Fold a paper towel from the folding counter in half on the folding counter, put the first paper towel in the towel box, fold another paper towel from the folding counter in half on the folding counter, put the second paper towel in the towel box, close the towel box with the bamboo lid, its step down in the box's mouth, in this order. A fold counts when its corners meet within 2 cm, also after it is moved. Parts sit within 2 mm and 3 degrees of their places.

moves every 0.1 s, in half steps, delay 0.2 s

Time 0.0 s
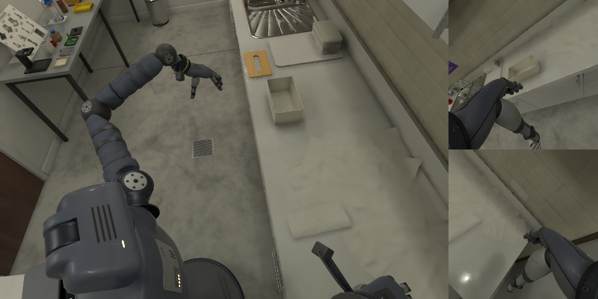C553 R557653266500600500595500532096t515488623i521606624m504606625r487607622l472604602e521641186 L464666448500600500405500468096t515512623i521394624m504394625r487393622l472396602e375640406

hold
R500496500 L500496500
R500484500e500484500 L500484500e500484500
R500468500e500468500 L500468500e500466500
R500456500e500458500 L500456500e500458500
R498448498e500454502 L498448498e502460502
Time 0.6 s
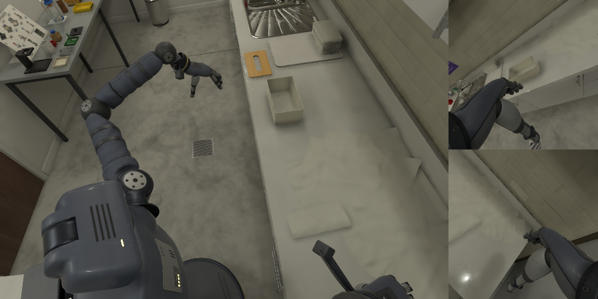C553 R557648266500600500595500532096t515488623i521606624m504606625r487607622l472604602e521638186 L464661448500600500405500468096t515512623i521394624m504394625r487393622l472396602e375637406

R500452500e500456502 L500452498e502460502
R500462500e500460500 L500460500e500460500
R500462500e500462500 L500462500e500460500
R500462500e500462500 L500462500e500462500
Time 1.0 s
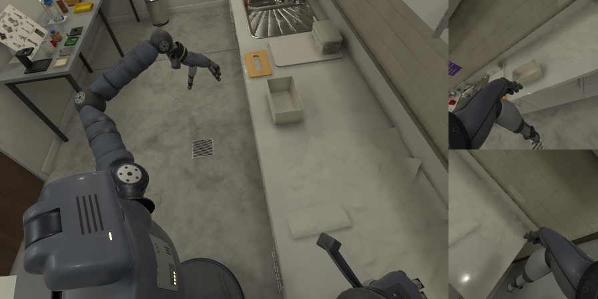C553 R557638266500600500595500532096t515488623i521606624m504606625r487607622l472604602e521628187 L464651448500600500405500468096t515512623i521394624m504394625r487393622l472396602e375628406

R500462500e500462500 L500462500e500462500
R500462498e500462500 L500462500e500462500
R500462498e500462500 L500460500e500462500
R500468500e500464498 L500468500e498460498
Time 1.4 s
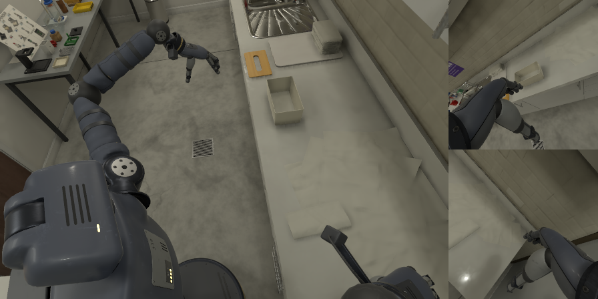C553 R557630265500600500595500532096t515488623i521606624m504606625r487607622l472604602e521619187 L464642448500600500405500468096t515512623i521394624m504394625r487393622l472396602e375619406

R500482500e499474496 L500482500e495466497
hold
hold
hold
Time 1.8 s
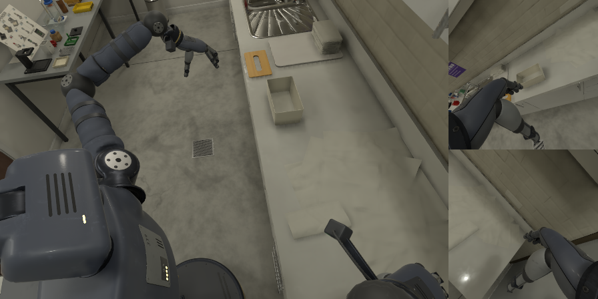C553 R557627265500600500595500532096t515488623i521606624m504606625r487607622l472604602e521614186 L464639448500600500405500468096t515512623i521394624m504394625r487393622l472396602e374612406

hold
hold
R498498500
R497500505502498502500
R493504514507496507500
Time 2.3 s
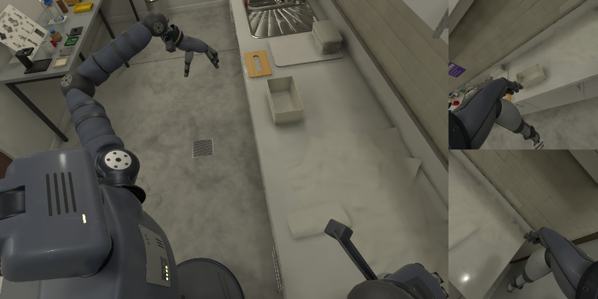C553 R557626266500600500595500532096t515488623i521606624m504606625r487607622l472604602e521614186 L464639448500600500405500468096t515512623i521394624m504394625r487393622l472396602e375613406

R488510523513494512500
R482512532518492517500
R476512542525490521500
R469510549530490527500
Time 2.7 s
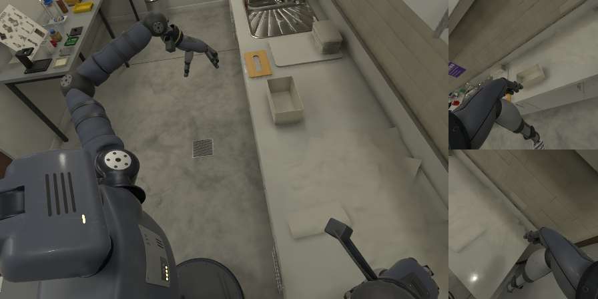C553 R553628272489599511593506537096t515488623i521606624m504606625r487607622l472604602e522616187 L464639448500600500405500468096t515512623i521394624m504394625r487393622l472396602e375613406

R463506557535490532500
R455498560540488537500
R453488561546490544500
R453476559549492549500e504552509
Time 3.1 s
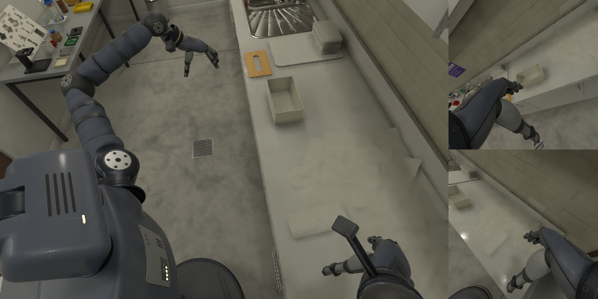C553 R545629284467589532587515547096t515488623i521606624m504606625r487607622l472604602e523622188 L464639448500600500405500468096t515512623i521394624m504394625r487393622l472396602e375613406

R454462554554492556500
R459446547558494564500
R472428534562498571500
R491416518563502577500
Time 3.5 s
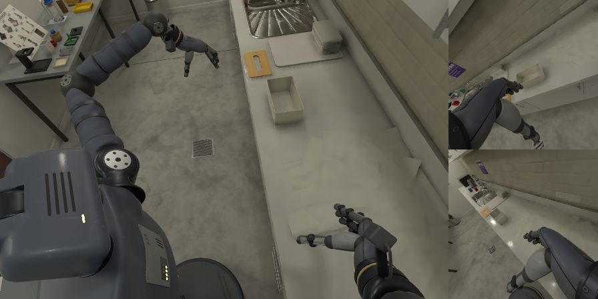C553 R532617298431541560572530562096t515488623i521606624m504606625r487607622l472604602e524634190 L464639448500600500405500468096t515512623i521394624m504394625r487393622l472396602e374613406

R516408497564504585500
R545406479564506595500
R582420471561506616500
R616454476553500638500
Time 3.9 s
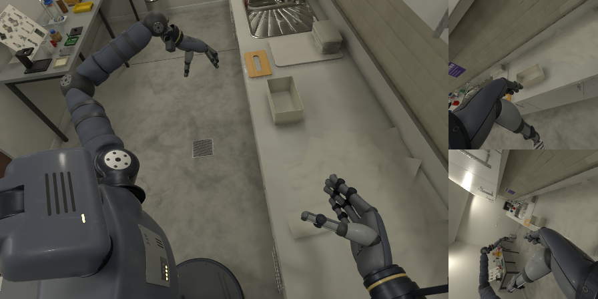C553 R536596298430472565554538575096t515488623i521606624m504606625r487607622l472604602e522648191 L464639448500600500405500468096t515512623i521394624m504394625r487393622l472396602e374613406

R638496486547492650500
R646538495543484650500
R636572505540478645500
R613594522538476633500e485558546
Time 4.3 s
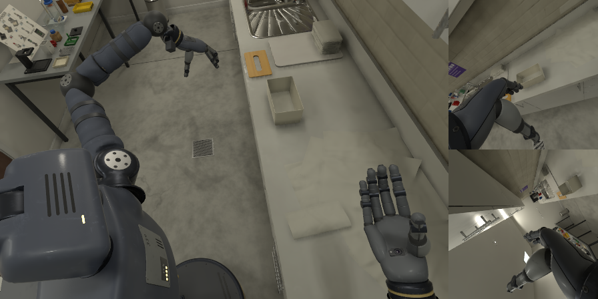C553 R571593293513408537496537593096t515488623i521606624m504606625r487607622l472604602e519664198 L464639448500600500405500468096t515512623i521394624m504394625r487393622l472396602e374613406

R588606539536474623500e488552551
R568614551536472617500e488544551
R549620559535474611500e486538550
R533626563537476609500
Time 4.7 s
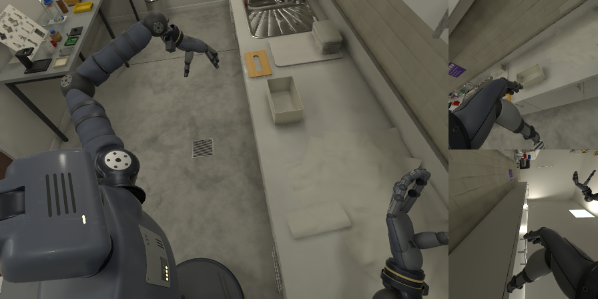C553 R593619301580446525463488592096t515488623i521606624m504606625r487607622l472604602e516675208 L464639448500600500405500468096t515512623i521394624m504394625r487393622l472396602e375613406

R519632561539478608500
R508642558541484610500
R504662548543492618500e472540544
R498686531540502625500
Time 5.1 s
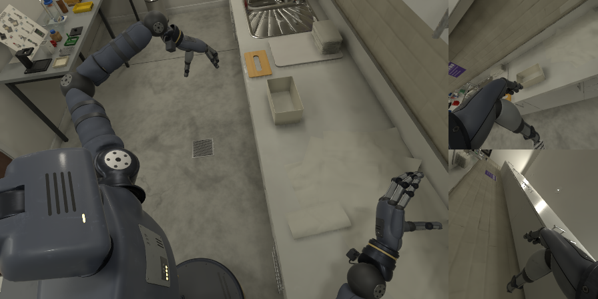C553 R597647313595506531478441578096t515488623i521606624m504606625r487607622l472604602e511683219 L464639448500600500405500468096t515512623i521394624m504394625r487393622l472396602e374613406

R490688510531510620500
R480662492519512602500
R480616471504510577500e485512499
R485572456490504553500e498500490
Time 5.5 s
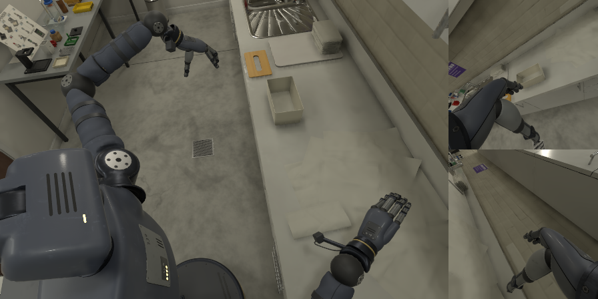C553 R594689317561570536542432561096t515488623i521606624m504606625r487607622l472604602e505691225 L464639448500600500405500468096t515512623i521394624m504394625r487393622l472396602e375613406

R490540449483498536500e507492482
R492524449481496528500e511490482
R489516455482494524500e511490482
R486512462486492519500e509490484
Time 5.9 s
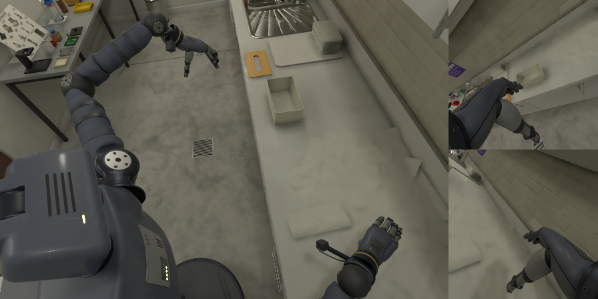C553 R590701306535589528561456566096t515488623i521606624m504606625r487607622l472604602e505690222 L464639448500600500405500468096t515512623i521394624m504394625r487393622l472396602e375613406

R485508468489492517500e505492487
R487506474491492514500e506494489
R488504480494494509500e505494493
R491502486495496507500e503496493
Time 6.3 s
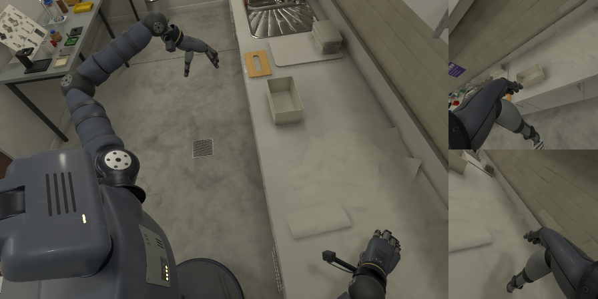C553 R586704299521595521562470573096t515488623i521606624m504606625r487607622l472604602e506688219 L464639448500600500405500468096t515512623i521394624m504394625r487393622l472396602e375613406

R494500491497496505500e504496497
hold
hold
hold
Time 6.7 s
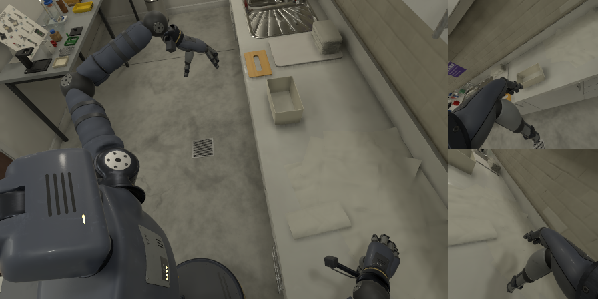C553 R585704297517597519561474575096t515488623i521606624m504606625r487607622l472604602e507688218 L464639448500600500405500468096t515512623i521394624m504394625r487393622l472396602e375613406

L502502500
L507512496501500504500
L517528494500500508500
L529546490500502510500e526518517
L542564485501502514500e537526523
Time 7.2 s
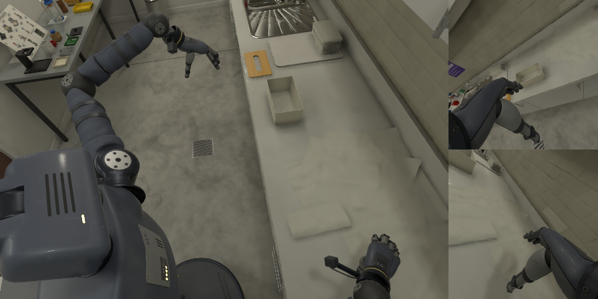C553 R585704297517597520561474575096t515488623i521606624m504606625r487607622l472604602e507688218 L466642448497600500405497468096t515512623i521394624m504394625r487393622l472396602e376613407

L551580479504502518500e544534526
L558592472504504520500
L563600460506506519500
L569610449508506519500
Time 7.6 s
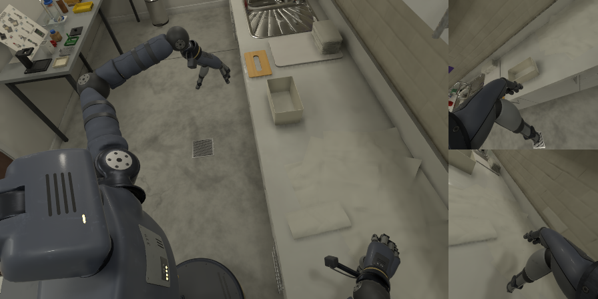C553 R585704297517597519561474575096t515488623i521606624m504606625r487607622l472604602e507688218 L478661442483598502406484471096t515512623i521394624m504394625r487393622l472396602e386621412

L575614436511508516500
L578614421513510512500
L579610408514510507500
L578606394515512501500
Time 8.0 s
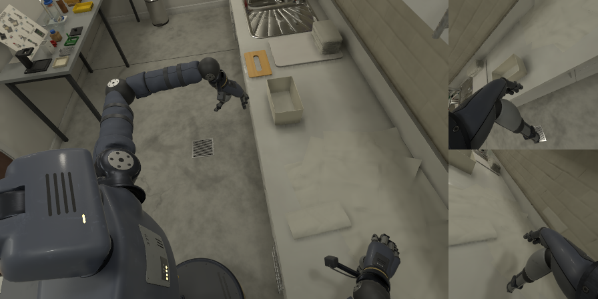C553 R585704297517597519561474575096t515488623i521606624m504606625r487607622l472604602e507688218 L492683430473596510406476474096t515512623i521394624m504394625r487393622l472396602e402634417

L577596378513512493500
L576582364510512488500e576590474
L572568353507512482500e572592465
L564554346503510477500e565588456
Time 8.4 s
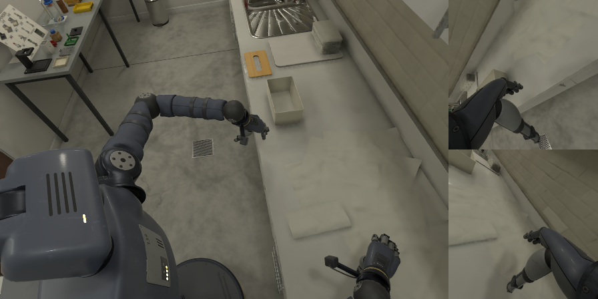C553 R585704297517597519561474575096t515488623i521606624m504606625r487607622l472604602e507688218 L511706400479595522403483482096t515512623i521394624m504394625r487393622l472396602e420653414

L556536344500510471500e557582450
L548520345496508470500
L539504351492506469500
R500500500 L531492361489504467500
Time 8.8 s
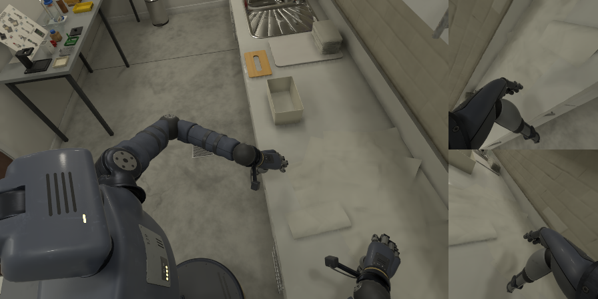C553 R585704297517597519561474575096t515488623i521606624m504606625r487607622l472604602e507688218 L523713370497597522401500487096t515512623i521394624m504394625r487393622l472396602e434671403

L523484373488502470500
L516476390487502474500
L510474410485502478500
L506476429486500482500
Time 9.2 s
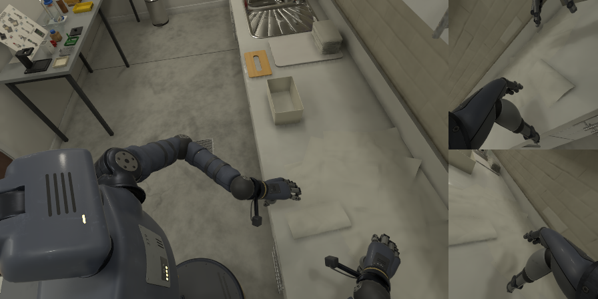C553 R585704297517597520561474575096t515488623i521606624m504606625r487607622l472604602e507688218 L530709339522597512403523488096t515512623i521394624m504394625r487393622l472396602e441684390

L504480448491500486500
L501488467494500491500
L499494486
L500498498
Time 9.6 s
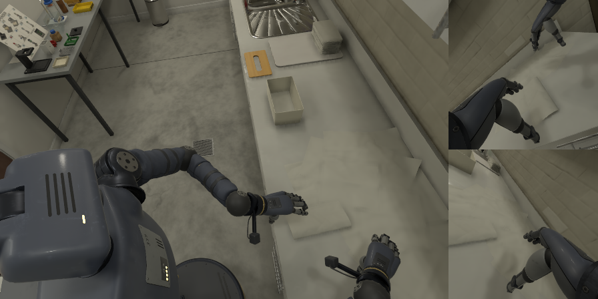C553 R585704297517597520561474575096t515488623i521606624m504606625r487607622l472604602e507688218 L531706328530595506406531486096t515512623i521394624m504394625r487393622l472396602e443689383

hold
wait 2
Lt507496501i500497499m500499500
Lt537474501i501491496m500491499r500496499
Lt558443487i503475486m500478495r499487495l497496497
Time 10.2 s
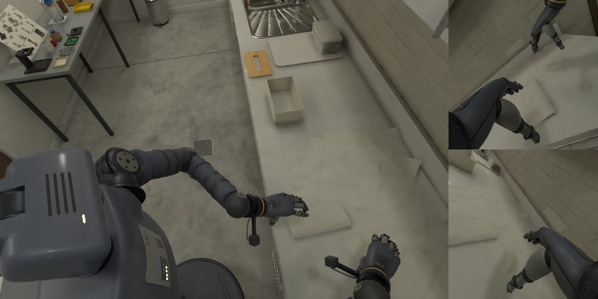C553 R585704297517597520561474575096t515488623i521606624m504606625r487607622l472604602e507688218 L531705328530595506406531486096t516511623i521394624m504394625r487393622l472396602e443689383

Lt550418467i505470479m500461483r497472485l494491493
Lt510412453i505470475m500465479r496469480l490484486
Lt485438464i503484485r496479484l491484485
Lm501491491r498489489l493487487
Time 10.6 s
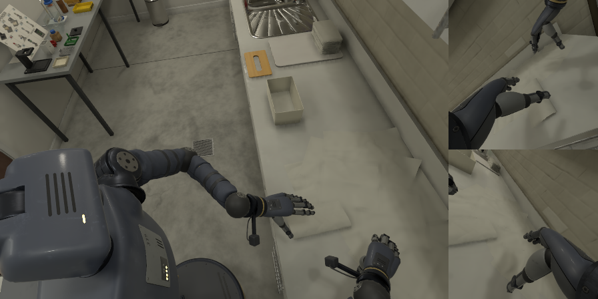C553 R585704297517597520561474575096t515488623i521606624m504606625r487607622l472604602e507688218 L531705328530595506406531486045t575417587i526361603m504352608r484362605l465386595e443689383

Lt486488493i500497496l497495494
Lt492495498i500499498l499497496
Rt507504501i500503499m500501500
Rt537527501i501509496m500509499r500504499 Li500499499l500500499
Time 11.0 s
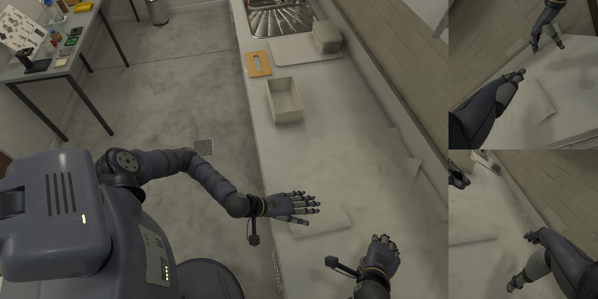C553 R585704297517597520561474575096t515488623i521606624m504606625r487607622l472604602e507688218 L531705328530595506406531486029t556397575i526359600m505347602r483355597l460377586e443689383

Rt558557487i503525486m500522495r498513495l497504497 Lt501501500i500499499
Rt550582467i505530479m500539483r496528485l494509493 Lt501500500
Rt510588453i505530475m500535479r496531480l490516486 Lt500500499i500499498
Rt485561464i503516485r497521484l491516485
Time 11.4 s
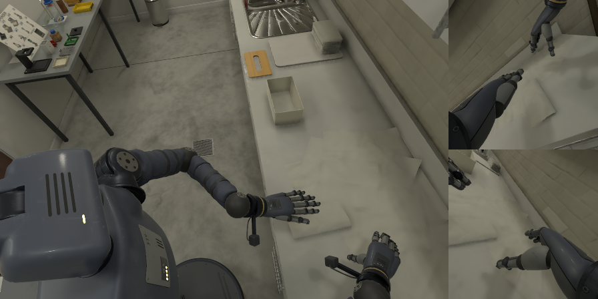C553 R585704297517597520561474575065t580555603i525631610m504639615r485628612l468608600e507688218 L531705328530595506406531486029t556397575i526358599m505347602r483355597l461378585e443689383

Rt479531482m501509491r498511489l493513487 Lt499500500i500499499
Rt487510495i500503496l497505494 Li500499499
Rt493504499i500501498l499503496
Rr500501499 Li500499498 B500500502
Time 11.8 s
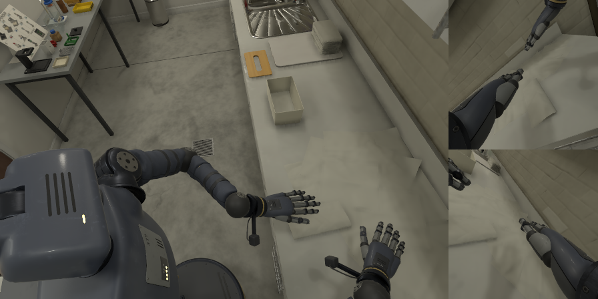C553 R585704297517597520561474575032t560601576i527643598m505653602r482644598l460622586e507688218 L531705328530595506406531486029t555396574i526358600m505347602r483355597l460378585e443689383

Ri500501499l500500499 B500500509
Rt499501499i500501499 Li500498497 B500500519
Rt499501498 Li500499499 B500500529
R499500504i500501498 Li500499499 B500500537
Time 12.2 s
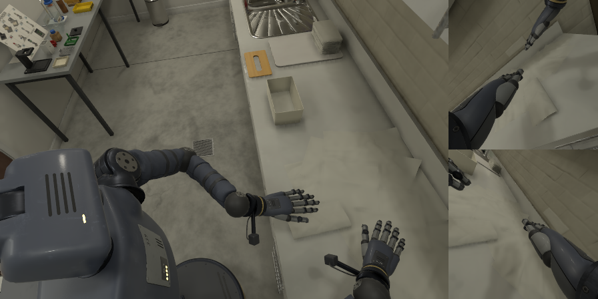C553 R584704303517596520558474577030t556603576i526642599m505653602r482645597l460622585e508688220 L529705332530595507406531483028t555396574i526360601m505347602r483355597l460378585e440689384

L498500502i500499499 B500500544
Ri500501499 L498500502i500499498 B500500551
Ri500501499 Li501498497 B500500558
R498498502 B500500565
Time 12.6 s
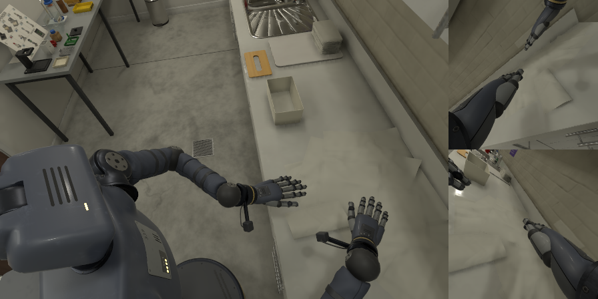C553 R578704327514597522546474585029t555604574i526641600m505653602r482645597l460622585e515688233 L520706348529595511410531470029t555396574i526359601m505347602r483355597l460378585e426689386

Ri500501498 B500500570
Li500497496 B500500574
R498500500i501502497 B500500577
Ri500501499 L498498500 B500500579
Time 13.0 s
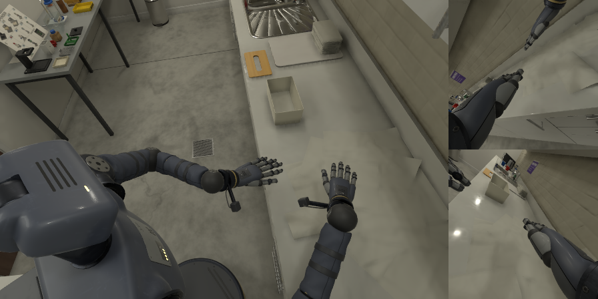C553 R563704361508597525527474593028t555604574i526640601m505653602r482645597l460622585e522688255 L502706369525595517419531451028t555396574i526360601m505347602r483355597l460378585e403689385

Ri500501499 B500500580
Ri500501499 B500500581
Ri500501498 B500500580
Ri500502497 B500500578
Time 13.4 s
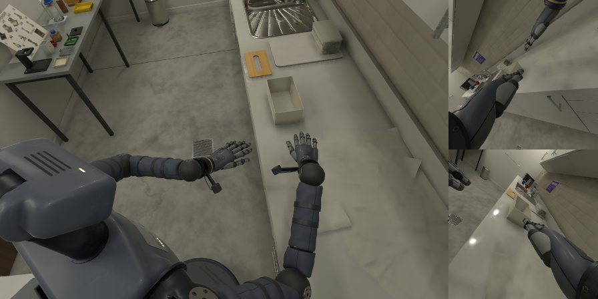C553 R538704395502597526503474597029t555604574i526641600m505653602r482645597l460622585e524688281 L476705387521595523433531432028t555396574i526360601m505347602r483355597l460378585e376689379

B500500575
B500500571
B500500566
Ri501503496 B500500560
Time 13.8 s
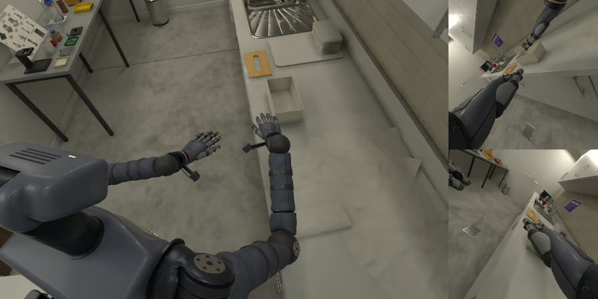C553 R512704417497597526484474595028t555604574i526640601m505653602r482645597l460622585e520688306 L453705397516595526448531420028t555396574i526360601m505347602r483355597l460378585e354689367

R502500498 B500500553
L502500500 B500500546
B500500538
R502500500 B500500530
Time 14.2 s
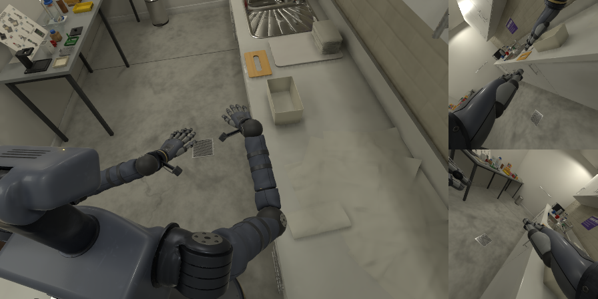C553 R487704430493597525468474591028t555604574i527640601m505653602r482645597l460622585e513688322 L432705401511595529462531413028t555396574i526359601m505347602r483355597l460378585e340689355

R504500499 L502500500 B500500521
B500500512
L504500499 B501500503
B506500500
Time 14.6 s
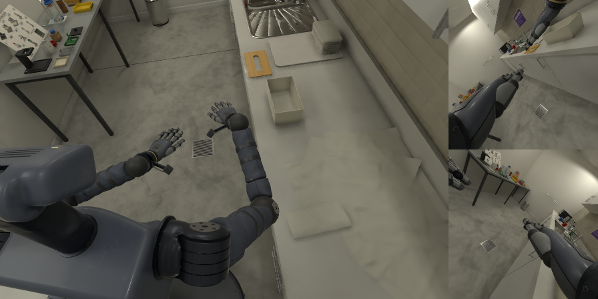C553 R476704435491597524462474589028t555604574i527640601m505653602r482645597l460622585e510688329 L423705402509595529468531410028t555396574i526359601m505347602r483355597l460378585e335689349

R502500500 L502500500 B514500499
B523500500
B531500500
B538500500
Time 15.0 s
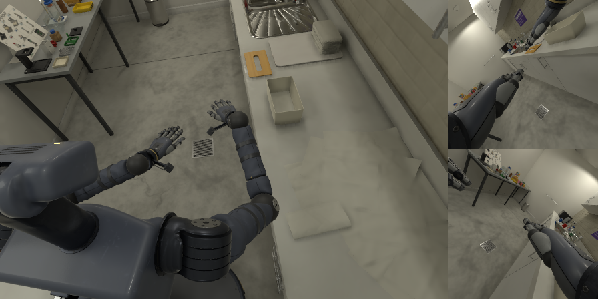C553 R478704441491596525462474589028t555604574i527641601m505653602r482645597l460622585e511688334 L425705408509595530468531410028t555396574i526359601m505347602r483355597l460378585e336689355

B545500500
B551500501
B557500501
B561500501
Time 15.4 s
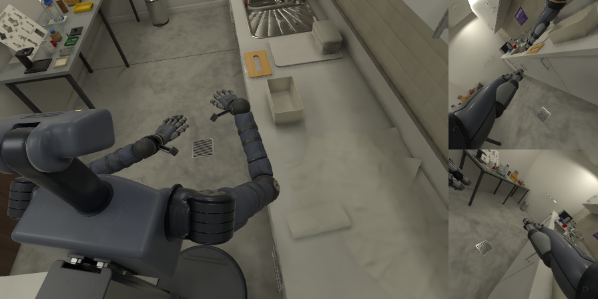C553 R481704462491596525462474589028t555604574i527641601m505653602r482645597l460622585e514688353 L428705429509595530468531410028t555396574i526359601m505347602r483355597l460378585e339689374

B564500501
B567500501
B569500501
B569500501
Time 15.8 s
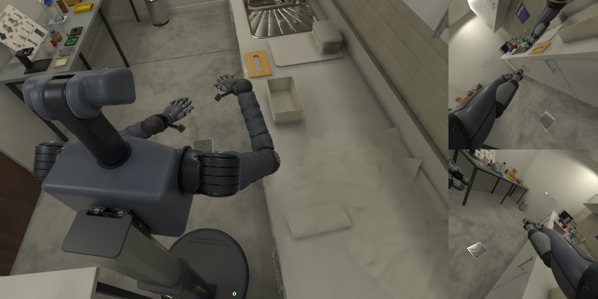C553 R485704491491597525461474588028t555604574i527641601m505653602r482645597l460622585e518688381 L432705458509595529469531410029t555396574i526359601m505347602r483355597l460378585e343689402

B569500501
B568500501
B565500501
B561500501
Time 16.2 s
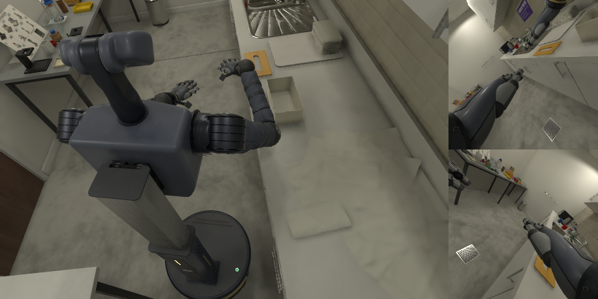C553 R489704521491597524461474588028t555604574i527641601m505653602r482645597l460622585e523688412 L437706488509595529469531410029t555396574i526359601m505347602r483355597l460378585e348689432

B556500500
B551500500
B545500500
B539500501
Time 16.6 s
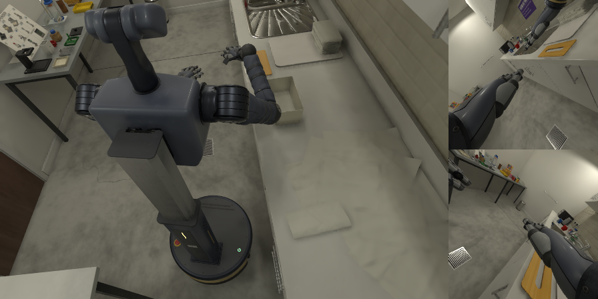C553 R493705543491597524461474588028t555604574i527641601m505653602r482645597l460622585e527688437 L440706510509595529469530410029t555396574i526359600m505347602r483355597l460378585e351689456

B531500501
B523500500
B515500500
hold
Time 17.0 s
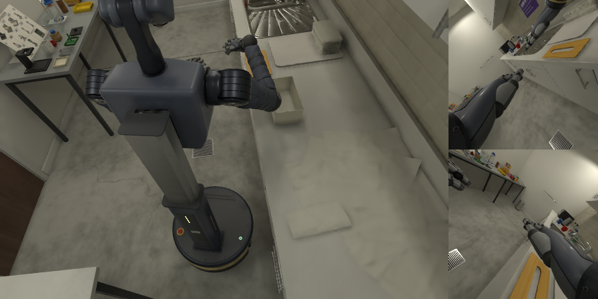C553 R494705558491597524461474588028t555604574i527641601m505653602r482645597l460622585e529688451 L442706524509595529469530410029t555396574i526359600m505347602r483355597l460378585e353689470

B501500497
B500500491
B500500483
B500500475
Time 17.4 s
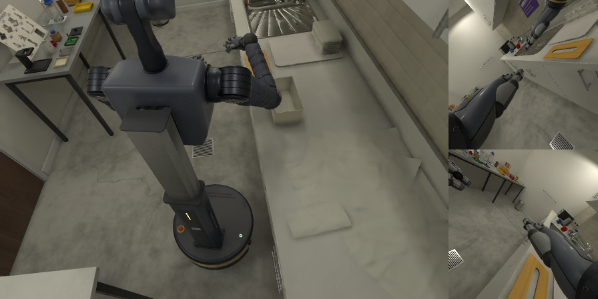C553 R497704557491597525462474589028t555604574i527641600m505653602r482645597l460622585e530688452 L444705525509595529468531411029t555396574i526359600m505347602r483355597l460378585e354689473

R504502501 B500500467
B500500460
L502498498 B500500454
R502498498 L502498498 B500500448
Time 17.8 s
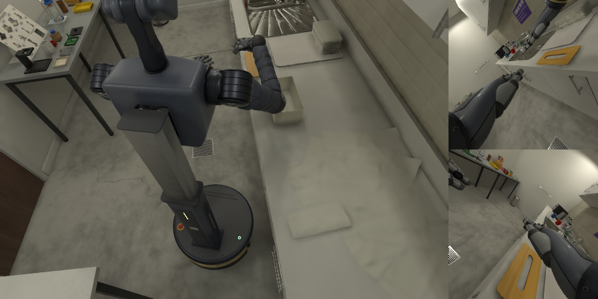C553 R511704552493597525470474592028t555604574i527641600m505653602r482645597l460622585e534688443 L455706524512595528460531414029t555396574i526359600m505347602r483355597l460378585e362689480

L502500500 B500500443
B500500438
B500500433
B500500428
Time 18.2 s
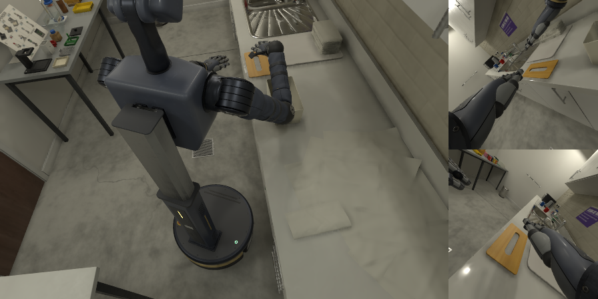C553 R536704536498597526487474596028t555604574i527641600m505653602r482645597l460622585e540688425 L477706519516595526446531422029t555396574i526359600m505347602r483355597l460378585e377689492

L502498498 B500500425
R502500498500502500500 B500500422
R500500498 B500500420
B500500418
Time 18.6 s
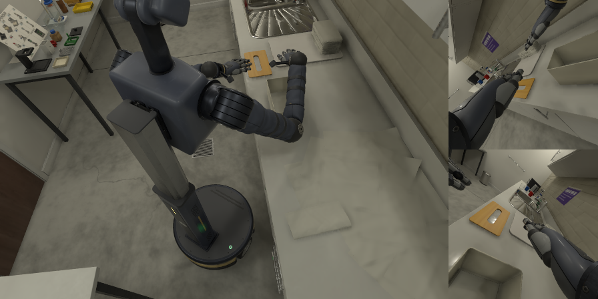C553 R568704506505597526513474596029t555604574i527641600m505653602r482645597l460622585e543688401 L506705504523595521427531439029t555396574i526359600m505347602r483355597l460378585e400689503

R500498498 B500500418
B500500418
B500500418
B500500419
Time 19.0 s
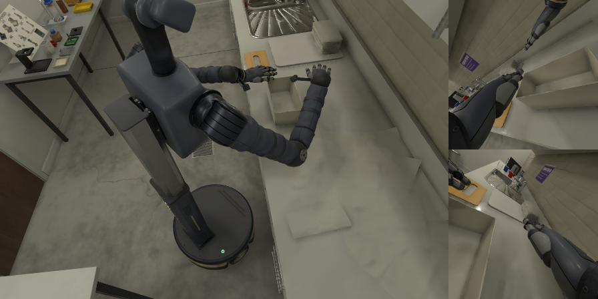C553 R588704474510597524533474591029t555604574i527641600m505653602r482645597l460622585e540688374 L527705486526595515416531456029t555396574i526359600m505347602r483355597l460378585e427689509

B500500422
B500500425
L498500500 B500500428
R498500502 B500500432
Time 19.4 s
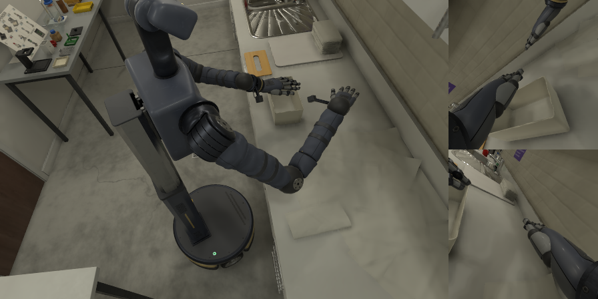C553 R602704435515597521554474580029t555604574i527641600m505653602r482645597l460622585e531688350 L545705462529595509407531478029t555396574i526359600m505347602r483355597l460378585e453689508

B500500437
B500500442
B500500448
B500500455
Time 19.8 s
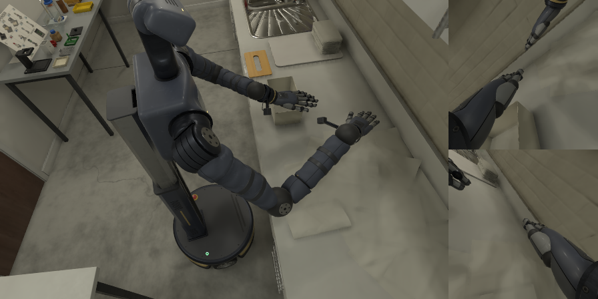C553 R605704399520597517570474566029t555604574i527641600m505653602r482645597l460622585e519688332 L556705437531595502405531498029t555396574i526359600m505347602r483355597l460378585e474689503

L498500502 B500500461
R500498502 B500500468
B500500475
R499500504500498500500 B500500483
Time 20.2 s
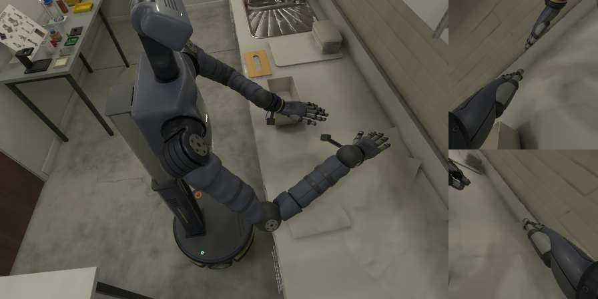C553 R604704381521597515577474559029t555604574i527641600m505653602r482645597l460622585e510688322 L559706424531595499405531508029t555396574i526359600m505347602r483355597l460378585e486689497

L500500502 B500500490
hold
hold
R500500502
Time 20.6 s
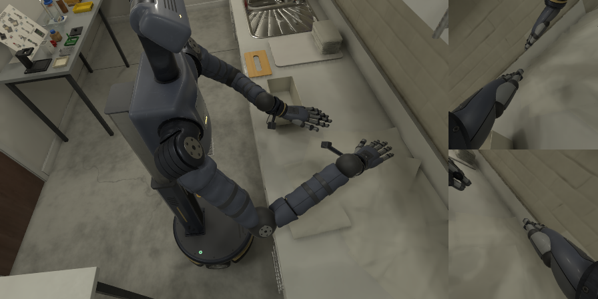C553 R604704376522597515578474557029t555604574i527641600m505653602r482645597l460622585e508688320 L560706420531595498405531511029t555396574i526359600m505347602r483355597l460378585e490689496

hold
hold
hold
R500510500 L498510500
R498522502 L498522500
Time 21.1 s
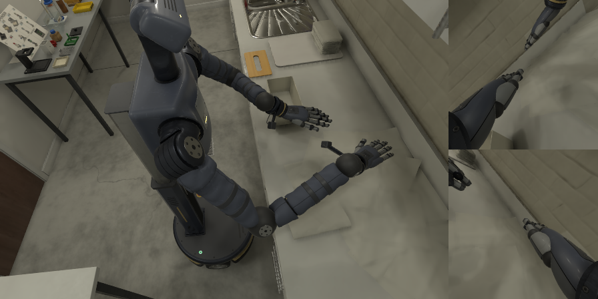C553 R604704376522597514578474557029t555604574i527641600m505653602r482645597l460622585e508688320 L560706420531595498405531511029t555396574i526359600m505347602r483355597l460378585e489689496

R496538503 L498540500
R498552502 L496554503i500499499
R498560502 L496560503
R496560503 L496562501
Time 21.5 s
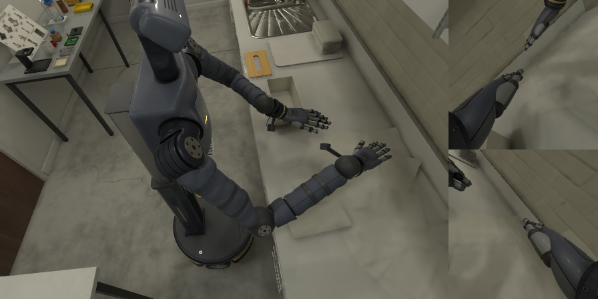C553 R604711376522597514578474557029t555604574i527641600m505653602r482645597l460622585e506690321 L560712420530595498405531511029t555396574i526359600m505347602r483355597l460378585e486691496

R496560503 L496562501i500499498e482510500
R496562503 L496562501e484508499
R498562502 L496562503500498500500e481510496
R496562503 L496562503i500500499e480512492
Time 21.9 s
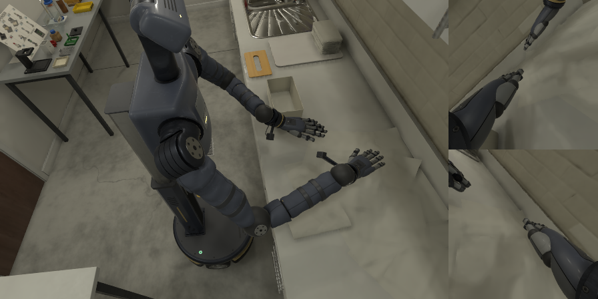C553 R603724377522597514578474557029t555604574i527641600m505653602r482645597l460622585e503693323 L559726421531595498405531511029t555396574i526358599m505347602r483355597l460378585e481693496

R496558503 L498560502e482512491
R496554503500498500500i500500499 L498556500i500499499e486512493
R498544502 L498544500i501496495e491510494
R500532502 L498530500e491506496
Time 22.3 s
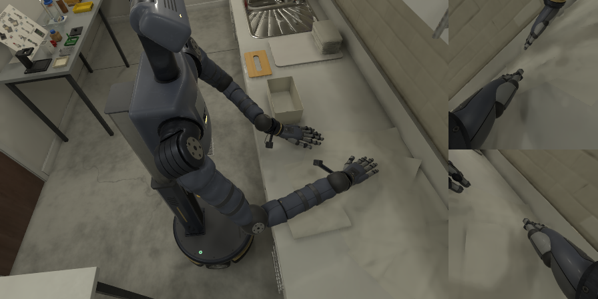C553 R602739378521597515578474557029t555604574i527641600m505653602r482645597l460622585e501694325 L558741421531595498405531511028t555396574i526361603m505347602r483355597l460378585e478696494

R500520500i500501499 L498518500e495502497
R500512500i500504495 L498512500i500497496
Ri500504495 L500508500500500500500i500500499
R500506500i500502497 Li500499498
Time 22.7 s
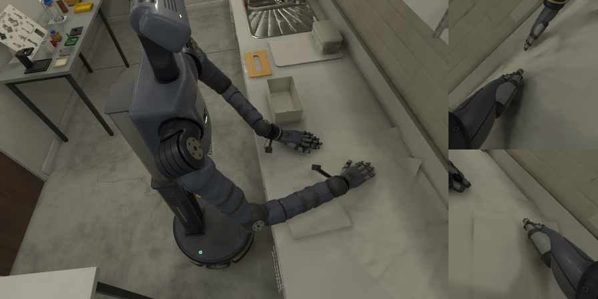C553 R602743378522596515577473557029t555604574i527641600m505653602r482645597l460622585e501695326 L558745421531595498406531511029t555396574i527358599m505347602r483355597l460378585e476697493

Ri501501497 Li501499498m500500501
Ri501501497m500499501 Li501497495
Ri501501496 L498504500i501498495
L492502500500498502500i501498495m500499499
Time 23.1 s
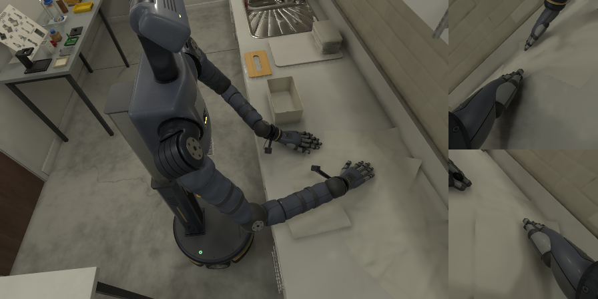C553 R602744378522596515577473557030t555604574i526643598m505654601r482645597l460622585e501695326 L558745421532595497406532510030t555396574i526357598m505346601r483355597l460378585e476697493

Ri501502494 L482500500500494502500i501498496
Ri500501498m499498503 L467500499500492502500i500500501m499500499
Ri500499502 L455500499500490502500
Ri499498504m499497503 L449500498500488500500i499502504m499501500
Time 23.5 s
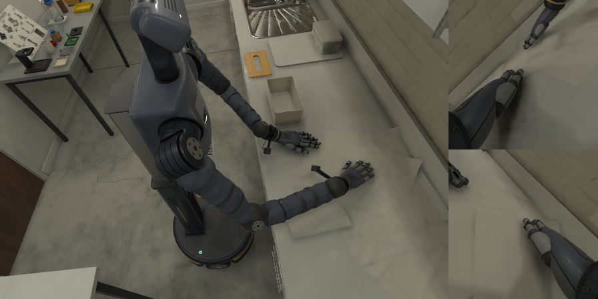C553 R602744378522596515577473557031t555604574i527644593m505655600r482645597l460622585e501695326 L555746421531595499405531508032t555396574i527354593m505345600r483355597l460378585e473698492

Ri499498504 L447502499500486500500m500500499
Rm500497503 L447502499500486502500i500501501m500500498e468510492
Ri500500501 L447502499500486502500m500500497e470508494
Rm500497504 L447502499500488502500m500499496
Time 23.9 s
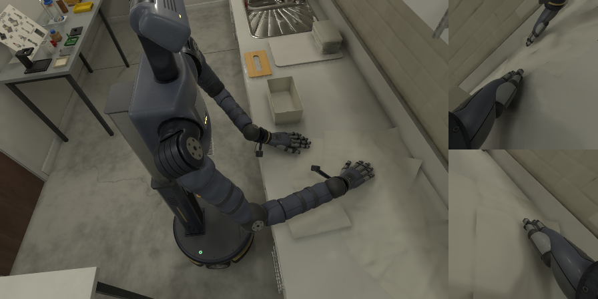C553 R602744378522596515577473557030t555604574i527643597m504654601r482645597l460622585e501695326 L544745421532595501405532499031t555396574i527356596m504346601r483355597l460378585e465701491

Rm500496504 L447502499500488502500i500501500m500499496
L446502497500486502500i500501500m500501501
Rm500496504 L446504497500486502500i500501499m500502504
L446504497500488502500i500501499
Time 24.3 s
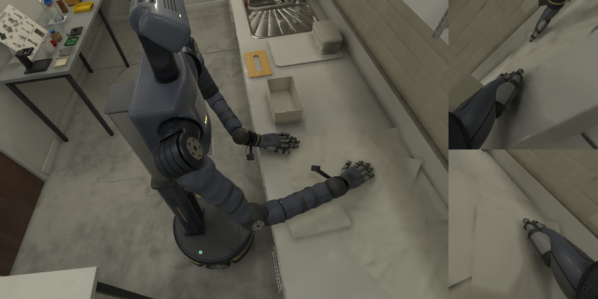C553 R602744378522596515577473557030t555604574i527643597m504654601r482645597l460622585e501695326 L531745421531595505406532488030t555396574i527357598m504345598r483355597l460378585e457703489

Ri500500499 L447504499500488502500i500500498e469506490
Rm500496505 L447504499500486502500i500500498m500500501e469506490
L447504499500486502500i500500497e467504486
L447502499500488502500i500499496e465504487
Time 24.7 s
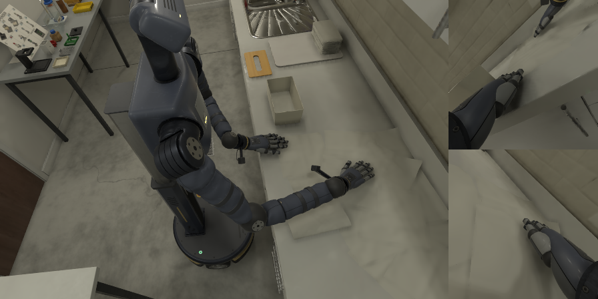C553 R602744378522596515577473557030t555604574i527643597m504654601r482645597l460622585e501695326 L519745420531595508408532479030t555396574i527357598m504346601r483355597l460378585e449705486

L447502499500488502500i501497493m500501501e465502487
Ri500500501 L447502499500488502500i501498498e464502485
L451502500500488502500m500502502e467500488
Rm501496505 L456502505500498502500i500500502
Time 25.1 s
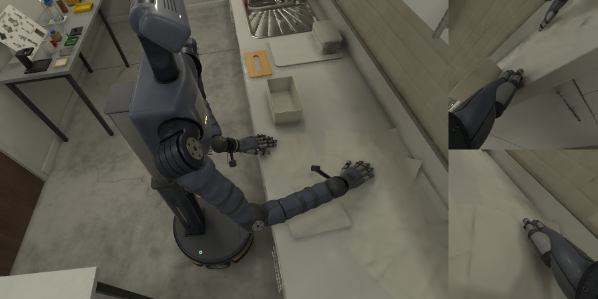C553 R602744378522596515577473557030t555604574i527643596m504654602r482645597l460622585e501695326 L507745420530595510410531470032t555396574i527354592m504345601r483355597l460378585e441705483

L466502511500508500500i499502503
L473502520500518500500m500503503
L481500524500526502500
Rm500496504 L485500528498530502500m500503503
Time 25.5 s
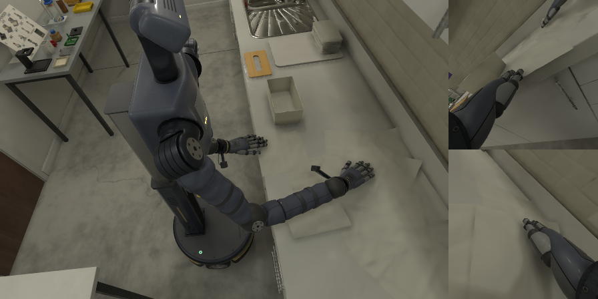C553 R602744378522596515577473557030t555604574i527643597m505654602r482645597l460622585e501695326 L500746421530595510409532472031t555396574i527355595m504346601r483355597l460378585e437702489

L487498525498530502500i500500501
Rm500496504 L491484516500520500500m500503503
L497464507500508500500e509486523
Rm500496504 L500438500m500499500e506494511
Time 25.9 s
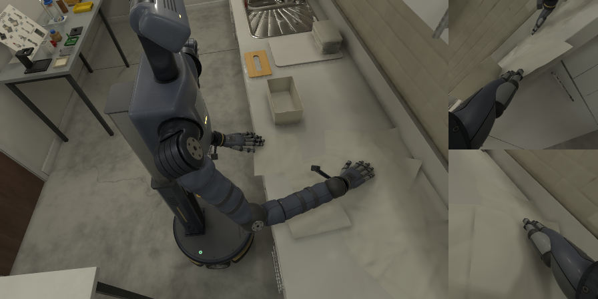C553 R602744378522596515577473557030t555604574i527643597m505653602r482645597l460622585e501695326 L496745427531595504405531493030t555396574i526356596m504347602r483355597l460378585e438695502

L502422500m500498499e501498504
L500432500i500500499m500498499e498500500
L500452500
L500476500i501500500
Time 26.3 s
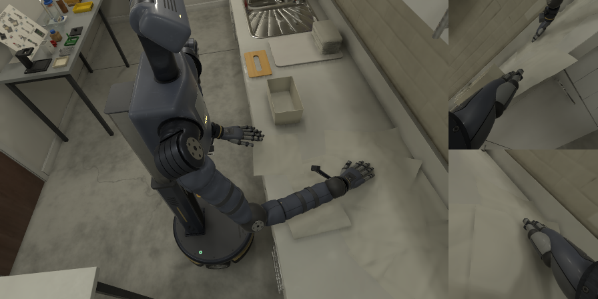C553 R602744378522596515577473557030t555604574i527643597m504653602r482645597l460622585e501695326 L496731427531595503405531494030t555396574i526356597m504347603r483355597l460378585e438694504

Lm500498498
L502500500i500500501
hold
hold
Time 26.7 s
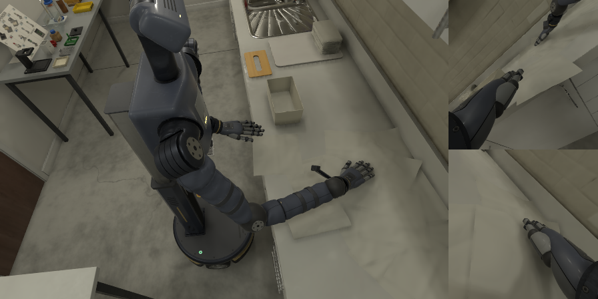C553 R602744378522596515577473557030t555604574i527643597m504653602r482645597l460622585e501695326 L496726427531595503405531494031t555396574i527356597m504346602r483355597l460378585e438695503

Li500499498
Lt503502501i499500500m500500499
Lt519518511i496508509m499522517r500509509l500501502
Rm500496505 Lt522547530i492520518m499568523r502546523l502520515
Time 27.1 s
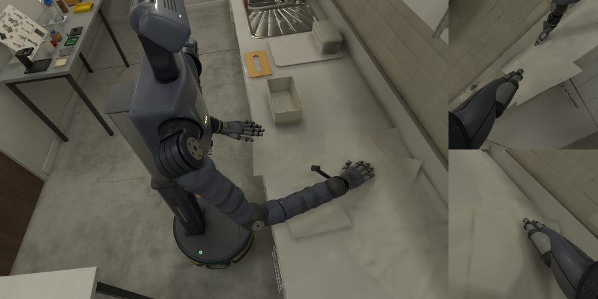C553 R602744378522596515577473557030t555604574i527643597m504653602r482645597l460622585e501695326 L496726427531595503405531494030t555396574i527357597m504346602r483355597l460378585e438695503

Lt501575544i491530522m501601492r505589506l511562514
Lt457590540i493528517m503583456r507590466l517579485
Lt445571522m505541452r505556450l514559459
Lt454541505i498508503m503508476r503517465
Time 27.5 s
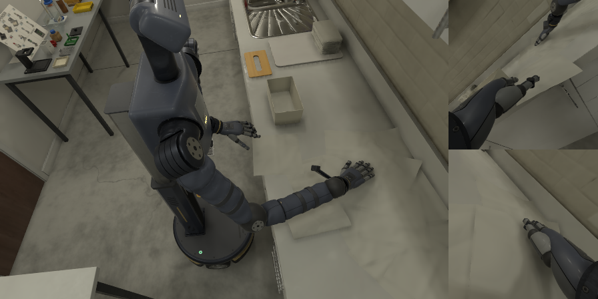C553 R602744378522596515577473557030t555604574i527643597m504654602r482645597l460622585e501695326 L496726427531595503405531494029t572453611i518382619m501436614r486426616l468421604e438695503

Lt478519497m500502493l505501482
Lt490508497m500500497r500500494l501499495
hold
Lt498500500i500502501
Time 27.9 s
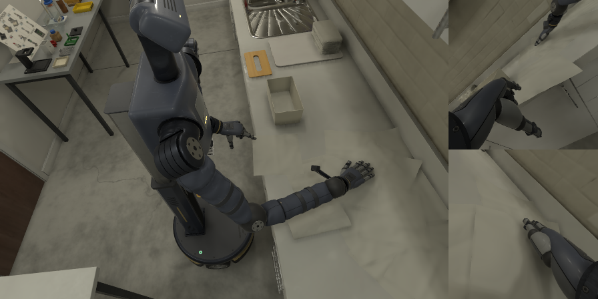C553 R602744378522596515577473557030t555604574i527643597m504653602r482645597l460622585e501695326 L496726427531595503405531494070t517511624i515394624m507457576r490460570l479461560e438695503

R500500500 L501500496499500494500
R500494500 L500500488498502488500t499494502i500505502r500500499
R500484500m500496503 L498502478496504480500t500495501
R500476500 L496502468494504471500t500498501
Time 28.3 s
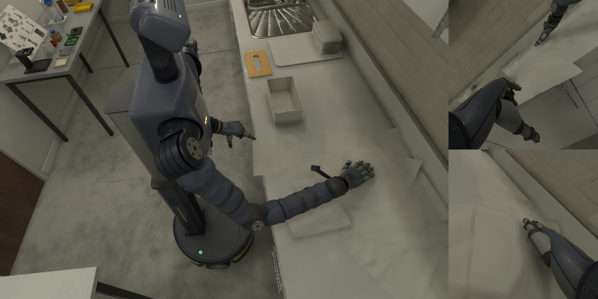C553 R602743378522596515577473557029t555604574i527643597m504652603r482645597l460622585e501695326 L496726426535594502406535494069t515510624i515397625m506456575r490460567l479461560e438695503

R500470500m500500499 L495504464493504467500t500496500i500504500
R500468498m500503497 L495504464493506465500t500492500i500507500
R491472498500496500500 L497504466493506467500t500496501i500504501
R481476498500492500500m500503498 L498506472494504473500t500484501i500515502m500500497r500499498l500500498e509512482
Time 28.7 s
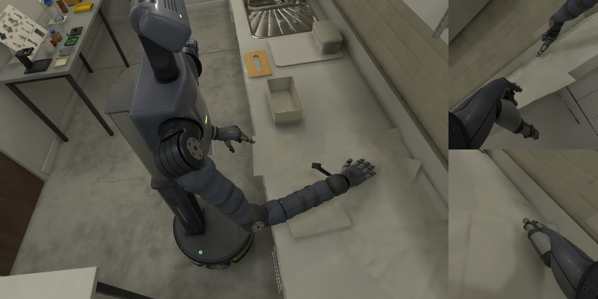C553 R602738378522597515578474557028t555604574i527643597m504650605r482645597l460622585e501694325 L496726419553585497415553495061t515505625i515402626m506456575r490460566l479461560e436697499

R469480498502486500500 L499506478495504476500t500497500i500503500m500500499r500499500l500501500
R456484497504480499500m500501499 L501506484496504480500t500494499i500506499r500500501
R443488493504476497500 L502506489497502484500t500497499i500502498m500500501r500500501l500500501
R431492492504470497500 L505508495500500488500t500497500i500502500
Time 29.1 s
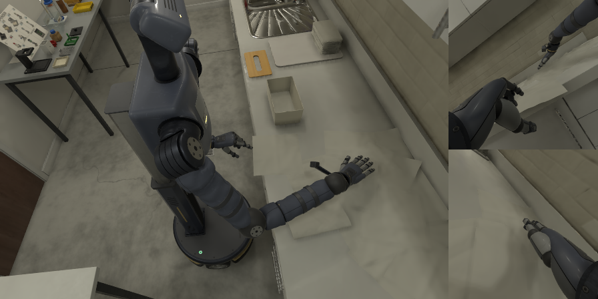C553 R597733378521596517573473563030t555604574i527643597m504654602r482645597l460622585e498694319 L496727413570571492428569496045t515494625i515412627m506456573r490459565l479461559e437699496

R423494493506466499500 L506508499500500492500t501480498i501518498m500500498r500500497l501499498
R421494494506466499500 L506508499501500494500t500497500i500504500m500500501r500501500l501500500
R421496492506464499500 L506510501501500494500t500499499i500502499r500500501
R419496492506464499500 L506508501500500492500t500498500i500505500m500500501r500500501l500500501
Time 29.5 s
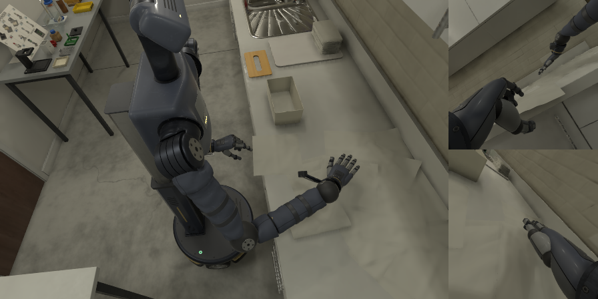C553 R579731376518595525553469579030t555604574i527643597m504654602r482645597l460622585e490693307 L498729412576565491435576496026t516482624i515425625m506456573r490460565l479461558e438700494

R419496492506464499500 L504508501500500492500t501482497i502521496m500500498r500499498l500500498
R419496492506464499500 L504508501501500494500t500496500i500505500m500501500r499500500l500500501
R421496492506464499500 L504508501501500494500t499501500i499499500m500500501r500500501l500500501
R425496493506466499500 L506508501501500494500t500497500i500502500m500500499r500500499l500500499
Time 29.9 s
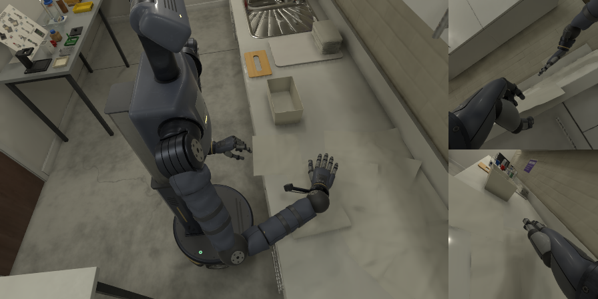C553 R561730375511594533529465589030t555604574i527643597m504654602r482645597l460622585e482691299 L499730412579560491439579496014t516474623i516435624m506456573r490459565l479461558e440700494

R442496494504474499500 L504506501501500494500t500500501i500499501m500500501r500500501l501500500
R462498495502482500500 L502504500t500494499i500505499m499500500r500500499l501500500
R482500500 L502502500t499501501i499496501m500500501r500500501l500500501
hold
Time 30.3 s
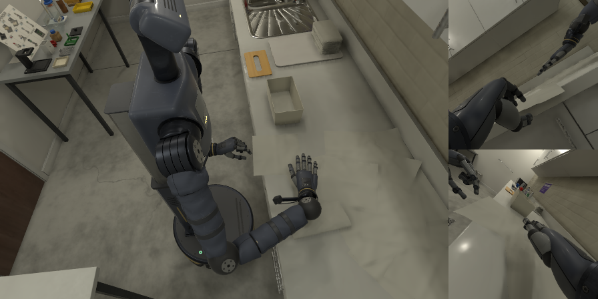C553 R548729373506592538510462592030t555604574i527643597m504654602r482645597l460622585e477690295 L500732412582557492443582496017t515476624i516432625m506457574r490460566l479461559e440701493

hold
Lt500501500i500499500
hold
hold
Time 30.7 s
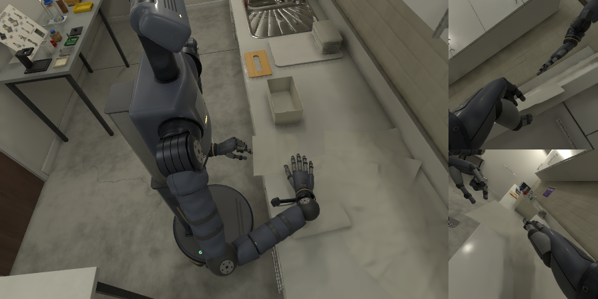C553 R547729373505592538510462592030t555604574i527643597m504654602r482645597l460622585e477690295 L500732412582557492442582496019t515477625i515430625m507457574r490460566l479461560e441701493

hold
R495512497 L500502500500502500500
R490526492500504500500 L500502500500504500500
R483544489500508500500 L500504502500506498500
R481556486500510500500 L502504502500510500500
R481556488500508500500 L510504500500510500500
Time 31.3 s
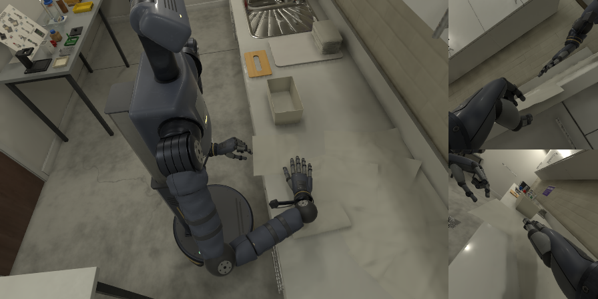C553 R544737372506592538513462592030t555604574i527643597m504654602r482645597l460622585e473691295 L500732412582557489443582498019t515477625i515430625m507457574r490460566l479461560e441701494

R486548491500506500500 L518502500500506500500
R493536493 L529500500
R497526496 L533496499500502500500
R500516500 L528496498
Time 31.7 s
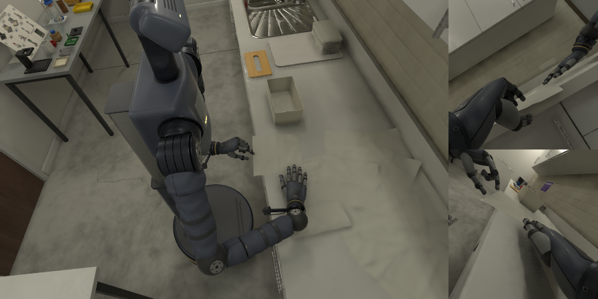C553 R542745370507592537517462591030t555604574i527643597m504654602r482645597l460622585e468693296 L504733412581557485443582501019t515477625i515430625m507457574r490460566l479461560e444700496

R500508500 L518498500
R500506500 L508500500
Rm500498502
Rr500499501
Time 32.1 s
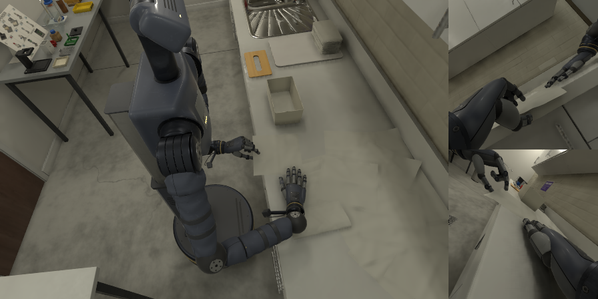C553 R542747370508592538516461591031t555604574i527645596m504655600r482646596l460622585e468694297 L509732412581557485443582501019t515477625i515430625m507457574r490460566l479461560e446700496

Ri500498502m500497503
Rr500499502 Lt500495500i500504500
Rm500497504 Lt500494500
Ri500498502 Li500504500
Rm500497504 Lt500495500i500505500
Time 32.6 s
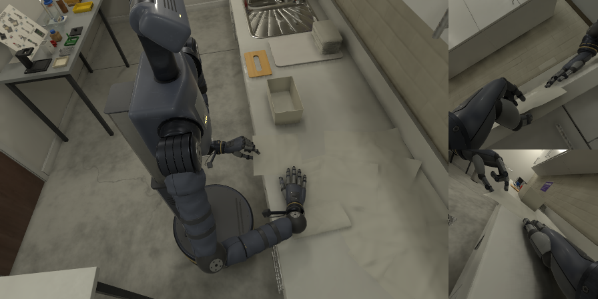C553 R542747370508592539516461590031t555604574i527644596m504655600r482646597l460622585e468694298 L509732412581557485443582501013t515472625i515433625m507457574r490460566l479461560e446700496

Rm500496504r500499500 Lt500496500
Ri500498503m500496504r500500499 Lt500496500i500505500
Rr500499501 Lt500495500i500505500
Rm500496505r500499501 Lt500495500i500505500
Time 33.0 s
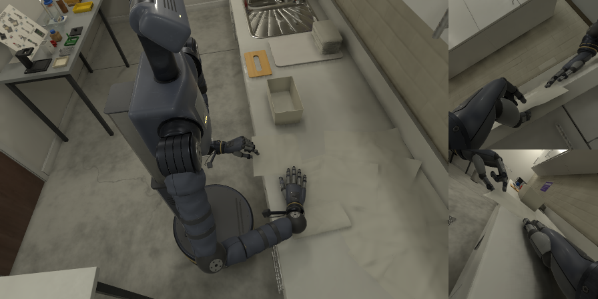C553 R542747370508592539516460590030t555604574i527644596m504654601r482645597l460622585e468694298 L509732412581557485443582501006t515468625i515437625m507457574r490460566l479461560e446700496

Lt500495500i501505500
Lt500495500i501505500
Lt500495500i501505500
Ri500497502 Lt500495500i500505500
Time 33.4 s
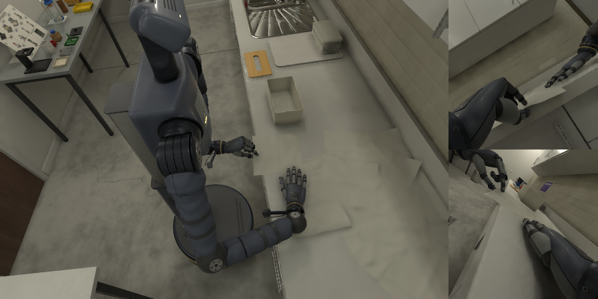C553 R542747370508592539516460590030t555604574i527644597m504654601r482645597l460622585e468694298 L508732412581557485443582501000t515461625i516444626m507457574r490460566l479461560e446700496

Lt500494500i500505500
Rm500495505 Lt500494500i501506499
Lt500493499i501507498
Lt500494497m500500499r500500499l500500499
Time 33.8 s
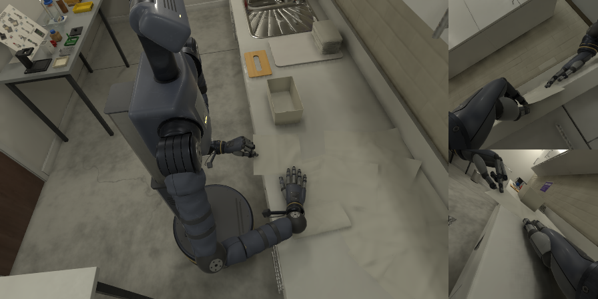C553 R542747370508592539516460590030t555604574i527643597m504654601r482645597l460622585e468694298 L508732412581557485443582501000t515459626i516447626m507457574r490460566l479461560e446700496

R498504498496500501500i501498503 Lt500493498i501508498m500500498r500500498l500500498
Lm500500497r500500497
Ll501499498
R500506498i501499502
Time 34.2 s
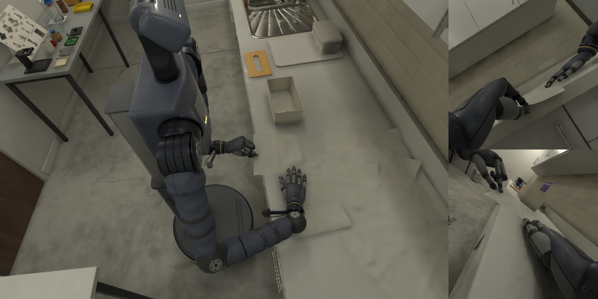C553 R542747370508592539517460590030t555604574i527643597m504653602r482644598l460622585e468694297 L509732412581557485443582501000t515460626i516448626m507456572r490460564l478461558e446700496

Rm500496505 Lm500500499
hold
Ri500498502m500495506r500501500
L504494499501500504500
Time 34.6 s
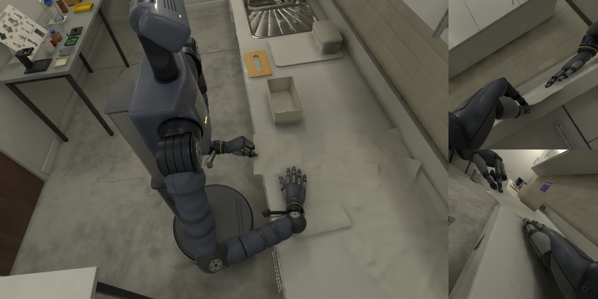C553 R542747370508592539517460590030t555604574i527644597m504654602r483644598l460622585e468694298 L508732412581557485443582501000t515460626i516448626m507456571r490460563l479460557e446700496

R500506498496500501500 L506480501500500512500
L515466501501498524500e506492517
Rr500499500 L525452501499498537500
L531446500499500547500
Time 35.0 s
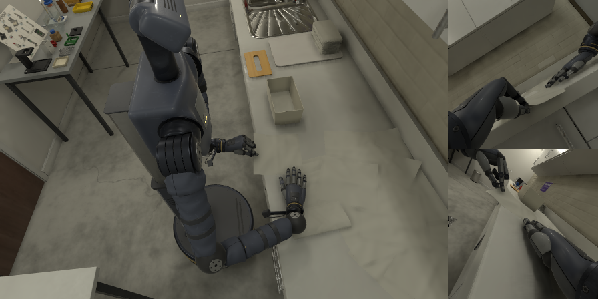C553 R542747370509592539517460590030t555604574i527643597m505654602r482645597l460622585e468694298 L510729412575564486435576501000t515460626i516448626m507456570r490460563l479460557e447699498

L533450499500500551500
L536456499500500551500e542508485
Rm500494506 L538462498500500551500e562512475
L540466498501502553500
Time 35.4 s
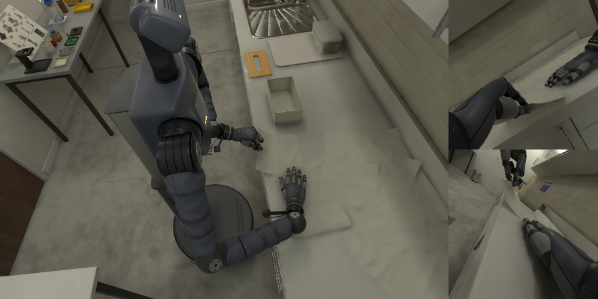C553 R542747370509592539517460590030t555604574i527643597m504654602r483644597l460622585e468694298 L516718412547587486412547500000t515460626i516448626m507456570r490460563l479460557e452699498

L540470498501502553500
L540474498503500553500
Ri499498501 L543478499503500553500
L547482499501502553500
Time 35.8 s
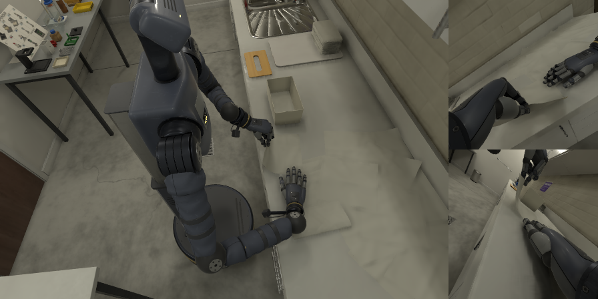C553 R542747370509592539517460590030t555604574i527643597m505653602r483645597l460622585e468694298 L524712412510599486401510501000t514460626i516448626m507456570r490460563l479460557e468702488

L549486498501502553500
Rm499494506 L551492498501500553500e581480449
Ri500498502 L553500497501500553500e583468465
L556508497501500553500e584454481
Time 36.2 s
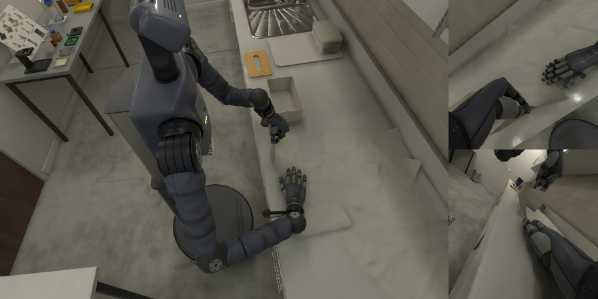C553 R542747370509592539517460590030t555604574i526643597m504654602r483645597l460622585e468694297 L534709412466593487406466501000t514460626i516448626m507456570r490460563l479460557e486699476

Ri500498503 L559514498500500551500e582446489
L563526499500500549500e576442491
Ri500499503 L563540499500500549500e570440484
Ri500499502 L557544499501500543500e562444475
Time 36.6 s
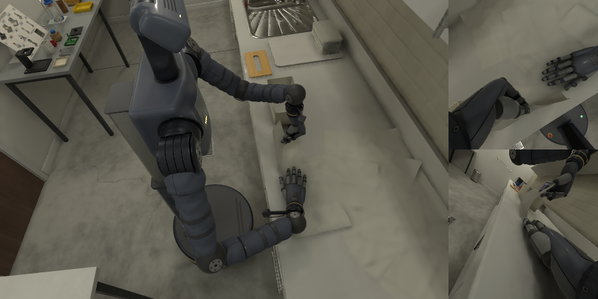C553 R542747370509592539516460590029t555604574i526643597m504653602r483645597l460622585e468694297 L546712412433573487427432502000t514460626i516448626m507456570r490460563l479460557e504688472

L545540501502498530500e546454476
L529530502502498518500e531468483
R498506498i500498502 L513514503500498508500e513484493
Rm500495506 L504504501e502496500
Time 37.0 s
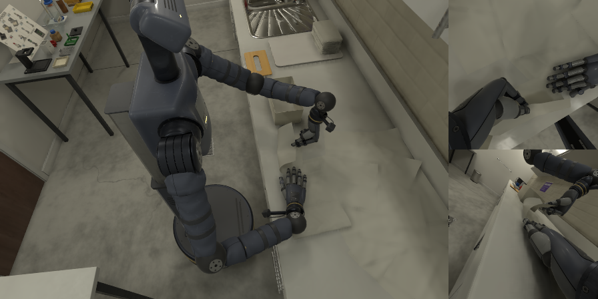C553 R542747370508592539516460590029t555604574i527643598m504653602r483645597l460622585e468694298 L553718411419557488442418501000t514460626i516448626m507456570r490460563l479460557e515677467

hold
Ri501498501
Ri501498500
hold
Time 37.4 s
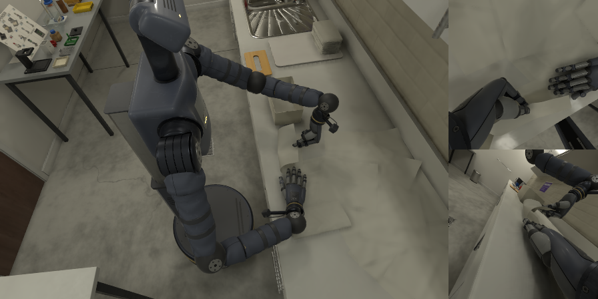C553 R542747370509591539517460590029t555604574i526642599m504653603r483645597l460622585e468694298 L554719412419557487443418501000t514460626i516448626m507456570r490460563l479460557e515677467

Ri501500497
Ri501501497m500496505
hold
Ri500501500m501495505
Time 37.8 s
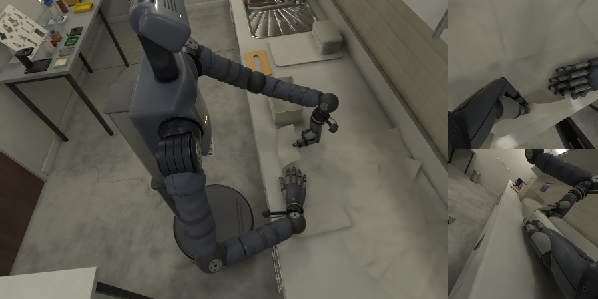C553 R542747370509592539517460590029t555604574i527642596m504654602r483645597l460622585e468694298 L554719412419557487443418501000t514460626i516448626m507456570r490460563l479460557e515677467

R500504500i499501501
hold
Ri499499502
Ri500499501
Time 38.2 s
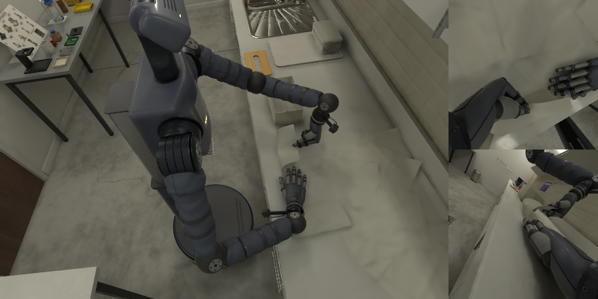C553 R542747370508592539517460590031t555604574i527644596m504654601r483645597l460622585e468694298 L554719412419557487443418501000t514460626i516448626m507456570r490460563l479460557e515677467

Rm501494506
L504508497500504502500
L511518496501508504500e513486485
Ri500500501 L515528495501510504500e519478482
L516536497501510504500e518476480
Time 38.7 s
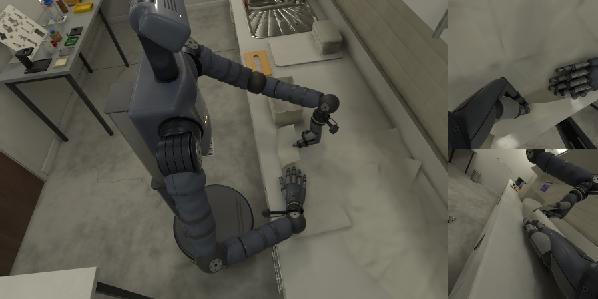C553 R542747370509592539517460590030t555604574i527644596m504654601r483645597l460622585e468694297 L555722411417555490444417503000t514460626i516448626m507456570r490460563l479460557e517676465

Ri500499502m500494507 L508538498501506504500e513482483
Ri500499501 L504536499e505494487
Ri500499500m500493507 L502528500500500500500e500500490
L500518500
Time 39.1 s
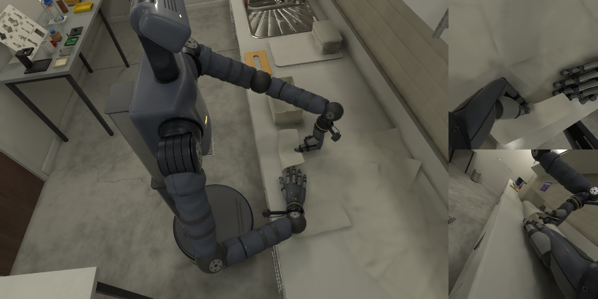C553 R542747370509592539517460590030t555604574i527644597m504654601r483645597l460622585e468694297 L557729411415553494447416505000t514460626i516448626m507456570r490460563l479460557e520672461

Ri500499501
Ri500500501 L498508502500500502500
R496502499496502501500m501494507
R492500500496506501500
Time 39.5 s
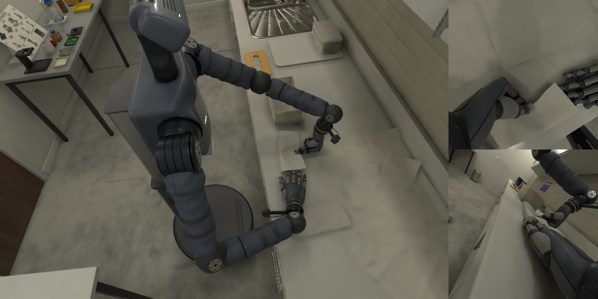C553 R542747370509592539517460590030t555604574i527644596m504653601r483645597l460622585e468694298 L557730411416554494446416505000t514460626i516448626m507458568r490460563l479460557e520672461

R484494493496510503500i500500499
R478490480496512503500i500500499
R476486454498512500500i500500499
R473480430498510500500
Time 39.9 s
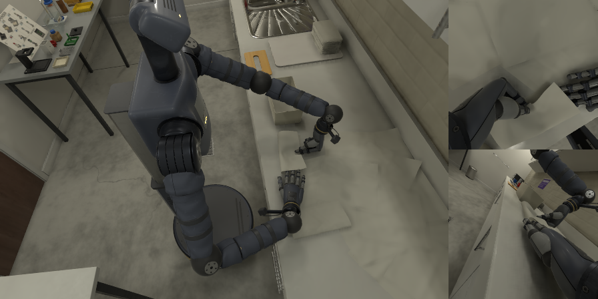C553 R539746368510592537523462589028t555604574i527643597m505650605r483645597l460622585e463692294 L557730411416554494446416505000t514460626i516448626m507458568r490460563l479460557e520672461

R465462448500516500500m500502498
R456442485502524500500m500505495
R460438525502522500500m500505494
R474448550502516500500
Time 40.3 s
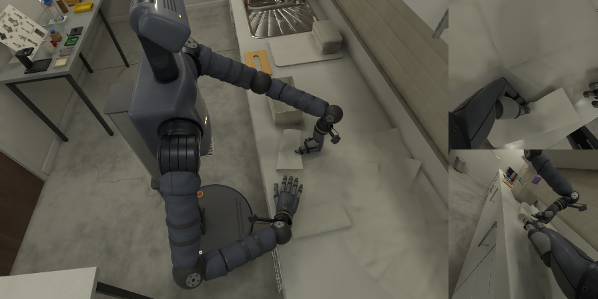C553 R531737358515592536535461585028t555604574i527643596m505650606r483645597l460622585e450683284 L557730411416554494446416504000t514460626i516448626m507458568r490460563l479460557e520672461

R488466553502510500500
R501484545
R504494528
R502498510500500500500
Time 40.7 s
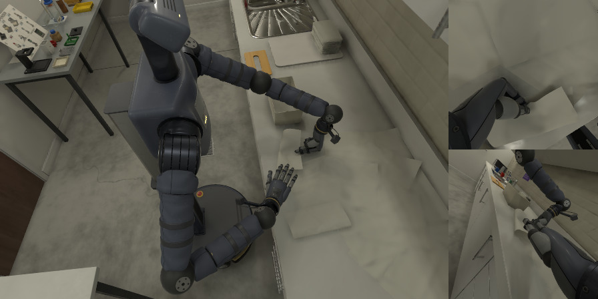C553 R528729368519592535541460582030t555604574i527643596m505653602r483645597l460622585e448683284 L557730411416554494446416505000t514460626i516448626m507458568r490460563l479460557e520672461

hold
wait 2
L496504501
L498502500
L498498500
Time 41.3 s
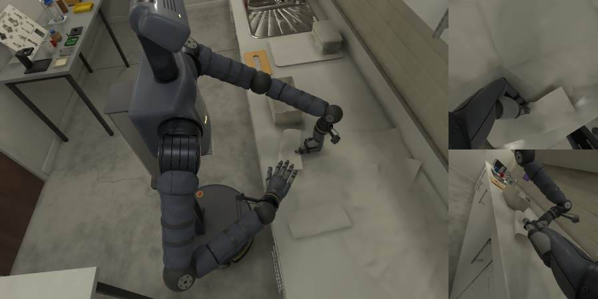C553 R528729370519592535541460582030t555604574i527643596m505653602r483645597l460622585e448683285 L557730411416554494446416505000t514460626i516448626m507458568r490460563l479460557e520672461

L497494496498504502500
L498494490498512502500
L499496484500520502500
L498498478500524500500
L497500476500526500500
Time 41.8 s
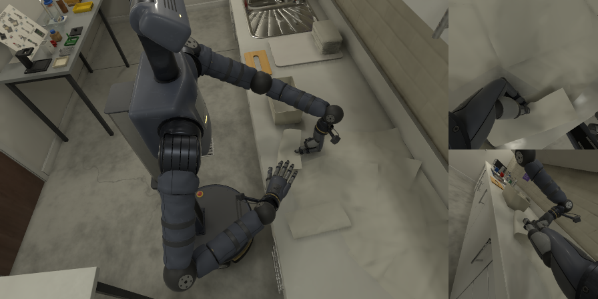C553 R528729370519592535541460582030t555604574i527643596m505653602r483645597l460622585e448683285 L557729409415553501448415509000t514460626i516448626m507457570r490460563l479460557e521670457

L498500478500524500500e515476464
L498500482500522500500e514472471
L500504490500514500500e507482476
L501510496500508500500e503490483
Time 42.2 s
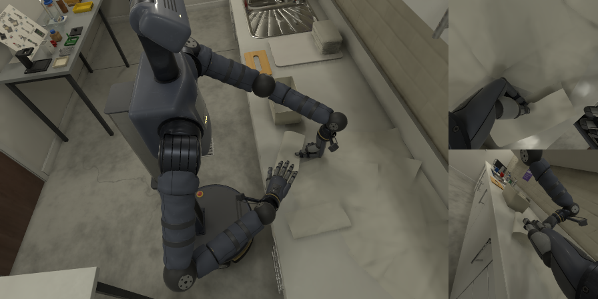C553 R528729369519592535541460582030t555604574i527643596m505653602r483645597l460622585e448684285 L556729405416552517450415519000t514460626i516448626m507457570r490460563l479460557e523666449

L500510498e503496493
L500510498e499498496
hold
R502502500
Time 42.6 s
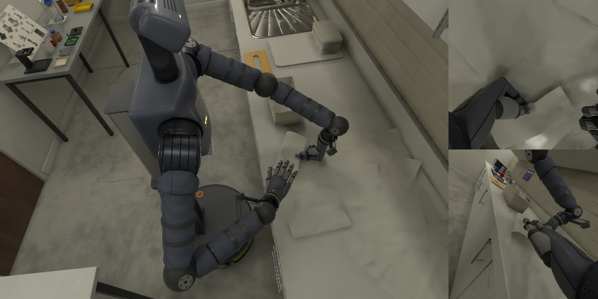C553 R528729370519592535541460582030t555604574i527643596m505653602r483645597l460622585e448684285 L557730405418553520450416520000t514460626i516448626m507458568r490460563l479460557e524664447

hold
hold
hold
R493504506500506500500
R485506515500512500500
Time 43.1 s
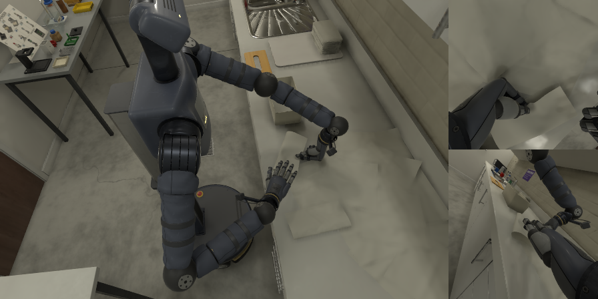C553 R528729370519592535541460582030t555604574i527643596m505653602r483645597l460622585e448684285 L557730404418553519450416520000t514460626i516448626m507458568r490460563l479460557e524664447

R471510526500522500500
R462512534500530500500
R461518537500532500500
R466528534500528500500
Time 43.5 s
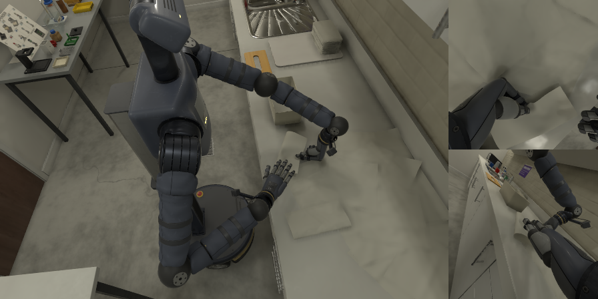C553 R523731374523592533551460576030t555604574i527643596m505653602r482645597l460622585e436689294 L557730404418553519450416520000t514460626i516448626m507459568r490460563l479460557e524664448

R480548522498518500500
R494564511498508500500
R501560504500504500500
R502548500
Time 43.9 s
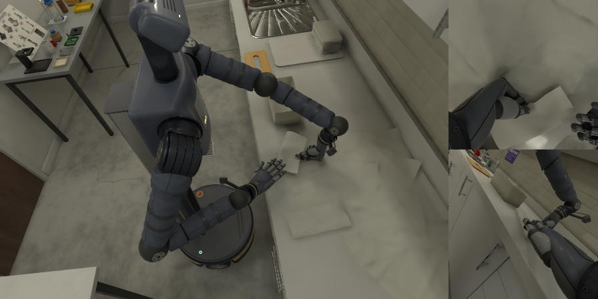C553 R517741380528592527564461566030t555604574i527643596m505653602r482645597l460622585e423693308 L557730405418553519450416520000t514460626i516448626m507458568r490460563l479460557e524664447

R502526500
R502504500
R502466502e486500511
R503436505e478502523
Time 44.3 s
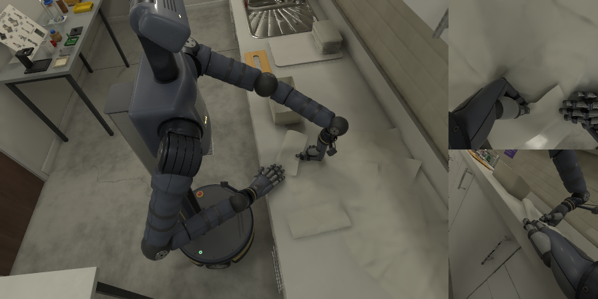C553 R517747380529592528565460565030t555604574i527643596m505653602r482645597l460622585e425694308 L557730404418553519450416520000t514460626i516448626m507458568r490460563l479460557e524664447

R512440528e489516545
R523460552e506532568
R536478574
R541492590e544542577
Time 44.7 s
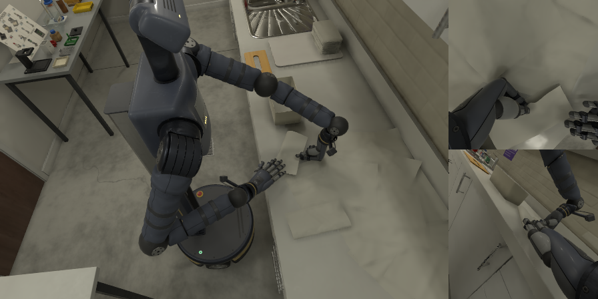C553 R519735386529592527565460565030t555604574i527643596m505653602r482645597l460622585e423697318 L557730404418553519450416520000t514460626i516448626m507458568r490460563l479460557e524664447

R542498596e563538557
R542498594e572532544
R541500592e576528540
R538504586e574522534
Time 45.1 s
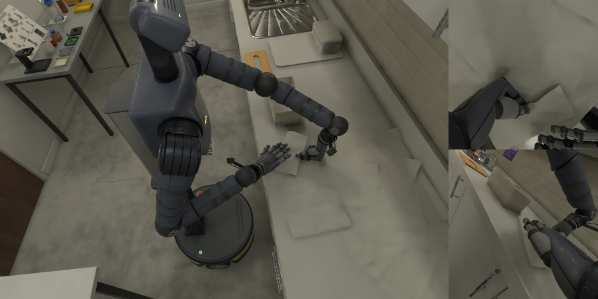C553 R527734404529592527565461565030t555604574i527643596m505653602r482645597l460622585e435706332 L557730404418553519450416520000t514460626i516448626m507458568r490460563l479460557e524664447

R527526564e562512514
R516550538e537506503
R507558515e516502501
R505550503e504500501
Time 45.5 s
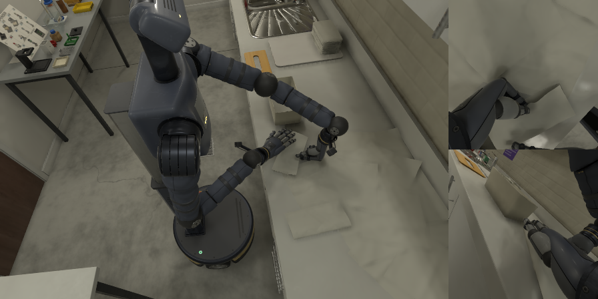C553 R534740421529592527565461565030t555604574i527643596m505653602r482645597l460622585e448709337 L557730404418553519450416520000t514460626i516448626m507458568r490460563l479460557e524664447

R502534500
hold
R499478496
R495452487
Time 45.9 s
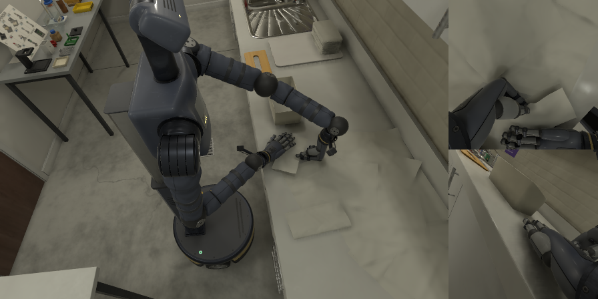C553 R535747422529592527565460565030t555604574i527643596m505653601r482645597l460622585e449709337 L557730404418553519450416520000t514460626i516448626m507458568r490460563l479460557e524664447

R483458459
R471478428
R466494415
R469506419
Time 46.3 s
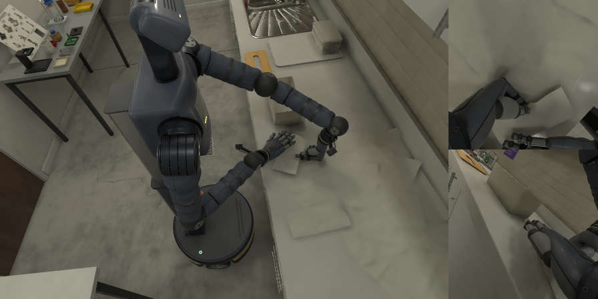C553 R532739416529592527565460565030t555604574i527643596m505653602r482645597l460622585e445707328 L557730404418553519450416521000t514460626i516448626m507458568r490460563l479460557e524664447

R482528451
R495546485
R502542502
R502524502
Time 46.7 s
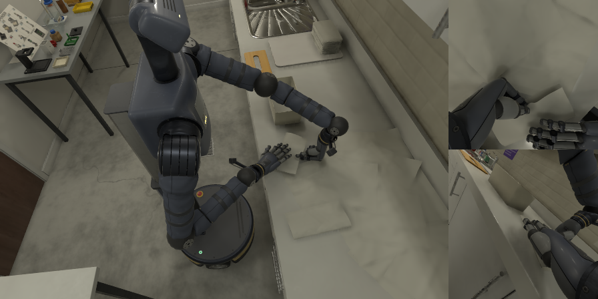C553 R526743402529592528565460565030t555604574i527643596m505653602r482645597l460622585e441703317 L557730404418553520450416520000t514460626i516448626m507458568r490460563l479460557e524664447

R502510500
hold
Rm499500501
hold
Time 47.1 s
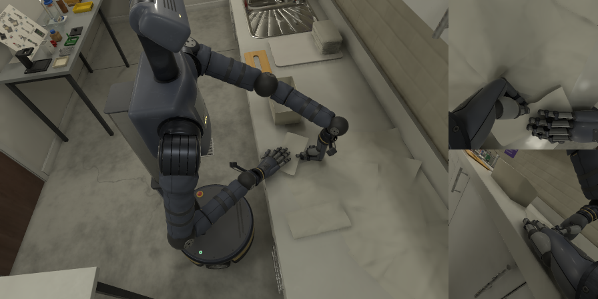C553 R526747402529592528564460565030t555604574i527643596m505654601r483645597l460622585e441703318 L557730404418553520450416520000t514460626i516448626m507458568r490460563l479460557e524664447

Rm499499502
Ri500500501
hold
Rm500499501
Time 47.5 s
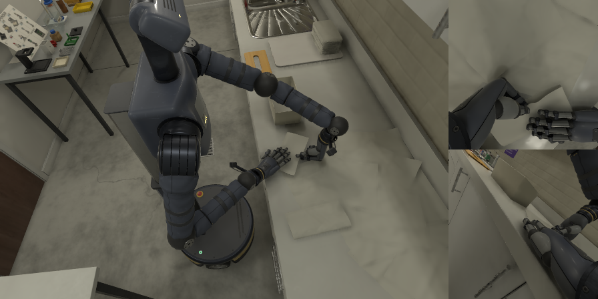C553 R526747402529592528564460565030t555604574i527644596m504654601r482645597l460622585e441704318 L557730404418553519450416520000t514460626i516448626m507458568r490460563l479460557e524664447

hold
R502504500
Rm500498502
Ri500499500
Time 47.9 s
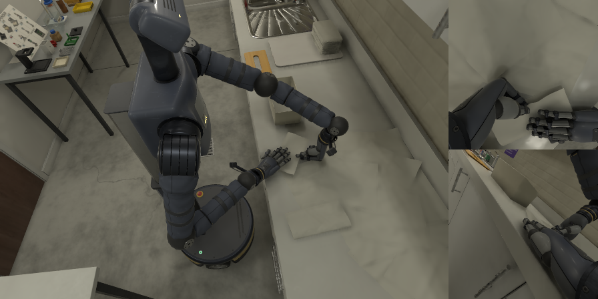C553 R526747402529592528564460565031t555604574i527644596m504655601r482645597l460622585e441704317 L557730404418553519450416520000t514460626i516448626m507458568r490460563l479460557e524664447

Rm500497502
hold
Ri500499501
Rm500497503
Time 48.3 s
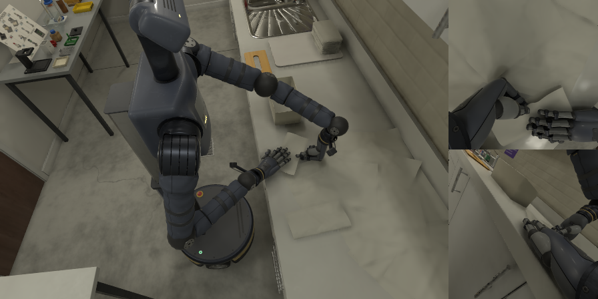C553 R526747402529592528564460565030t555604574i527644596m504654601r482645597l460622585e441704317 L557730404418553519450416520000t514460626i516448626m507458568r490460563l479460557e524664447

L498504500
Rm500497504 Lm499499501
Rr500500501 L498502500t501495498i501504499m499499502e503494504
Ri500499502 L498498500t501497498i500502499m500500502r500500502l500500502e506490507
Rm500497504 L498496500t501506499i499492500m500498505l500501502e503492505
L498494500t501500499i500497500m500498505r500500502l500501502e503492504
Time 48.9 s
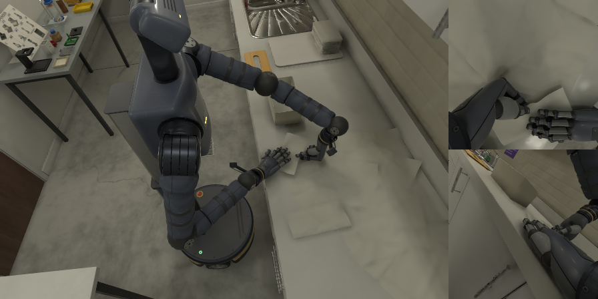C553 R527747402529591528564459565030t555604574i527644596m505654601r482645597l460622585e441704317 L557730404418553520450416520000t514461626i517449626m506458569r490460563l479460557e525663448

L502490500500500498500t501508498i499488498m499498505r500500502e504490509
L506488499497500496500t500506499i499492499r500500501l500500501e505490513
L514482497494500489500i499494500m500500501e510486527
Rm499497504 L520476500492500481500t500505500i499496501e508484547
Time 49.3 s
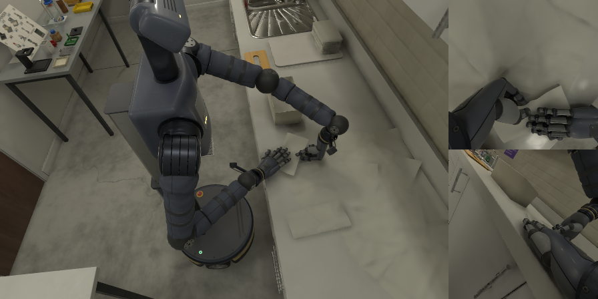C553 R527747402529591528564459565030t555604574i527644597m505654602r483645598l460622585e441703317 L557728404418554519449416521004t515467624i516440624m506456575r490460566l479461559e526661450

L517464511488498472500i499497501e507486582
L507456523485498464500t500505500i499495500
Rm499496504 L497450535483500459500t500505500i500495500
L490448539481500459500
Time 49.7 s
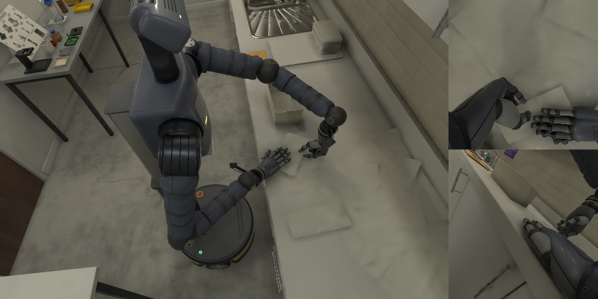C553 R527747402529591528564459565030t555604574i527644597m504654602r483645598l460622585e441704317 L561721406431571514433431527011t515472624i515435625m506456575r490460566l478461560e526657467

L488458529485500468500t500503500i500496500
L490474520492500479500
R495504497498496502500 L487488517495496487500
R489504494498492502500 L482498524497488486500t500501500
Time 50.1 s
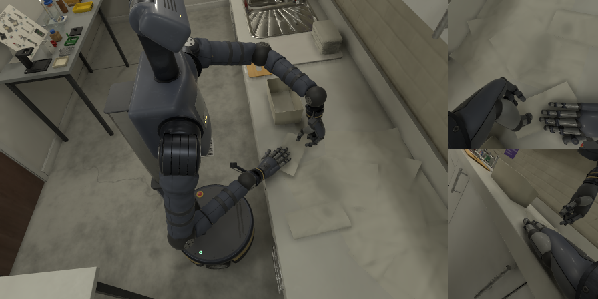C553 R526747403529591528564459565030t555604574i526643597m504654602r483645598l460622585e441704317 L559713413453588505418454533018t515476624i515430625m506456575r490460566l478461560e522655488

R480502494498488500500i500498501m501496504 L472502542496476478500
R473502495498482500500 L460504561494468473500t500501500i500499500
R471502496498480502500 L451504567494464469500
R468502494498480502500 L450506565495464466500t500501500
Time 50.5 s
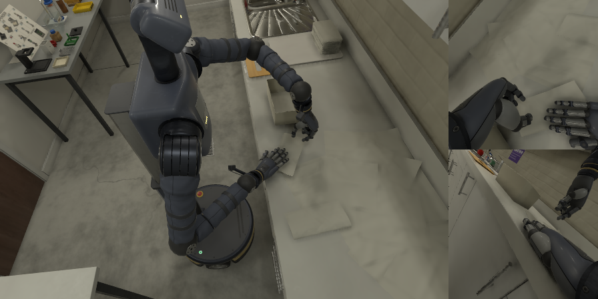C553 R523747401527591531558459570029t555604574i526643597m504653602r482645598l460622585e445701310 L554713421466594495407468520019t515476624i515430625m506456575r490460566l478461560e513657502

R468502492498478502500i501499501 L448508554496470462500e429512563
R465502491498476502500 L443510542496476460500
R463504491498476502500 L439510529497482458500
R462504494498474500500m501497503 L434512518501490453500
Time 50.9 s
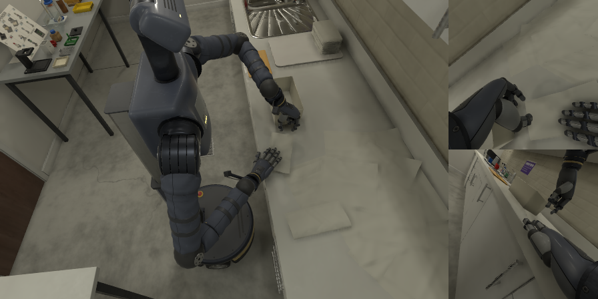C553 R515747400521591535545459580029t555604574i526642597m504653602r482645598l460622585e453696299 L542715434501599487400500496020t515477624i515429625m506456575r490460566l478461560e496660517

R460502494498474500500 L432514508502496451500
R462500494498474502500 L429518500504498448500e441552500
R474490495498482502500i501500502 L420522488504500448500e446560485
R491478496498492502500i500501500m501498503 L412524477504500450500e445570472
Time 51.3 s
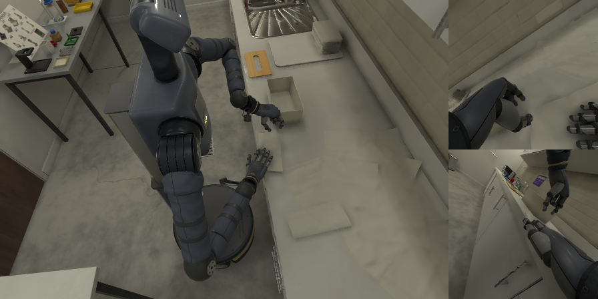C553 R507747399515592537529460587029t555604574i527642598m504653602r482645598l460622585e464689290 L527718436538592489407537493020t515477624i515429625m506456575r490460566l478461560e482670520

R500468490i500501499 L410524471505500454500e451572461
R510464478498498500500i500502497m500502498 L414526467504500458500e458568454
R524462458496498501500i500503497 L429526462503502467500e467560450
R535460440493498504500m499502497 L444526458503502475500
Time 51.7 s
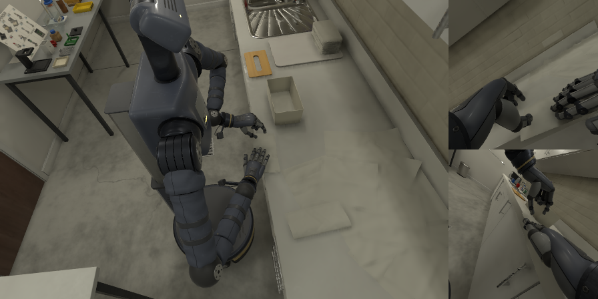C553 R507741396513592537528461588028t555604574i527641600m505651605r482645598l460622585e467684286 L511722431563577490422563494020t515477624i515429625m506456575r490460566l478461560e471685513

R542460426493496504500 L457526458502500481500e464548452
R543462422493496504500i500501498 L461524457501500485500e456542454
R544466426492498502500 L472524461500500490500e461534459
R541472432494498501500i500499500e527422470 L485524466501500494500e468526466
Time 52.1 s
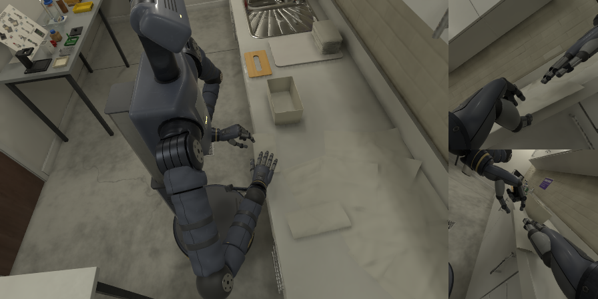C553 R517731378510594531526467591030t555604574i527644596m504653602r482645598l460622585e477666275 L500727420575566491434575495020t515477624i515429625m506456575r490460566l478461560e463695502

R537480443i500499501 L496522472501500496500e478520472
R532490457 L504518479
R521496475 L507514486
R508498490
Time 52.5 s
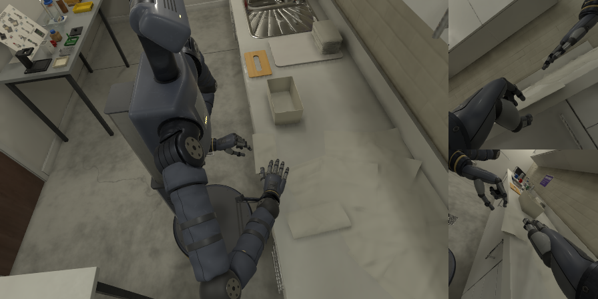C553 R524728367510595530526469591030t555604574i527643597m504653602r482645598l460622585e480653270 L500732415577563492436577496020t515477624i515429625m506456575r490460566l478461560e459700495

hold
hold
hold
hold
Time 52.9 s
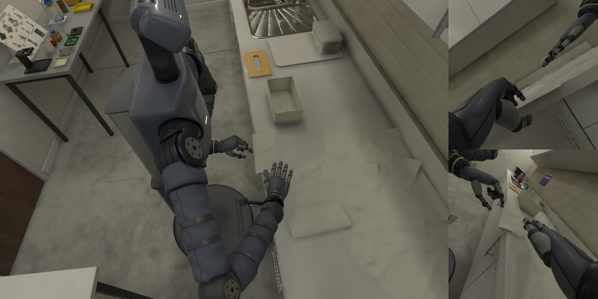C553 R525728366510595530526469591030t555604574i527643597m504653602r482645598l460622585e480653269 L500732414577564491436577496020t515477624i515429625m506456575r490460566l478461560e459700495

hold
hold
hold
R498498502
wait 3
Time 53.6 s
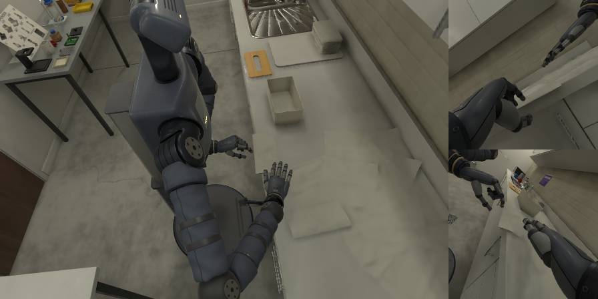C553 R524727367510595530526469591030t555604574i527643597m504653602r482645598l460622585e480653269 L500732414577564491436577496020t515477624i515429625m506456575r490460566l478461560e459700495

L511500502500504500500
L523500503500508500500
R500500500 L535500503500510500500
L542500504500510500500
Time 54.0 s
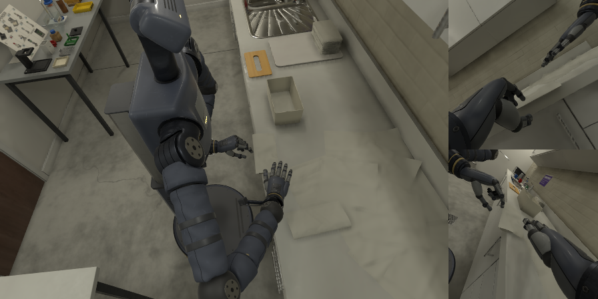C553 R524727367510595530526469591030t555604574i527643597m504653602r482645598l460622585e480653269 L502732415576564490436577497020t515477624i515429625m506456575r490460566l478461560e460699496

L535500503
L524498499
hold
hold
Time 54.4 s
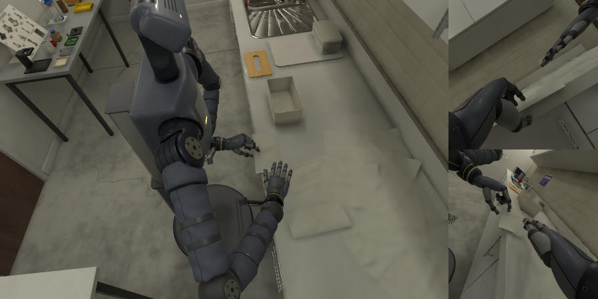C553 R524727367510595530526469591030t555604574i527643597m504653602r482645598l460622585e480653269 L510732415576564486436577500020t515477624i515429625m506456575r490460566l478461560e465697499

L500500500
hold
Lt501497500i500504500
Lt501496500
Li500505500
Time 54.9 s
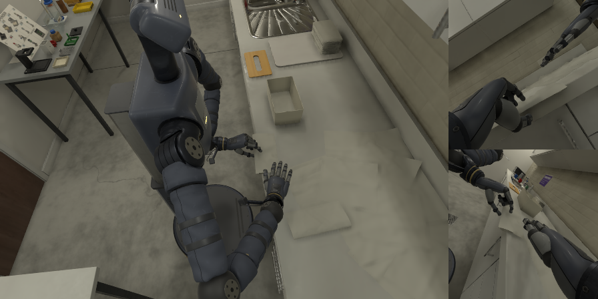C553 R524727367510595530526469591030t555604574i527643597m504653602r482645598l460622585e480653269 L510732415576564486436577500019t515477624i515430625m506456575r490460566l478461560e465697499

Lt500497500i500505500
Lt500497501i500505500
Li500505500
Lt499497500i500505500
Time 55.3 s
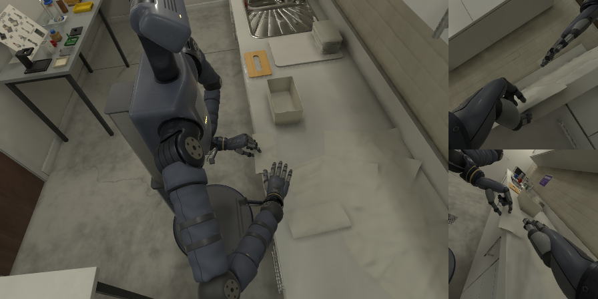C553 R524727367510595530526469591030t555604574i527643597m504653602r482645598l460622585e480653269 L510732415576564486436577500011t515472624i515436625m506456574r490460566l478461560e465697499

Lt499495500i500505500
Lt500495500i501505500
Lt500495500i500505500
Lt500495500i500505500
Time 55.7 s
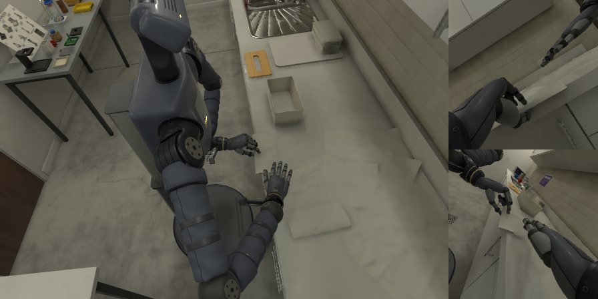C553 R524727367510595530526469591030t555604574i527643597m504653602r482645598l460622585e480653269 L510732415576564486436577500003t515467625i516442626m506456574r490460566l478461560e465697499

Lt500495500i501506500
Lt500495500i501506499
Lt500495500i501506499
Lt500494499i501506498
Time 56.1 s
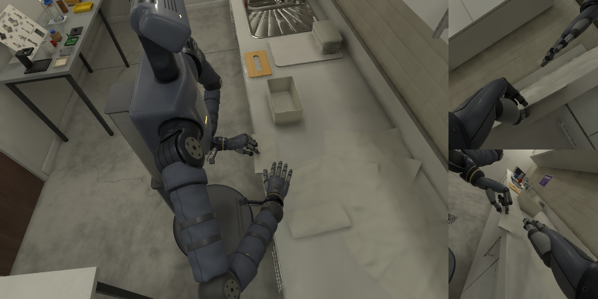C553 R524727367510595530526469591030t555604574i527643597m504653602r482645598l460622585e480653269 L510732415576564486436577500000t515462625i517447626m506456574r490460566l478461560e465697499

Lt500492499
Lt500494499i500502499
Lt500496499i500503499m500500499r500500499l500500499
hold
Li501505499m500500498
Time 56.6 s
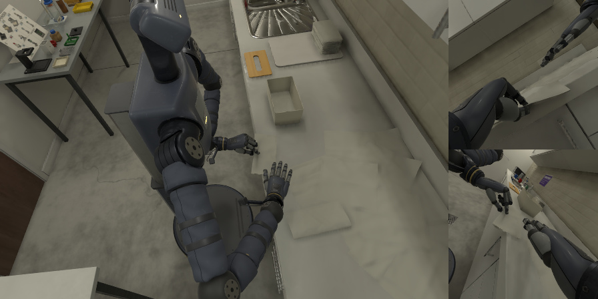C553 R524727367510595530526469591030t555604574i527643597m504653602r482645598l460622585e480653269 L510732415576564486436577500000t514460625i516446626m506456574r490460565l478461559e465697499

Lr500500499
Ll501500499
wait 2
L500492502498502502500
L504480501499502506500
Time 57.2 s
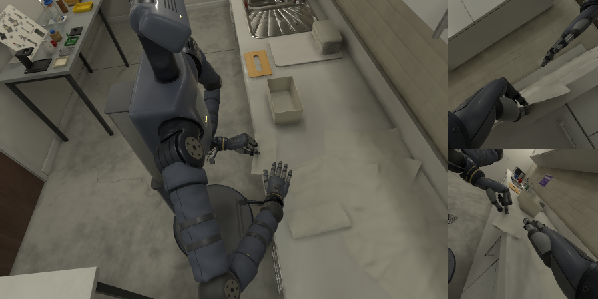C553 R524727367510595530526469591030t555604574i527643597m504653602r482645598l460622585e480653269 L510732415576564486436577500000t515461625i517447626m506456572r490460564l479461558e465697499

L514462499501500514500e517488513
L526446499502498522500e525484513
L547430501502498528500e533482514
L561420500502498530500e544482507
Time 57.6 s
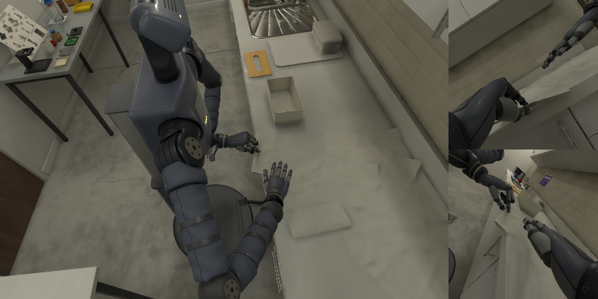C553 R524727367510595530526469591030t555604574i527643597m504653602r482645598l460622585e480653269 L513724415569571486428570501000t515461625i517447626m506456572r490460564l479461558e468694502

L566416501503498532500e556482497
L566416503503498532500e567480486
L562418506504498532500e572478483
L561418510504500530500e576470480
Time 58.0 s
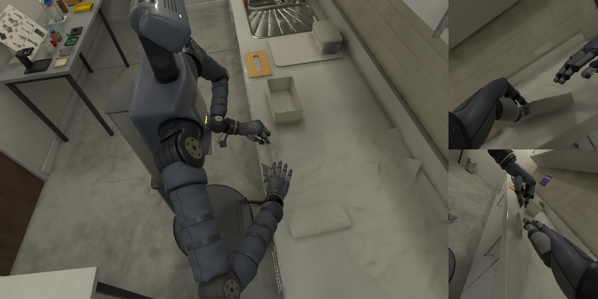C553 R524727367510595530526469591030t555604574i527643597m504653602r482645598l460622585e480653269 L525709415553584488415553500000t515461625i517447626m506456572r490460564l479461558e480690501

L559420517504500528500e572464485
L556424523504498528500e569458488
L546434535503496526500
L537448550502496522500
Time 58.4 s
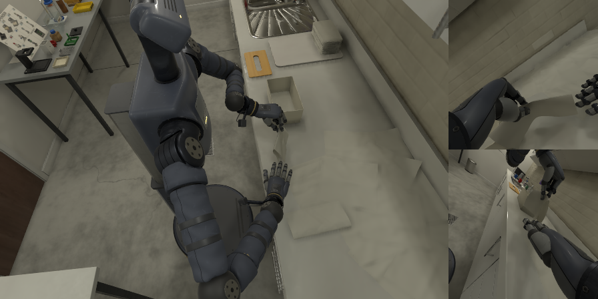C553 R524728367510595530526469591030t555604574i527643597m504653602r482645598l460622585e480653269 L538692418533594491406533501000t515461625i517447626m506456572r490460564l479461558e496683498

L524466567501496516500
L513480583500494512500
L505492593498490513500
L500500600498490511500e437460580
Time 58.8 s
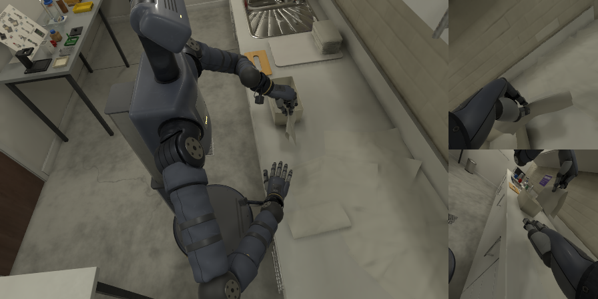C553 R524728366510595530526469591030t555604574i527643597m504653602r482645598l460622585e480653269 L545682430519598493402519498000t515461625i517447626m506456572r490460564l479461558e496675507

L498502600500490510500e429452584
L498502600500490510500
L500502600500490510500
L500502602500492508500
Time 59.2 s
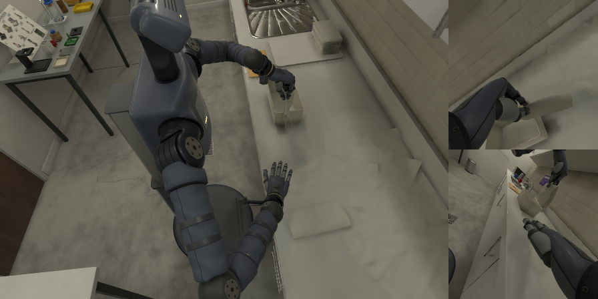C553 R524727367510595530526469591030t555604574i527643597m504653602r482645598l460622585e480653269 L544681455510599493401509490000t515461625i517447626m506456572r490460564l479461558e481665524

L500500600500492508500
L499500594500492508500
L500500571499492506500
L501500545499496504500
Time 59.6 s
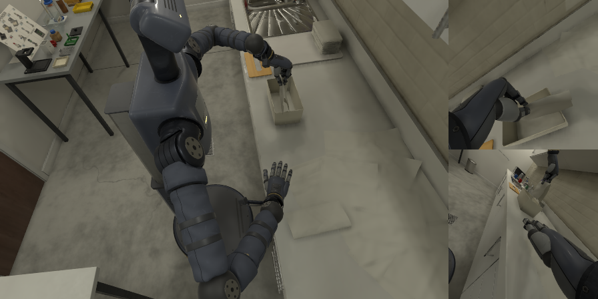C553 R524727367510595530526469591030t555604574i527643597m504653602r482645598l460622585e480653269 L544681474504600493401503484000t515461625i517447626m506456572r490460564l479461558e464650535

L501500522500498502500
hold
hold
hold
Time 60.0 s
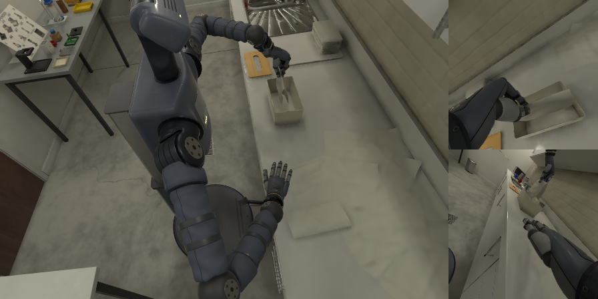C553 R524728367510595530526469591030t555604574i527643597m504653602r482645598l460622585e480653269 L544682483502600493402500481000t515461625i517447626m506456572r490460564l479461558e460645537

hold
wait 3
L500518500499498504500
L500538500500498508500
L500556500499498516500
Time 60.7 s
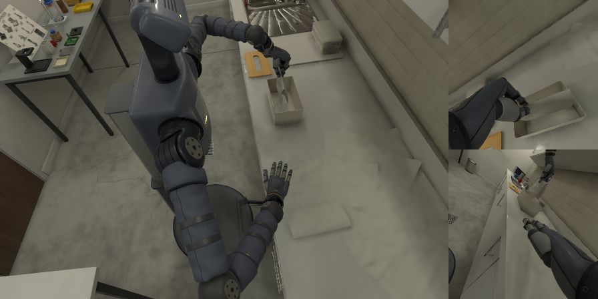C553 R524727367510595530526469591030t555604574i527643597m504653602r482645598l460622585e480653269 L544683483501600493402499481000t515461625i517447626m506456572r490460564l479461558e460646537

L500566500499496525500
L500564500498496531500
L500554502499498535500
L500544500499500535500
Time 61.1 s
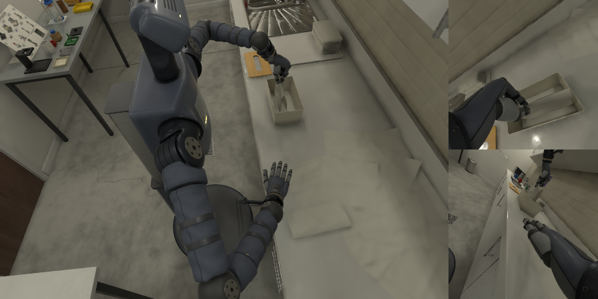C553 R524727367510595530526469591030t555604574i527643597m504653602r482645598l460622585e480653269 L543695483487599492403485479000t515461625i517447626m506456572r490460564l479461558e465654534

L500540498497502535500
L502538500498502531500
L508536500500500520500
L516532501500500502500
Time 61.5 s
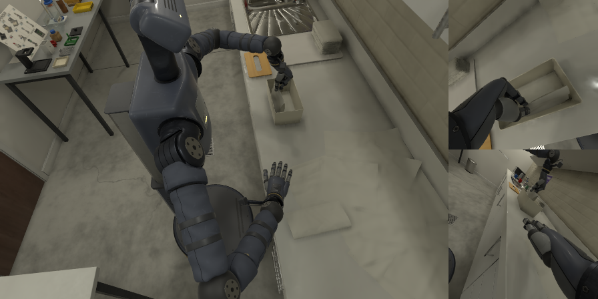C553 R524727367510595530526469591030t555604574i527643597m504653602r482645598l460622585e480653269 L542704483461592490411460480000t515461625i517447626m506456572r490460564l479461558e474661528

L523528501501500485500
L523524501503500473500
L519522502503498465500
L515524503503498463500
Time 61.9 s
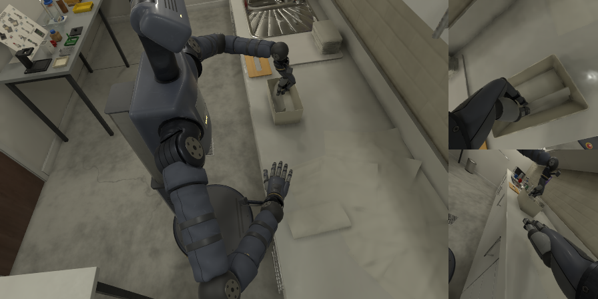C553 R524728367510595530526469591030t555604574i527643597m504653602r482645598l460622585e480653269 L547711483462592491410461480000t515461625i517447626m506456572r490460564l479461558e474664527

L511524502501500465500
L508520500501500473500
L504514499501500484500
L502508500500500492500
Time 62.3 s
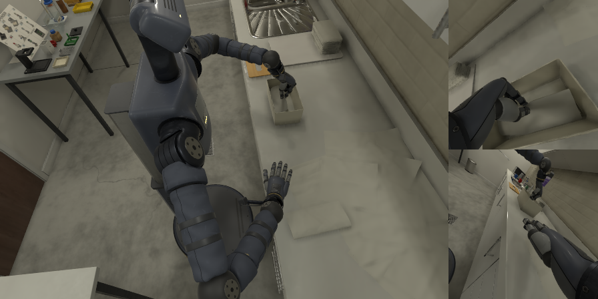C553 R524727367510595530526469591030t555604574i527643597m504653602r482645598l460622585e480653269 L551717484489599492403488478000t515461625i517447626m506456572r490460564l479461558e466664529

hold
L500500500
hold
hold
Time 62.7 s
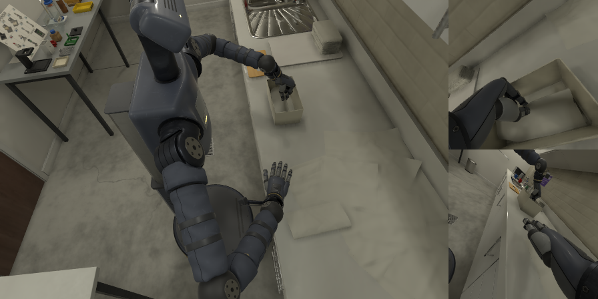C553 R524727367510595530526469591030t555604574i527643597m504653602r482645598l460622585e480653269 L551718484493599492403491478000t515461625i517447626m506456572r490460564l479461558e465665529

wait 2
Lt500497499i500502499
Lt500500499i499499499m500500501r500500501l500500501
Lt500502499i499497499m500500502r500500502l500500502
Li499495500
Li499495499
Li500497500
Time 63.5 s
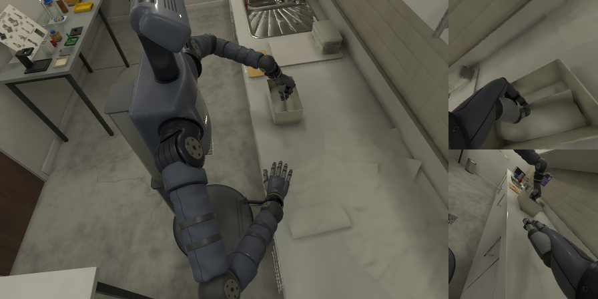C553 R524727367510595530526469591030t555604574i527643597m504653602r482645598l460622585e480653269 L551718484493599492403491478000t515463624i516446626m506456574r490460566l479461560e465665529

hold
L498498500t501502500i500498500
Lt500502500
Lt500504500i499497500
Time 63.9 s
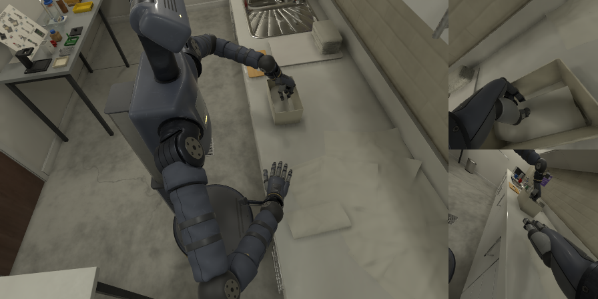C553 R524727367510595530526469591030t555604574i527643597m504653602r482645598l460622585e480653269 L551718484493599492403491478000t515464624i516442625m506456574r490460566l479461560e465664529

hold
L498496500i499498500
L498480500500500502500
L500460500501500504500i500499500
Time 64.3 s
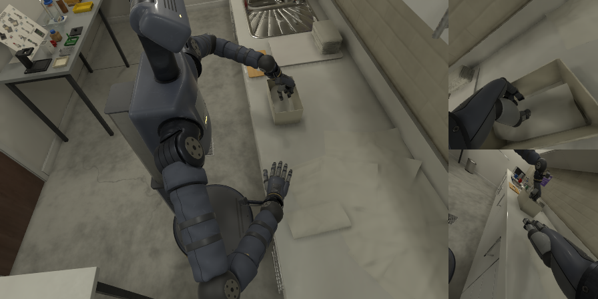C553 R524727367510595530526469591030t555604574i527643597m504653602r482645598l460622585e480653269 L551717484492599492403491478004t515467624i516440625m506456574r490460566l479461560e464664530

L504440499499500504500e520476506
L504430499499500506500
L504426499500502508500
L502430500500502508500
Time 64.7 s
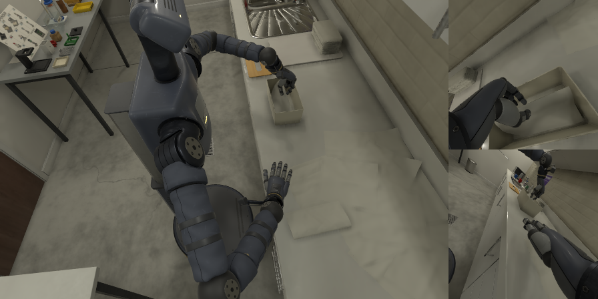C553 R524728367510595530526469591030t555604574i527643597m504653602r482645598l460622585e480653269 L551706484489599492403488478005t515467624i516439625m506456574r490460566l479461560e468660531

L502446502499500506500
L502464500
L500482500
L500496500500500502500
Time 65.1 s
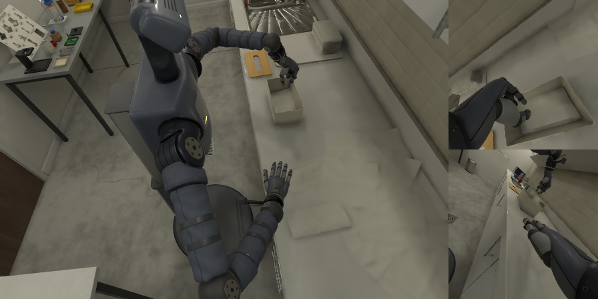C553 R524727367510595530526469591030t555604574i527643597m504653602r482645598l460622585e480653269 L552694484485599492404484479005t515467624i516439625m506456574r490460566l479461560e472657531

hold
hold
L500500500
hold
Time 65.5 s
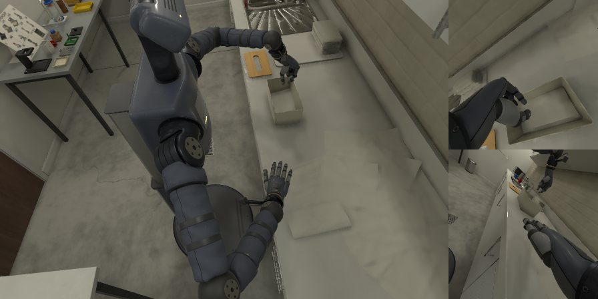C553 R524727367510595530526469591030t555604574i527643597m504653602r482645598l460622585e480653269 L551693484484598492404483479005t515467624i516439625m506456574r490460566l479461560e472657531

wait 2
Re488512500
Re480520502
Re478524504
Re476524505
Re475526505
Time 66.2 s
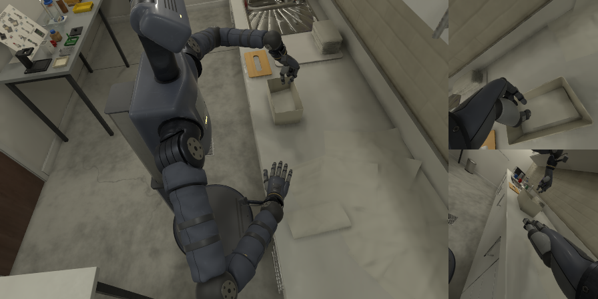C553 R524727367510595530526469591030t555604574i527643597m504653602r482645598l460622585e476656270 L552693484484598492404483479005t515467624i516439625m506456574r490460566l479461560e472657531

Re477526507
Re475528507
Re473530510
Re470532512
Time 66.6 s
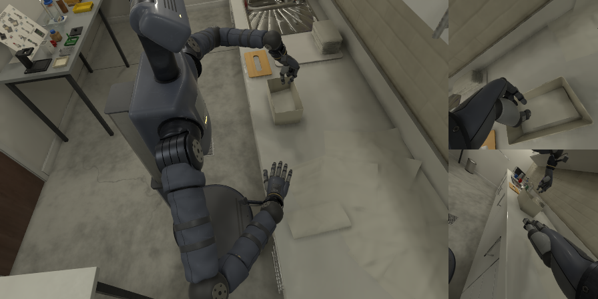C553 R524727367510595530526469591030t555604574i527643597m504653602r482645598l460622585e471662271 L551693484484598492404483479005t515467624i516439625m506456574r490460566l479461560e472657531

Re474528512
hold
hold
hold
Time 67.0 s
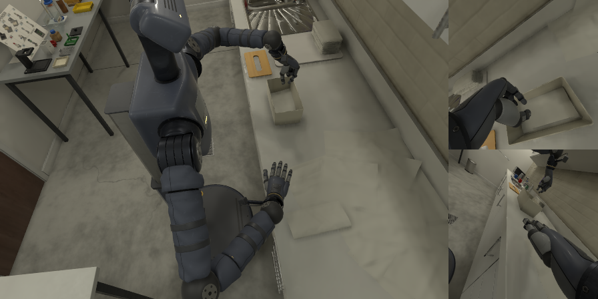C553 R524727367510595530526469591030t555604574i527643597m504653602r482645598l460622585e466667273 L551693484484598492404483479005t515467624i516439625m506456574r490460566l479461560e472657531

Lt503499500i500496501
Lt525489497i499479501m499499513r500500502
Lt545471486i501448494m498477542r499495528l500501511
Lt546455470i505433479m496427547r494458553l493482538
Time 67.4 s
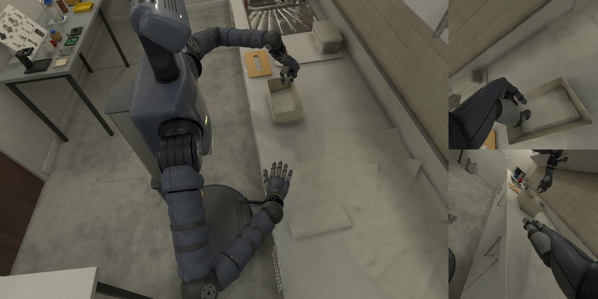C553 R524727367510595530526469591030t555604574i527643597m504653602r482645598l460622585e466667273 L552693484484598492404483479005t522465624i515433626m506457577r490460567l479461560e472657531

Lt523447459i509445474m498397515r491406534l482441540
Lt496453461i509468478m500418488r492406505l480420514
Lt489473477i507487489m502463480r499441483l485438490
Li504494495m501490491r501482487l497474486
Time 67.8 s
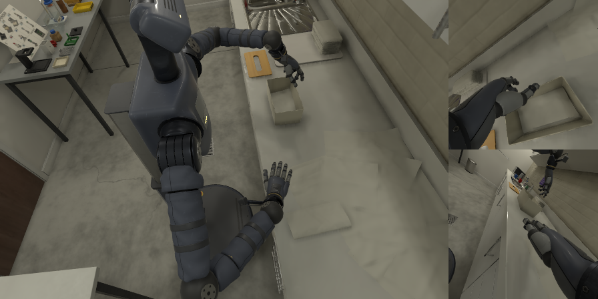C553 R524727367510595530526469591030t555604574i527643597m504653602r482645598l460622585e466667273 L552693484484598492404483479032t569416590i522366606m503370621r482395620l467426605e472657531

Lt495498500i502497497m501494493r501492492l501492493
R504500501 L498500492500500498500m500495495r500494494l501494494
R513500503498504500500 L495502476
R524498505498508502500 L490506453501502494500t499499499
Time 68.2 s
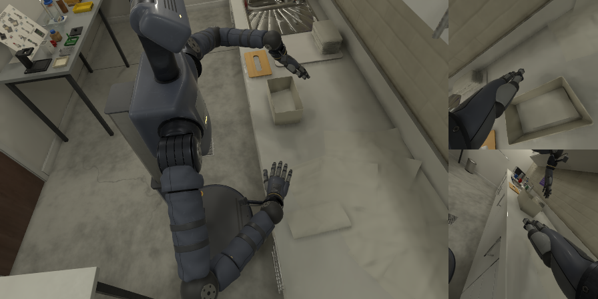C553 R525727367510595530526469591030t555604574i527643597m504653602r482645598l460622585e466667273 L551693483485598492404483479030t556397575i527357597m504348603r482356599l460379588e472657531

R538496508500514502500 L485510426504504489500t500499499
R551496510500516500500 L479514406504504489500
R555496511498518500500 L477512399504504489500
R556496513498518500500 L479512398503504487500
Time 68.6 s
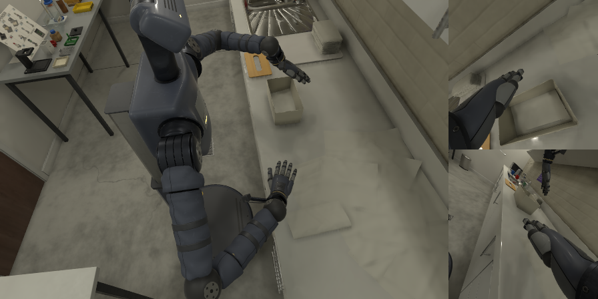C553 R531727368511595528533470589029t555604574i527643597m504653602r482645598l460622585e469672276 L549695471490599494403489480030t556396575i527356597m504347602r482355597l460377585e477664526

R556496513498518500500 L479514398502504487500t501500500
R554496513500518500500 L477514399502506487500
R551496512500518500500 L477512399503506487500t499500500e545544430
R553496512498518498500 L477512397504504489500t497499500e546542423
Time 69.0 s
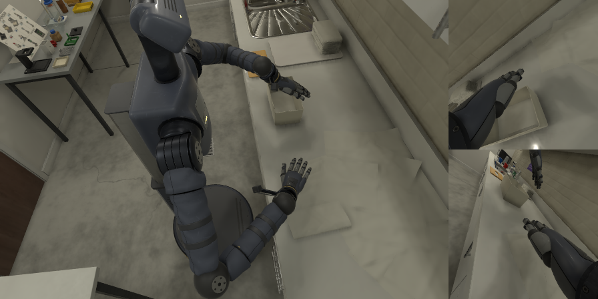C553 R544726371514596525545471584029t555604574i527643597m504653602r482645598l460622585e473679282 L545698449499600496401499483030t557396575i527356597m504347602r482355597l460377585e486676513

R555496511498518498500 L477514397504504489500e542542416
R554496513498516500500 L477514399503504487500t499499500e535538413
R554496513498516500500 L480514400503504487500t501500500e531534410
R554496513500518500500 L477514399502506487500e526528409
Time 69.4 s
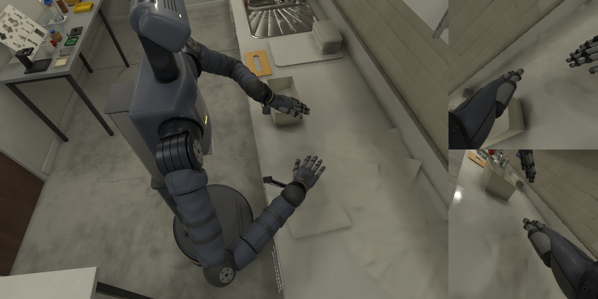C553 R556726374517596522556472578029t555604574i527643597m504653602r482645598l460622585e478685290 L540701426509600499401509487029t554396575i527356597m504347602r482355597l460377585e495685494

R553496512500518500500 L477514399502506487500t499500500e522524408
R553496512498518500500 L477512399503504487500t500500499e517518405
R554496513498518500500 L477514399504504489500t501500500e513512405
R552496514498518500500 L478516400502504489500t501500500e508510409
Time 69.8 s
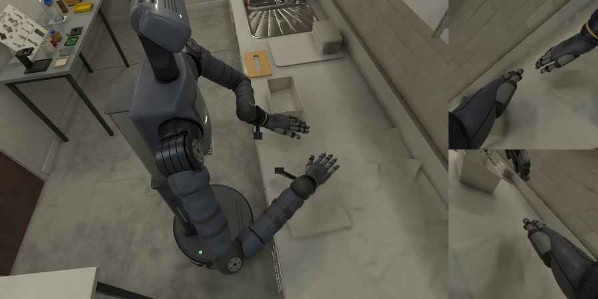C553 R569725377519596519568473569029t555604574i527643597m504653602r482645598l460622585e484690299 L535704401520598501403520491029t555396574i527356597m504347602r482355597l460377585e501691474

R549496512498516498500 L479518406502504489500e501508414
R545498511500514498500 L481528416502504489500e494508430
R535502509500512500500 L485546436500504492500t501500500e486510452
R522504506 L492566459501502494500e469522478
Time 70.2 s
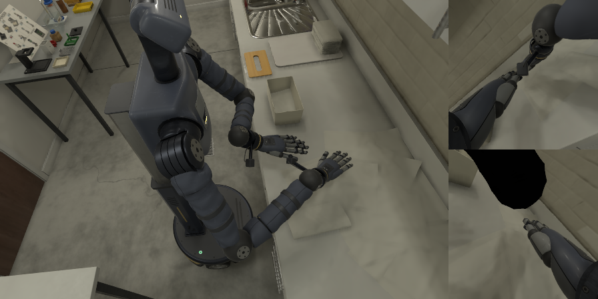C553 R580724379521597516576474560029t555604574i527643597m504653602r482645598l460622585e490693308 L531709380528596503404528494030t556396574i527356597m504347602r482355597l460377585e501692455

R511508504 L496584482e451532498
R502508502500502498500 L497584496t499500500
R500506500 L498564500
R500504500 L500538500
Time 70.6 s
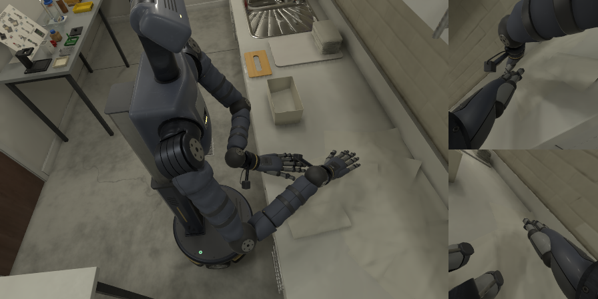C553 R584726380521597515578474558029t555604574i527643597m504653602r482645598l460622585e492694311 L530723374531595503405531495030t558397574i527356597m504347602r482355597l460377585e493698452

hold
L500502500t498499500
Lt500500501
Lt501500500
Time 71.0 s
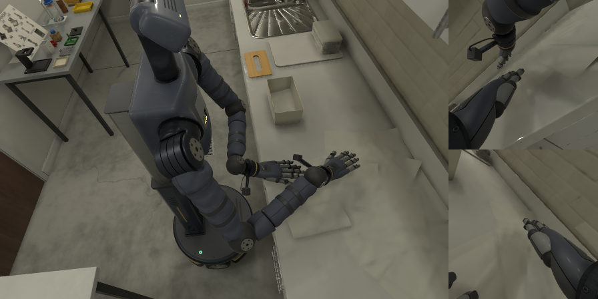C553 R584726380522597515578474557029t555604574i527643597m504653602r482645598l460622585e491694311 L530730374531595503405531495030t556396574i527356597m504347602r482355597l460377585e491699453

Lt501500500
hold
Lt499500500
hold
R500504500 L500504500
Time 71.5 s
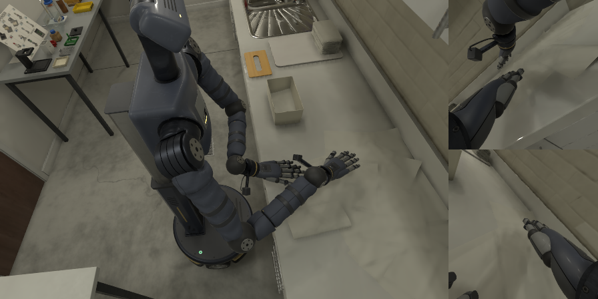C553 R584726380522597515578474557029t555604574i527643597m504653602r482645598l460622585e491694311 L530730374531595503405531495030t556396574i527356597m504347602r482355597l460377585e491699453

R498512500 L500510502
R498526500 L500524502
R500542500 L500538500
R500554500 L500546500
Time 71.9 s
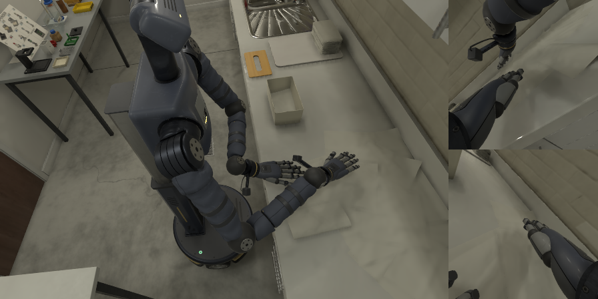C553 R584731380522597515578474557029t555604574i527643597m504653602r482645598l460622585e491695312 L530734374531595503405531495030t556396574i527356597m504347602r482355597l460377585e491699453

R500554502 L500548500e495504503
R500546500 L500542502
R500534500 L502530500
R498522500 L500520500
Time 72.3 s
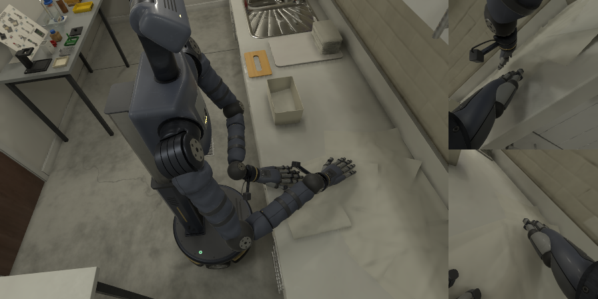C553 R584740380521597515578474557029t555604574i527643597m504653602r482645598l460622585e489697314 L530743375531595503405531495030t556396574i527356597m504347602r482355597l460377585e489700453

R498512500 L498510500
R500508500 L498506500
hold
hold
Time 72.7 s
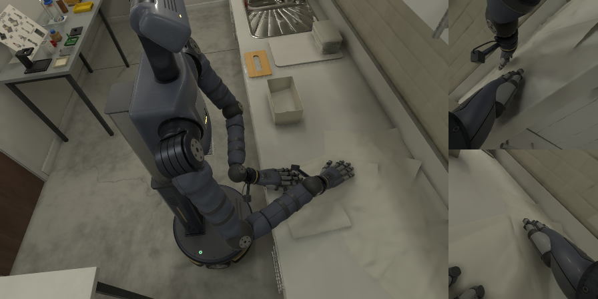C553 R584744380522596515578474557030t555604574i527643597m504654601r482645598l460622585e489697314 L530745374531595503405531495031t556396574i527356596m504345600r482355597l460377585e488701453

Rm500499502 Lm500502502
L500500502i499501501m500502503
Rm501499502 L497500507500502502500
Rm501498502 L491502516m500503503
Rm501498503 L484502530500504500500m500503503
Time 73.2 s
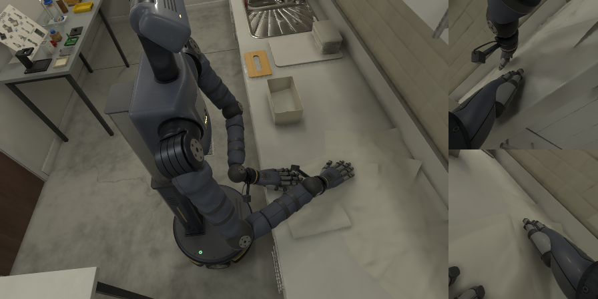C553 R584744380522596515578473557030t555604574i527643597m504654601r482645598l460622585e489697314 L530745375531595503405531496031t556396574i527356597m505345601r482355597l460377585e488701454

L477502539498506500500m500503504
L474502544498506502500e496500552
Rm500497503 L472502544500506502500m499504504e498498549
L474502544e494496550
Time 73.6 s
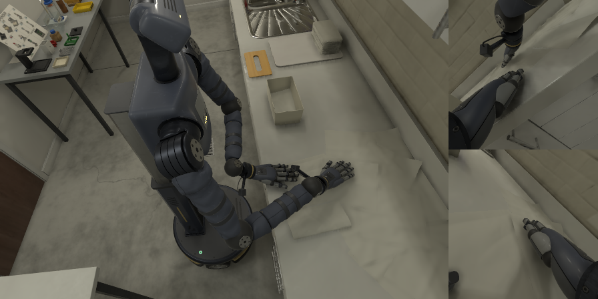C553 R584744380522596515578473557030t555604574i527643597m505654601r482645598l460622585e489697314 L524745384532595501405532500031t556396574i526356597m505345601r482355597l460377585e487701463

L475502546500504502500
L473502546500506502500
L473502546500506502500
L472502544500506502500
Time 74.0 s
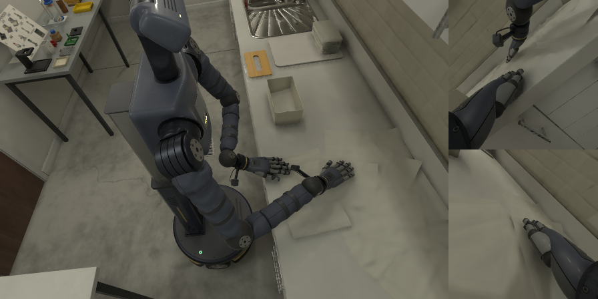C553 R584744380522596515578473557030t555604574i527643597m505654601r482645598l460622585e489697314 L519745392532595500405532503030t556396574i526357597m505346601r482355597l460377585e485700474

Rm500497503 L472502544500506502500e492490549
L472502544500504502500e492488549
L473502546500504502500m499504504e490486549
Rm500497503 L472502544500506502500
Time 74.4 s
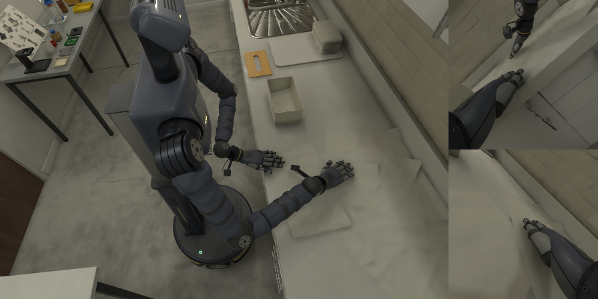C553 R584744380522596515578473557030t555604574i527643597m505654601r482645598l460622585e489697314 L513745403532595499406532508030t556396574i526357597m504346601r482355597l460377585e482698485

L474502544500506502500
Rm500497504 L473504546498506502500m499503504
L473504546498506502500
L472502544500504502500e487478546
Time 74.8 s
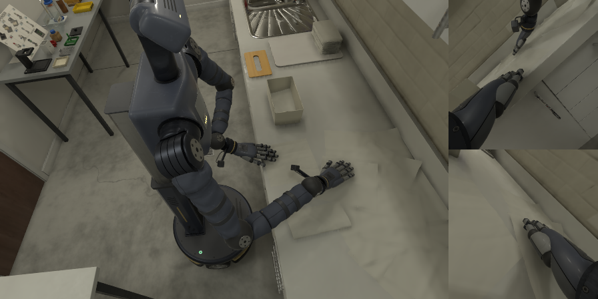C553 R584744380522596515578473557030t555604574i527643597m505654601r482645598l460622585e489697314 L507745413532595497406532512030t556396574i526357597m504346601r482355597l460377585e479695495

Rm500496504 L472502544500504502500i501500500e488476543
L474502544500506502500m499504505e486474544
L476500542500506502500e484474542
Rm499496504 L483482526e492480528
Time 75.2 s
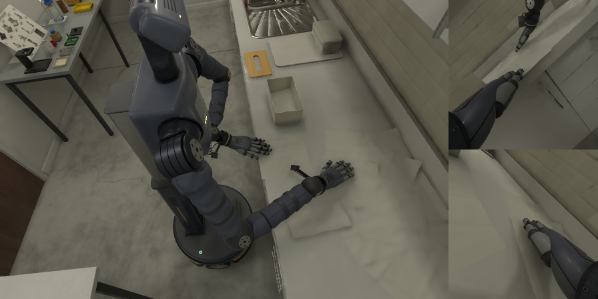C553 R584744380522596515578473557030t555604574i527643597m505654601r482645598l460622585e489697314 L501745422532595496407532517030t556396574i527357597m504346602r482355597l460377585e476689505

L494462509m500504504
L500436500m501500500
L502422500m501497497e508488511
Rm500497504 L502432500m500497496e511490506
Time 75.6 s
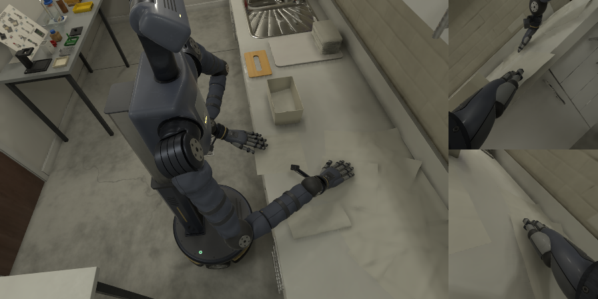C553 R584744380522596515578473557030t555604574i527643597m504653602r482645598l460622585e489697314 L499735424531595495407531517028t556396574i527357597m504349605r482355597l460377585e474686510

L500454500
L500478500m500500499
L502494500m500501500
Lm500501500
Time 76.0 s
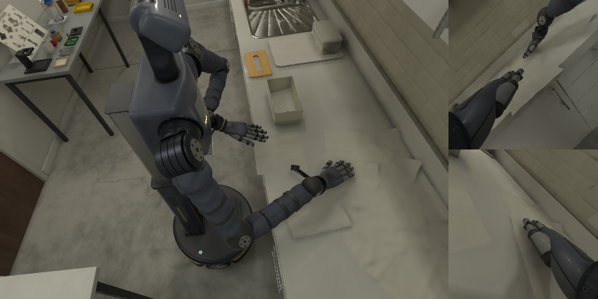C553 R584744380522596515578473557030t555604574i527643597m504654602r482645598l460622585e489697314 L499726424531595495407531517028t556396574i527357597m504350606r482355597l460377585e476685511

Lm500496495
R500502500m500496504 L500500500m500496496
Lt511508504i498505505m500501500r501502502
Lt522533520i493516515m499544520r501524517l501508508
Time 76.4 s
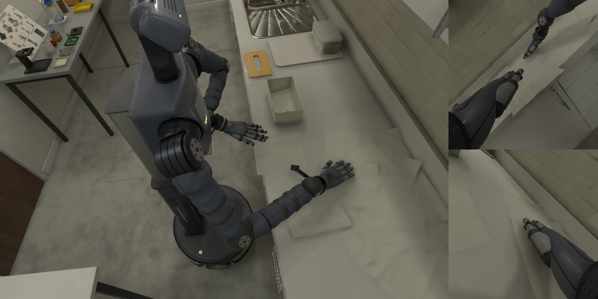C553 R584744380522596515578473557030t555604574i527643597m504653602r482645598l460622585e489697314 L499726424531595495407531517028t556396574i527357597m504350606r482355597l460377585e476685511

Lt514562539i490527522m500590506r504575518l506540520
Lt480585544i491526518m502594469r507598482l515575502
Lt442586531i495523513m503559449r507575454l517572469
Lr504530453l505542458
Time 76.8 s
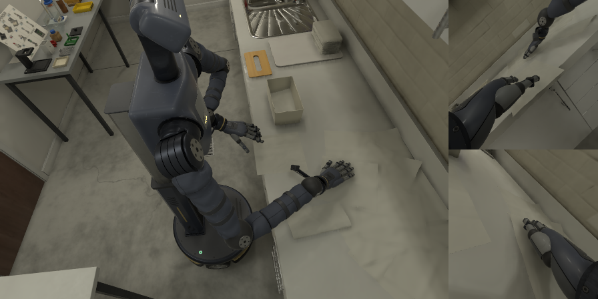C553 R584744380522596515578473557030t555604574i527643597m504653602r482645598l460622585e489697314 L499726424531595495407531517037t563469619i516386620m505449600r488447603l473437599e476685511

Lt467530499l506510471
Lm500501496r500500492l504500493
Lt495504499l502500496
hold
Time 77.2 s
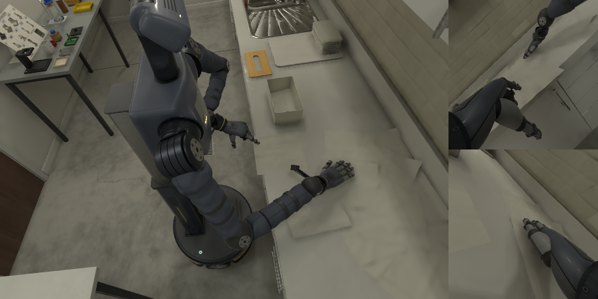C553 R584744380522596515578473557030t555604574i527643597m504653602r482645598l460622585e489697314 L499726424531595495407531517071t518511624i516394624m506456575r490460568l478461562e476685511

R500500500 L500500498500500498500t498498501i500502501l501500498
R500496500 L497502495498498492500t499498501
R500488500 L495502487495494485500t499497501i499507502
R500478500 L491502477491490477500t500485503i500519504m500500498r500500498l500500499
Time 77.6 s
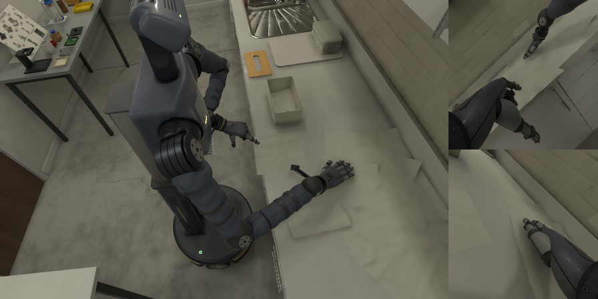C553 R584743380522596515578473557029t555604574i527643597m504653602r482645598l460622585e489697314 L499726424533594495407534516070t516511624i516395624m506457574r490460566l479461560e475685510

R500472500m500500501 L488502472490490469500t500495501i500505501m501500500r500500499l500499500
R500470500m500503497 L486504470489488467500t500496500i500502499m500500501
R498472498500498500500 L488504472489488467500t500499499i500497498m500500501r500500501e467538458
R493474497500494500500 L490504473490490471500t500498499i500501499e456532466
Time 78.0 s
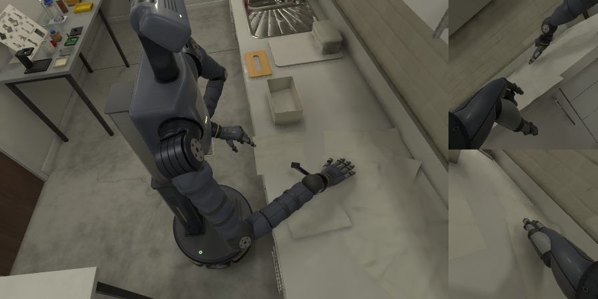C553 R583738380522597515578474557029t555604574i527643597m504652604r482645598l460622585e489696313 L498727418553585492415553506057t515503625i515405626m507457574r490460565l479461560e470693502

R487478497500490500500 L493504477493492475500t500491500i500504500l500501500e454526473
R477482497502484500500 L494506483493494477500t500497500i500505500e457520478
R468486494504480499500 L498506488496496480500t500496500i500505500e468514484
R460488492505474497500 L501508494497498486500t500497500i500505500
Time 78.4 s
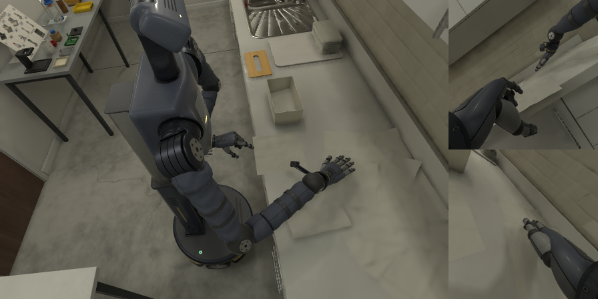C553 R579733379520596517572473564029t555604574i527643597m504653602r482645598l460622585e489694308 L497727413570570491429570496049t515497625i515410625m506457574r490460566l478461560e461699496

R453492489505468497500 L504508497498498490500t500491500i500505500
R449496488504464499500 L506508499500500492500t500497500i500505500
R447496488506464499500 L506508501501500494500t500491500i500505500
R447496490506464499500 L506510501501500494500t500498500i500505500
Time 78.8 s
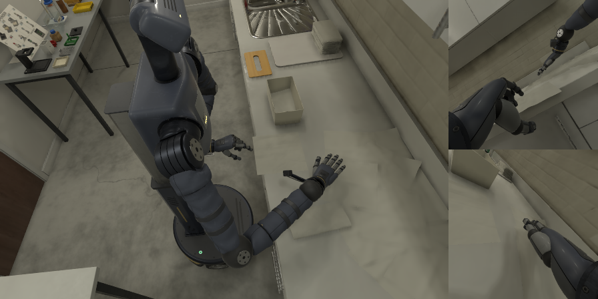C553 R569731377517595525553470579029t555604574i527643597m504653602r482645598l460622585e488687297 L498729412576565491435576496040t515491625i515416625m506457574r490460566l478461560e459701493

R445496491506464499500 L506510501500500492500t500491500i500505500
R445494491505464497500 L504508501500500492500t500498500i500505500
R447496488505464497500 L504508501501500494500t500491500i500505500
R449496490506464499500 L506508501501500494500t500497500i500505500
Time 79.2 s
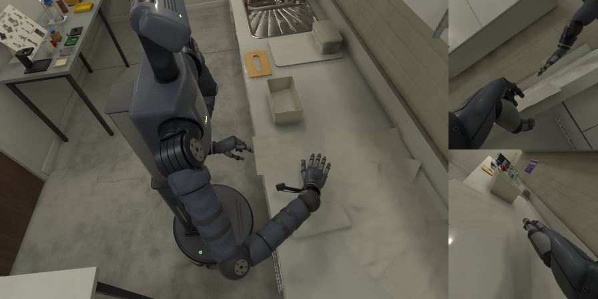C553 R558730375512594532533466588029t555604574i527643597m504653602r482645598l460622585e485682290 L499730412579561491439579496030t515484625i515421625m506457574r490460566l478461560e460701492

R455496491504470499500 L506506501501500494500t500496500i500505500
R468496494504478499500 L504504499501500496500t500496500i500505500
R481498496502486500500 L502504500499500496500t500494499i500506499
R491500498 L500502500500500498500t501481495i502518496m500500497r500500497l501499498
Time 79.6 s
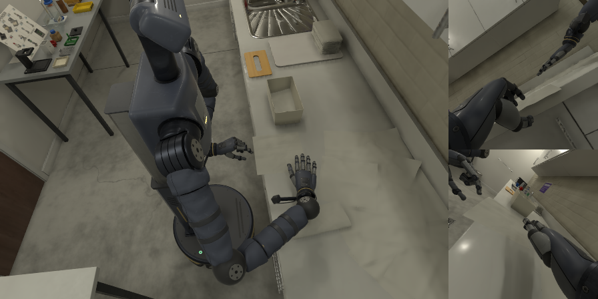C553 R548729374506592538511462592029t555604574i527643597m504653602r482645598l460622585e482681288 L500732412582557492443582496021t515479625i515428625m506457574r490460566l478461560e460702492

R498500500 Lt500495499i500504499m500500499r500500499l501500500
Lt499504501i499496501m500500501r500500501
Lm500500502l500500501
Lr500500501
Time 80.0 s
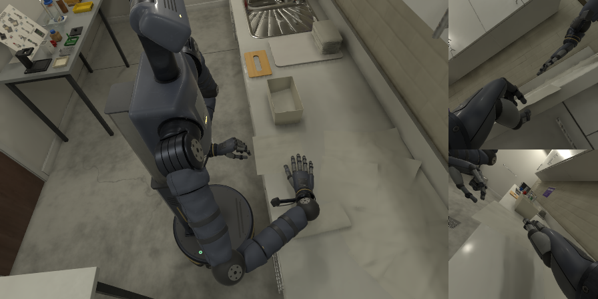C553 R547729374505592538510462592029t555604574i527643597m504653602r482645598l460622585e482681288 L500732412582557492443582496010t515471623i516435624m506457573r490460565l479461559e460702491

Lt500502500
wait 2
R500512500 L502500502
R498528498 L505502503
R496546499500502500500 L507504505500502500500
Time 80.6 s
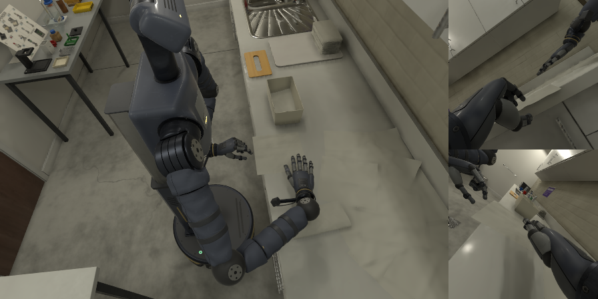C553 R547729374505592538510462592029t555604574i527643597m504653602r482645598l460622585e482682288 L500732412582557492443582496018t515476624i515430625m506457574r490460566l479461560e460702491

R494558499500504500500 L511504504500504500500
R493556497 L517504505500504500500
R498546498500502500500 L523502503
R500534498 L529500502
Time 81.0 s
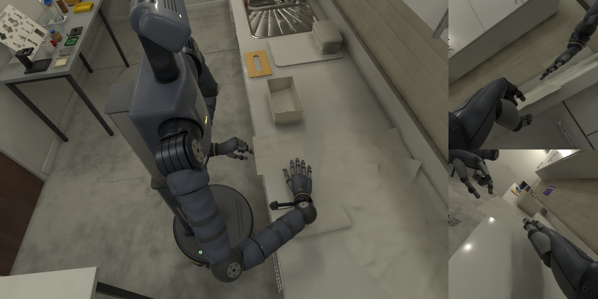C553 R546740373505592538511462592029t555604574i527643597m504653602r482645598l460622585e480686291 L502733413582557490443582497018t515476624i515430625m506457574r490460566l479461560e462701493

R498524500 L533498501
R500516500 L527496501
R500510500 L516496501
L508498500
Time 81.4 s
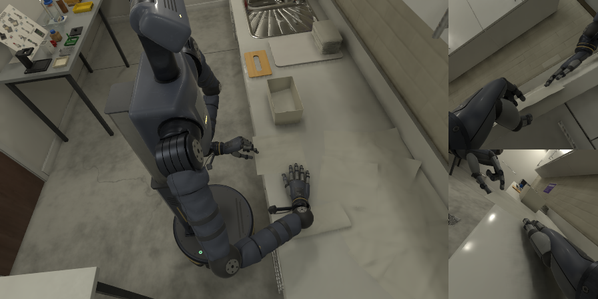C553 R546747373506592538512461592030t555604574i527644596m504654601r483645597l460622585e479688294 L509733413582557490443582498018t515476624i515430625m506457574r490460566l479461560e464700494

Rr500499500
hold
Rr500499501
Rm500498503 L500500500
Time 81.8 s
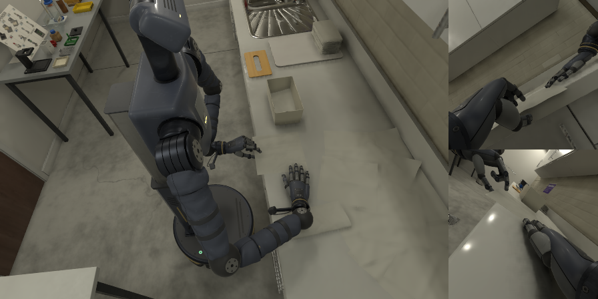C553 R546747373506592539512461591031t555604574i527644596m504655600r483645597l460622585e479689294 L510732413582557490443582498018t515476624i515430625m506457574r490460566l479461560e465700494

Ri499499502 Lt500495500i500504500
Rm500497503
Ri500498503 Lt500495500i500504500
Ri500499501r499498502 Lt500496500i500505500
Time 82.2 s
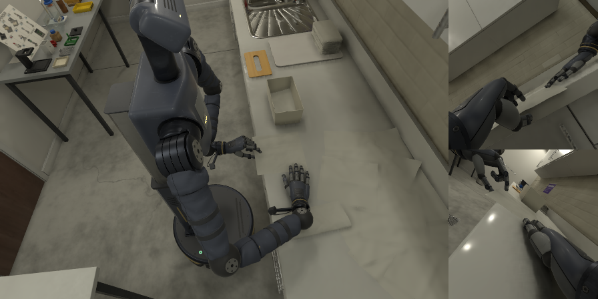C553 R546747373506592539512461591031t555604574i526645596m504655601r483645597l460622585e479689294 L510732413582557490443582498014t515473624i515433625m506457574r490460566l479461560e465700494

Rm501497503 Lt500496500
Ri500500499 Lt500496500i500505500
Rm501497503 Lt500496500i500505500
Ri501500499 Lt500496500i500505500
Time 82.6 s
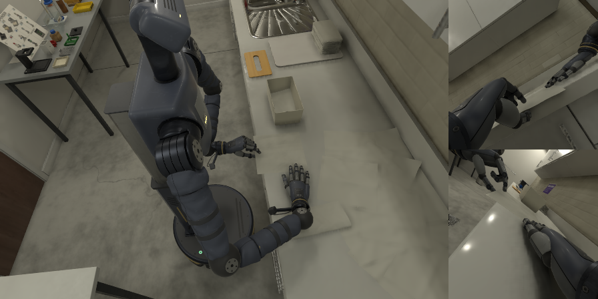C553 R546747373506592539512461591030t555604574i526644597m504654601r482644598l460622585e479689294 L510732413582557490443582498006t515468624i515437625m506457574r490460566l479461560e465700494

Lt500496500i501505500
Ri501500498 Lt500496500i501505500
Ri500500498m500497503 Lt500496500i501505500
Ri501501497 Lt500496500i500505500
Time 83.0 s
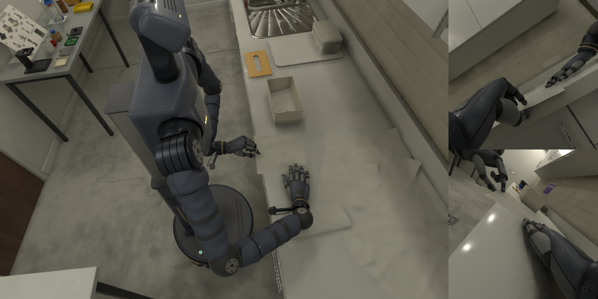C553 R546747373506592539512460591030t555604574i527643597m504653602r482644598l460622585e479689294 L510732413582557490443582498000t515464624i516443626m506457574r490460566l479461560e465700494

Ri501502496r500500501 Lt500496500i500505499
Ri501503494 Lt500495500i501506499
Ri501504493m500498504r500499500 Lt500494500i501506498
Ri501504491r500499500 Lt500493499
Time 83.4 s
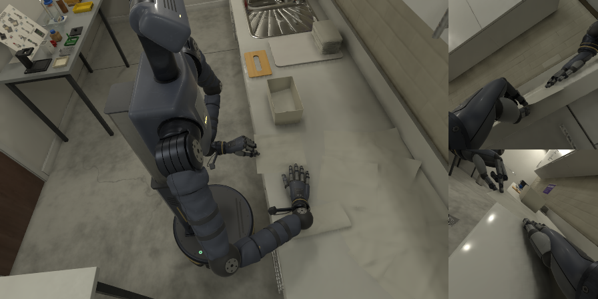C553 R546747373506592539512460591030t555604574i527644597m504653601r482645598l460622585e479689294 L510732413582557490443582498000t515461625i516447626m506457574r490460566l479461560e465700494

Ri500502497 Lt500496499i500504499
Ri500499501r500499500 Lt500495498i501506498m500500498r500500498l500500499
Ri499497505r500499500 Lm500500497l500500498
Ri499496505r500499500 Lr500500497
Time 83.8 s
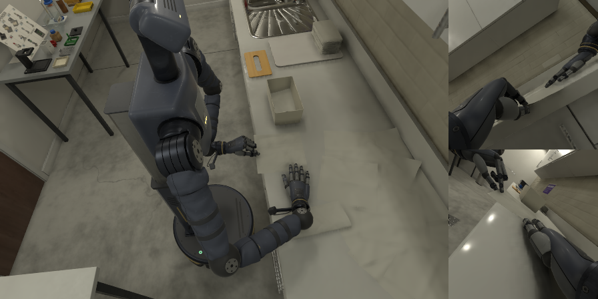C553 R546747373506592539512460591032t555604574i527647592m504654602r482644599l460622585e479689294 L510732413582557490443582498000t515460625i516447626m506457574r490460566l479461559e465700494

Rm501497502r500499499 Lm500500498r500499498l500500498
Ri500499501m501498502r500499498
Rm501498501r500500497 Lm500500499
Rm501497502r499502493
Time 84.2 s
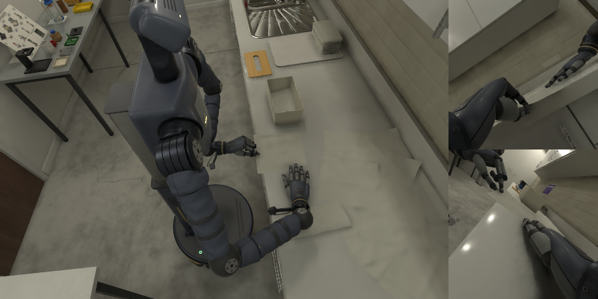C553 R546747373507592539512460591029t555604574i526643597m504653603r483644599l460622585e479689294 L510732413582557490443582498000t515460625i516446626m506457571r490459563l478461557e465700494

Rm500497501r500502496
Rm500498500r500500501 L502492502499502506500e509496506
Rm500499499 L506480501499502515500r500500499e513490514
Rm500498500r500499503 L516464501499500527500
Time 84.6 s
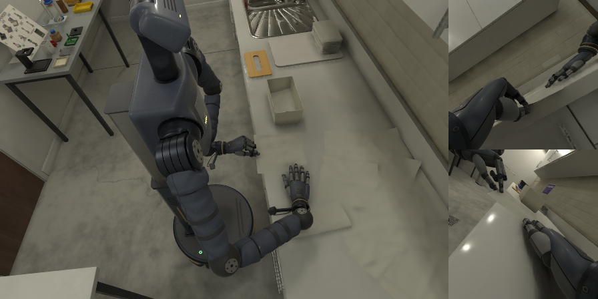C553 R546747373506592539512460591030t555604574i527644596m504654601r482645594l460622585e479689294 L510732413581557489442582498000t515460625i516446626m506457571r490459563l478461557e466699495

Ri500499501m500497503r500498503 L527448503500498539500
Rm500495504r500499503 L531446502499500547500
Ri500499502m500496504r500499502 L533452501498500551500e533482514
Ri500499502m500496505r500500501 L537456501496500552500e546484503
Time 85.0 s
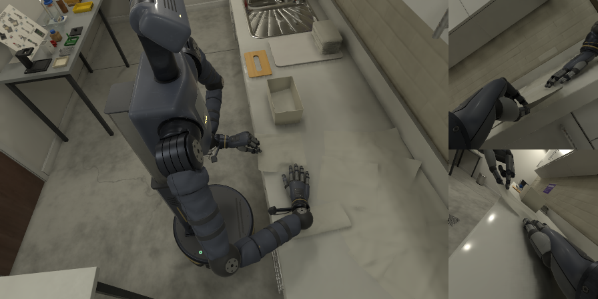C553 R546747373506592539512461591030t555604574i527644596m505653600r482645597l460622585e479689294 L514724414566575489425566497000t515460625i516446626m506457571r490459562l478461557e469696499

L537462501496500552500e550486496
Ri500499501m500496506r500499501 L539468502498500551500e555486489
Rm500495506 L541470502498500551500e558484484
Ri500499501m500496506 L543474501499500553500e559480480
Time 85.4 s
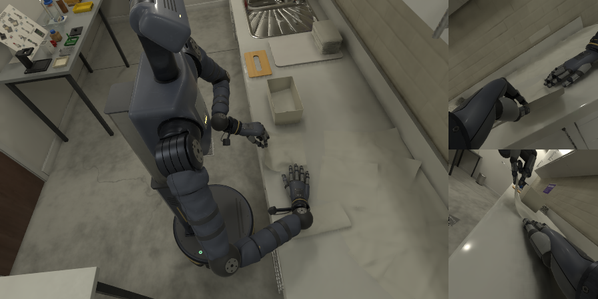C553 R546747373506592539512461591030t555604574i527644596m505653601r482645597l460622585e479689294 L521716414532594487405532496000t515460625i516446626m506457571r490459562l478461557e480692499

Ri500498501m500497504 L543480501499502553500e559480478
Rm500497504 L545484501499502553500e556480474
Rr500500499 L547486501499500553500e553480471
L551492502498500551500e551480469
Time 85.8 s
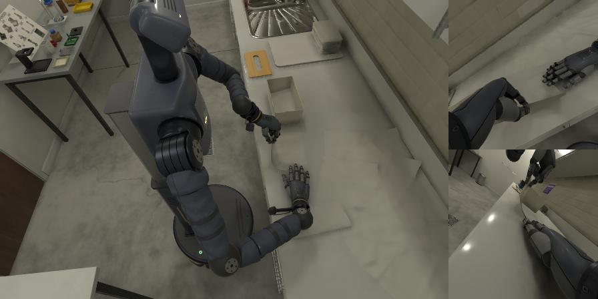C553 R546747373506592539512460591030t555604574i527643597m505654601r482645598l460622585e479689294 L529710414494599486400493496000t515460625i516447626m506457571r490459562l478461557e492688494

L553502501498500551500e551476471
L555510501497500554500e556462476
Rm499496505r500500501 L558518502497500554500e561448479
Ri501499502 L562528504498500549500e555456470
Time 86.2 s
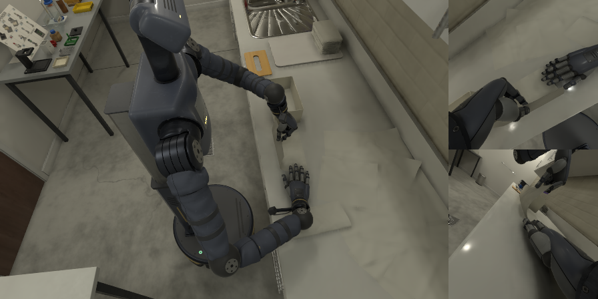C553 R546747373506592539512461591030t555604574i526643596m505654601r482645597l460622585e479689294 L540709415451586484413450497000t515460625i516447626m506457571r490459562l478461557e504682488

L566540503497500547500e546472448
Ri501499502 L556544503498498541500e537482441
L539540502500498529500e529480453
L525526503501500514500e519482472
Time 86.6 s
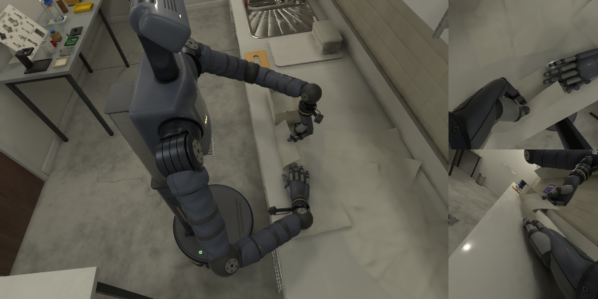C553 R546747373506592539512460591030t555604574i527643597m505654602r482645598l460622585e479689294 L551715415426565483434425498000t515460625i516447626m506457571r490459562l478461557e515674478

Rm499495505 L511512504501500504500e508492490
hold
hold
L500500500
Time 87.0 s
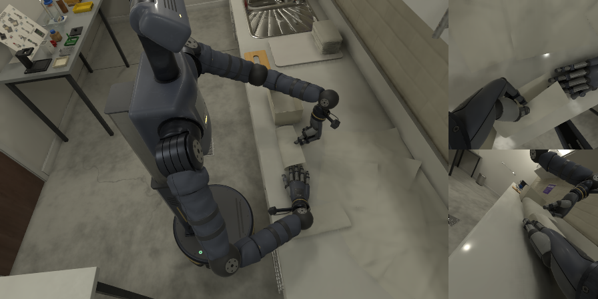C553 R546747373506592539512460591030t555604574i527644597m504654602r482645598l460622585e479689294 L555719415419557483443418498000t515460625i516447626m506457571r490459562l478461557e518672474

hold
hold
Rm499495505
Ri500499501
hold
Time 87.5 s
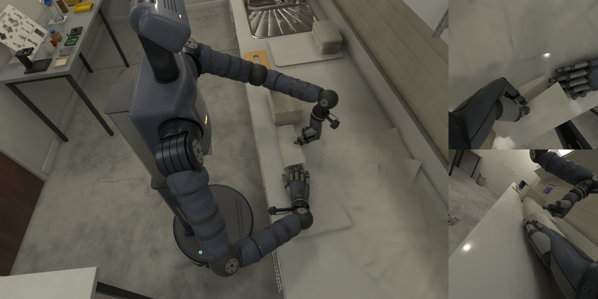C553 R546747373506592539512460591030t555604574i527643597m504653602r482645598l460622585e479689294 L555719415420557483442418498000t515460625i516447626m506457571r490459562l478461557e517672474

L508508498500502502500
L516516497499506504500e514484481
L522526496499510506500e521476471
L526534497501510504500e520480459
Rm500495506 L518538498501506504500
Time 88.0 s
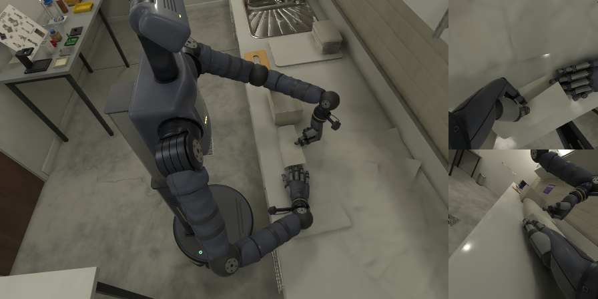C553 R546747373506592539512461591030t555604574i527643597m504653602r482645598l460622585e479689294 L557721415418555485444417500000t515460625i516447626m506457571r490459562l478461557e520669470

L506538499
L500530500
L500518500500500500500
L498512502
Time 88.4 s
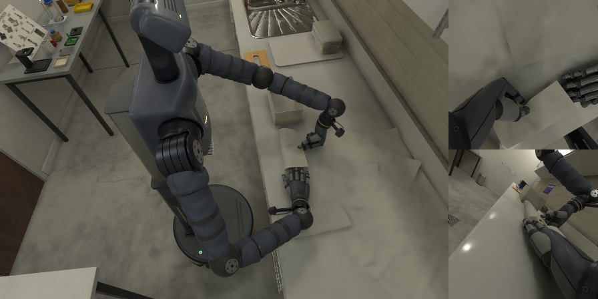C553 R546747373506592539512460591030t555604574i527644597m504654602r482645598l460622585e479689294 L560729415416553489447415502000t515460625i516447626m506457570r490459562l478461557e521669464

L498510500
R498504500496502501500
R496500501496506501500
R492494491496510501500
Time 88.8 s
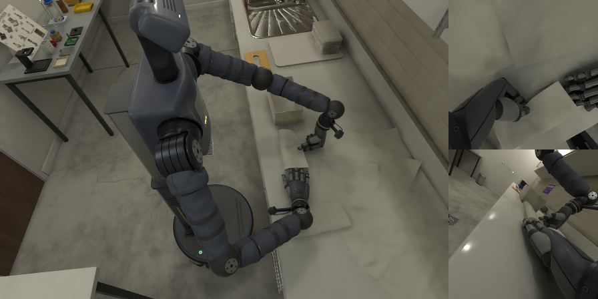C553 R546747373507592539512461591030t555604574i527643597m504653602r482645598l460622585e479689294 L561730415416554489446416502000t515460625i516447626m507458568r490459562l478461557e521669463

R490488480498512500500
R486484452498512500500i500501499
R480480431498512500500m501499501
R468462445500516500500m501503496e456448444
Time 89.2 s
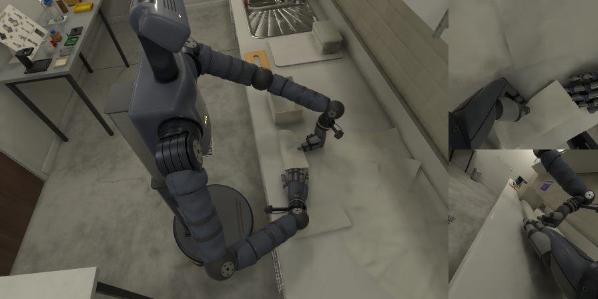C553 R543745368510592537520462590027t555604574i527643597m504649607r482645598l460622585e473685288 L561730415417554489446416502000t515460625i516447626m507458568r490459562l478461557e521669463

R458442482502522500500m500504495e457438441
R462440522502522500500m500504496
R471448549502518500500
R484466552502510500500
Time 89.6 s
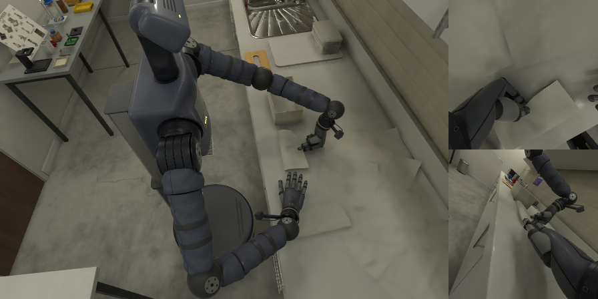C553 R535734363515592536533461586030t555604574i527644597m504653602r482645598l460622585e465674277 L561730415417554489445416502000t515460625i516447626m507458568r490459562l478461557e521669463

R497484544
R502494528
hold
hold
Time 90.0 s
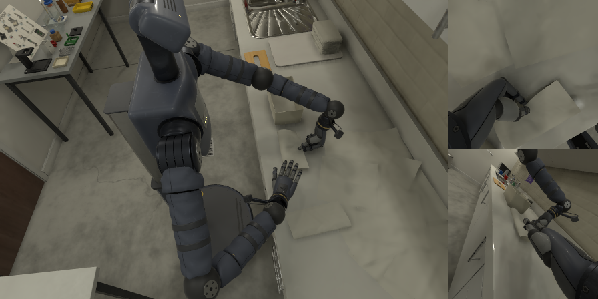C553 R533729372518592536536460584030t555604574i527644597m505654602r482645598l460622585e467674277 L561730415417554489446416502000t515460625i516447626m507458568r490459562l478461557e521669463

hold
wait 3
R502502502
hold
R502502500
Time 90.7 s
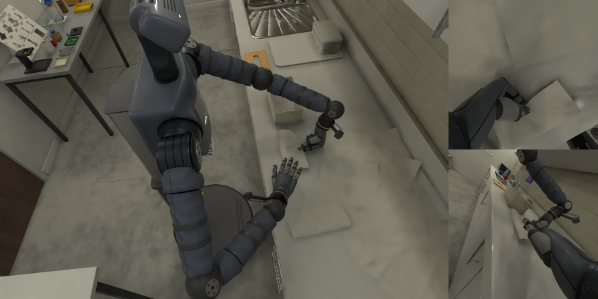C553 R533729372517592536536460584030t555604574i527644597m505654602r482645598l460622585e467674277 L561730415417554489446416502000t515460625i516447626m507458568r490459562l478461557e521669463

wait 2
L496506501
L496504501
L498500500
L498496498
L501496494
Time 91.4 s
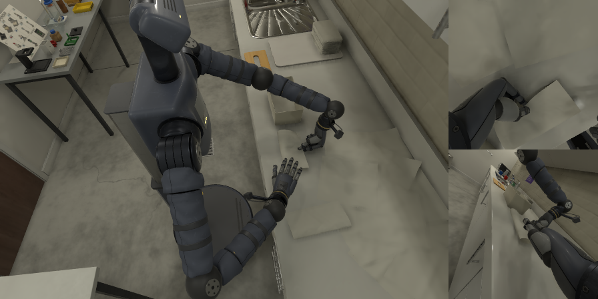C553 R534729372517592536536460584030t555604574i527644597m505654602r482645598l460622585e467674277 L561730415416554489446416502000t515460625i516447626m507458568r490459562l478461557e521669463

L504500491
L503504493
L501508496
L500510498
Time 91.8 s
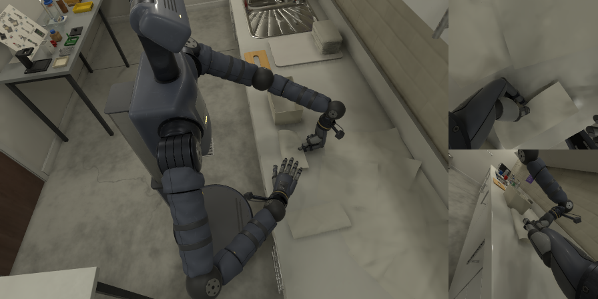C553 R534729372517592536536460584030t555604574i527644597m505654602r482645598l460622585e467674277 L561730413416553489447416502000t515460625i516447626m507457570r490459562l478461557e522668462

hold
L500508498
hold
hold
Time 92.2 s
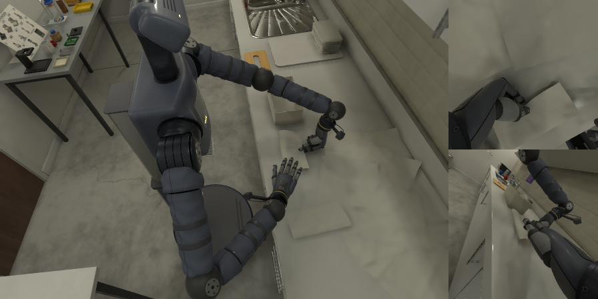C553 R533729372517592536536460584030t555604574i527644597m505654602r482645598l460622585e467674277 L561730413416554489446416501000t515460625i516447626m507458568r490459562l478461557e522668461

hold
hold
R508514509500498502500
R511530516500496502500
R509552514500496500500
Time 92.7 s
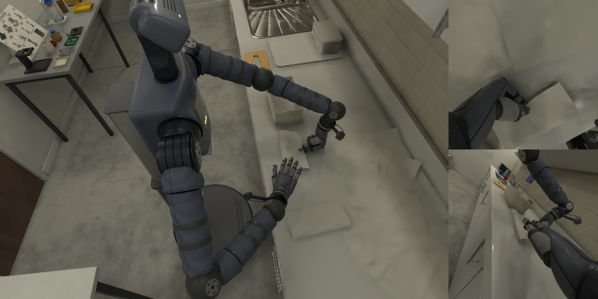C553 R533729372517592536536460584030t555604574i527644597m505654602r482645598l460622585e468675278 L561730413416554489446416501000t515460625i516447626m507458568r490459562l478461557e522668461

R504570509
R501568506
R500552502
R502532500
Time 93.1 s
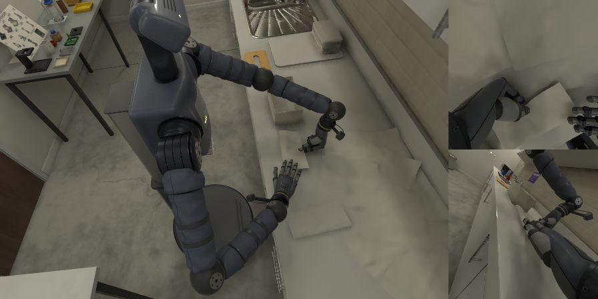C553 R535743375516592536535460585030t555604574i527644597m505654602r482645598l460622585e468683285 L561730413416554489446416501000t515460625i516447626m507458568r490459562l478461557e522668461

R502510500
R502472500
R503440504
R503438526
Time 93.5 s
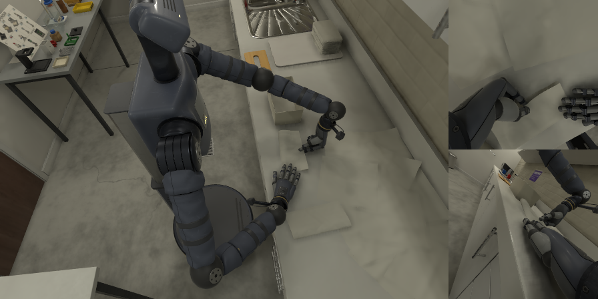C553 R535746375516592536535460585030t555604574i527644597m505654602r482645598l460622585e467684285 L561730413416554489446416501000t515460625i516447626m507458568r490459562l478461557e522668461

R502456551
R502476577
R502492598
R503498605
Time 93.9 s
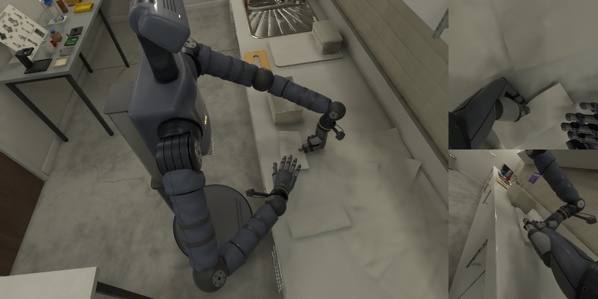C553 R535735386516592536535461585030t555604574i527644597m505654602r482645598l460622585e471685288 L561730413416554489446416501000t515460625i516447626m507458568r490459562l478461557e522668461

R503498604
R502498602
R501504596
R502526571
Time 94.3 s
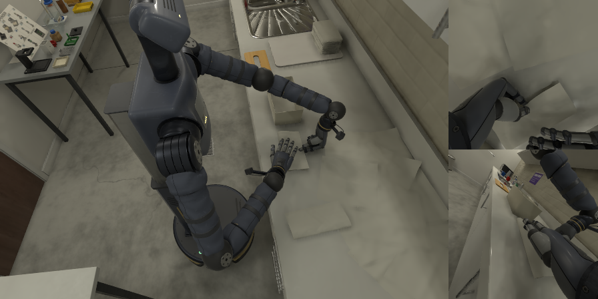C553 R535734406516592536535461585030t555604574i527644597m505654602r482645598l460622585e474699307 L561730413416554489446416501000t515460625i516447626m507458568r490459562l478461557e522668461

R501548545
R502556520
R501552506
R502536500
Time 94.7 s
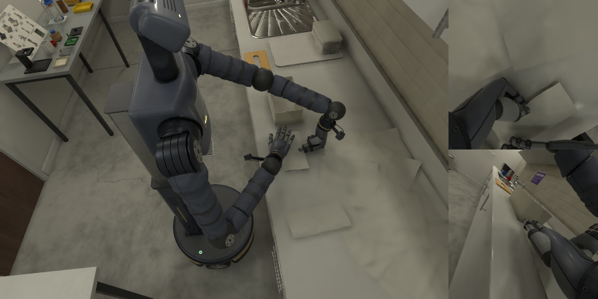C553 R535742421516592536535461585030t555604574i527644597m505654602r482645598l460622585e475703318 L561730413416554489446416501000t515460625i516447626m507458568r490459562l478461557e522668461

R500516498
R501482496e493500497
R501454485e493496487
R501458457e495484458
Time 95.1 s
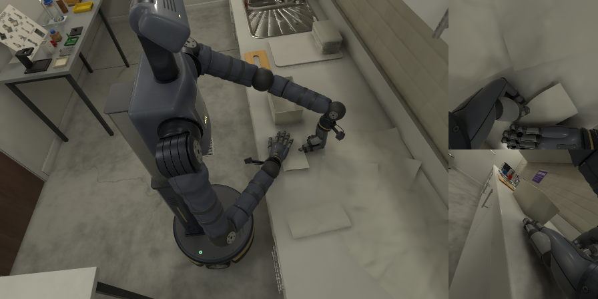C553 R535745420516592536535460585030t555604574i527644597m505654602r482645598l460622585e474703318 L561730413416554489446416501000t515460625i516447626m507458568r490459562l478461557e522668461

R503478424e496472429
R502494408e495460417
R502504412e498456423
R503526446e501472455
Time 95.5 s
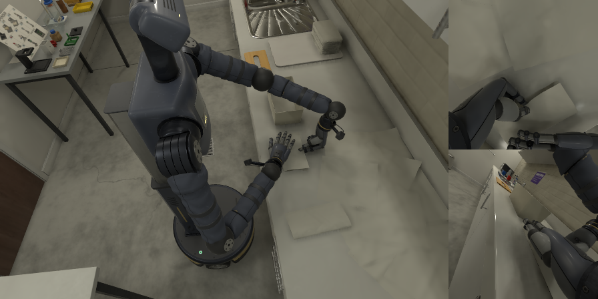C553 R535739409516592536535461585030t555604574i527644597m505654602r482645598l460622585e473698305 L561730413416554489446416501000t515460625i516447626m507458568r490459562l478461557e522668461

R503544483e504492491
R502542500e505502505
R502526502e505502505
R500512500e502502502 L498506498
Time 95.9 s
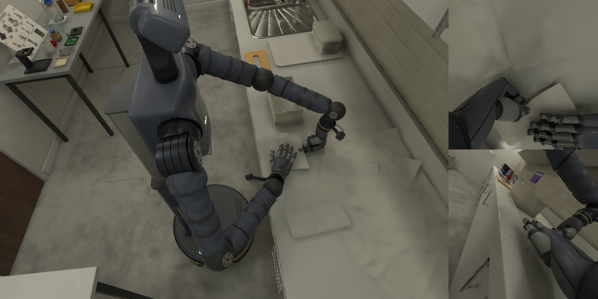C553 R535745399516592536535460585030t555604574i527644597m505654602r482645598l460622585e474694299 L561730413416554489446416501000t515460625i516447626m507458568r490459562l478461557e522668461

hold
hold
Rm500499501
Ri500499501
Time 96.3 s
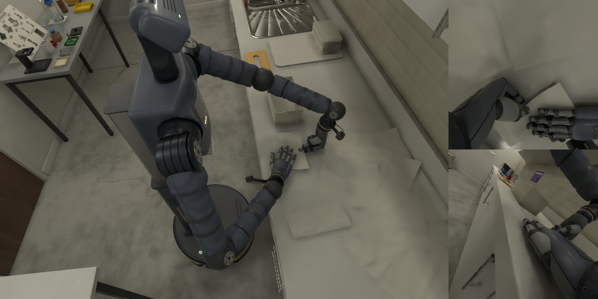C553 R535747399516592536535460585030t555604574i527644596m504654601r482645597l460622585e474694299 L561730413416554489446416501000t515460625i516447626m507458568r490459562l478461557e522668461

Rm500498501
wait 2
L498504498m500499501
L498502498t500497499i500503499r500500501
Ri500499501m500498502 L498500498t500500499i500500499m500500502r500500502l501500502
L498496498t500506499i499494499m499498505r500501503
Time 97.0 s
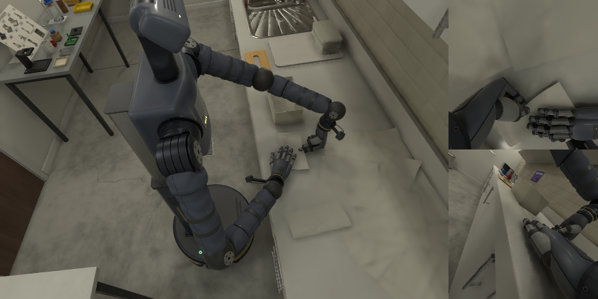C553 R535747399516592536535460585030t555604574i527644596m504654601r482645597l460622585e474694299 L561730413416554489446416501000t515460625i516447626m507458568r490459562l478461557e522668461

L498494500t501503500i500497500m499498505r500500502
Rm500498503 L502492502500500500500t501508500i499491500m499498505r500500502l500500501
L506488501499500496500i499494500l500500501
Ri500499502 L515480503500500488500t500504500m500499502
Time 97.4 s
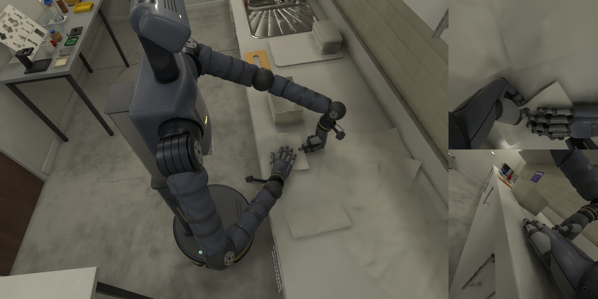C553 R535747399516592537535460585030t555604574i527644596m504653601r482645597l460622585e474694299 L561729413416553489446416502000t515465625i516442626m506457573r490460565l479461559e522668462

L520474506499500478500t500503500i500497500
Ri499498502m499498503 L511464514498500470500t500503500i500497500
Ri499500500 L497456523499500464500t500504500i500496500m500501499
Ri499499500 L484450532499500457500t499506500i499494500e468502603
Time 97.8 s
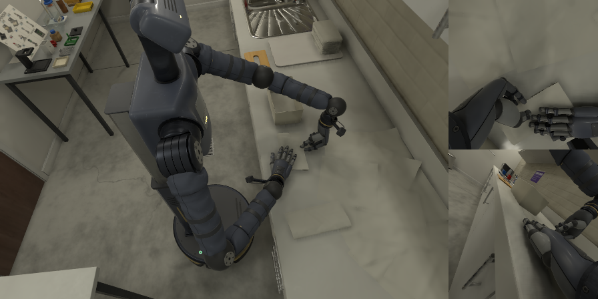C553 R535747399516592537534460585030t555604574i527644597m505654602r482645597l460622585e474694299 L565724414425566489434425502009t515470624i516437625m506456575r490460566l479461560e521668470

Ri500498501 L476448533497500456500t500504500e463498599
L479458525497500466500t500504500i500496500
L483474516497500476500
R494504499500498500500 L484490511501500484500
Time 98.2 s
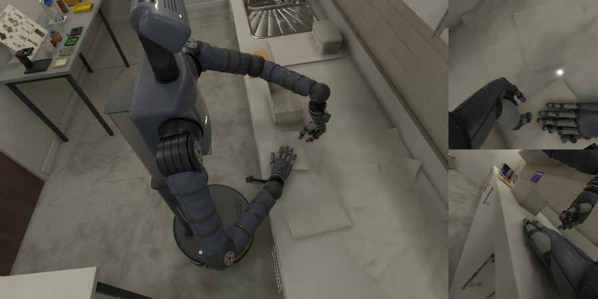C553 R535747400516592537534460585030t555604574i526643597m504654602r482645598l460622585e474694299 L562714421449585487414449502016t515475625i515431625m506457574r490460566l479461560e514668490

R483502497 L478498515501498484500t500501500i500499500
R469502496498498502500 L464502526499494476500t500501500
R457502499498496502500i501499502m501497503 L448504535499492467500i499499500
R451500498498496500500 L440504537501492463500t500501500
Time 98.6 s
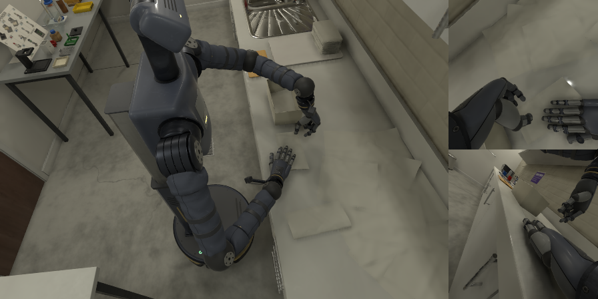C553 R532747399516591537534460585030t555604574i526643597m504654602r482645598l460622585e472693298 L557713425464592487407464500018t515476624i516430625m506457574r490460566l479461560e507670499

R448502496498496500500 L439506533502492461500
R452502496498496500500 L442508526502494461500
R452502496498496500500m501498502 L442510518502496461500
R452502496498496500500i500499501 L441512512502498459500
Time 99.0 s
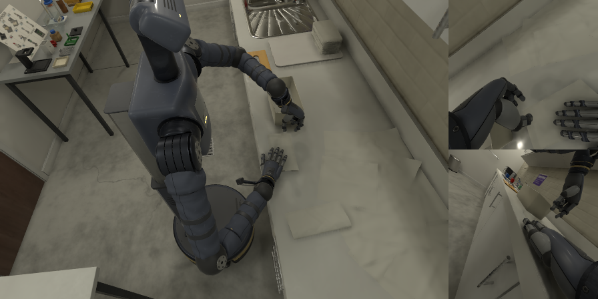C553 R521747398515592537531460586030t555604574i527643597m504653602r482645598l460622585e466692295 L545715432493599486400493495019t515477624i515429625m506457574r490460566l479461560e491673512

R450502496500496500500e465498491 L440512508501498457500e433518524
R451502498500496500500i500500501m502498502e466496493 L442512504501498457500
R454500497498496502500 L441512500503500456500
R469490496 L431516492505500456500
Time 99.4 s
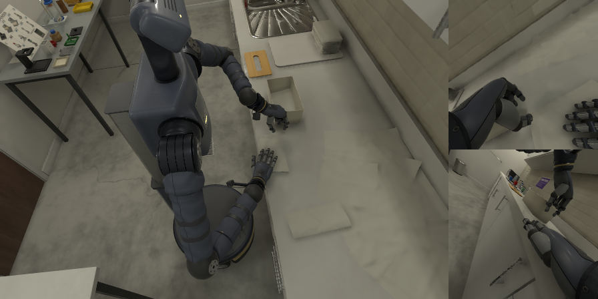C553 R512747398514591538529459587030t555604574i527643597m504653602r482645598l460622585e459691293 L535717434521597487402520493019t515477624i515429625m506457574r490460566l479461560e477677517

R485480497i500500499 L421520482503500454500
R498472492m500500501 L415524475503500454500e436544474
R507466484498498500500i500500499m499501499 L414526471503500456500e446544466
R521462463496498501500i500499500m499501498 L427526464503500463500e459544459
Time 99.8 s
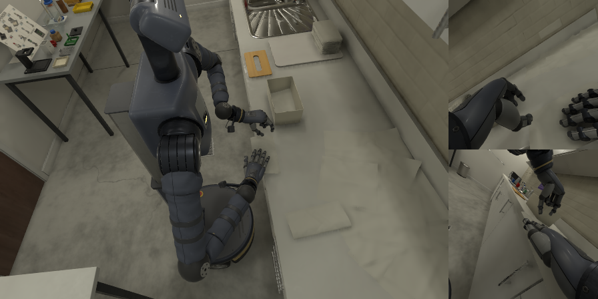C553 R506744397513592538528460587028t555604574i527642599m506651604r482645598l460622585e455690291 L519720432551585489414551494019t515477624i515429625m506457574r490460566l479461560e461685515

R535460442494498501500i500499500 L441524461503500473500
R540460426493496504500i500503496 L452524457502500481500
R545460419491496504500 L460524455501500485500
R549462419492498502500m500501500 L471526457502500487500
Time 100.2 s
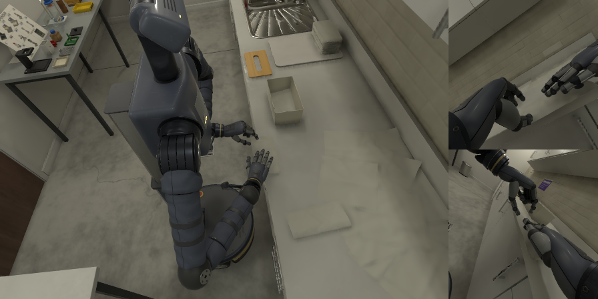C553 R511736387512593534527464589027t555604574i526638603m505653602r482645598l460622585e462680281 L505725424571570491429571495019t515477624i515429625m506457574r490460566l479461560e453694505

R549468422494498501500 L482528461502500491500
R542480438 L496524468501500496500
R530490459 L506518480
R518496478 L506512491
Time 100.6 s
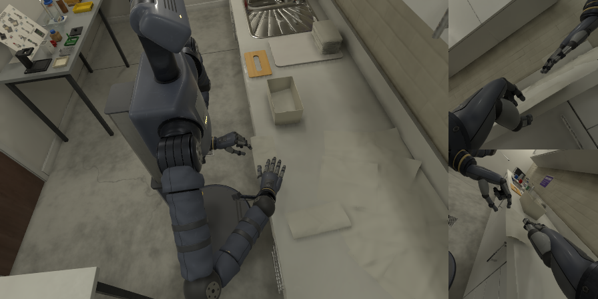C553 R523728368510595529526469592028t555604574i526640601m505654602r482645598l460622585e468665272 L499731414577564492436577496019t515477624i515429625m506457574r490460566l479461560e451700496

hold
hold
hold
hold
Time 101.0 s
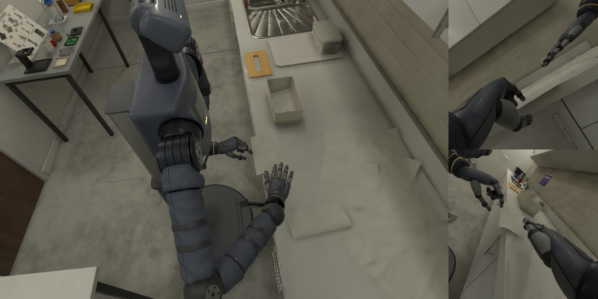C553 R525728365510595530526469592028t555604574i526640601m505654602r482645598l460622585e469663271 L500732413577564492436577496019t515477624i515429625m506457574r490460566l479461560e451701494

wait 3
R498498500
hold
R498500500
hold
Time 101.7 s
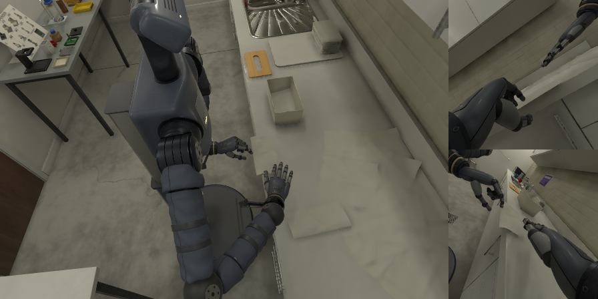C553 R525727365510595529526469592028t555604574i526640601m505654602r482645598l460622585e469663271 L500732413577564492436577496019t515477624i515429625m506457574r490460566l479461560e451701494

hold
L510500498
L522500498
L532500497e524498499
L536500499
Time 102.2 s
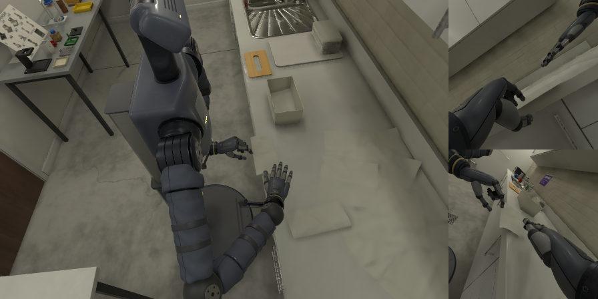C553 R524727365510595529526469592028t555604574i526640601m505654602r482645598l460622585e469663271 L502732412577564492436577496019t515477624i515429625m506457574r490460566l479461560e452701494

L531500500
L518498500
L508498500
hold
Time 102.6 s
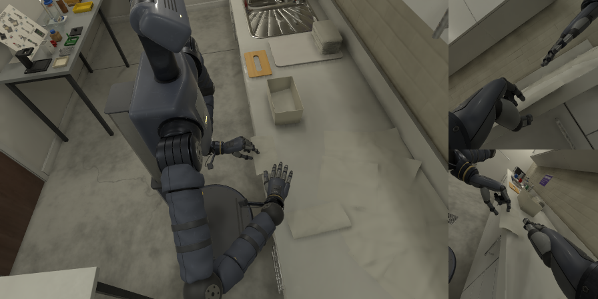C553 R525728365510595529526469592028t555604574i526640601m505654602r482645598l460622585e469663271 L509732412577564492436576496019t515477624i515429625m506457574r490460566l479461560e456701494

hold
Lt500495500i500503500
Lt500494500i500504500
Li500504500
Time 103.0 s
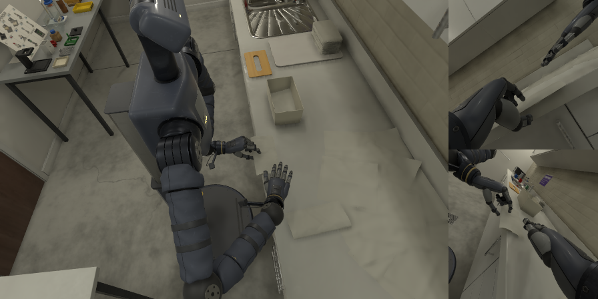C553 R524728365510595530526469592028t555604574i526640601m505654602r482645598l460622585e469663271 L509732412577564492436576496017t515475624i515430625m506457574r490460566l479461560e456701494

Lt500495500i500504500
Lt500496500i500504500
Lt500496500i500504500
Lt500496500i500504500
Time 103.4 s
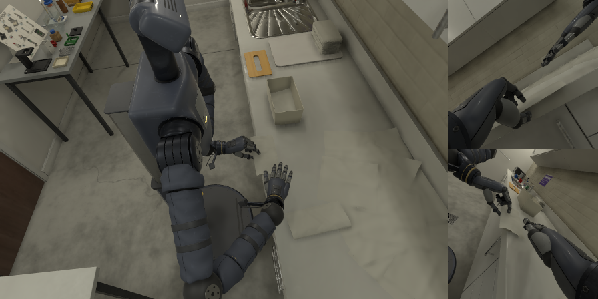C553 R524727365510595529526469592028t555604574i526640601m505654602r482645598l460622585e469663271 L509732412577564492436577496008t515469624i515435625m506457574r490460566l479461560e456701494

Lt500496500i500504500
Lt500495500i501505500
Lt500495500i501505500
Lt500495500i501505500
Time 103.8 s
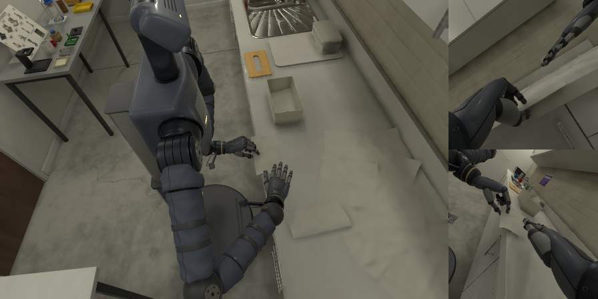C553 R524727365510595529526469592028t555604574i526641601m505654602r482645598l460622585e469663271 L509732412577564492436577496002t515465625i516439625m506457574r490460566l479461560e456701494

Lt500495500i500505500
Lt500495500i500505500
Lt500494500i501505500
Ri500499500 Li501506499
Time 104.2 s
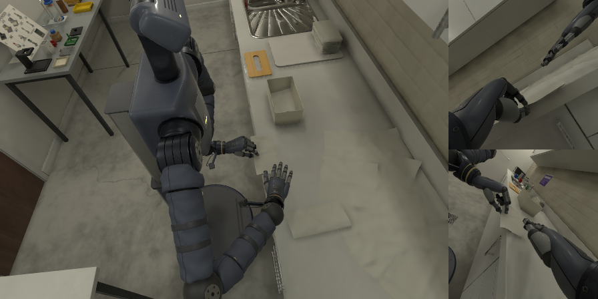C553 R524727365510595529526469592029t555604574i526641601m505654602r482645598l460622585e469663271 L509732412577564492436577496000t515460625i516444626m506457574r490460566l479461560e456701494

Ri500503496 Lt500493499i501508498
Lt500495498i501506498
Li501507498m500500499r500500499l500500499
Lt500494498i501508498
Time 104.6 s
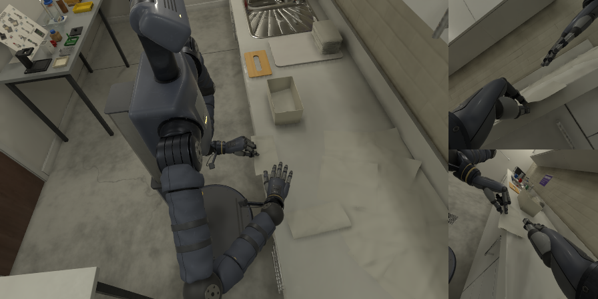C553 R524727365510595529526469592028t555604574i526640601m505654602r482645598l460622585e469663271 L509732412577564492436577496000t515459626i516444627m506457574r490460566l479461560e456701494

hold
Lm500500499r500500499
Ri500499500
Ri501503496
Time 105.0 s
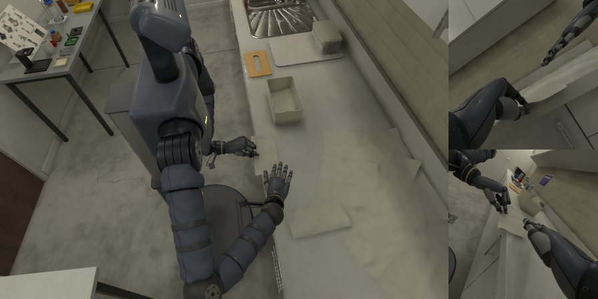C553 R524727365510595529526469592029t555604574i526641601m505654602r482645598l460622585e469663271 L509732412577564492436577496000t515461626i516445626m506457573r490460565l479461559e456701494

hold
L502492500498502502500
L504480501499502506500
L515462503499500515500
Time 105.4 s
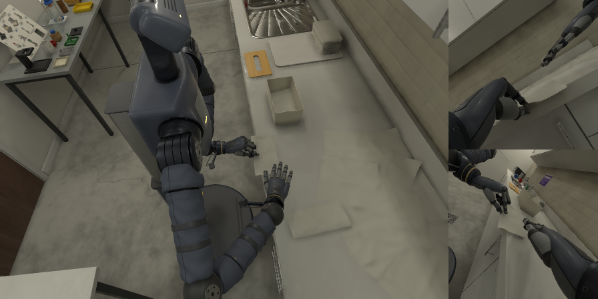C553 R524727365510595530526469592029t555604574i527641600m505654602r482645598l460622585e469663271 L509731412576565491435576496000t515461626i516445626m506457572r490460564l479461559e456701494

Ri500499500 L527446503500498520500
Ri500503496 L546430503501498526500e528494507
L560422504500498531500e545496499
L566418505501498533500e555496489
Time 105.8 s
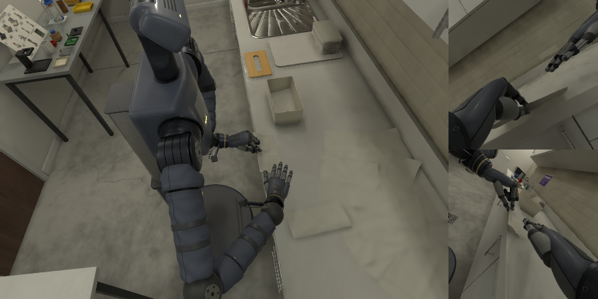C553 R524727365510595530526469592028t555604574i526639602m505654602r482645598l460622585e469663271 L515721413566575492425566495000t515461626i516445626m506457572r490460564l479461559e459699497

L565416507501498533500e565496477
Ri500499500 L561416510501498533500e574494471
Ri500503496 L560418514502498530500e579490465
L559420520502498528500e581484465
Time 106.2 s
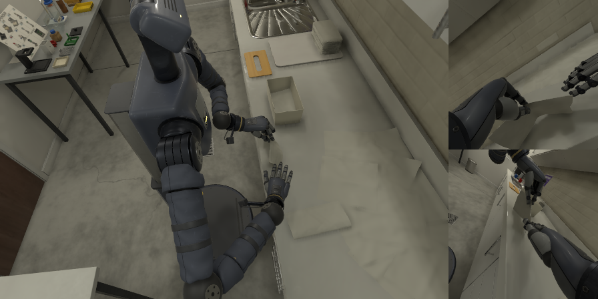C553 R524727365510595529526469592028t555604574i526640601m505654602r482645598l460622585e469663271 L529703415545589493411545494000t515461626i516445626m506457572r490460564l479461559e473698493

L555424528501500526500e580476471
L545434540501500524500e565472487
Ri500499500 L537446552500498520500e544472503
Ri501502497 L526464568499496516500e516474529
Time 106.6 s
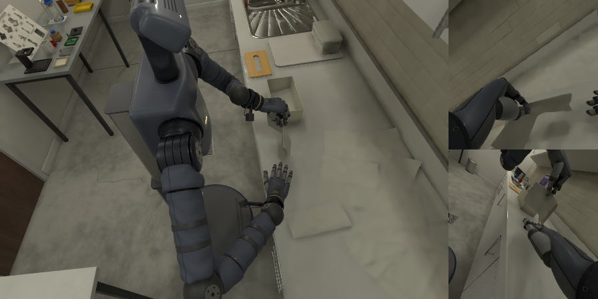C553 R525728365510595530526469591029t555604574i526641600m505654602r482645598l460622585e468663271 L541685422525597494403525493000t515461626i516446626m506457572r490460564l479461559e490693487

Ri501503496 L515480583501494514500
L507492594500494512500
L504500599498494511500
L502502602498494509500
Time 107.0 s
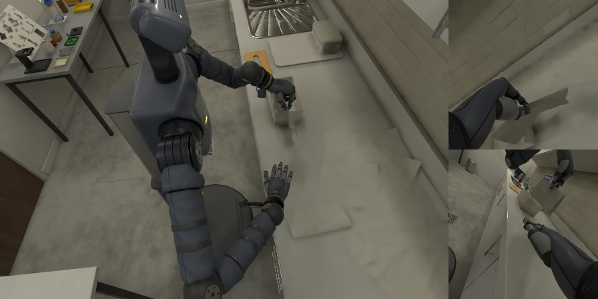C553 R524727365510595530526469591028t555604574i527640601m505654602r482645598l460622585e469663271 L544681438516599494402515490000t515461626i516446626m506457572r490460564l479461559e489688497

L502502602500494508500
L502502602500494510500
L502502600500494510500
L502502600500494510500
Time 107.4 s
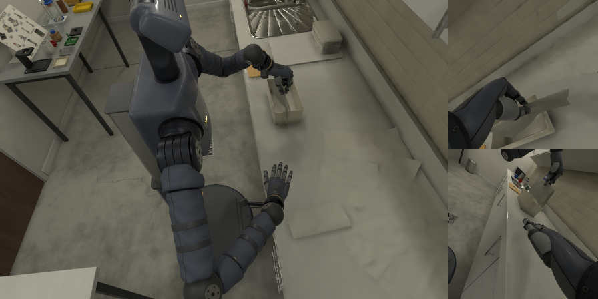C553 R524727365510595530526469591028t555604574i527640601m505654602r482645598l460622585e469663271 L544682461509599494401508486000t515461626i516446626m506457572r490460564l479461559e476683512

L503502593500494508500
L502502571499496506500
L501500545501498504500
L501500522500498502500
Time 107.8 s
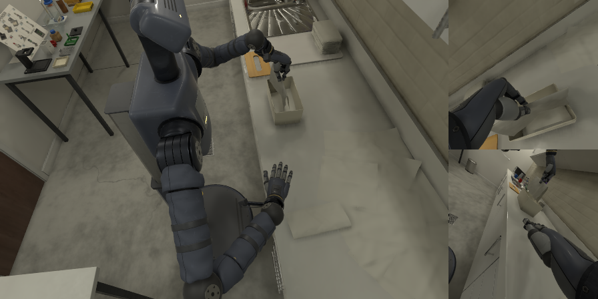C553 R524727365510595529526469592028t555604574i527640601m505654602r482645598l460622585e469663271 L544682481502600493402501482000t515461626i516446626m506457572r490460564l479461559e465677522

hold
hold
hold
hold
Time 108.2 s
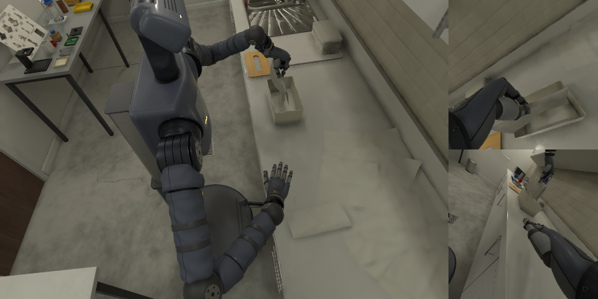C553 R524728365510595530526469591028t555604574i527641601m505654602r482645598l460622585e469663271 L544682483502600493402500481000t515461626i516446626m506457572r490460564l479461559e463676523

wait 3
Ri500499500
Ri500503496
L500508500498504502500
L500518500496510503500
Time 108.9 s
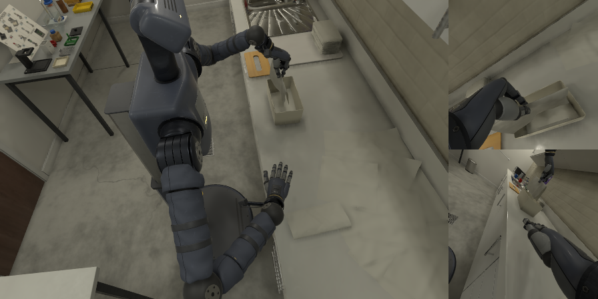C553 R524727365510595529526469592028t555604574i526639602m505654602r482645598l460622585e469663271 L544682483502600493402500481000t515461626i516446626m506457572r490460564l479461559e463676523

L500532502493516507500
L498546502490520512500
Ri500499500 L500552502491518518500
Ri500503496 L500550500495510526500
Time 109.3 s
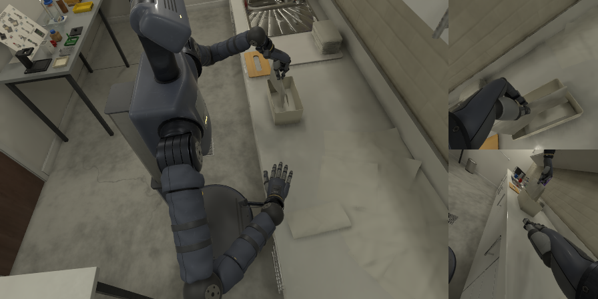C553 R524727365510595530526469592029t555604574i526641601m505654602r482645598l460622585e469663271 L544687483496599489401495490000t515461626i516446626m506457572r490460564l479461559e460677523

L500548500496504531500
L500544500497502533500
L500542500499500533500
Ri500499500 L500538500499500533500
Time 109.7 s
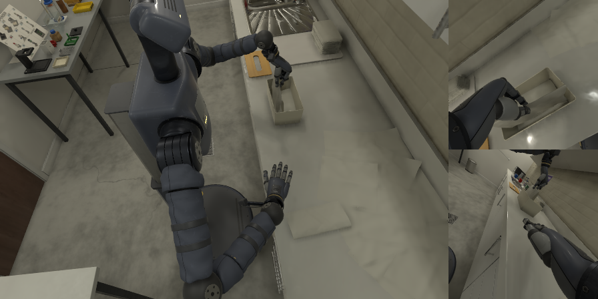C553 R524727365510595529526469592028t555604574i526640601m505654602r482645598l460622585e469663271 L543698483475596486403475498000t515461626i516446626m506457572r490460564l479461559e465677521

Ri501503496 L504534499499500525500
L510532500499500515500
L518530500500500498500
L523524501502500481500
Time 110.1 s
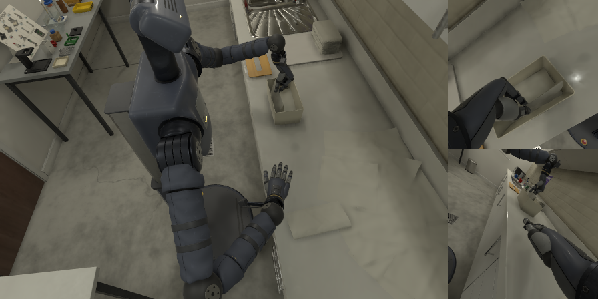C553 R524728365510595529526469592028t555604574i526639602m505654602r482645598l460622585e469663271 L543706483456588485411455498000t515461626i516446626m506457572r490460564l479461559e472678518

L521522502502500471500
Ri500499500 L517520503501500467500
Ri500503496 L513524502501500465500
Ri500503496 L510526500501500467500
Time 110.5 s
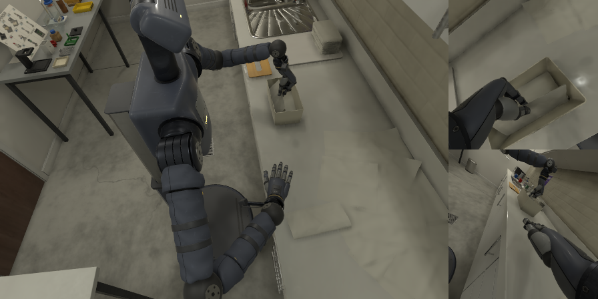C553 R524727365510595529526469592028t555604574i527640601m505654602r482645598l460622585e469663271 L549713483471595486404471498000t515461626i516446626m506457572r490460564l479461559e467681518

L508522500503500475500
L504516501503500483500
L502508500500500490500
hold
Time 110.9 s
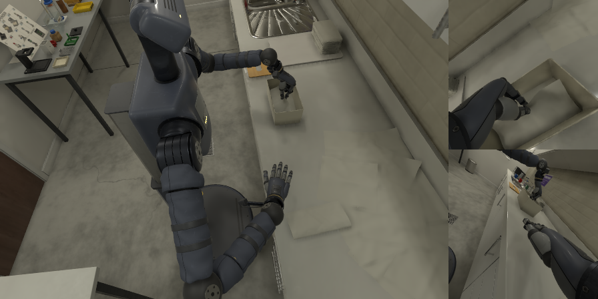C553 R524727365510595529526469592028t555604574i526640601m505654602r482645598l460622585e469663271 L551718484490599487401490498000t515461626i516446626m506457572r490460564l479461559e458683517

hold
L500500500
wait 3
Lt500495499i501504499
Lt500499499i500500499m500500501r500500501l500500501
Lt500502498i500498499m500500502r500500502
Lt500502498i500497499
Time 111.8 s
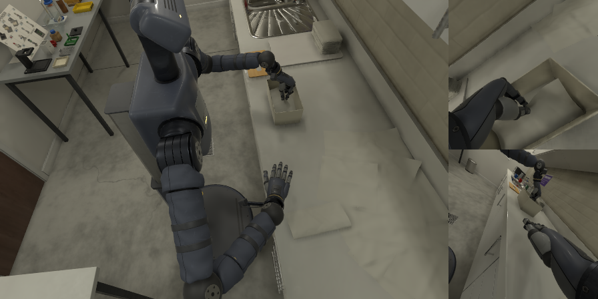C553 R524727365510595529526469592028t555604574i526640601m505654602r482645598l460622585e469663271 L551718484492599487400492498000t515461626i516446626m506457572r490460565l479461559e457683517

Lt500501498i500495499
hold
Lt500501500i499498500
Lt500502500i499498500
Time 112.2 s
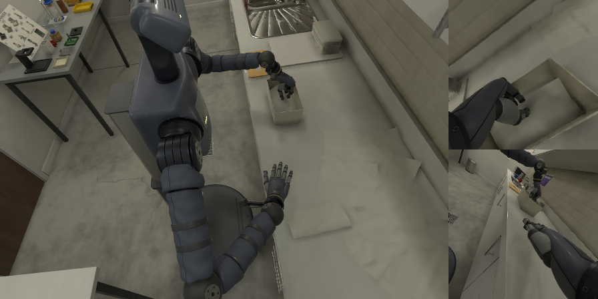C553 R524727365510595529526469592028t555604574i526640601m505654602r482645598l460622585e469663271 L551718483492599487400492498000t515463624i516443625m506457574r490460566l478461560e457683517

L498500500
Lt500503500i500497500
hold
L500494500t500503501
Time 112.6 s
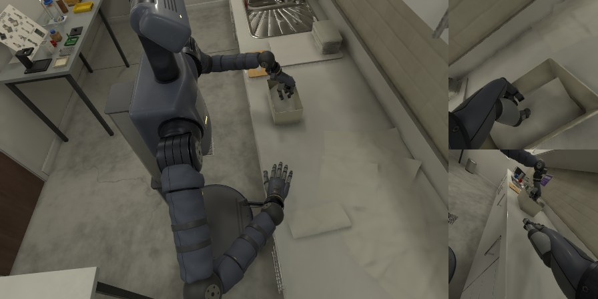C553 R524727365510595529526469592028t555604574i526640601m505654602r482645598l460622585e469663271 L551718484492599487400492498001t515465624i516441625m506457574r490460566l478461560e457683517

L500476500500500502500i499498500
L500456500501500504500
L502438500499500506500
L504426501500500508500
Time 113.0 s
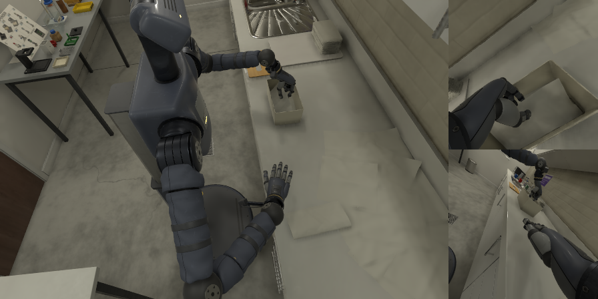C553 R524727365510595529526469592028t555604574i526640601m505654602r482645598l460622585e469663271 L551713483491599487400490498005t515468625i515439625m506457574r490460566l478461560e459682518

L504424501500500508500
L502432500500500508500
L502448500499500506500
L502466500
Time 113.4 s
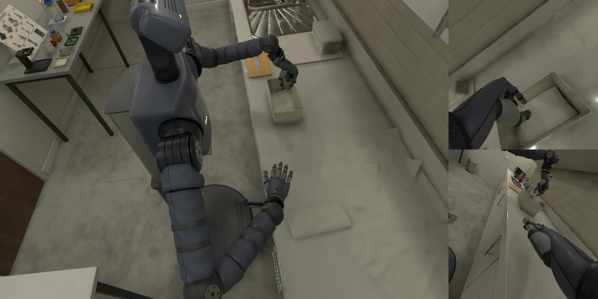C553 R524728365510595529526469592028t555604574i526641601m505654602r482645598l460622585e469663271 L551696484484598487401484498006t515468625i515439625m506457574r490460566l478461560e467677521

L500484500
hold
hold
Ri500499500
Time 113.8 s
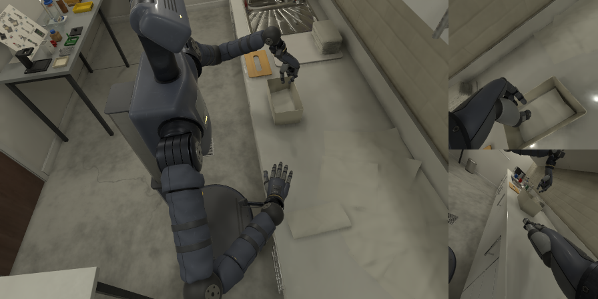C553 R524727365510595529526469592028t555604574i526641601m505654602r482645598l460622585e469663271 L552692484484598487401483498006t515468625i515439625m506457574r490460566l478461560e470675521

Ri500503496
hold
hold
hold
Lt500505501i500492502m500500505
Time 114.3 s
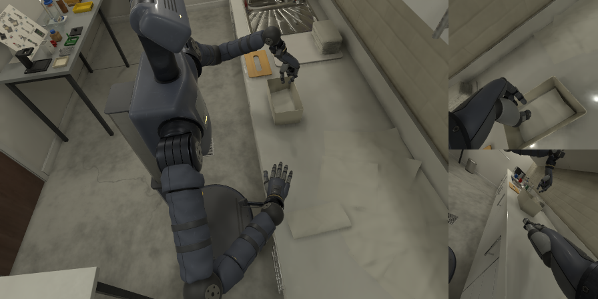C553 R524727365510595529526469592029t555604574i526641601m505654602r482645598l460622585e469663271 L552693484484598487401483498006t515468625i515439625m506457574r490460566l478461560e470675521

Lt500519502i500479503m499496522
Ri500499500 Lt500534501i503466501m498474543
Ri501503496 Lt500537497i505466497m499445543
Lt500527496i506476496m501447526
Li506488497m502462507
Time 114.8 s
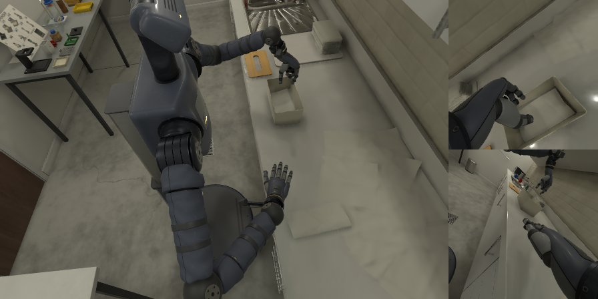C553 R524727365510595529526469592028t555604574i526639603m505654602r482645598l460622585e469663271 L552693484484598487401483498065t515499626i518406627m504433618r490460566l478461560e470675521

Lm502484500
Ri500499500
Ri500503496 L499500504t500499500i501501500m500499500
L494498520502498500500
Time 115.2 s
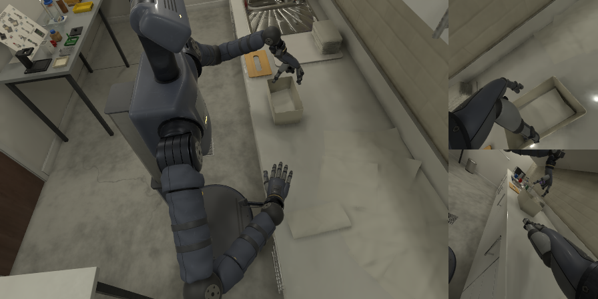C553 R524727365510595529526469592028t555604574i527640601m505654602r482645598l460622585e469663271 L552693484484598487401483498096t515512623i523396625m507395625r490460566l478461560e470675521

L488498539504498497500t500496501i500504500m500505500
L479500568505498493500t500495501m500505500
L472498592506498491500t500494502i500496499m500500501r500500499
Ri500499500 L468496601508498490500i500494498m500498500l501500499
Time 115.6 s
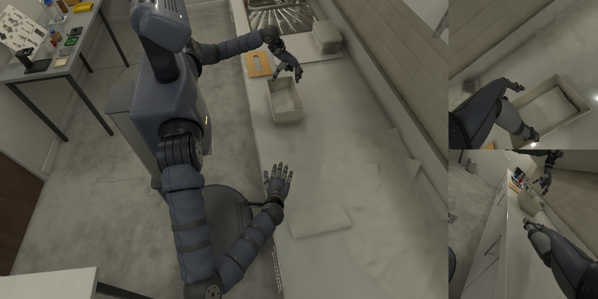C553 R525728365510595530526469591029t555604574i526641600m505654602r482645598l460622585e469663271 L550692490485598488401485497095t515510623i523402627m506397625r490460566l478461560e463672525

Ri500503496 L468498603508498490500t500495500i500501498m500509500r499500500l501500500e428480515
L468500603509498492500t500491499i500509499e435496501
L468500601509498492500t500491499i500511500m500511500r500500501
L467502599507498493500t500492500i500505500
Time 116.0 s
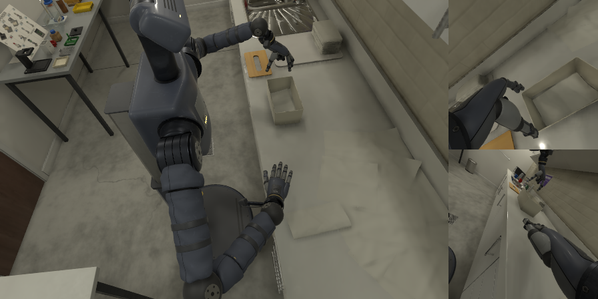C553 R524727365510595530526469592028t555604574i526640601m505654602r482645598l460622585e469663271 L542692515494600494400493494081t515501625i523405625m506405626r490460566l479461559e447668529

Ri500499500 L465508599507498493500t500495500i500505500m500505500
Ri501502497 L463514597505498495500t500496500i500504500m500505500
Ri501503496 L460518596505498497500t500501500i501500500m500501500
L458524592t500499500i501500500m500501500r500500499l500500499
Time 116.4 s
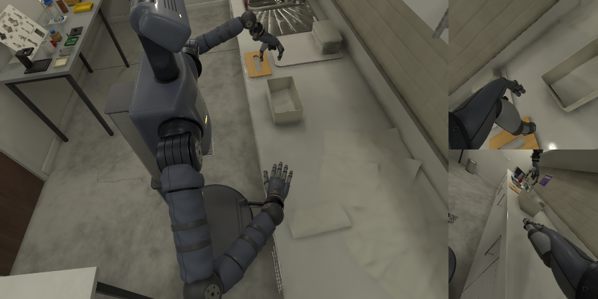C553 R524727365510595530526469591028t555604574i526639602m505654602r482645598l460622585e468663271 L535694537499600498400499493066t515493624i523412625m506412626r490460566l479461560e437671526

L456528593t500501500l499500500
L455532591t500499500i500502500m500501500l500500499
L455532591r500500499
L455532589t500499500
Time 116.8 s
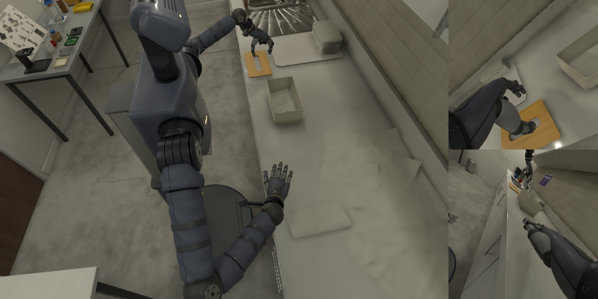C553 R524727365510595530526469591028t555604574i527640601m505654602r482645598l460622585e468663271 L526699555500600499400500492066t515493625i524412625m506413626r490460566l478461559e433672524

L458528584m500501500
L468522564t500499500
L480514541
L491506518r500500501l500500501
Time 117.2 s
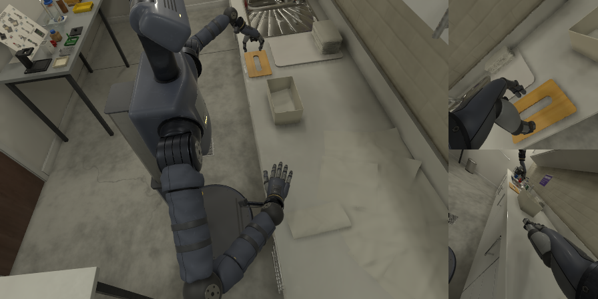C553 R524727365510595529526469592028t555604574i527640601m505654602r482645598l460622585e468663271 L517705574500600499400500492064t515492625i524414625m506413626r490460565l479461559e434671525

Lt500499500i500501500m500501500
hold
hold
L500500500
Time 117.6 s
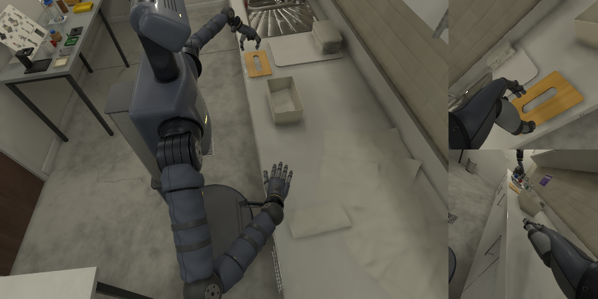C553 R524727365510595529526469592028t555604574i527640601m505654602r482645598l460622585e468663271 L515707578500600500400500492063t515492625i524414625m506414626r490460566l479461559e434670526

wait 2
L500502500
L500518498
L501538494500500502500
L500564492499500504500
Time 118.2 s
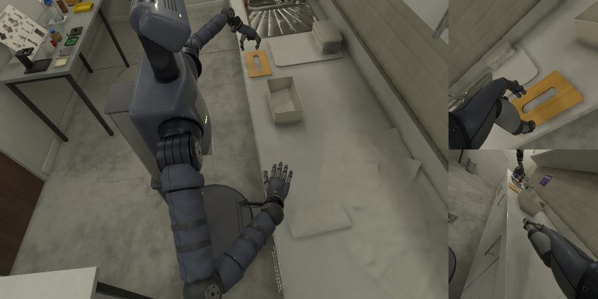C553 R524727365510595529526469592028t555604574i527641601m505654602r482645598l460622585e469663271 L515708578500600500400500492062t515491625i524414625m506414626r490460566l479461559e434671525

L500582492
Ri500499500 L501578494500500502500
Ri500503496 L501562496500500502500
L495542497
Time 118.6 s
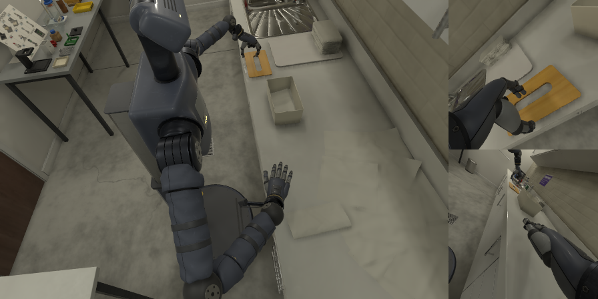C553 R524727365510595529526469592028t555604574i527640601m505654602r482645598l460622585e469663271 L515724576497600499400497492062t515491625i524414625m506414626r490460566l479461559e436676522

L485530497
L471514498
L459504498
L456506497500502500500
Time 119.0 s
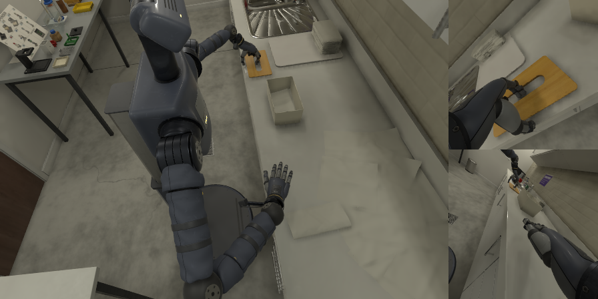C553 R525728365510595529526469592029t555604574i526641601m505654602r482645598l460622585e468663271 L512730576497600500400497492063t515491625i524414625m506413625r490460566l479461559e435678520

Ri500499500 L463508497499502496500m500502500
Ri500503496 L477510499500500492500
L487512498500500488500i499502500m500503500
L494512499500500490500
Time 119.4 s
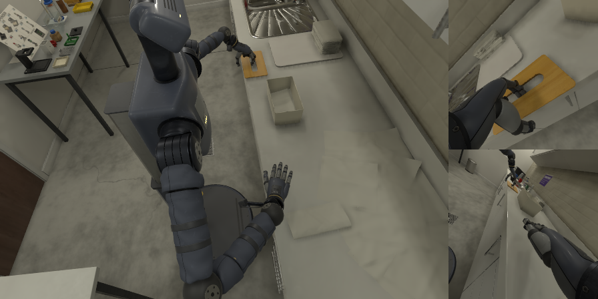C553 R524728365510595530526469591028t555604574i526639603m505654602r482645598l460622585e468663271 L506731575502600501400502493063t515491625i524414625m506413625r490460566l479461559e429680517

L496510499499500494500m500504500
Ri500499500 Lm500504500
Ri501503496 L496508501i500501500m500505500
hold
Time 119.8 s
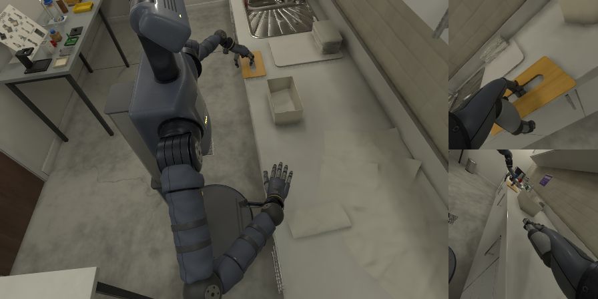C553 R524728365510595530526469591028t555604574i526640601m505654602r482645598l460622585e468663271 L506732575509600501401509493063t515491625i523415625m506413625r490460566l479461559e428682515

Lt500496500i501505500m500506500
Lm500505500
L496508499t500496500i500505500
Ri500499500 Lt500496500i500499500m500505500
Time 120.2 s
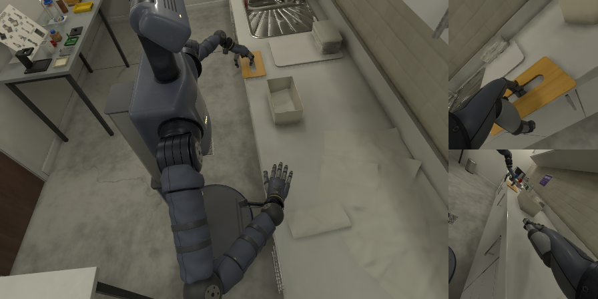C553 R524728365510595530526469591029t555604574i527641600m505654602r482645598l460622585e468663271 L506732575509600501401509493060t515490625i524416625m507414625r490460566l479461559e429682515

Ri500503496 Lt500496500i500499500
Ri500503496 Lt500496500
Lt500497500
Lt500497500
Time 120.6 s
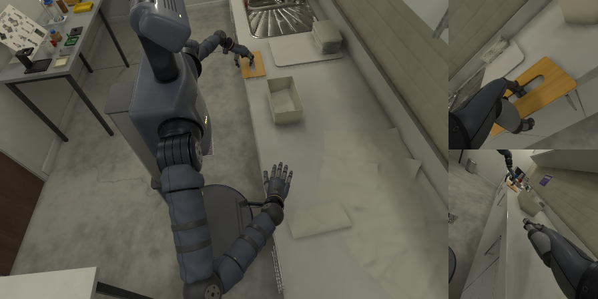C553 R524728365510595530526469591028t555604574i526640601m505654602r482645598l460622585e469663271 L505732575509600501401509493054t515484625i524416625m507415625r490460566l479461559e428682515

Lt500497500
Lt500497500m500500501
Lt500497500
Lt500497500
Lt500497500
Lt500500499i500501500m500501500
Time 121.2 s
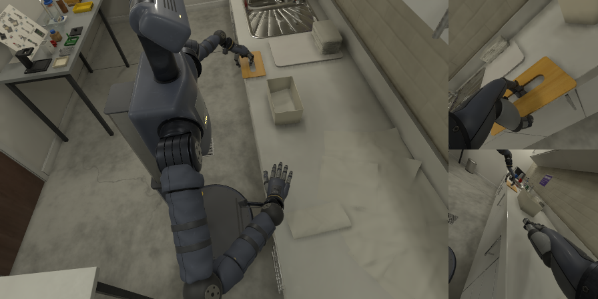C553 R524727365510595530526469591028t555604574i526640601m505654602r482645598l460622585e469663271 L505732575509600501401509493050t515479625i524416625m507414625r490460566l479461559e428682515

Lt500496499i499504500m500503500r500500499l500500499
Lt500492499i499506500m500506500r500500497l501500497
Lt500490499i499507500m500506500
Lm500507500r500500497l501499497
Lt501491498i499507499r500500497l501500498
Lm500507499l500500498
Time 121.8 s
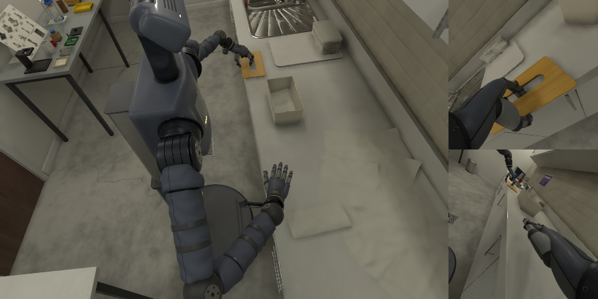C553 R524728365510595530526469591028t555604574i526640601m505654602r482645598l460622585e468663271 L505732575509600501401509493047t515477624i524416625m506415625r490460562l479460556e428682515

Li500508499r500500497l500500498
L498508498499500504500l500500498
L498506498499500506500i500507500r500499497l500499498
L498506498498500509500
L498504500498500513500
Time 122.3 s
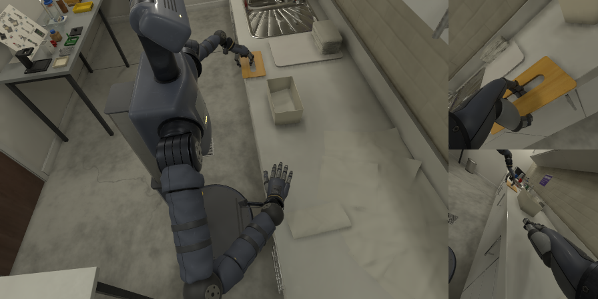C553 R524727365510595530526469591028t555604574i526640601m505654602r482645598l460622585e468663271 L506732575507600501401508493047t515478624i524417625m507416625r491459558l479460553e428682515

L498504500499500515500r499499498l500499499
L498504500499500515500
L498504500497500517500
L498502500497500517500
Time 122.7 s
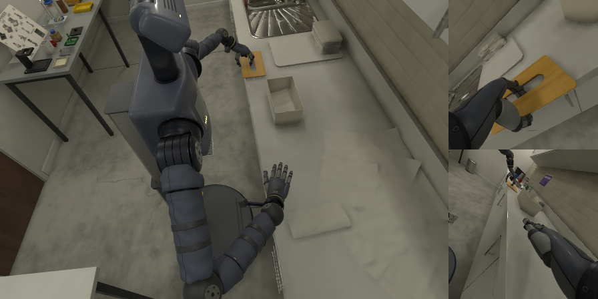C553 R524728365510595530526469591028t555604574i526640601m505654602r482645598l460622585e468663271 L506731575500600500400500493047t515478624i524416625m507416625r490458556l478459552e429679517

L498504500499500515500t501490498i499508500r500498499l500499499
L498504498500500510500
L498506498500500508500
hold
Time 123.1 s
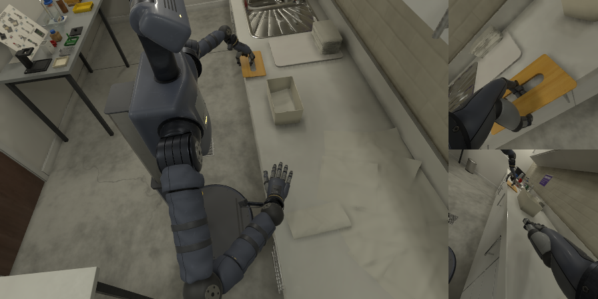C553 R524728365510595530526469591028t555604574i526641601m505654602r482645598l460622585e468663271 L506730575493600500401493493047t515478624i524416625m507416625r490457556l478458551e431677520

hold
L496506499t501488498i500509500
L496504499t502482496i499511499m499508499
Ri500499500 L496498501i499512499m499509499
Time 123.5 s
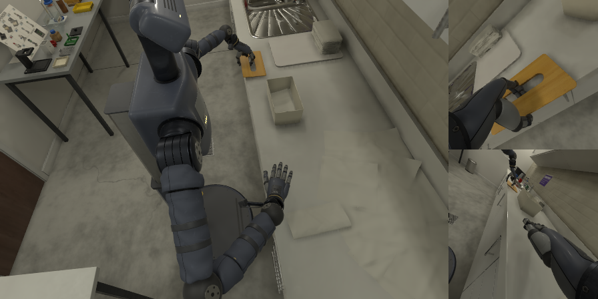C553 R524728365510595530526469591028t555604574i526641601m505654602r482645598l460622585e469663271 L506730575492600500401492493046t515478624i524417625m507416625r490457555l478458551e431677520

Ri500503496 L496492501t502481495
L500480500m500509499
L504466499
L508450500
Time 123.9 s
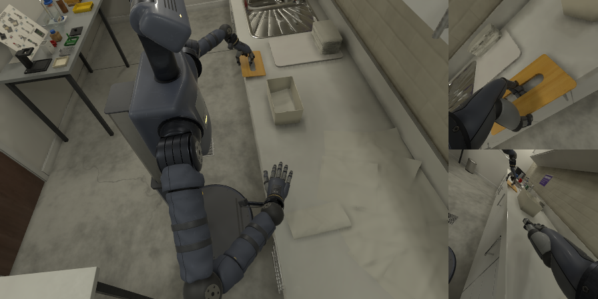C553 R524727365510595529526469592028t555604574i526640601m505654602r482645598l460622585e469663271 L505728575491600499401491493045t515477624i524417625m506417625r490457555l478458551e430676521

L513436502
L516428501t501483495i500510499m500510498
Ri500499500 L520424500e505468524
Ri501503496 L521426502
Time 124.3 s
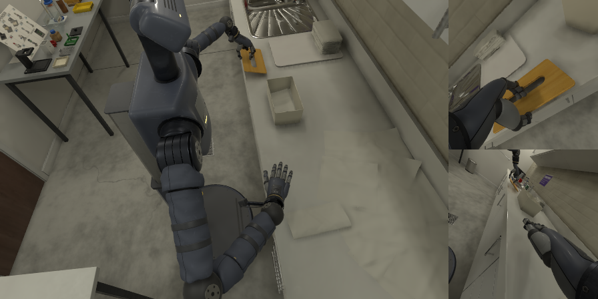C553 R524727365510595529526469592029t555604574i526641601m505654602r482645598l460622585e469663271 L508713575490600500401490493040t515473623i524420625m506417625r490457555l478458551e431672524

L521430502
L516446501
L510464500
Ri500499500 L504484499
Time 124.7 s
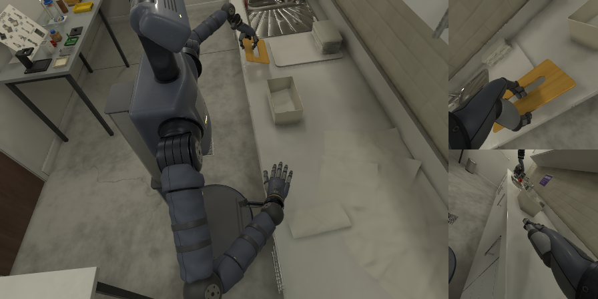C553 R524727365510595529526469592029t555604574i527641600m505654602r482645598l460622585e469663271 L512700576490599499401490493040t515473623i524420625m507417625r490457555l478458551e433665528

Ri500503496 L502494500
hold
hold
hold
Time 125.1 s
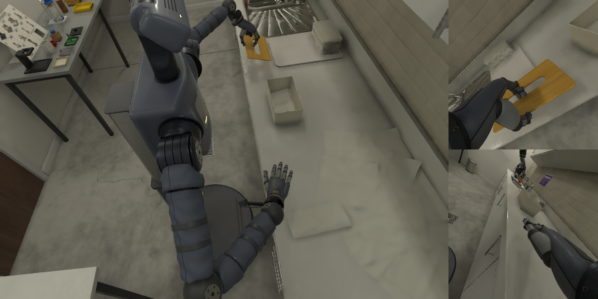C553 R524727365510595529526469592028t555604574i526640601m505654602r482645598l460622585e469663271 L513699576490600499401490493040t515473623i524420625m507417625r490457555l478458551e433665529

L500496492499500496500
Ri500499500 L503496483500500492500
Ri500503496 L508494470501500485500
L512492459502500481500
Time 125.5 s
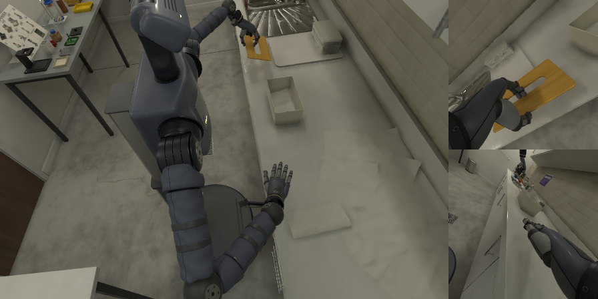C553 R524727365510595529526469592028t555604574i526640601m505654602r482645598l460622585e469663271 L513699574493600499401493493040t515473623i524420625m507417625r490457555l478458551e432666528

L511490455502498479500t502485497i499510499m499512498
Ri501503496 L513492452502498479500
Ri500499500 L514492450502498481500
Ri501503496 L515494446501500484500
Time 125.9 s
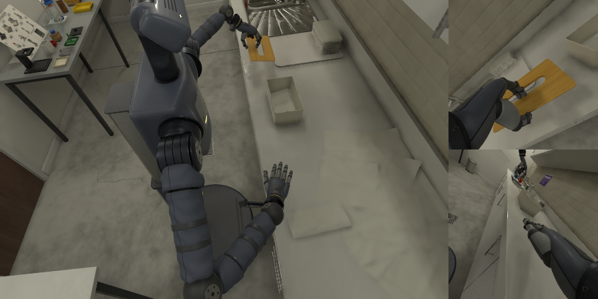C553 R524727365510595529526469592029t555604574i526641600m505654602r482645598l460622585e469663271 L517697564508600501401508492040t515474624i523421625m506418626r490457555l478458551e428675521

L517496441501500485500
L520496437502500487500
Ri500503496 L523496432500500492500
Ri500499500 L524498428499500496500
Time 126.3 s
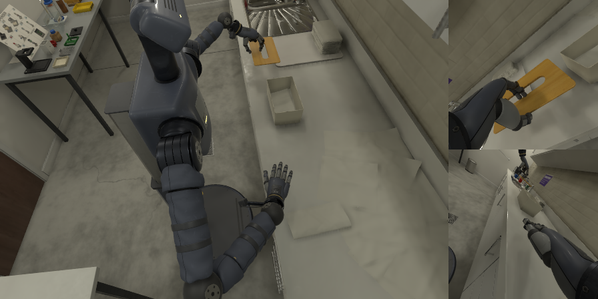C553 R524727365510595529526469592029t555604574i527641600m505654602r482645598l460622585e469663271 L522696550519598503402519492040t515475624i523421625m506419626r490457555l478458551e425682514

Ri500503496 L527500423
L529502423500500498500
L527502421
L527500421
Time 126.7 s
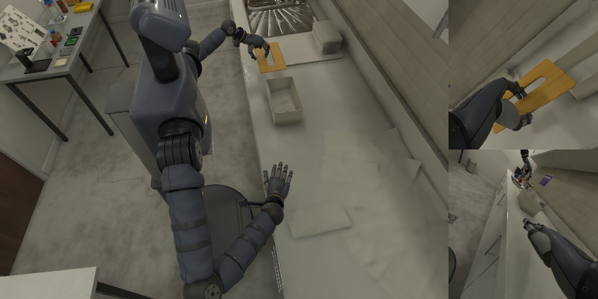C553 R524727365510595529526469592028t555604574i526640601m505654602r482645598l460622585e469663271 L527696535520598503402520491040t515475624i523421625m506419626r490457555l478458551e425685510

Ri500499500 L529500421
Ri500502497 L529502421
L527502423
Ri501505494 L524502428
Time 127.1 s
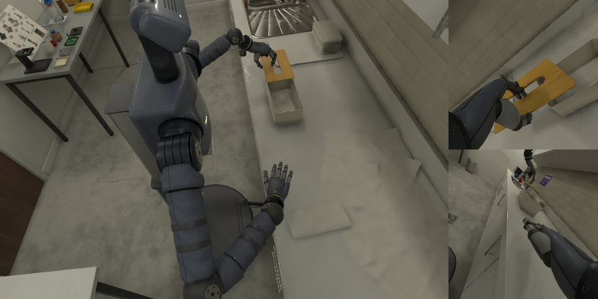C553 R524727365510595529526469592028t555604574i526639602m505654602r482645598l460622585e469663271 L534697516520598503403521491040t515475624i523421625m506419626r490457555l478458551e428689508

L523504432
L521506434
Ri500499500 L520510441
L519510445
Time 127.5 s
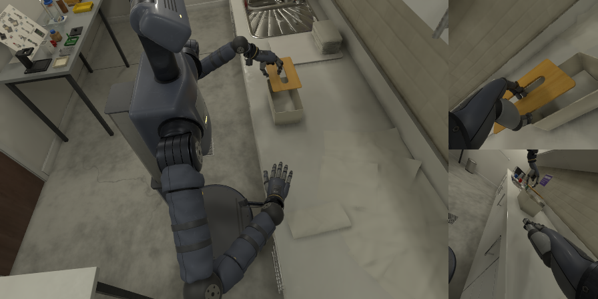C553 R524727365510595529526469592029t555604574i527641600m505654602r482645598l460622585e469663271 L539698501520598503403521491040t515475624i523421625m506419626r490457555l478458551e434692505

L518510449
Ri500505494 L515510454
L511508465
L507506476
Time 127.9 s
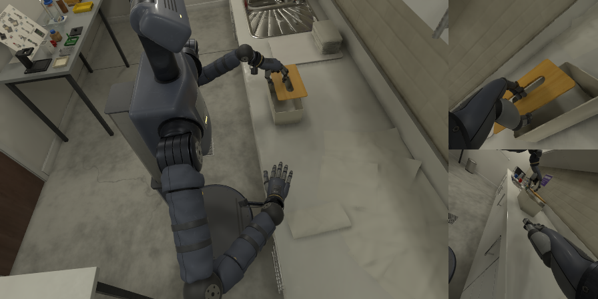C553 R524728365510595529526469592027t555604574i526638603m505654602r482645598l460622585e469663271 L542701491520598503403521491040t515475624i523421625m506419626r490457555l478458551e440696501

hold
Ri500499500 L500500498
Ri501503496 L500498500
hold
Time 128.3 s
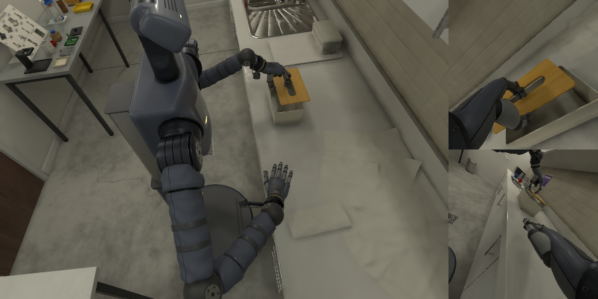C553 R524727365510595529526469592028t555604574i526640601m505654602r482645598l460622585e469663271 L544702488520598503403521491040t515475624i523421625m506419626r490457555l478458551e441697500

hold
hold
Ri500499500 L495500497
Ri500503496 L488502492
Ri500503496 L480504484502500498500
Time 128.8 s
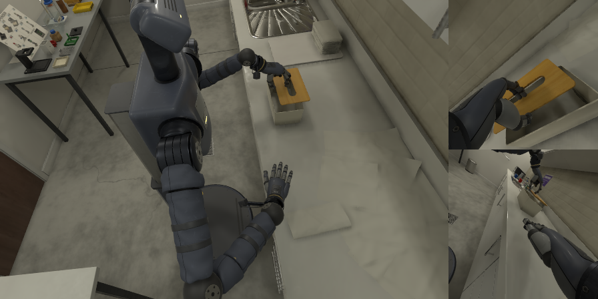C553 R524728365510595529526469592029t555604574i527641600m505654602r482645598l460622585e469663271 L544702488520598502403521491040t515475624i523421625m506419626r490457555l478458551e441697500

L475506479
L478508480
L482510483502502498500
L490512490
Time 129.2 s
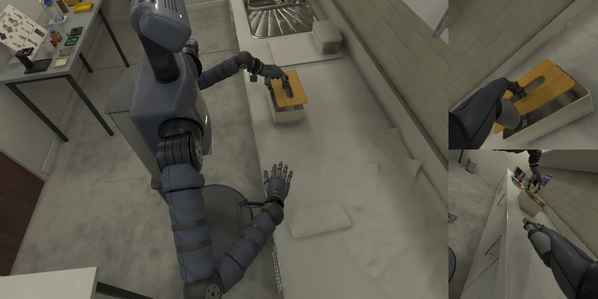C553 R524727365510595529526469592028t555604574i526640601m505654602r482645598l460622585e469663271 L539703484521598503403521492040t515475624i523421625m506419626r490457555l478458551e436698497

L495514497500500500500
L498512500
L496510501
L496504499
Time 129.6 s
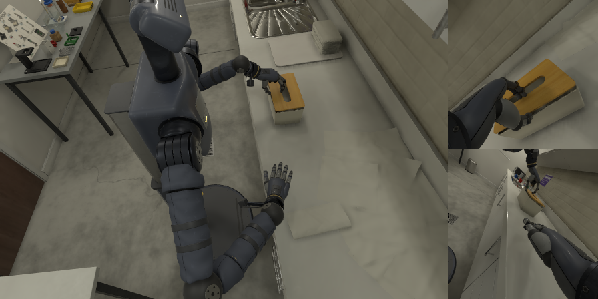C553 R524727365510595529526469592028t555604574i526640601m505654602r482645598l460622585e469663271 L537706483522598503403522492040t515475624i523421625m506419626r490457555l478458551e432698495

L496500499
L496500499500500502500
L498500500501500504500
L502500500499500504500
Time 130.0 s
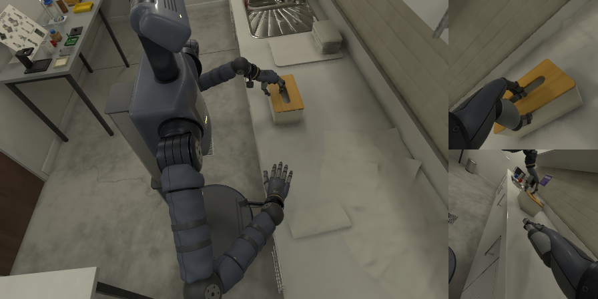C553 R524727365510595529526469592028t555604574i526640601m505654602r482645598l460622585e469663271 L537707483521598504403522492040t515475624i523421625m506419626r490457555l478458551e431698495

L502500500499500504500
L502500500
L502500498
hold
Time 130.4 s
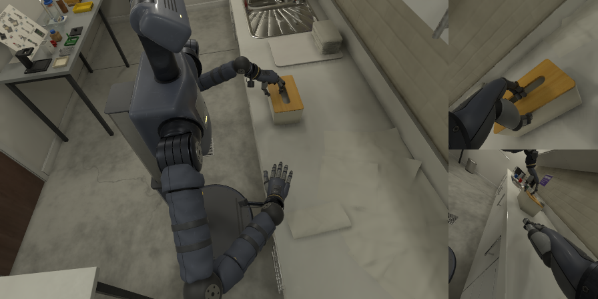C553 R524728365510595529526469592028t555604574i526640601m505654602r482645598l460622585e469663271 L537707483518598503402518492040t515475624i523421625m506419626r490457555l478458551e434698496

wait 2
L500500498500500500500t500492498i500504499m500505498
Lt499500500i500499500m500501500
Lt500502500i500498500m500498500
Lt500503500i500497500m500497500
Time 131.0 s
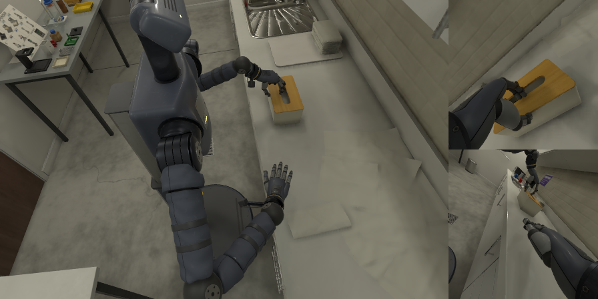C553 R524727365510595529526469592028t555604574i526640601m505654602r482645598l460622585e469663271 L537708482518598503402518492040t515475624i523421625m506418625r490457555l478458551e434698496

Lt500504500i500496500m500496500
Lt500512500i500493500m500493500r500501502l500501501
Lt500512500i500496500m500497500r500504504l501503503
Li500499500m500501500r500501505l500502504
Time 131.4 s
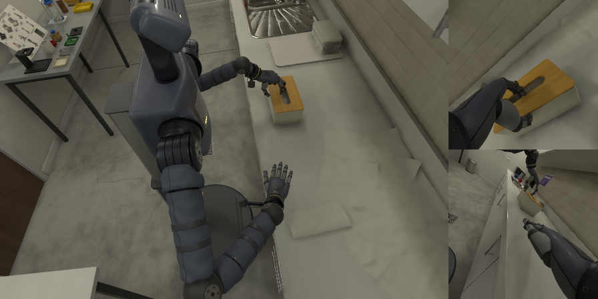C553 R524728365510595529526469592028t555604574i526641601m505654602r482645598l460622585e469663271 L537707482518598503402518492051t515481624i523416625m506414626r490457556l478458551e434698496

Lt500505500i500502500m500504500r500501503l501501506
Lr500500506l501501505
L500496500
Ri500499500 L500488500r500500504l500500502
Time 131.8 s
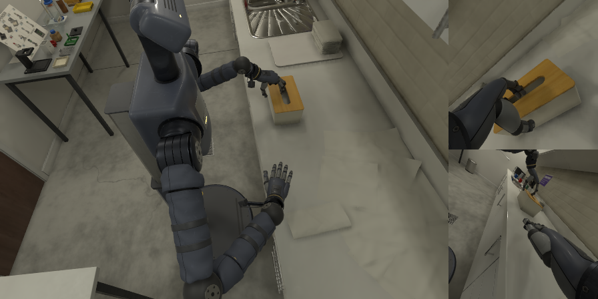C553 R524727365510595529526469592028t555604574i526641601m505654602r482645598l460622585e469663271 L537707482518598503402518492060t515490624i523416625m506415626r490459562l479461557e434698496

Ri500503496 L500474502r500500502
L500460500l500500501
L504442499
L511424502
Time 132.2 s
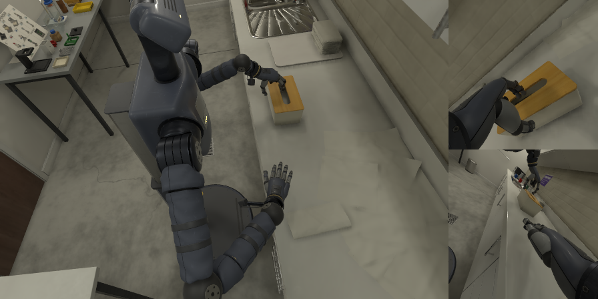C553 R524727365510595529526469592028t555604574i526640601m505654602r482645598l460622585e469663271 L537701482518598503402518492060t515491624i523416625m506416626r490460566l478461559e437698498

L513424502
L510440500
Ri500499500 L504462501
Ri501503496 L500484500
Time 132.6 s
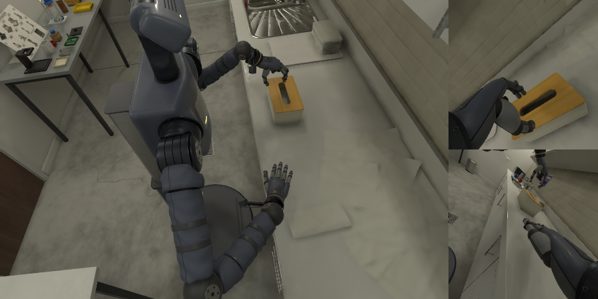C553 R525728365510595529526469592029t555604574i526641601m505654602r482645598l460622585e469663271 L539687482518598503402518492060t515491624i523416625m506416626r490460566l478461559e450696503

L500496500
hold
hold
Ri500503496
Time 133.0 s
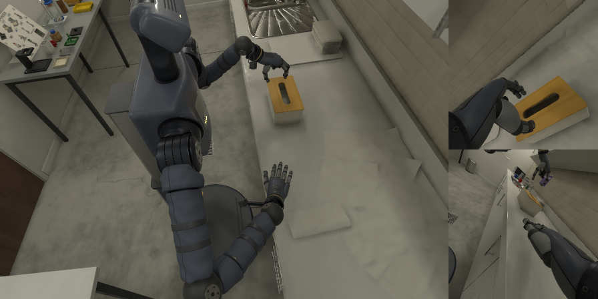C553 R524727365510595529526469592029t555604574i527641600m505654602r482645598l460622585e469663271 L539685482518598503402518492060t515491624i523416625m506416626r490460566l478461559e453695504

Ri500499500
Ri500503496
hold
hold
hold
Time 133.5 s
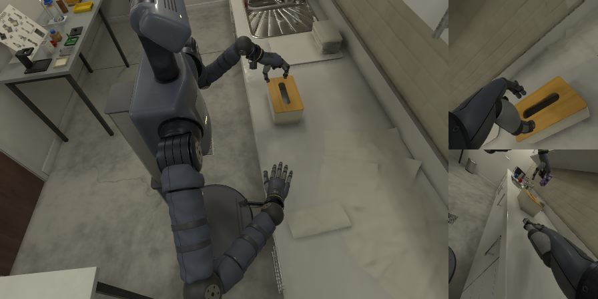C553 R524727365510595529526469592028t555604574i526640602m505654602r482645598l460622585e469663271 L539685482518598503402518492060t515491624i523416625m506416626r490460566l478461559e453695504

hold
Ri500499500
Ri500503497
hold
hold
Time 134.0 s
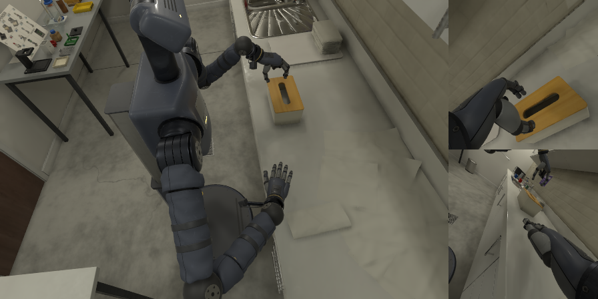C553 R524727365510595529526469592028t555604574i526639602m505654602r482645598l460622585e469663271 L539685482518598503402518492060t515491624i523416625m506416626r490460566l478461559e453695504

Ri500500499
Ri500500499
Ri500500499
Ri501503496
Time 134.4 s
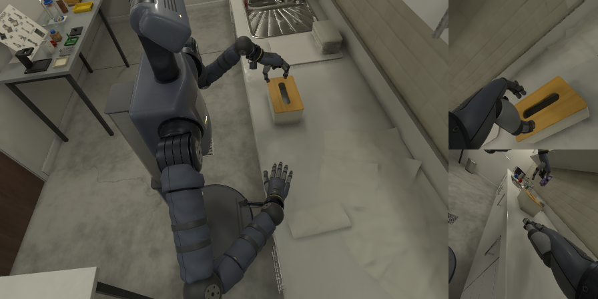C553 R524727365510595529526469592028t555604574i526640601m505654602r482645598l460622585e469663271 L539685482518598503402518492060t515491624i523416625m506416626r490460566l478461559e453695504

hold
hold
hold
Ri500503496
done
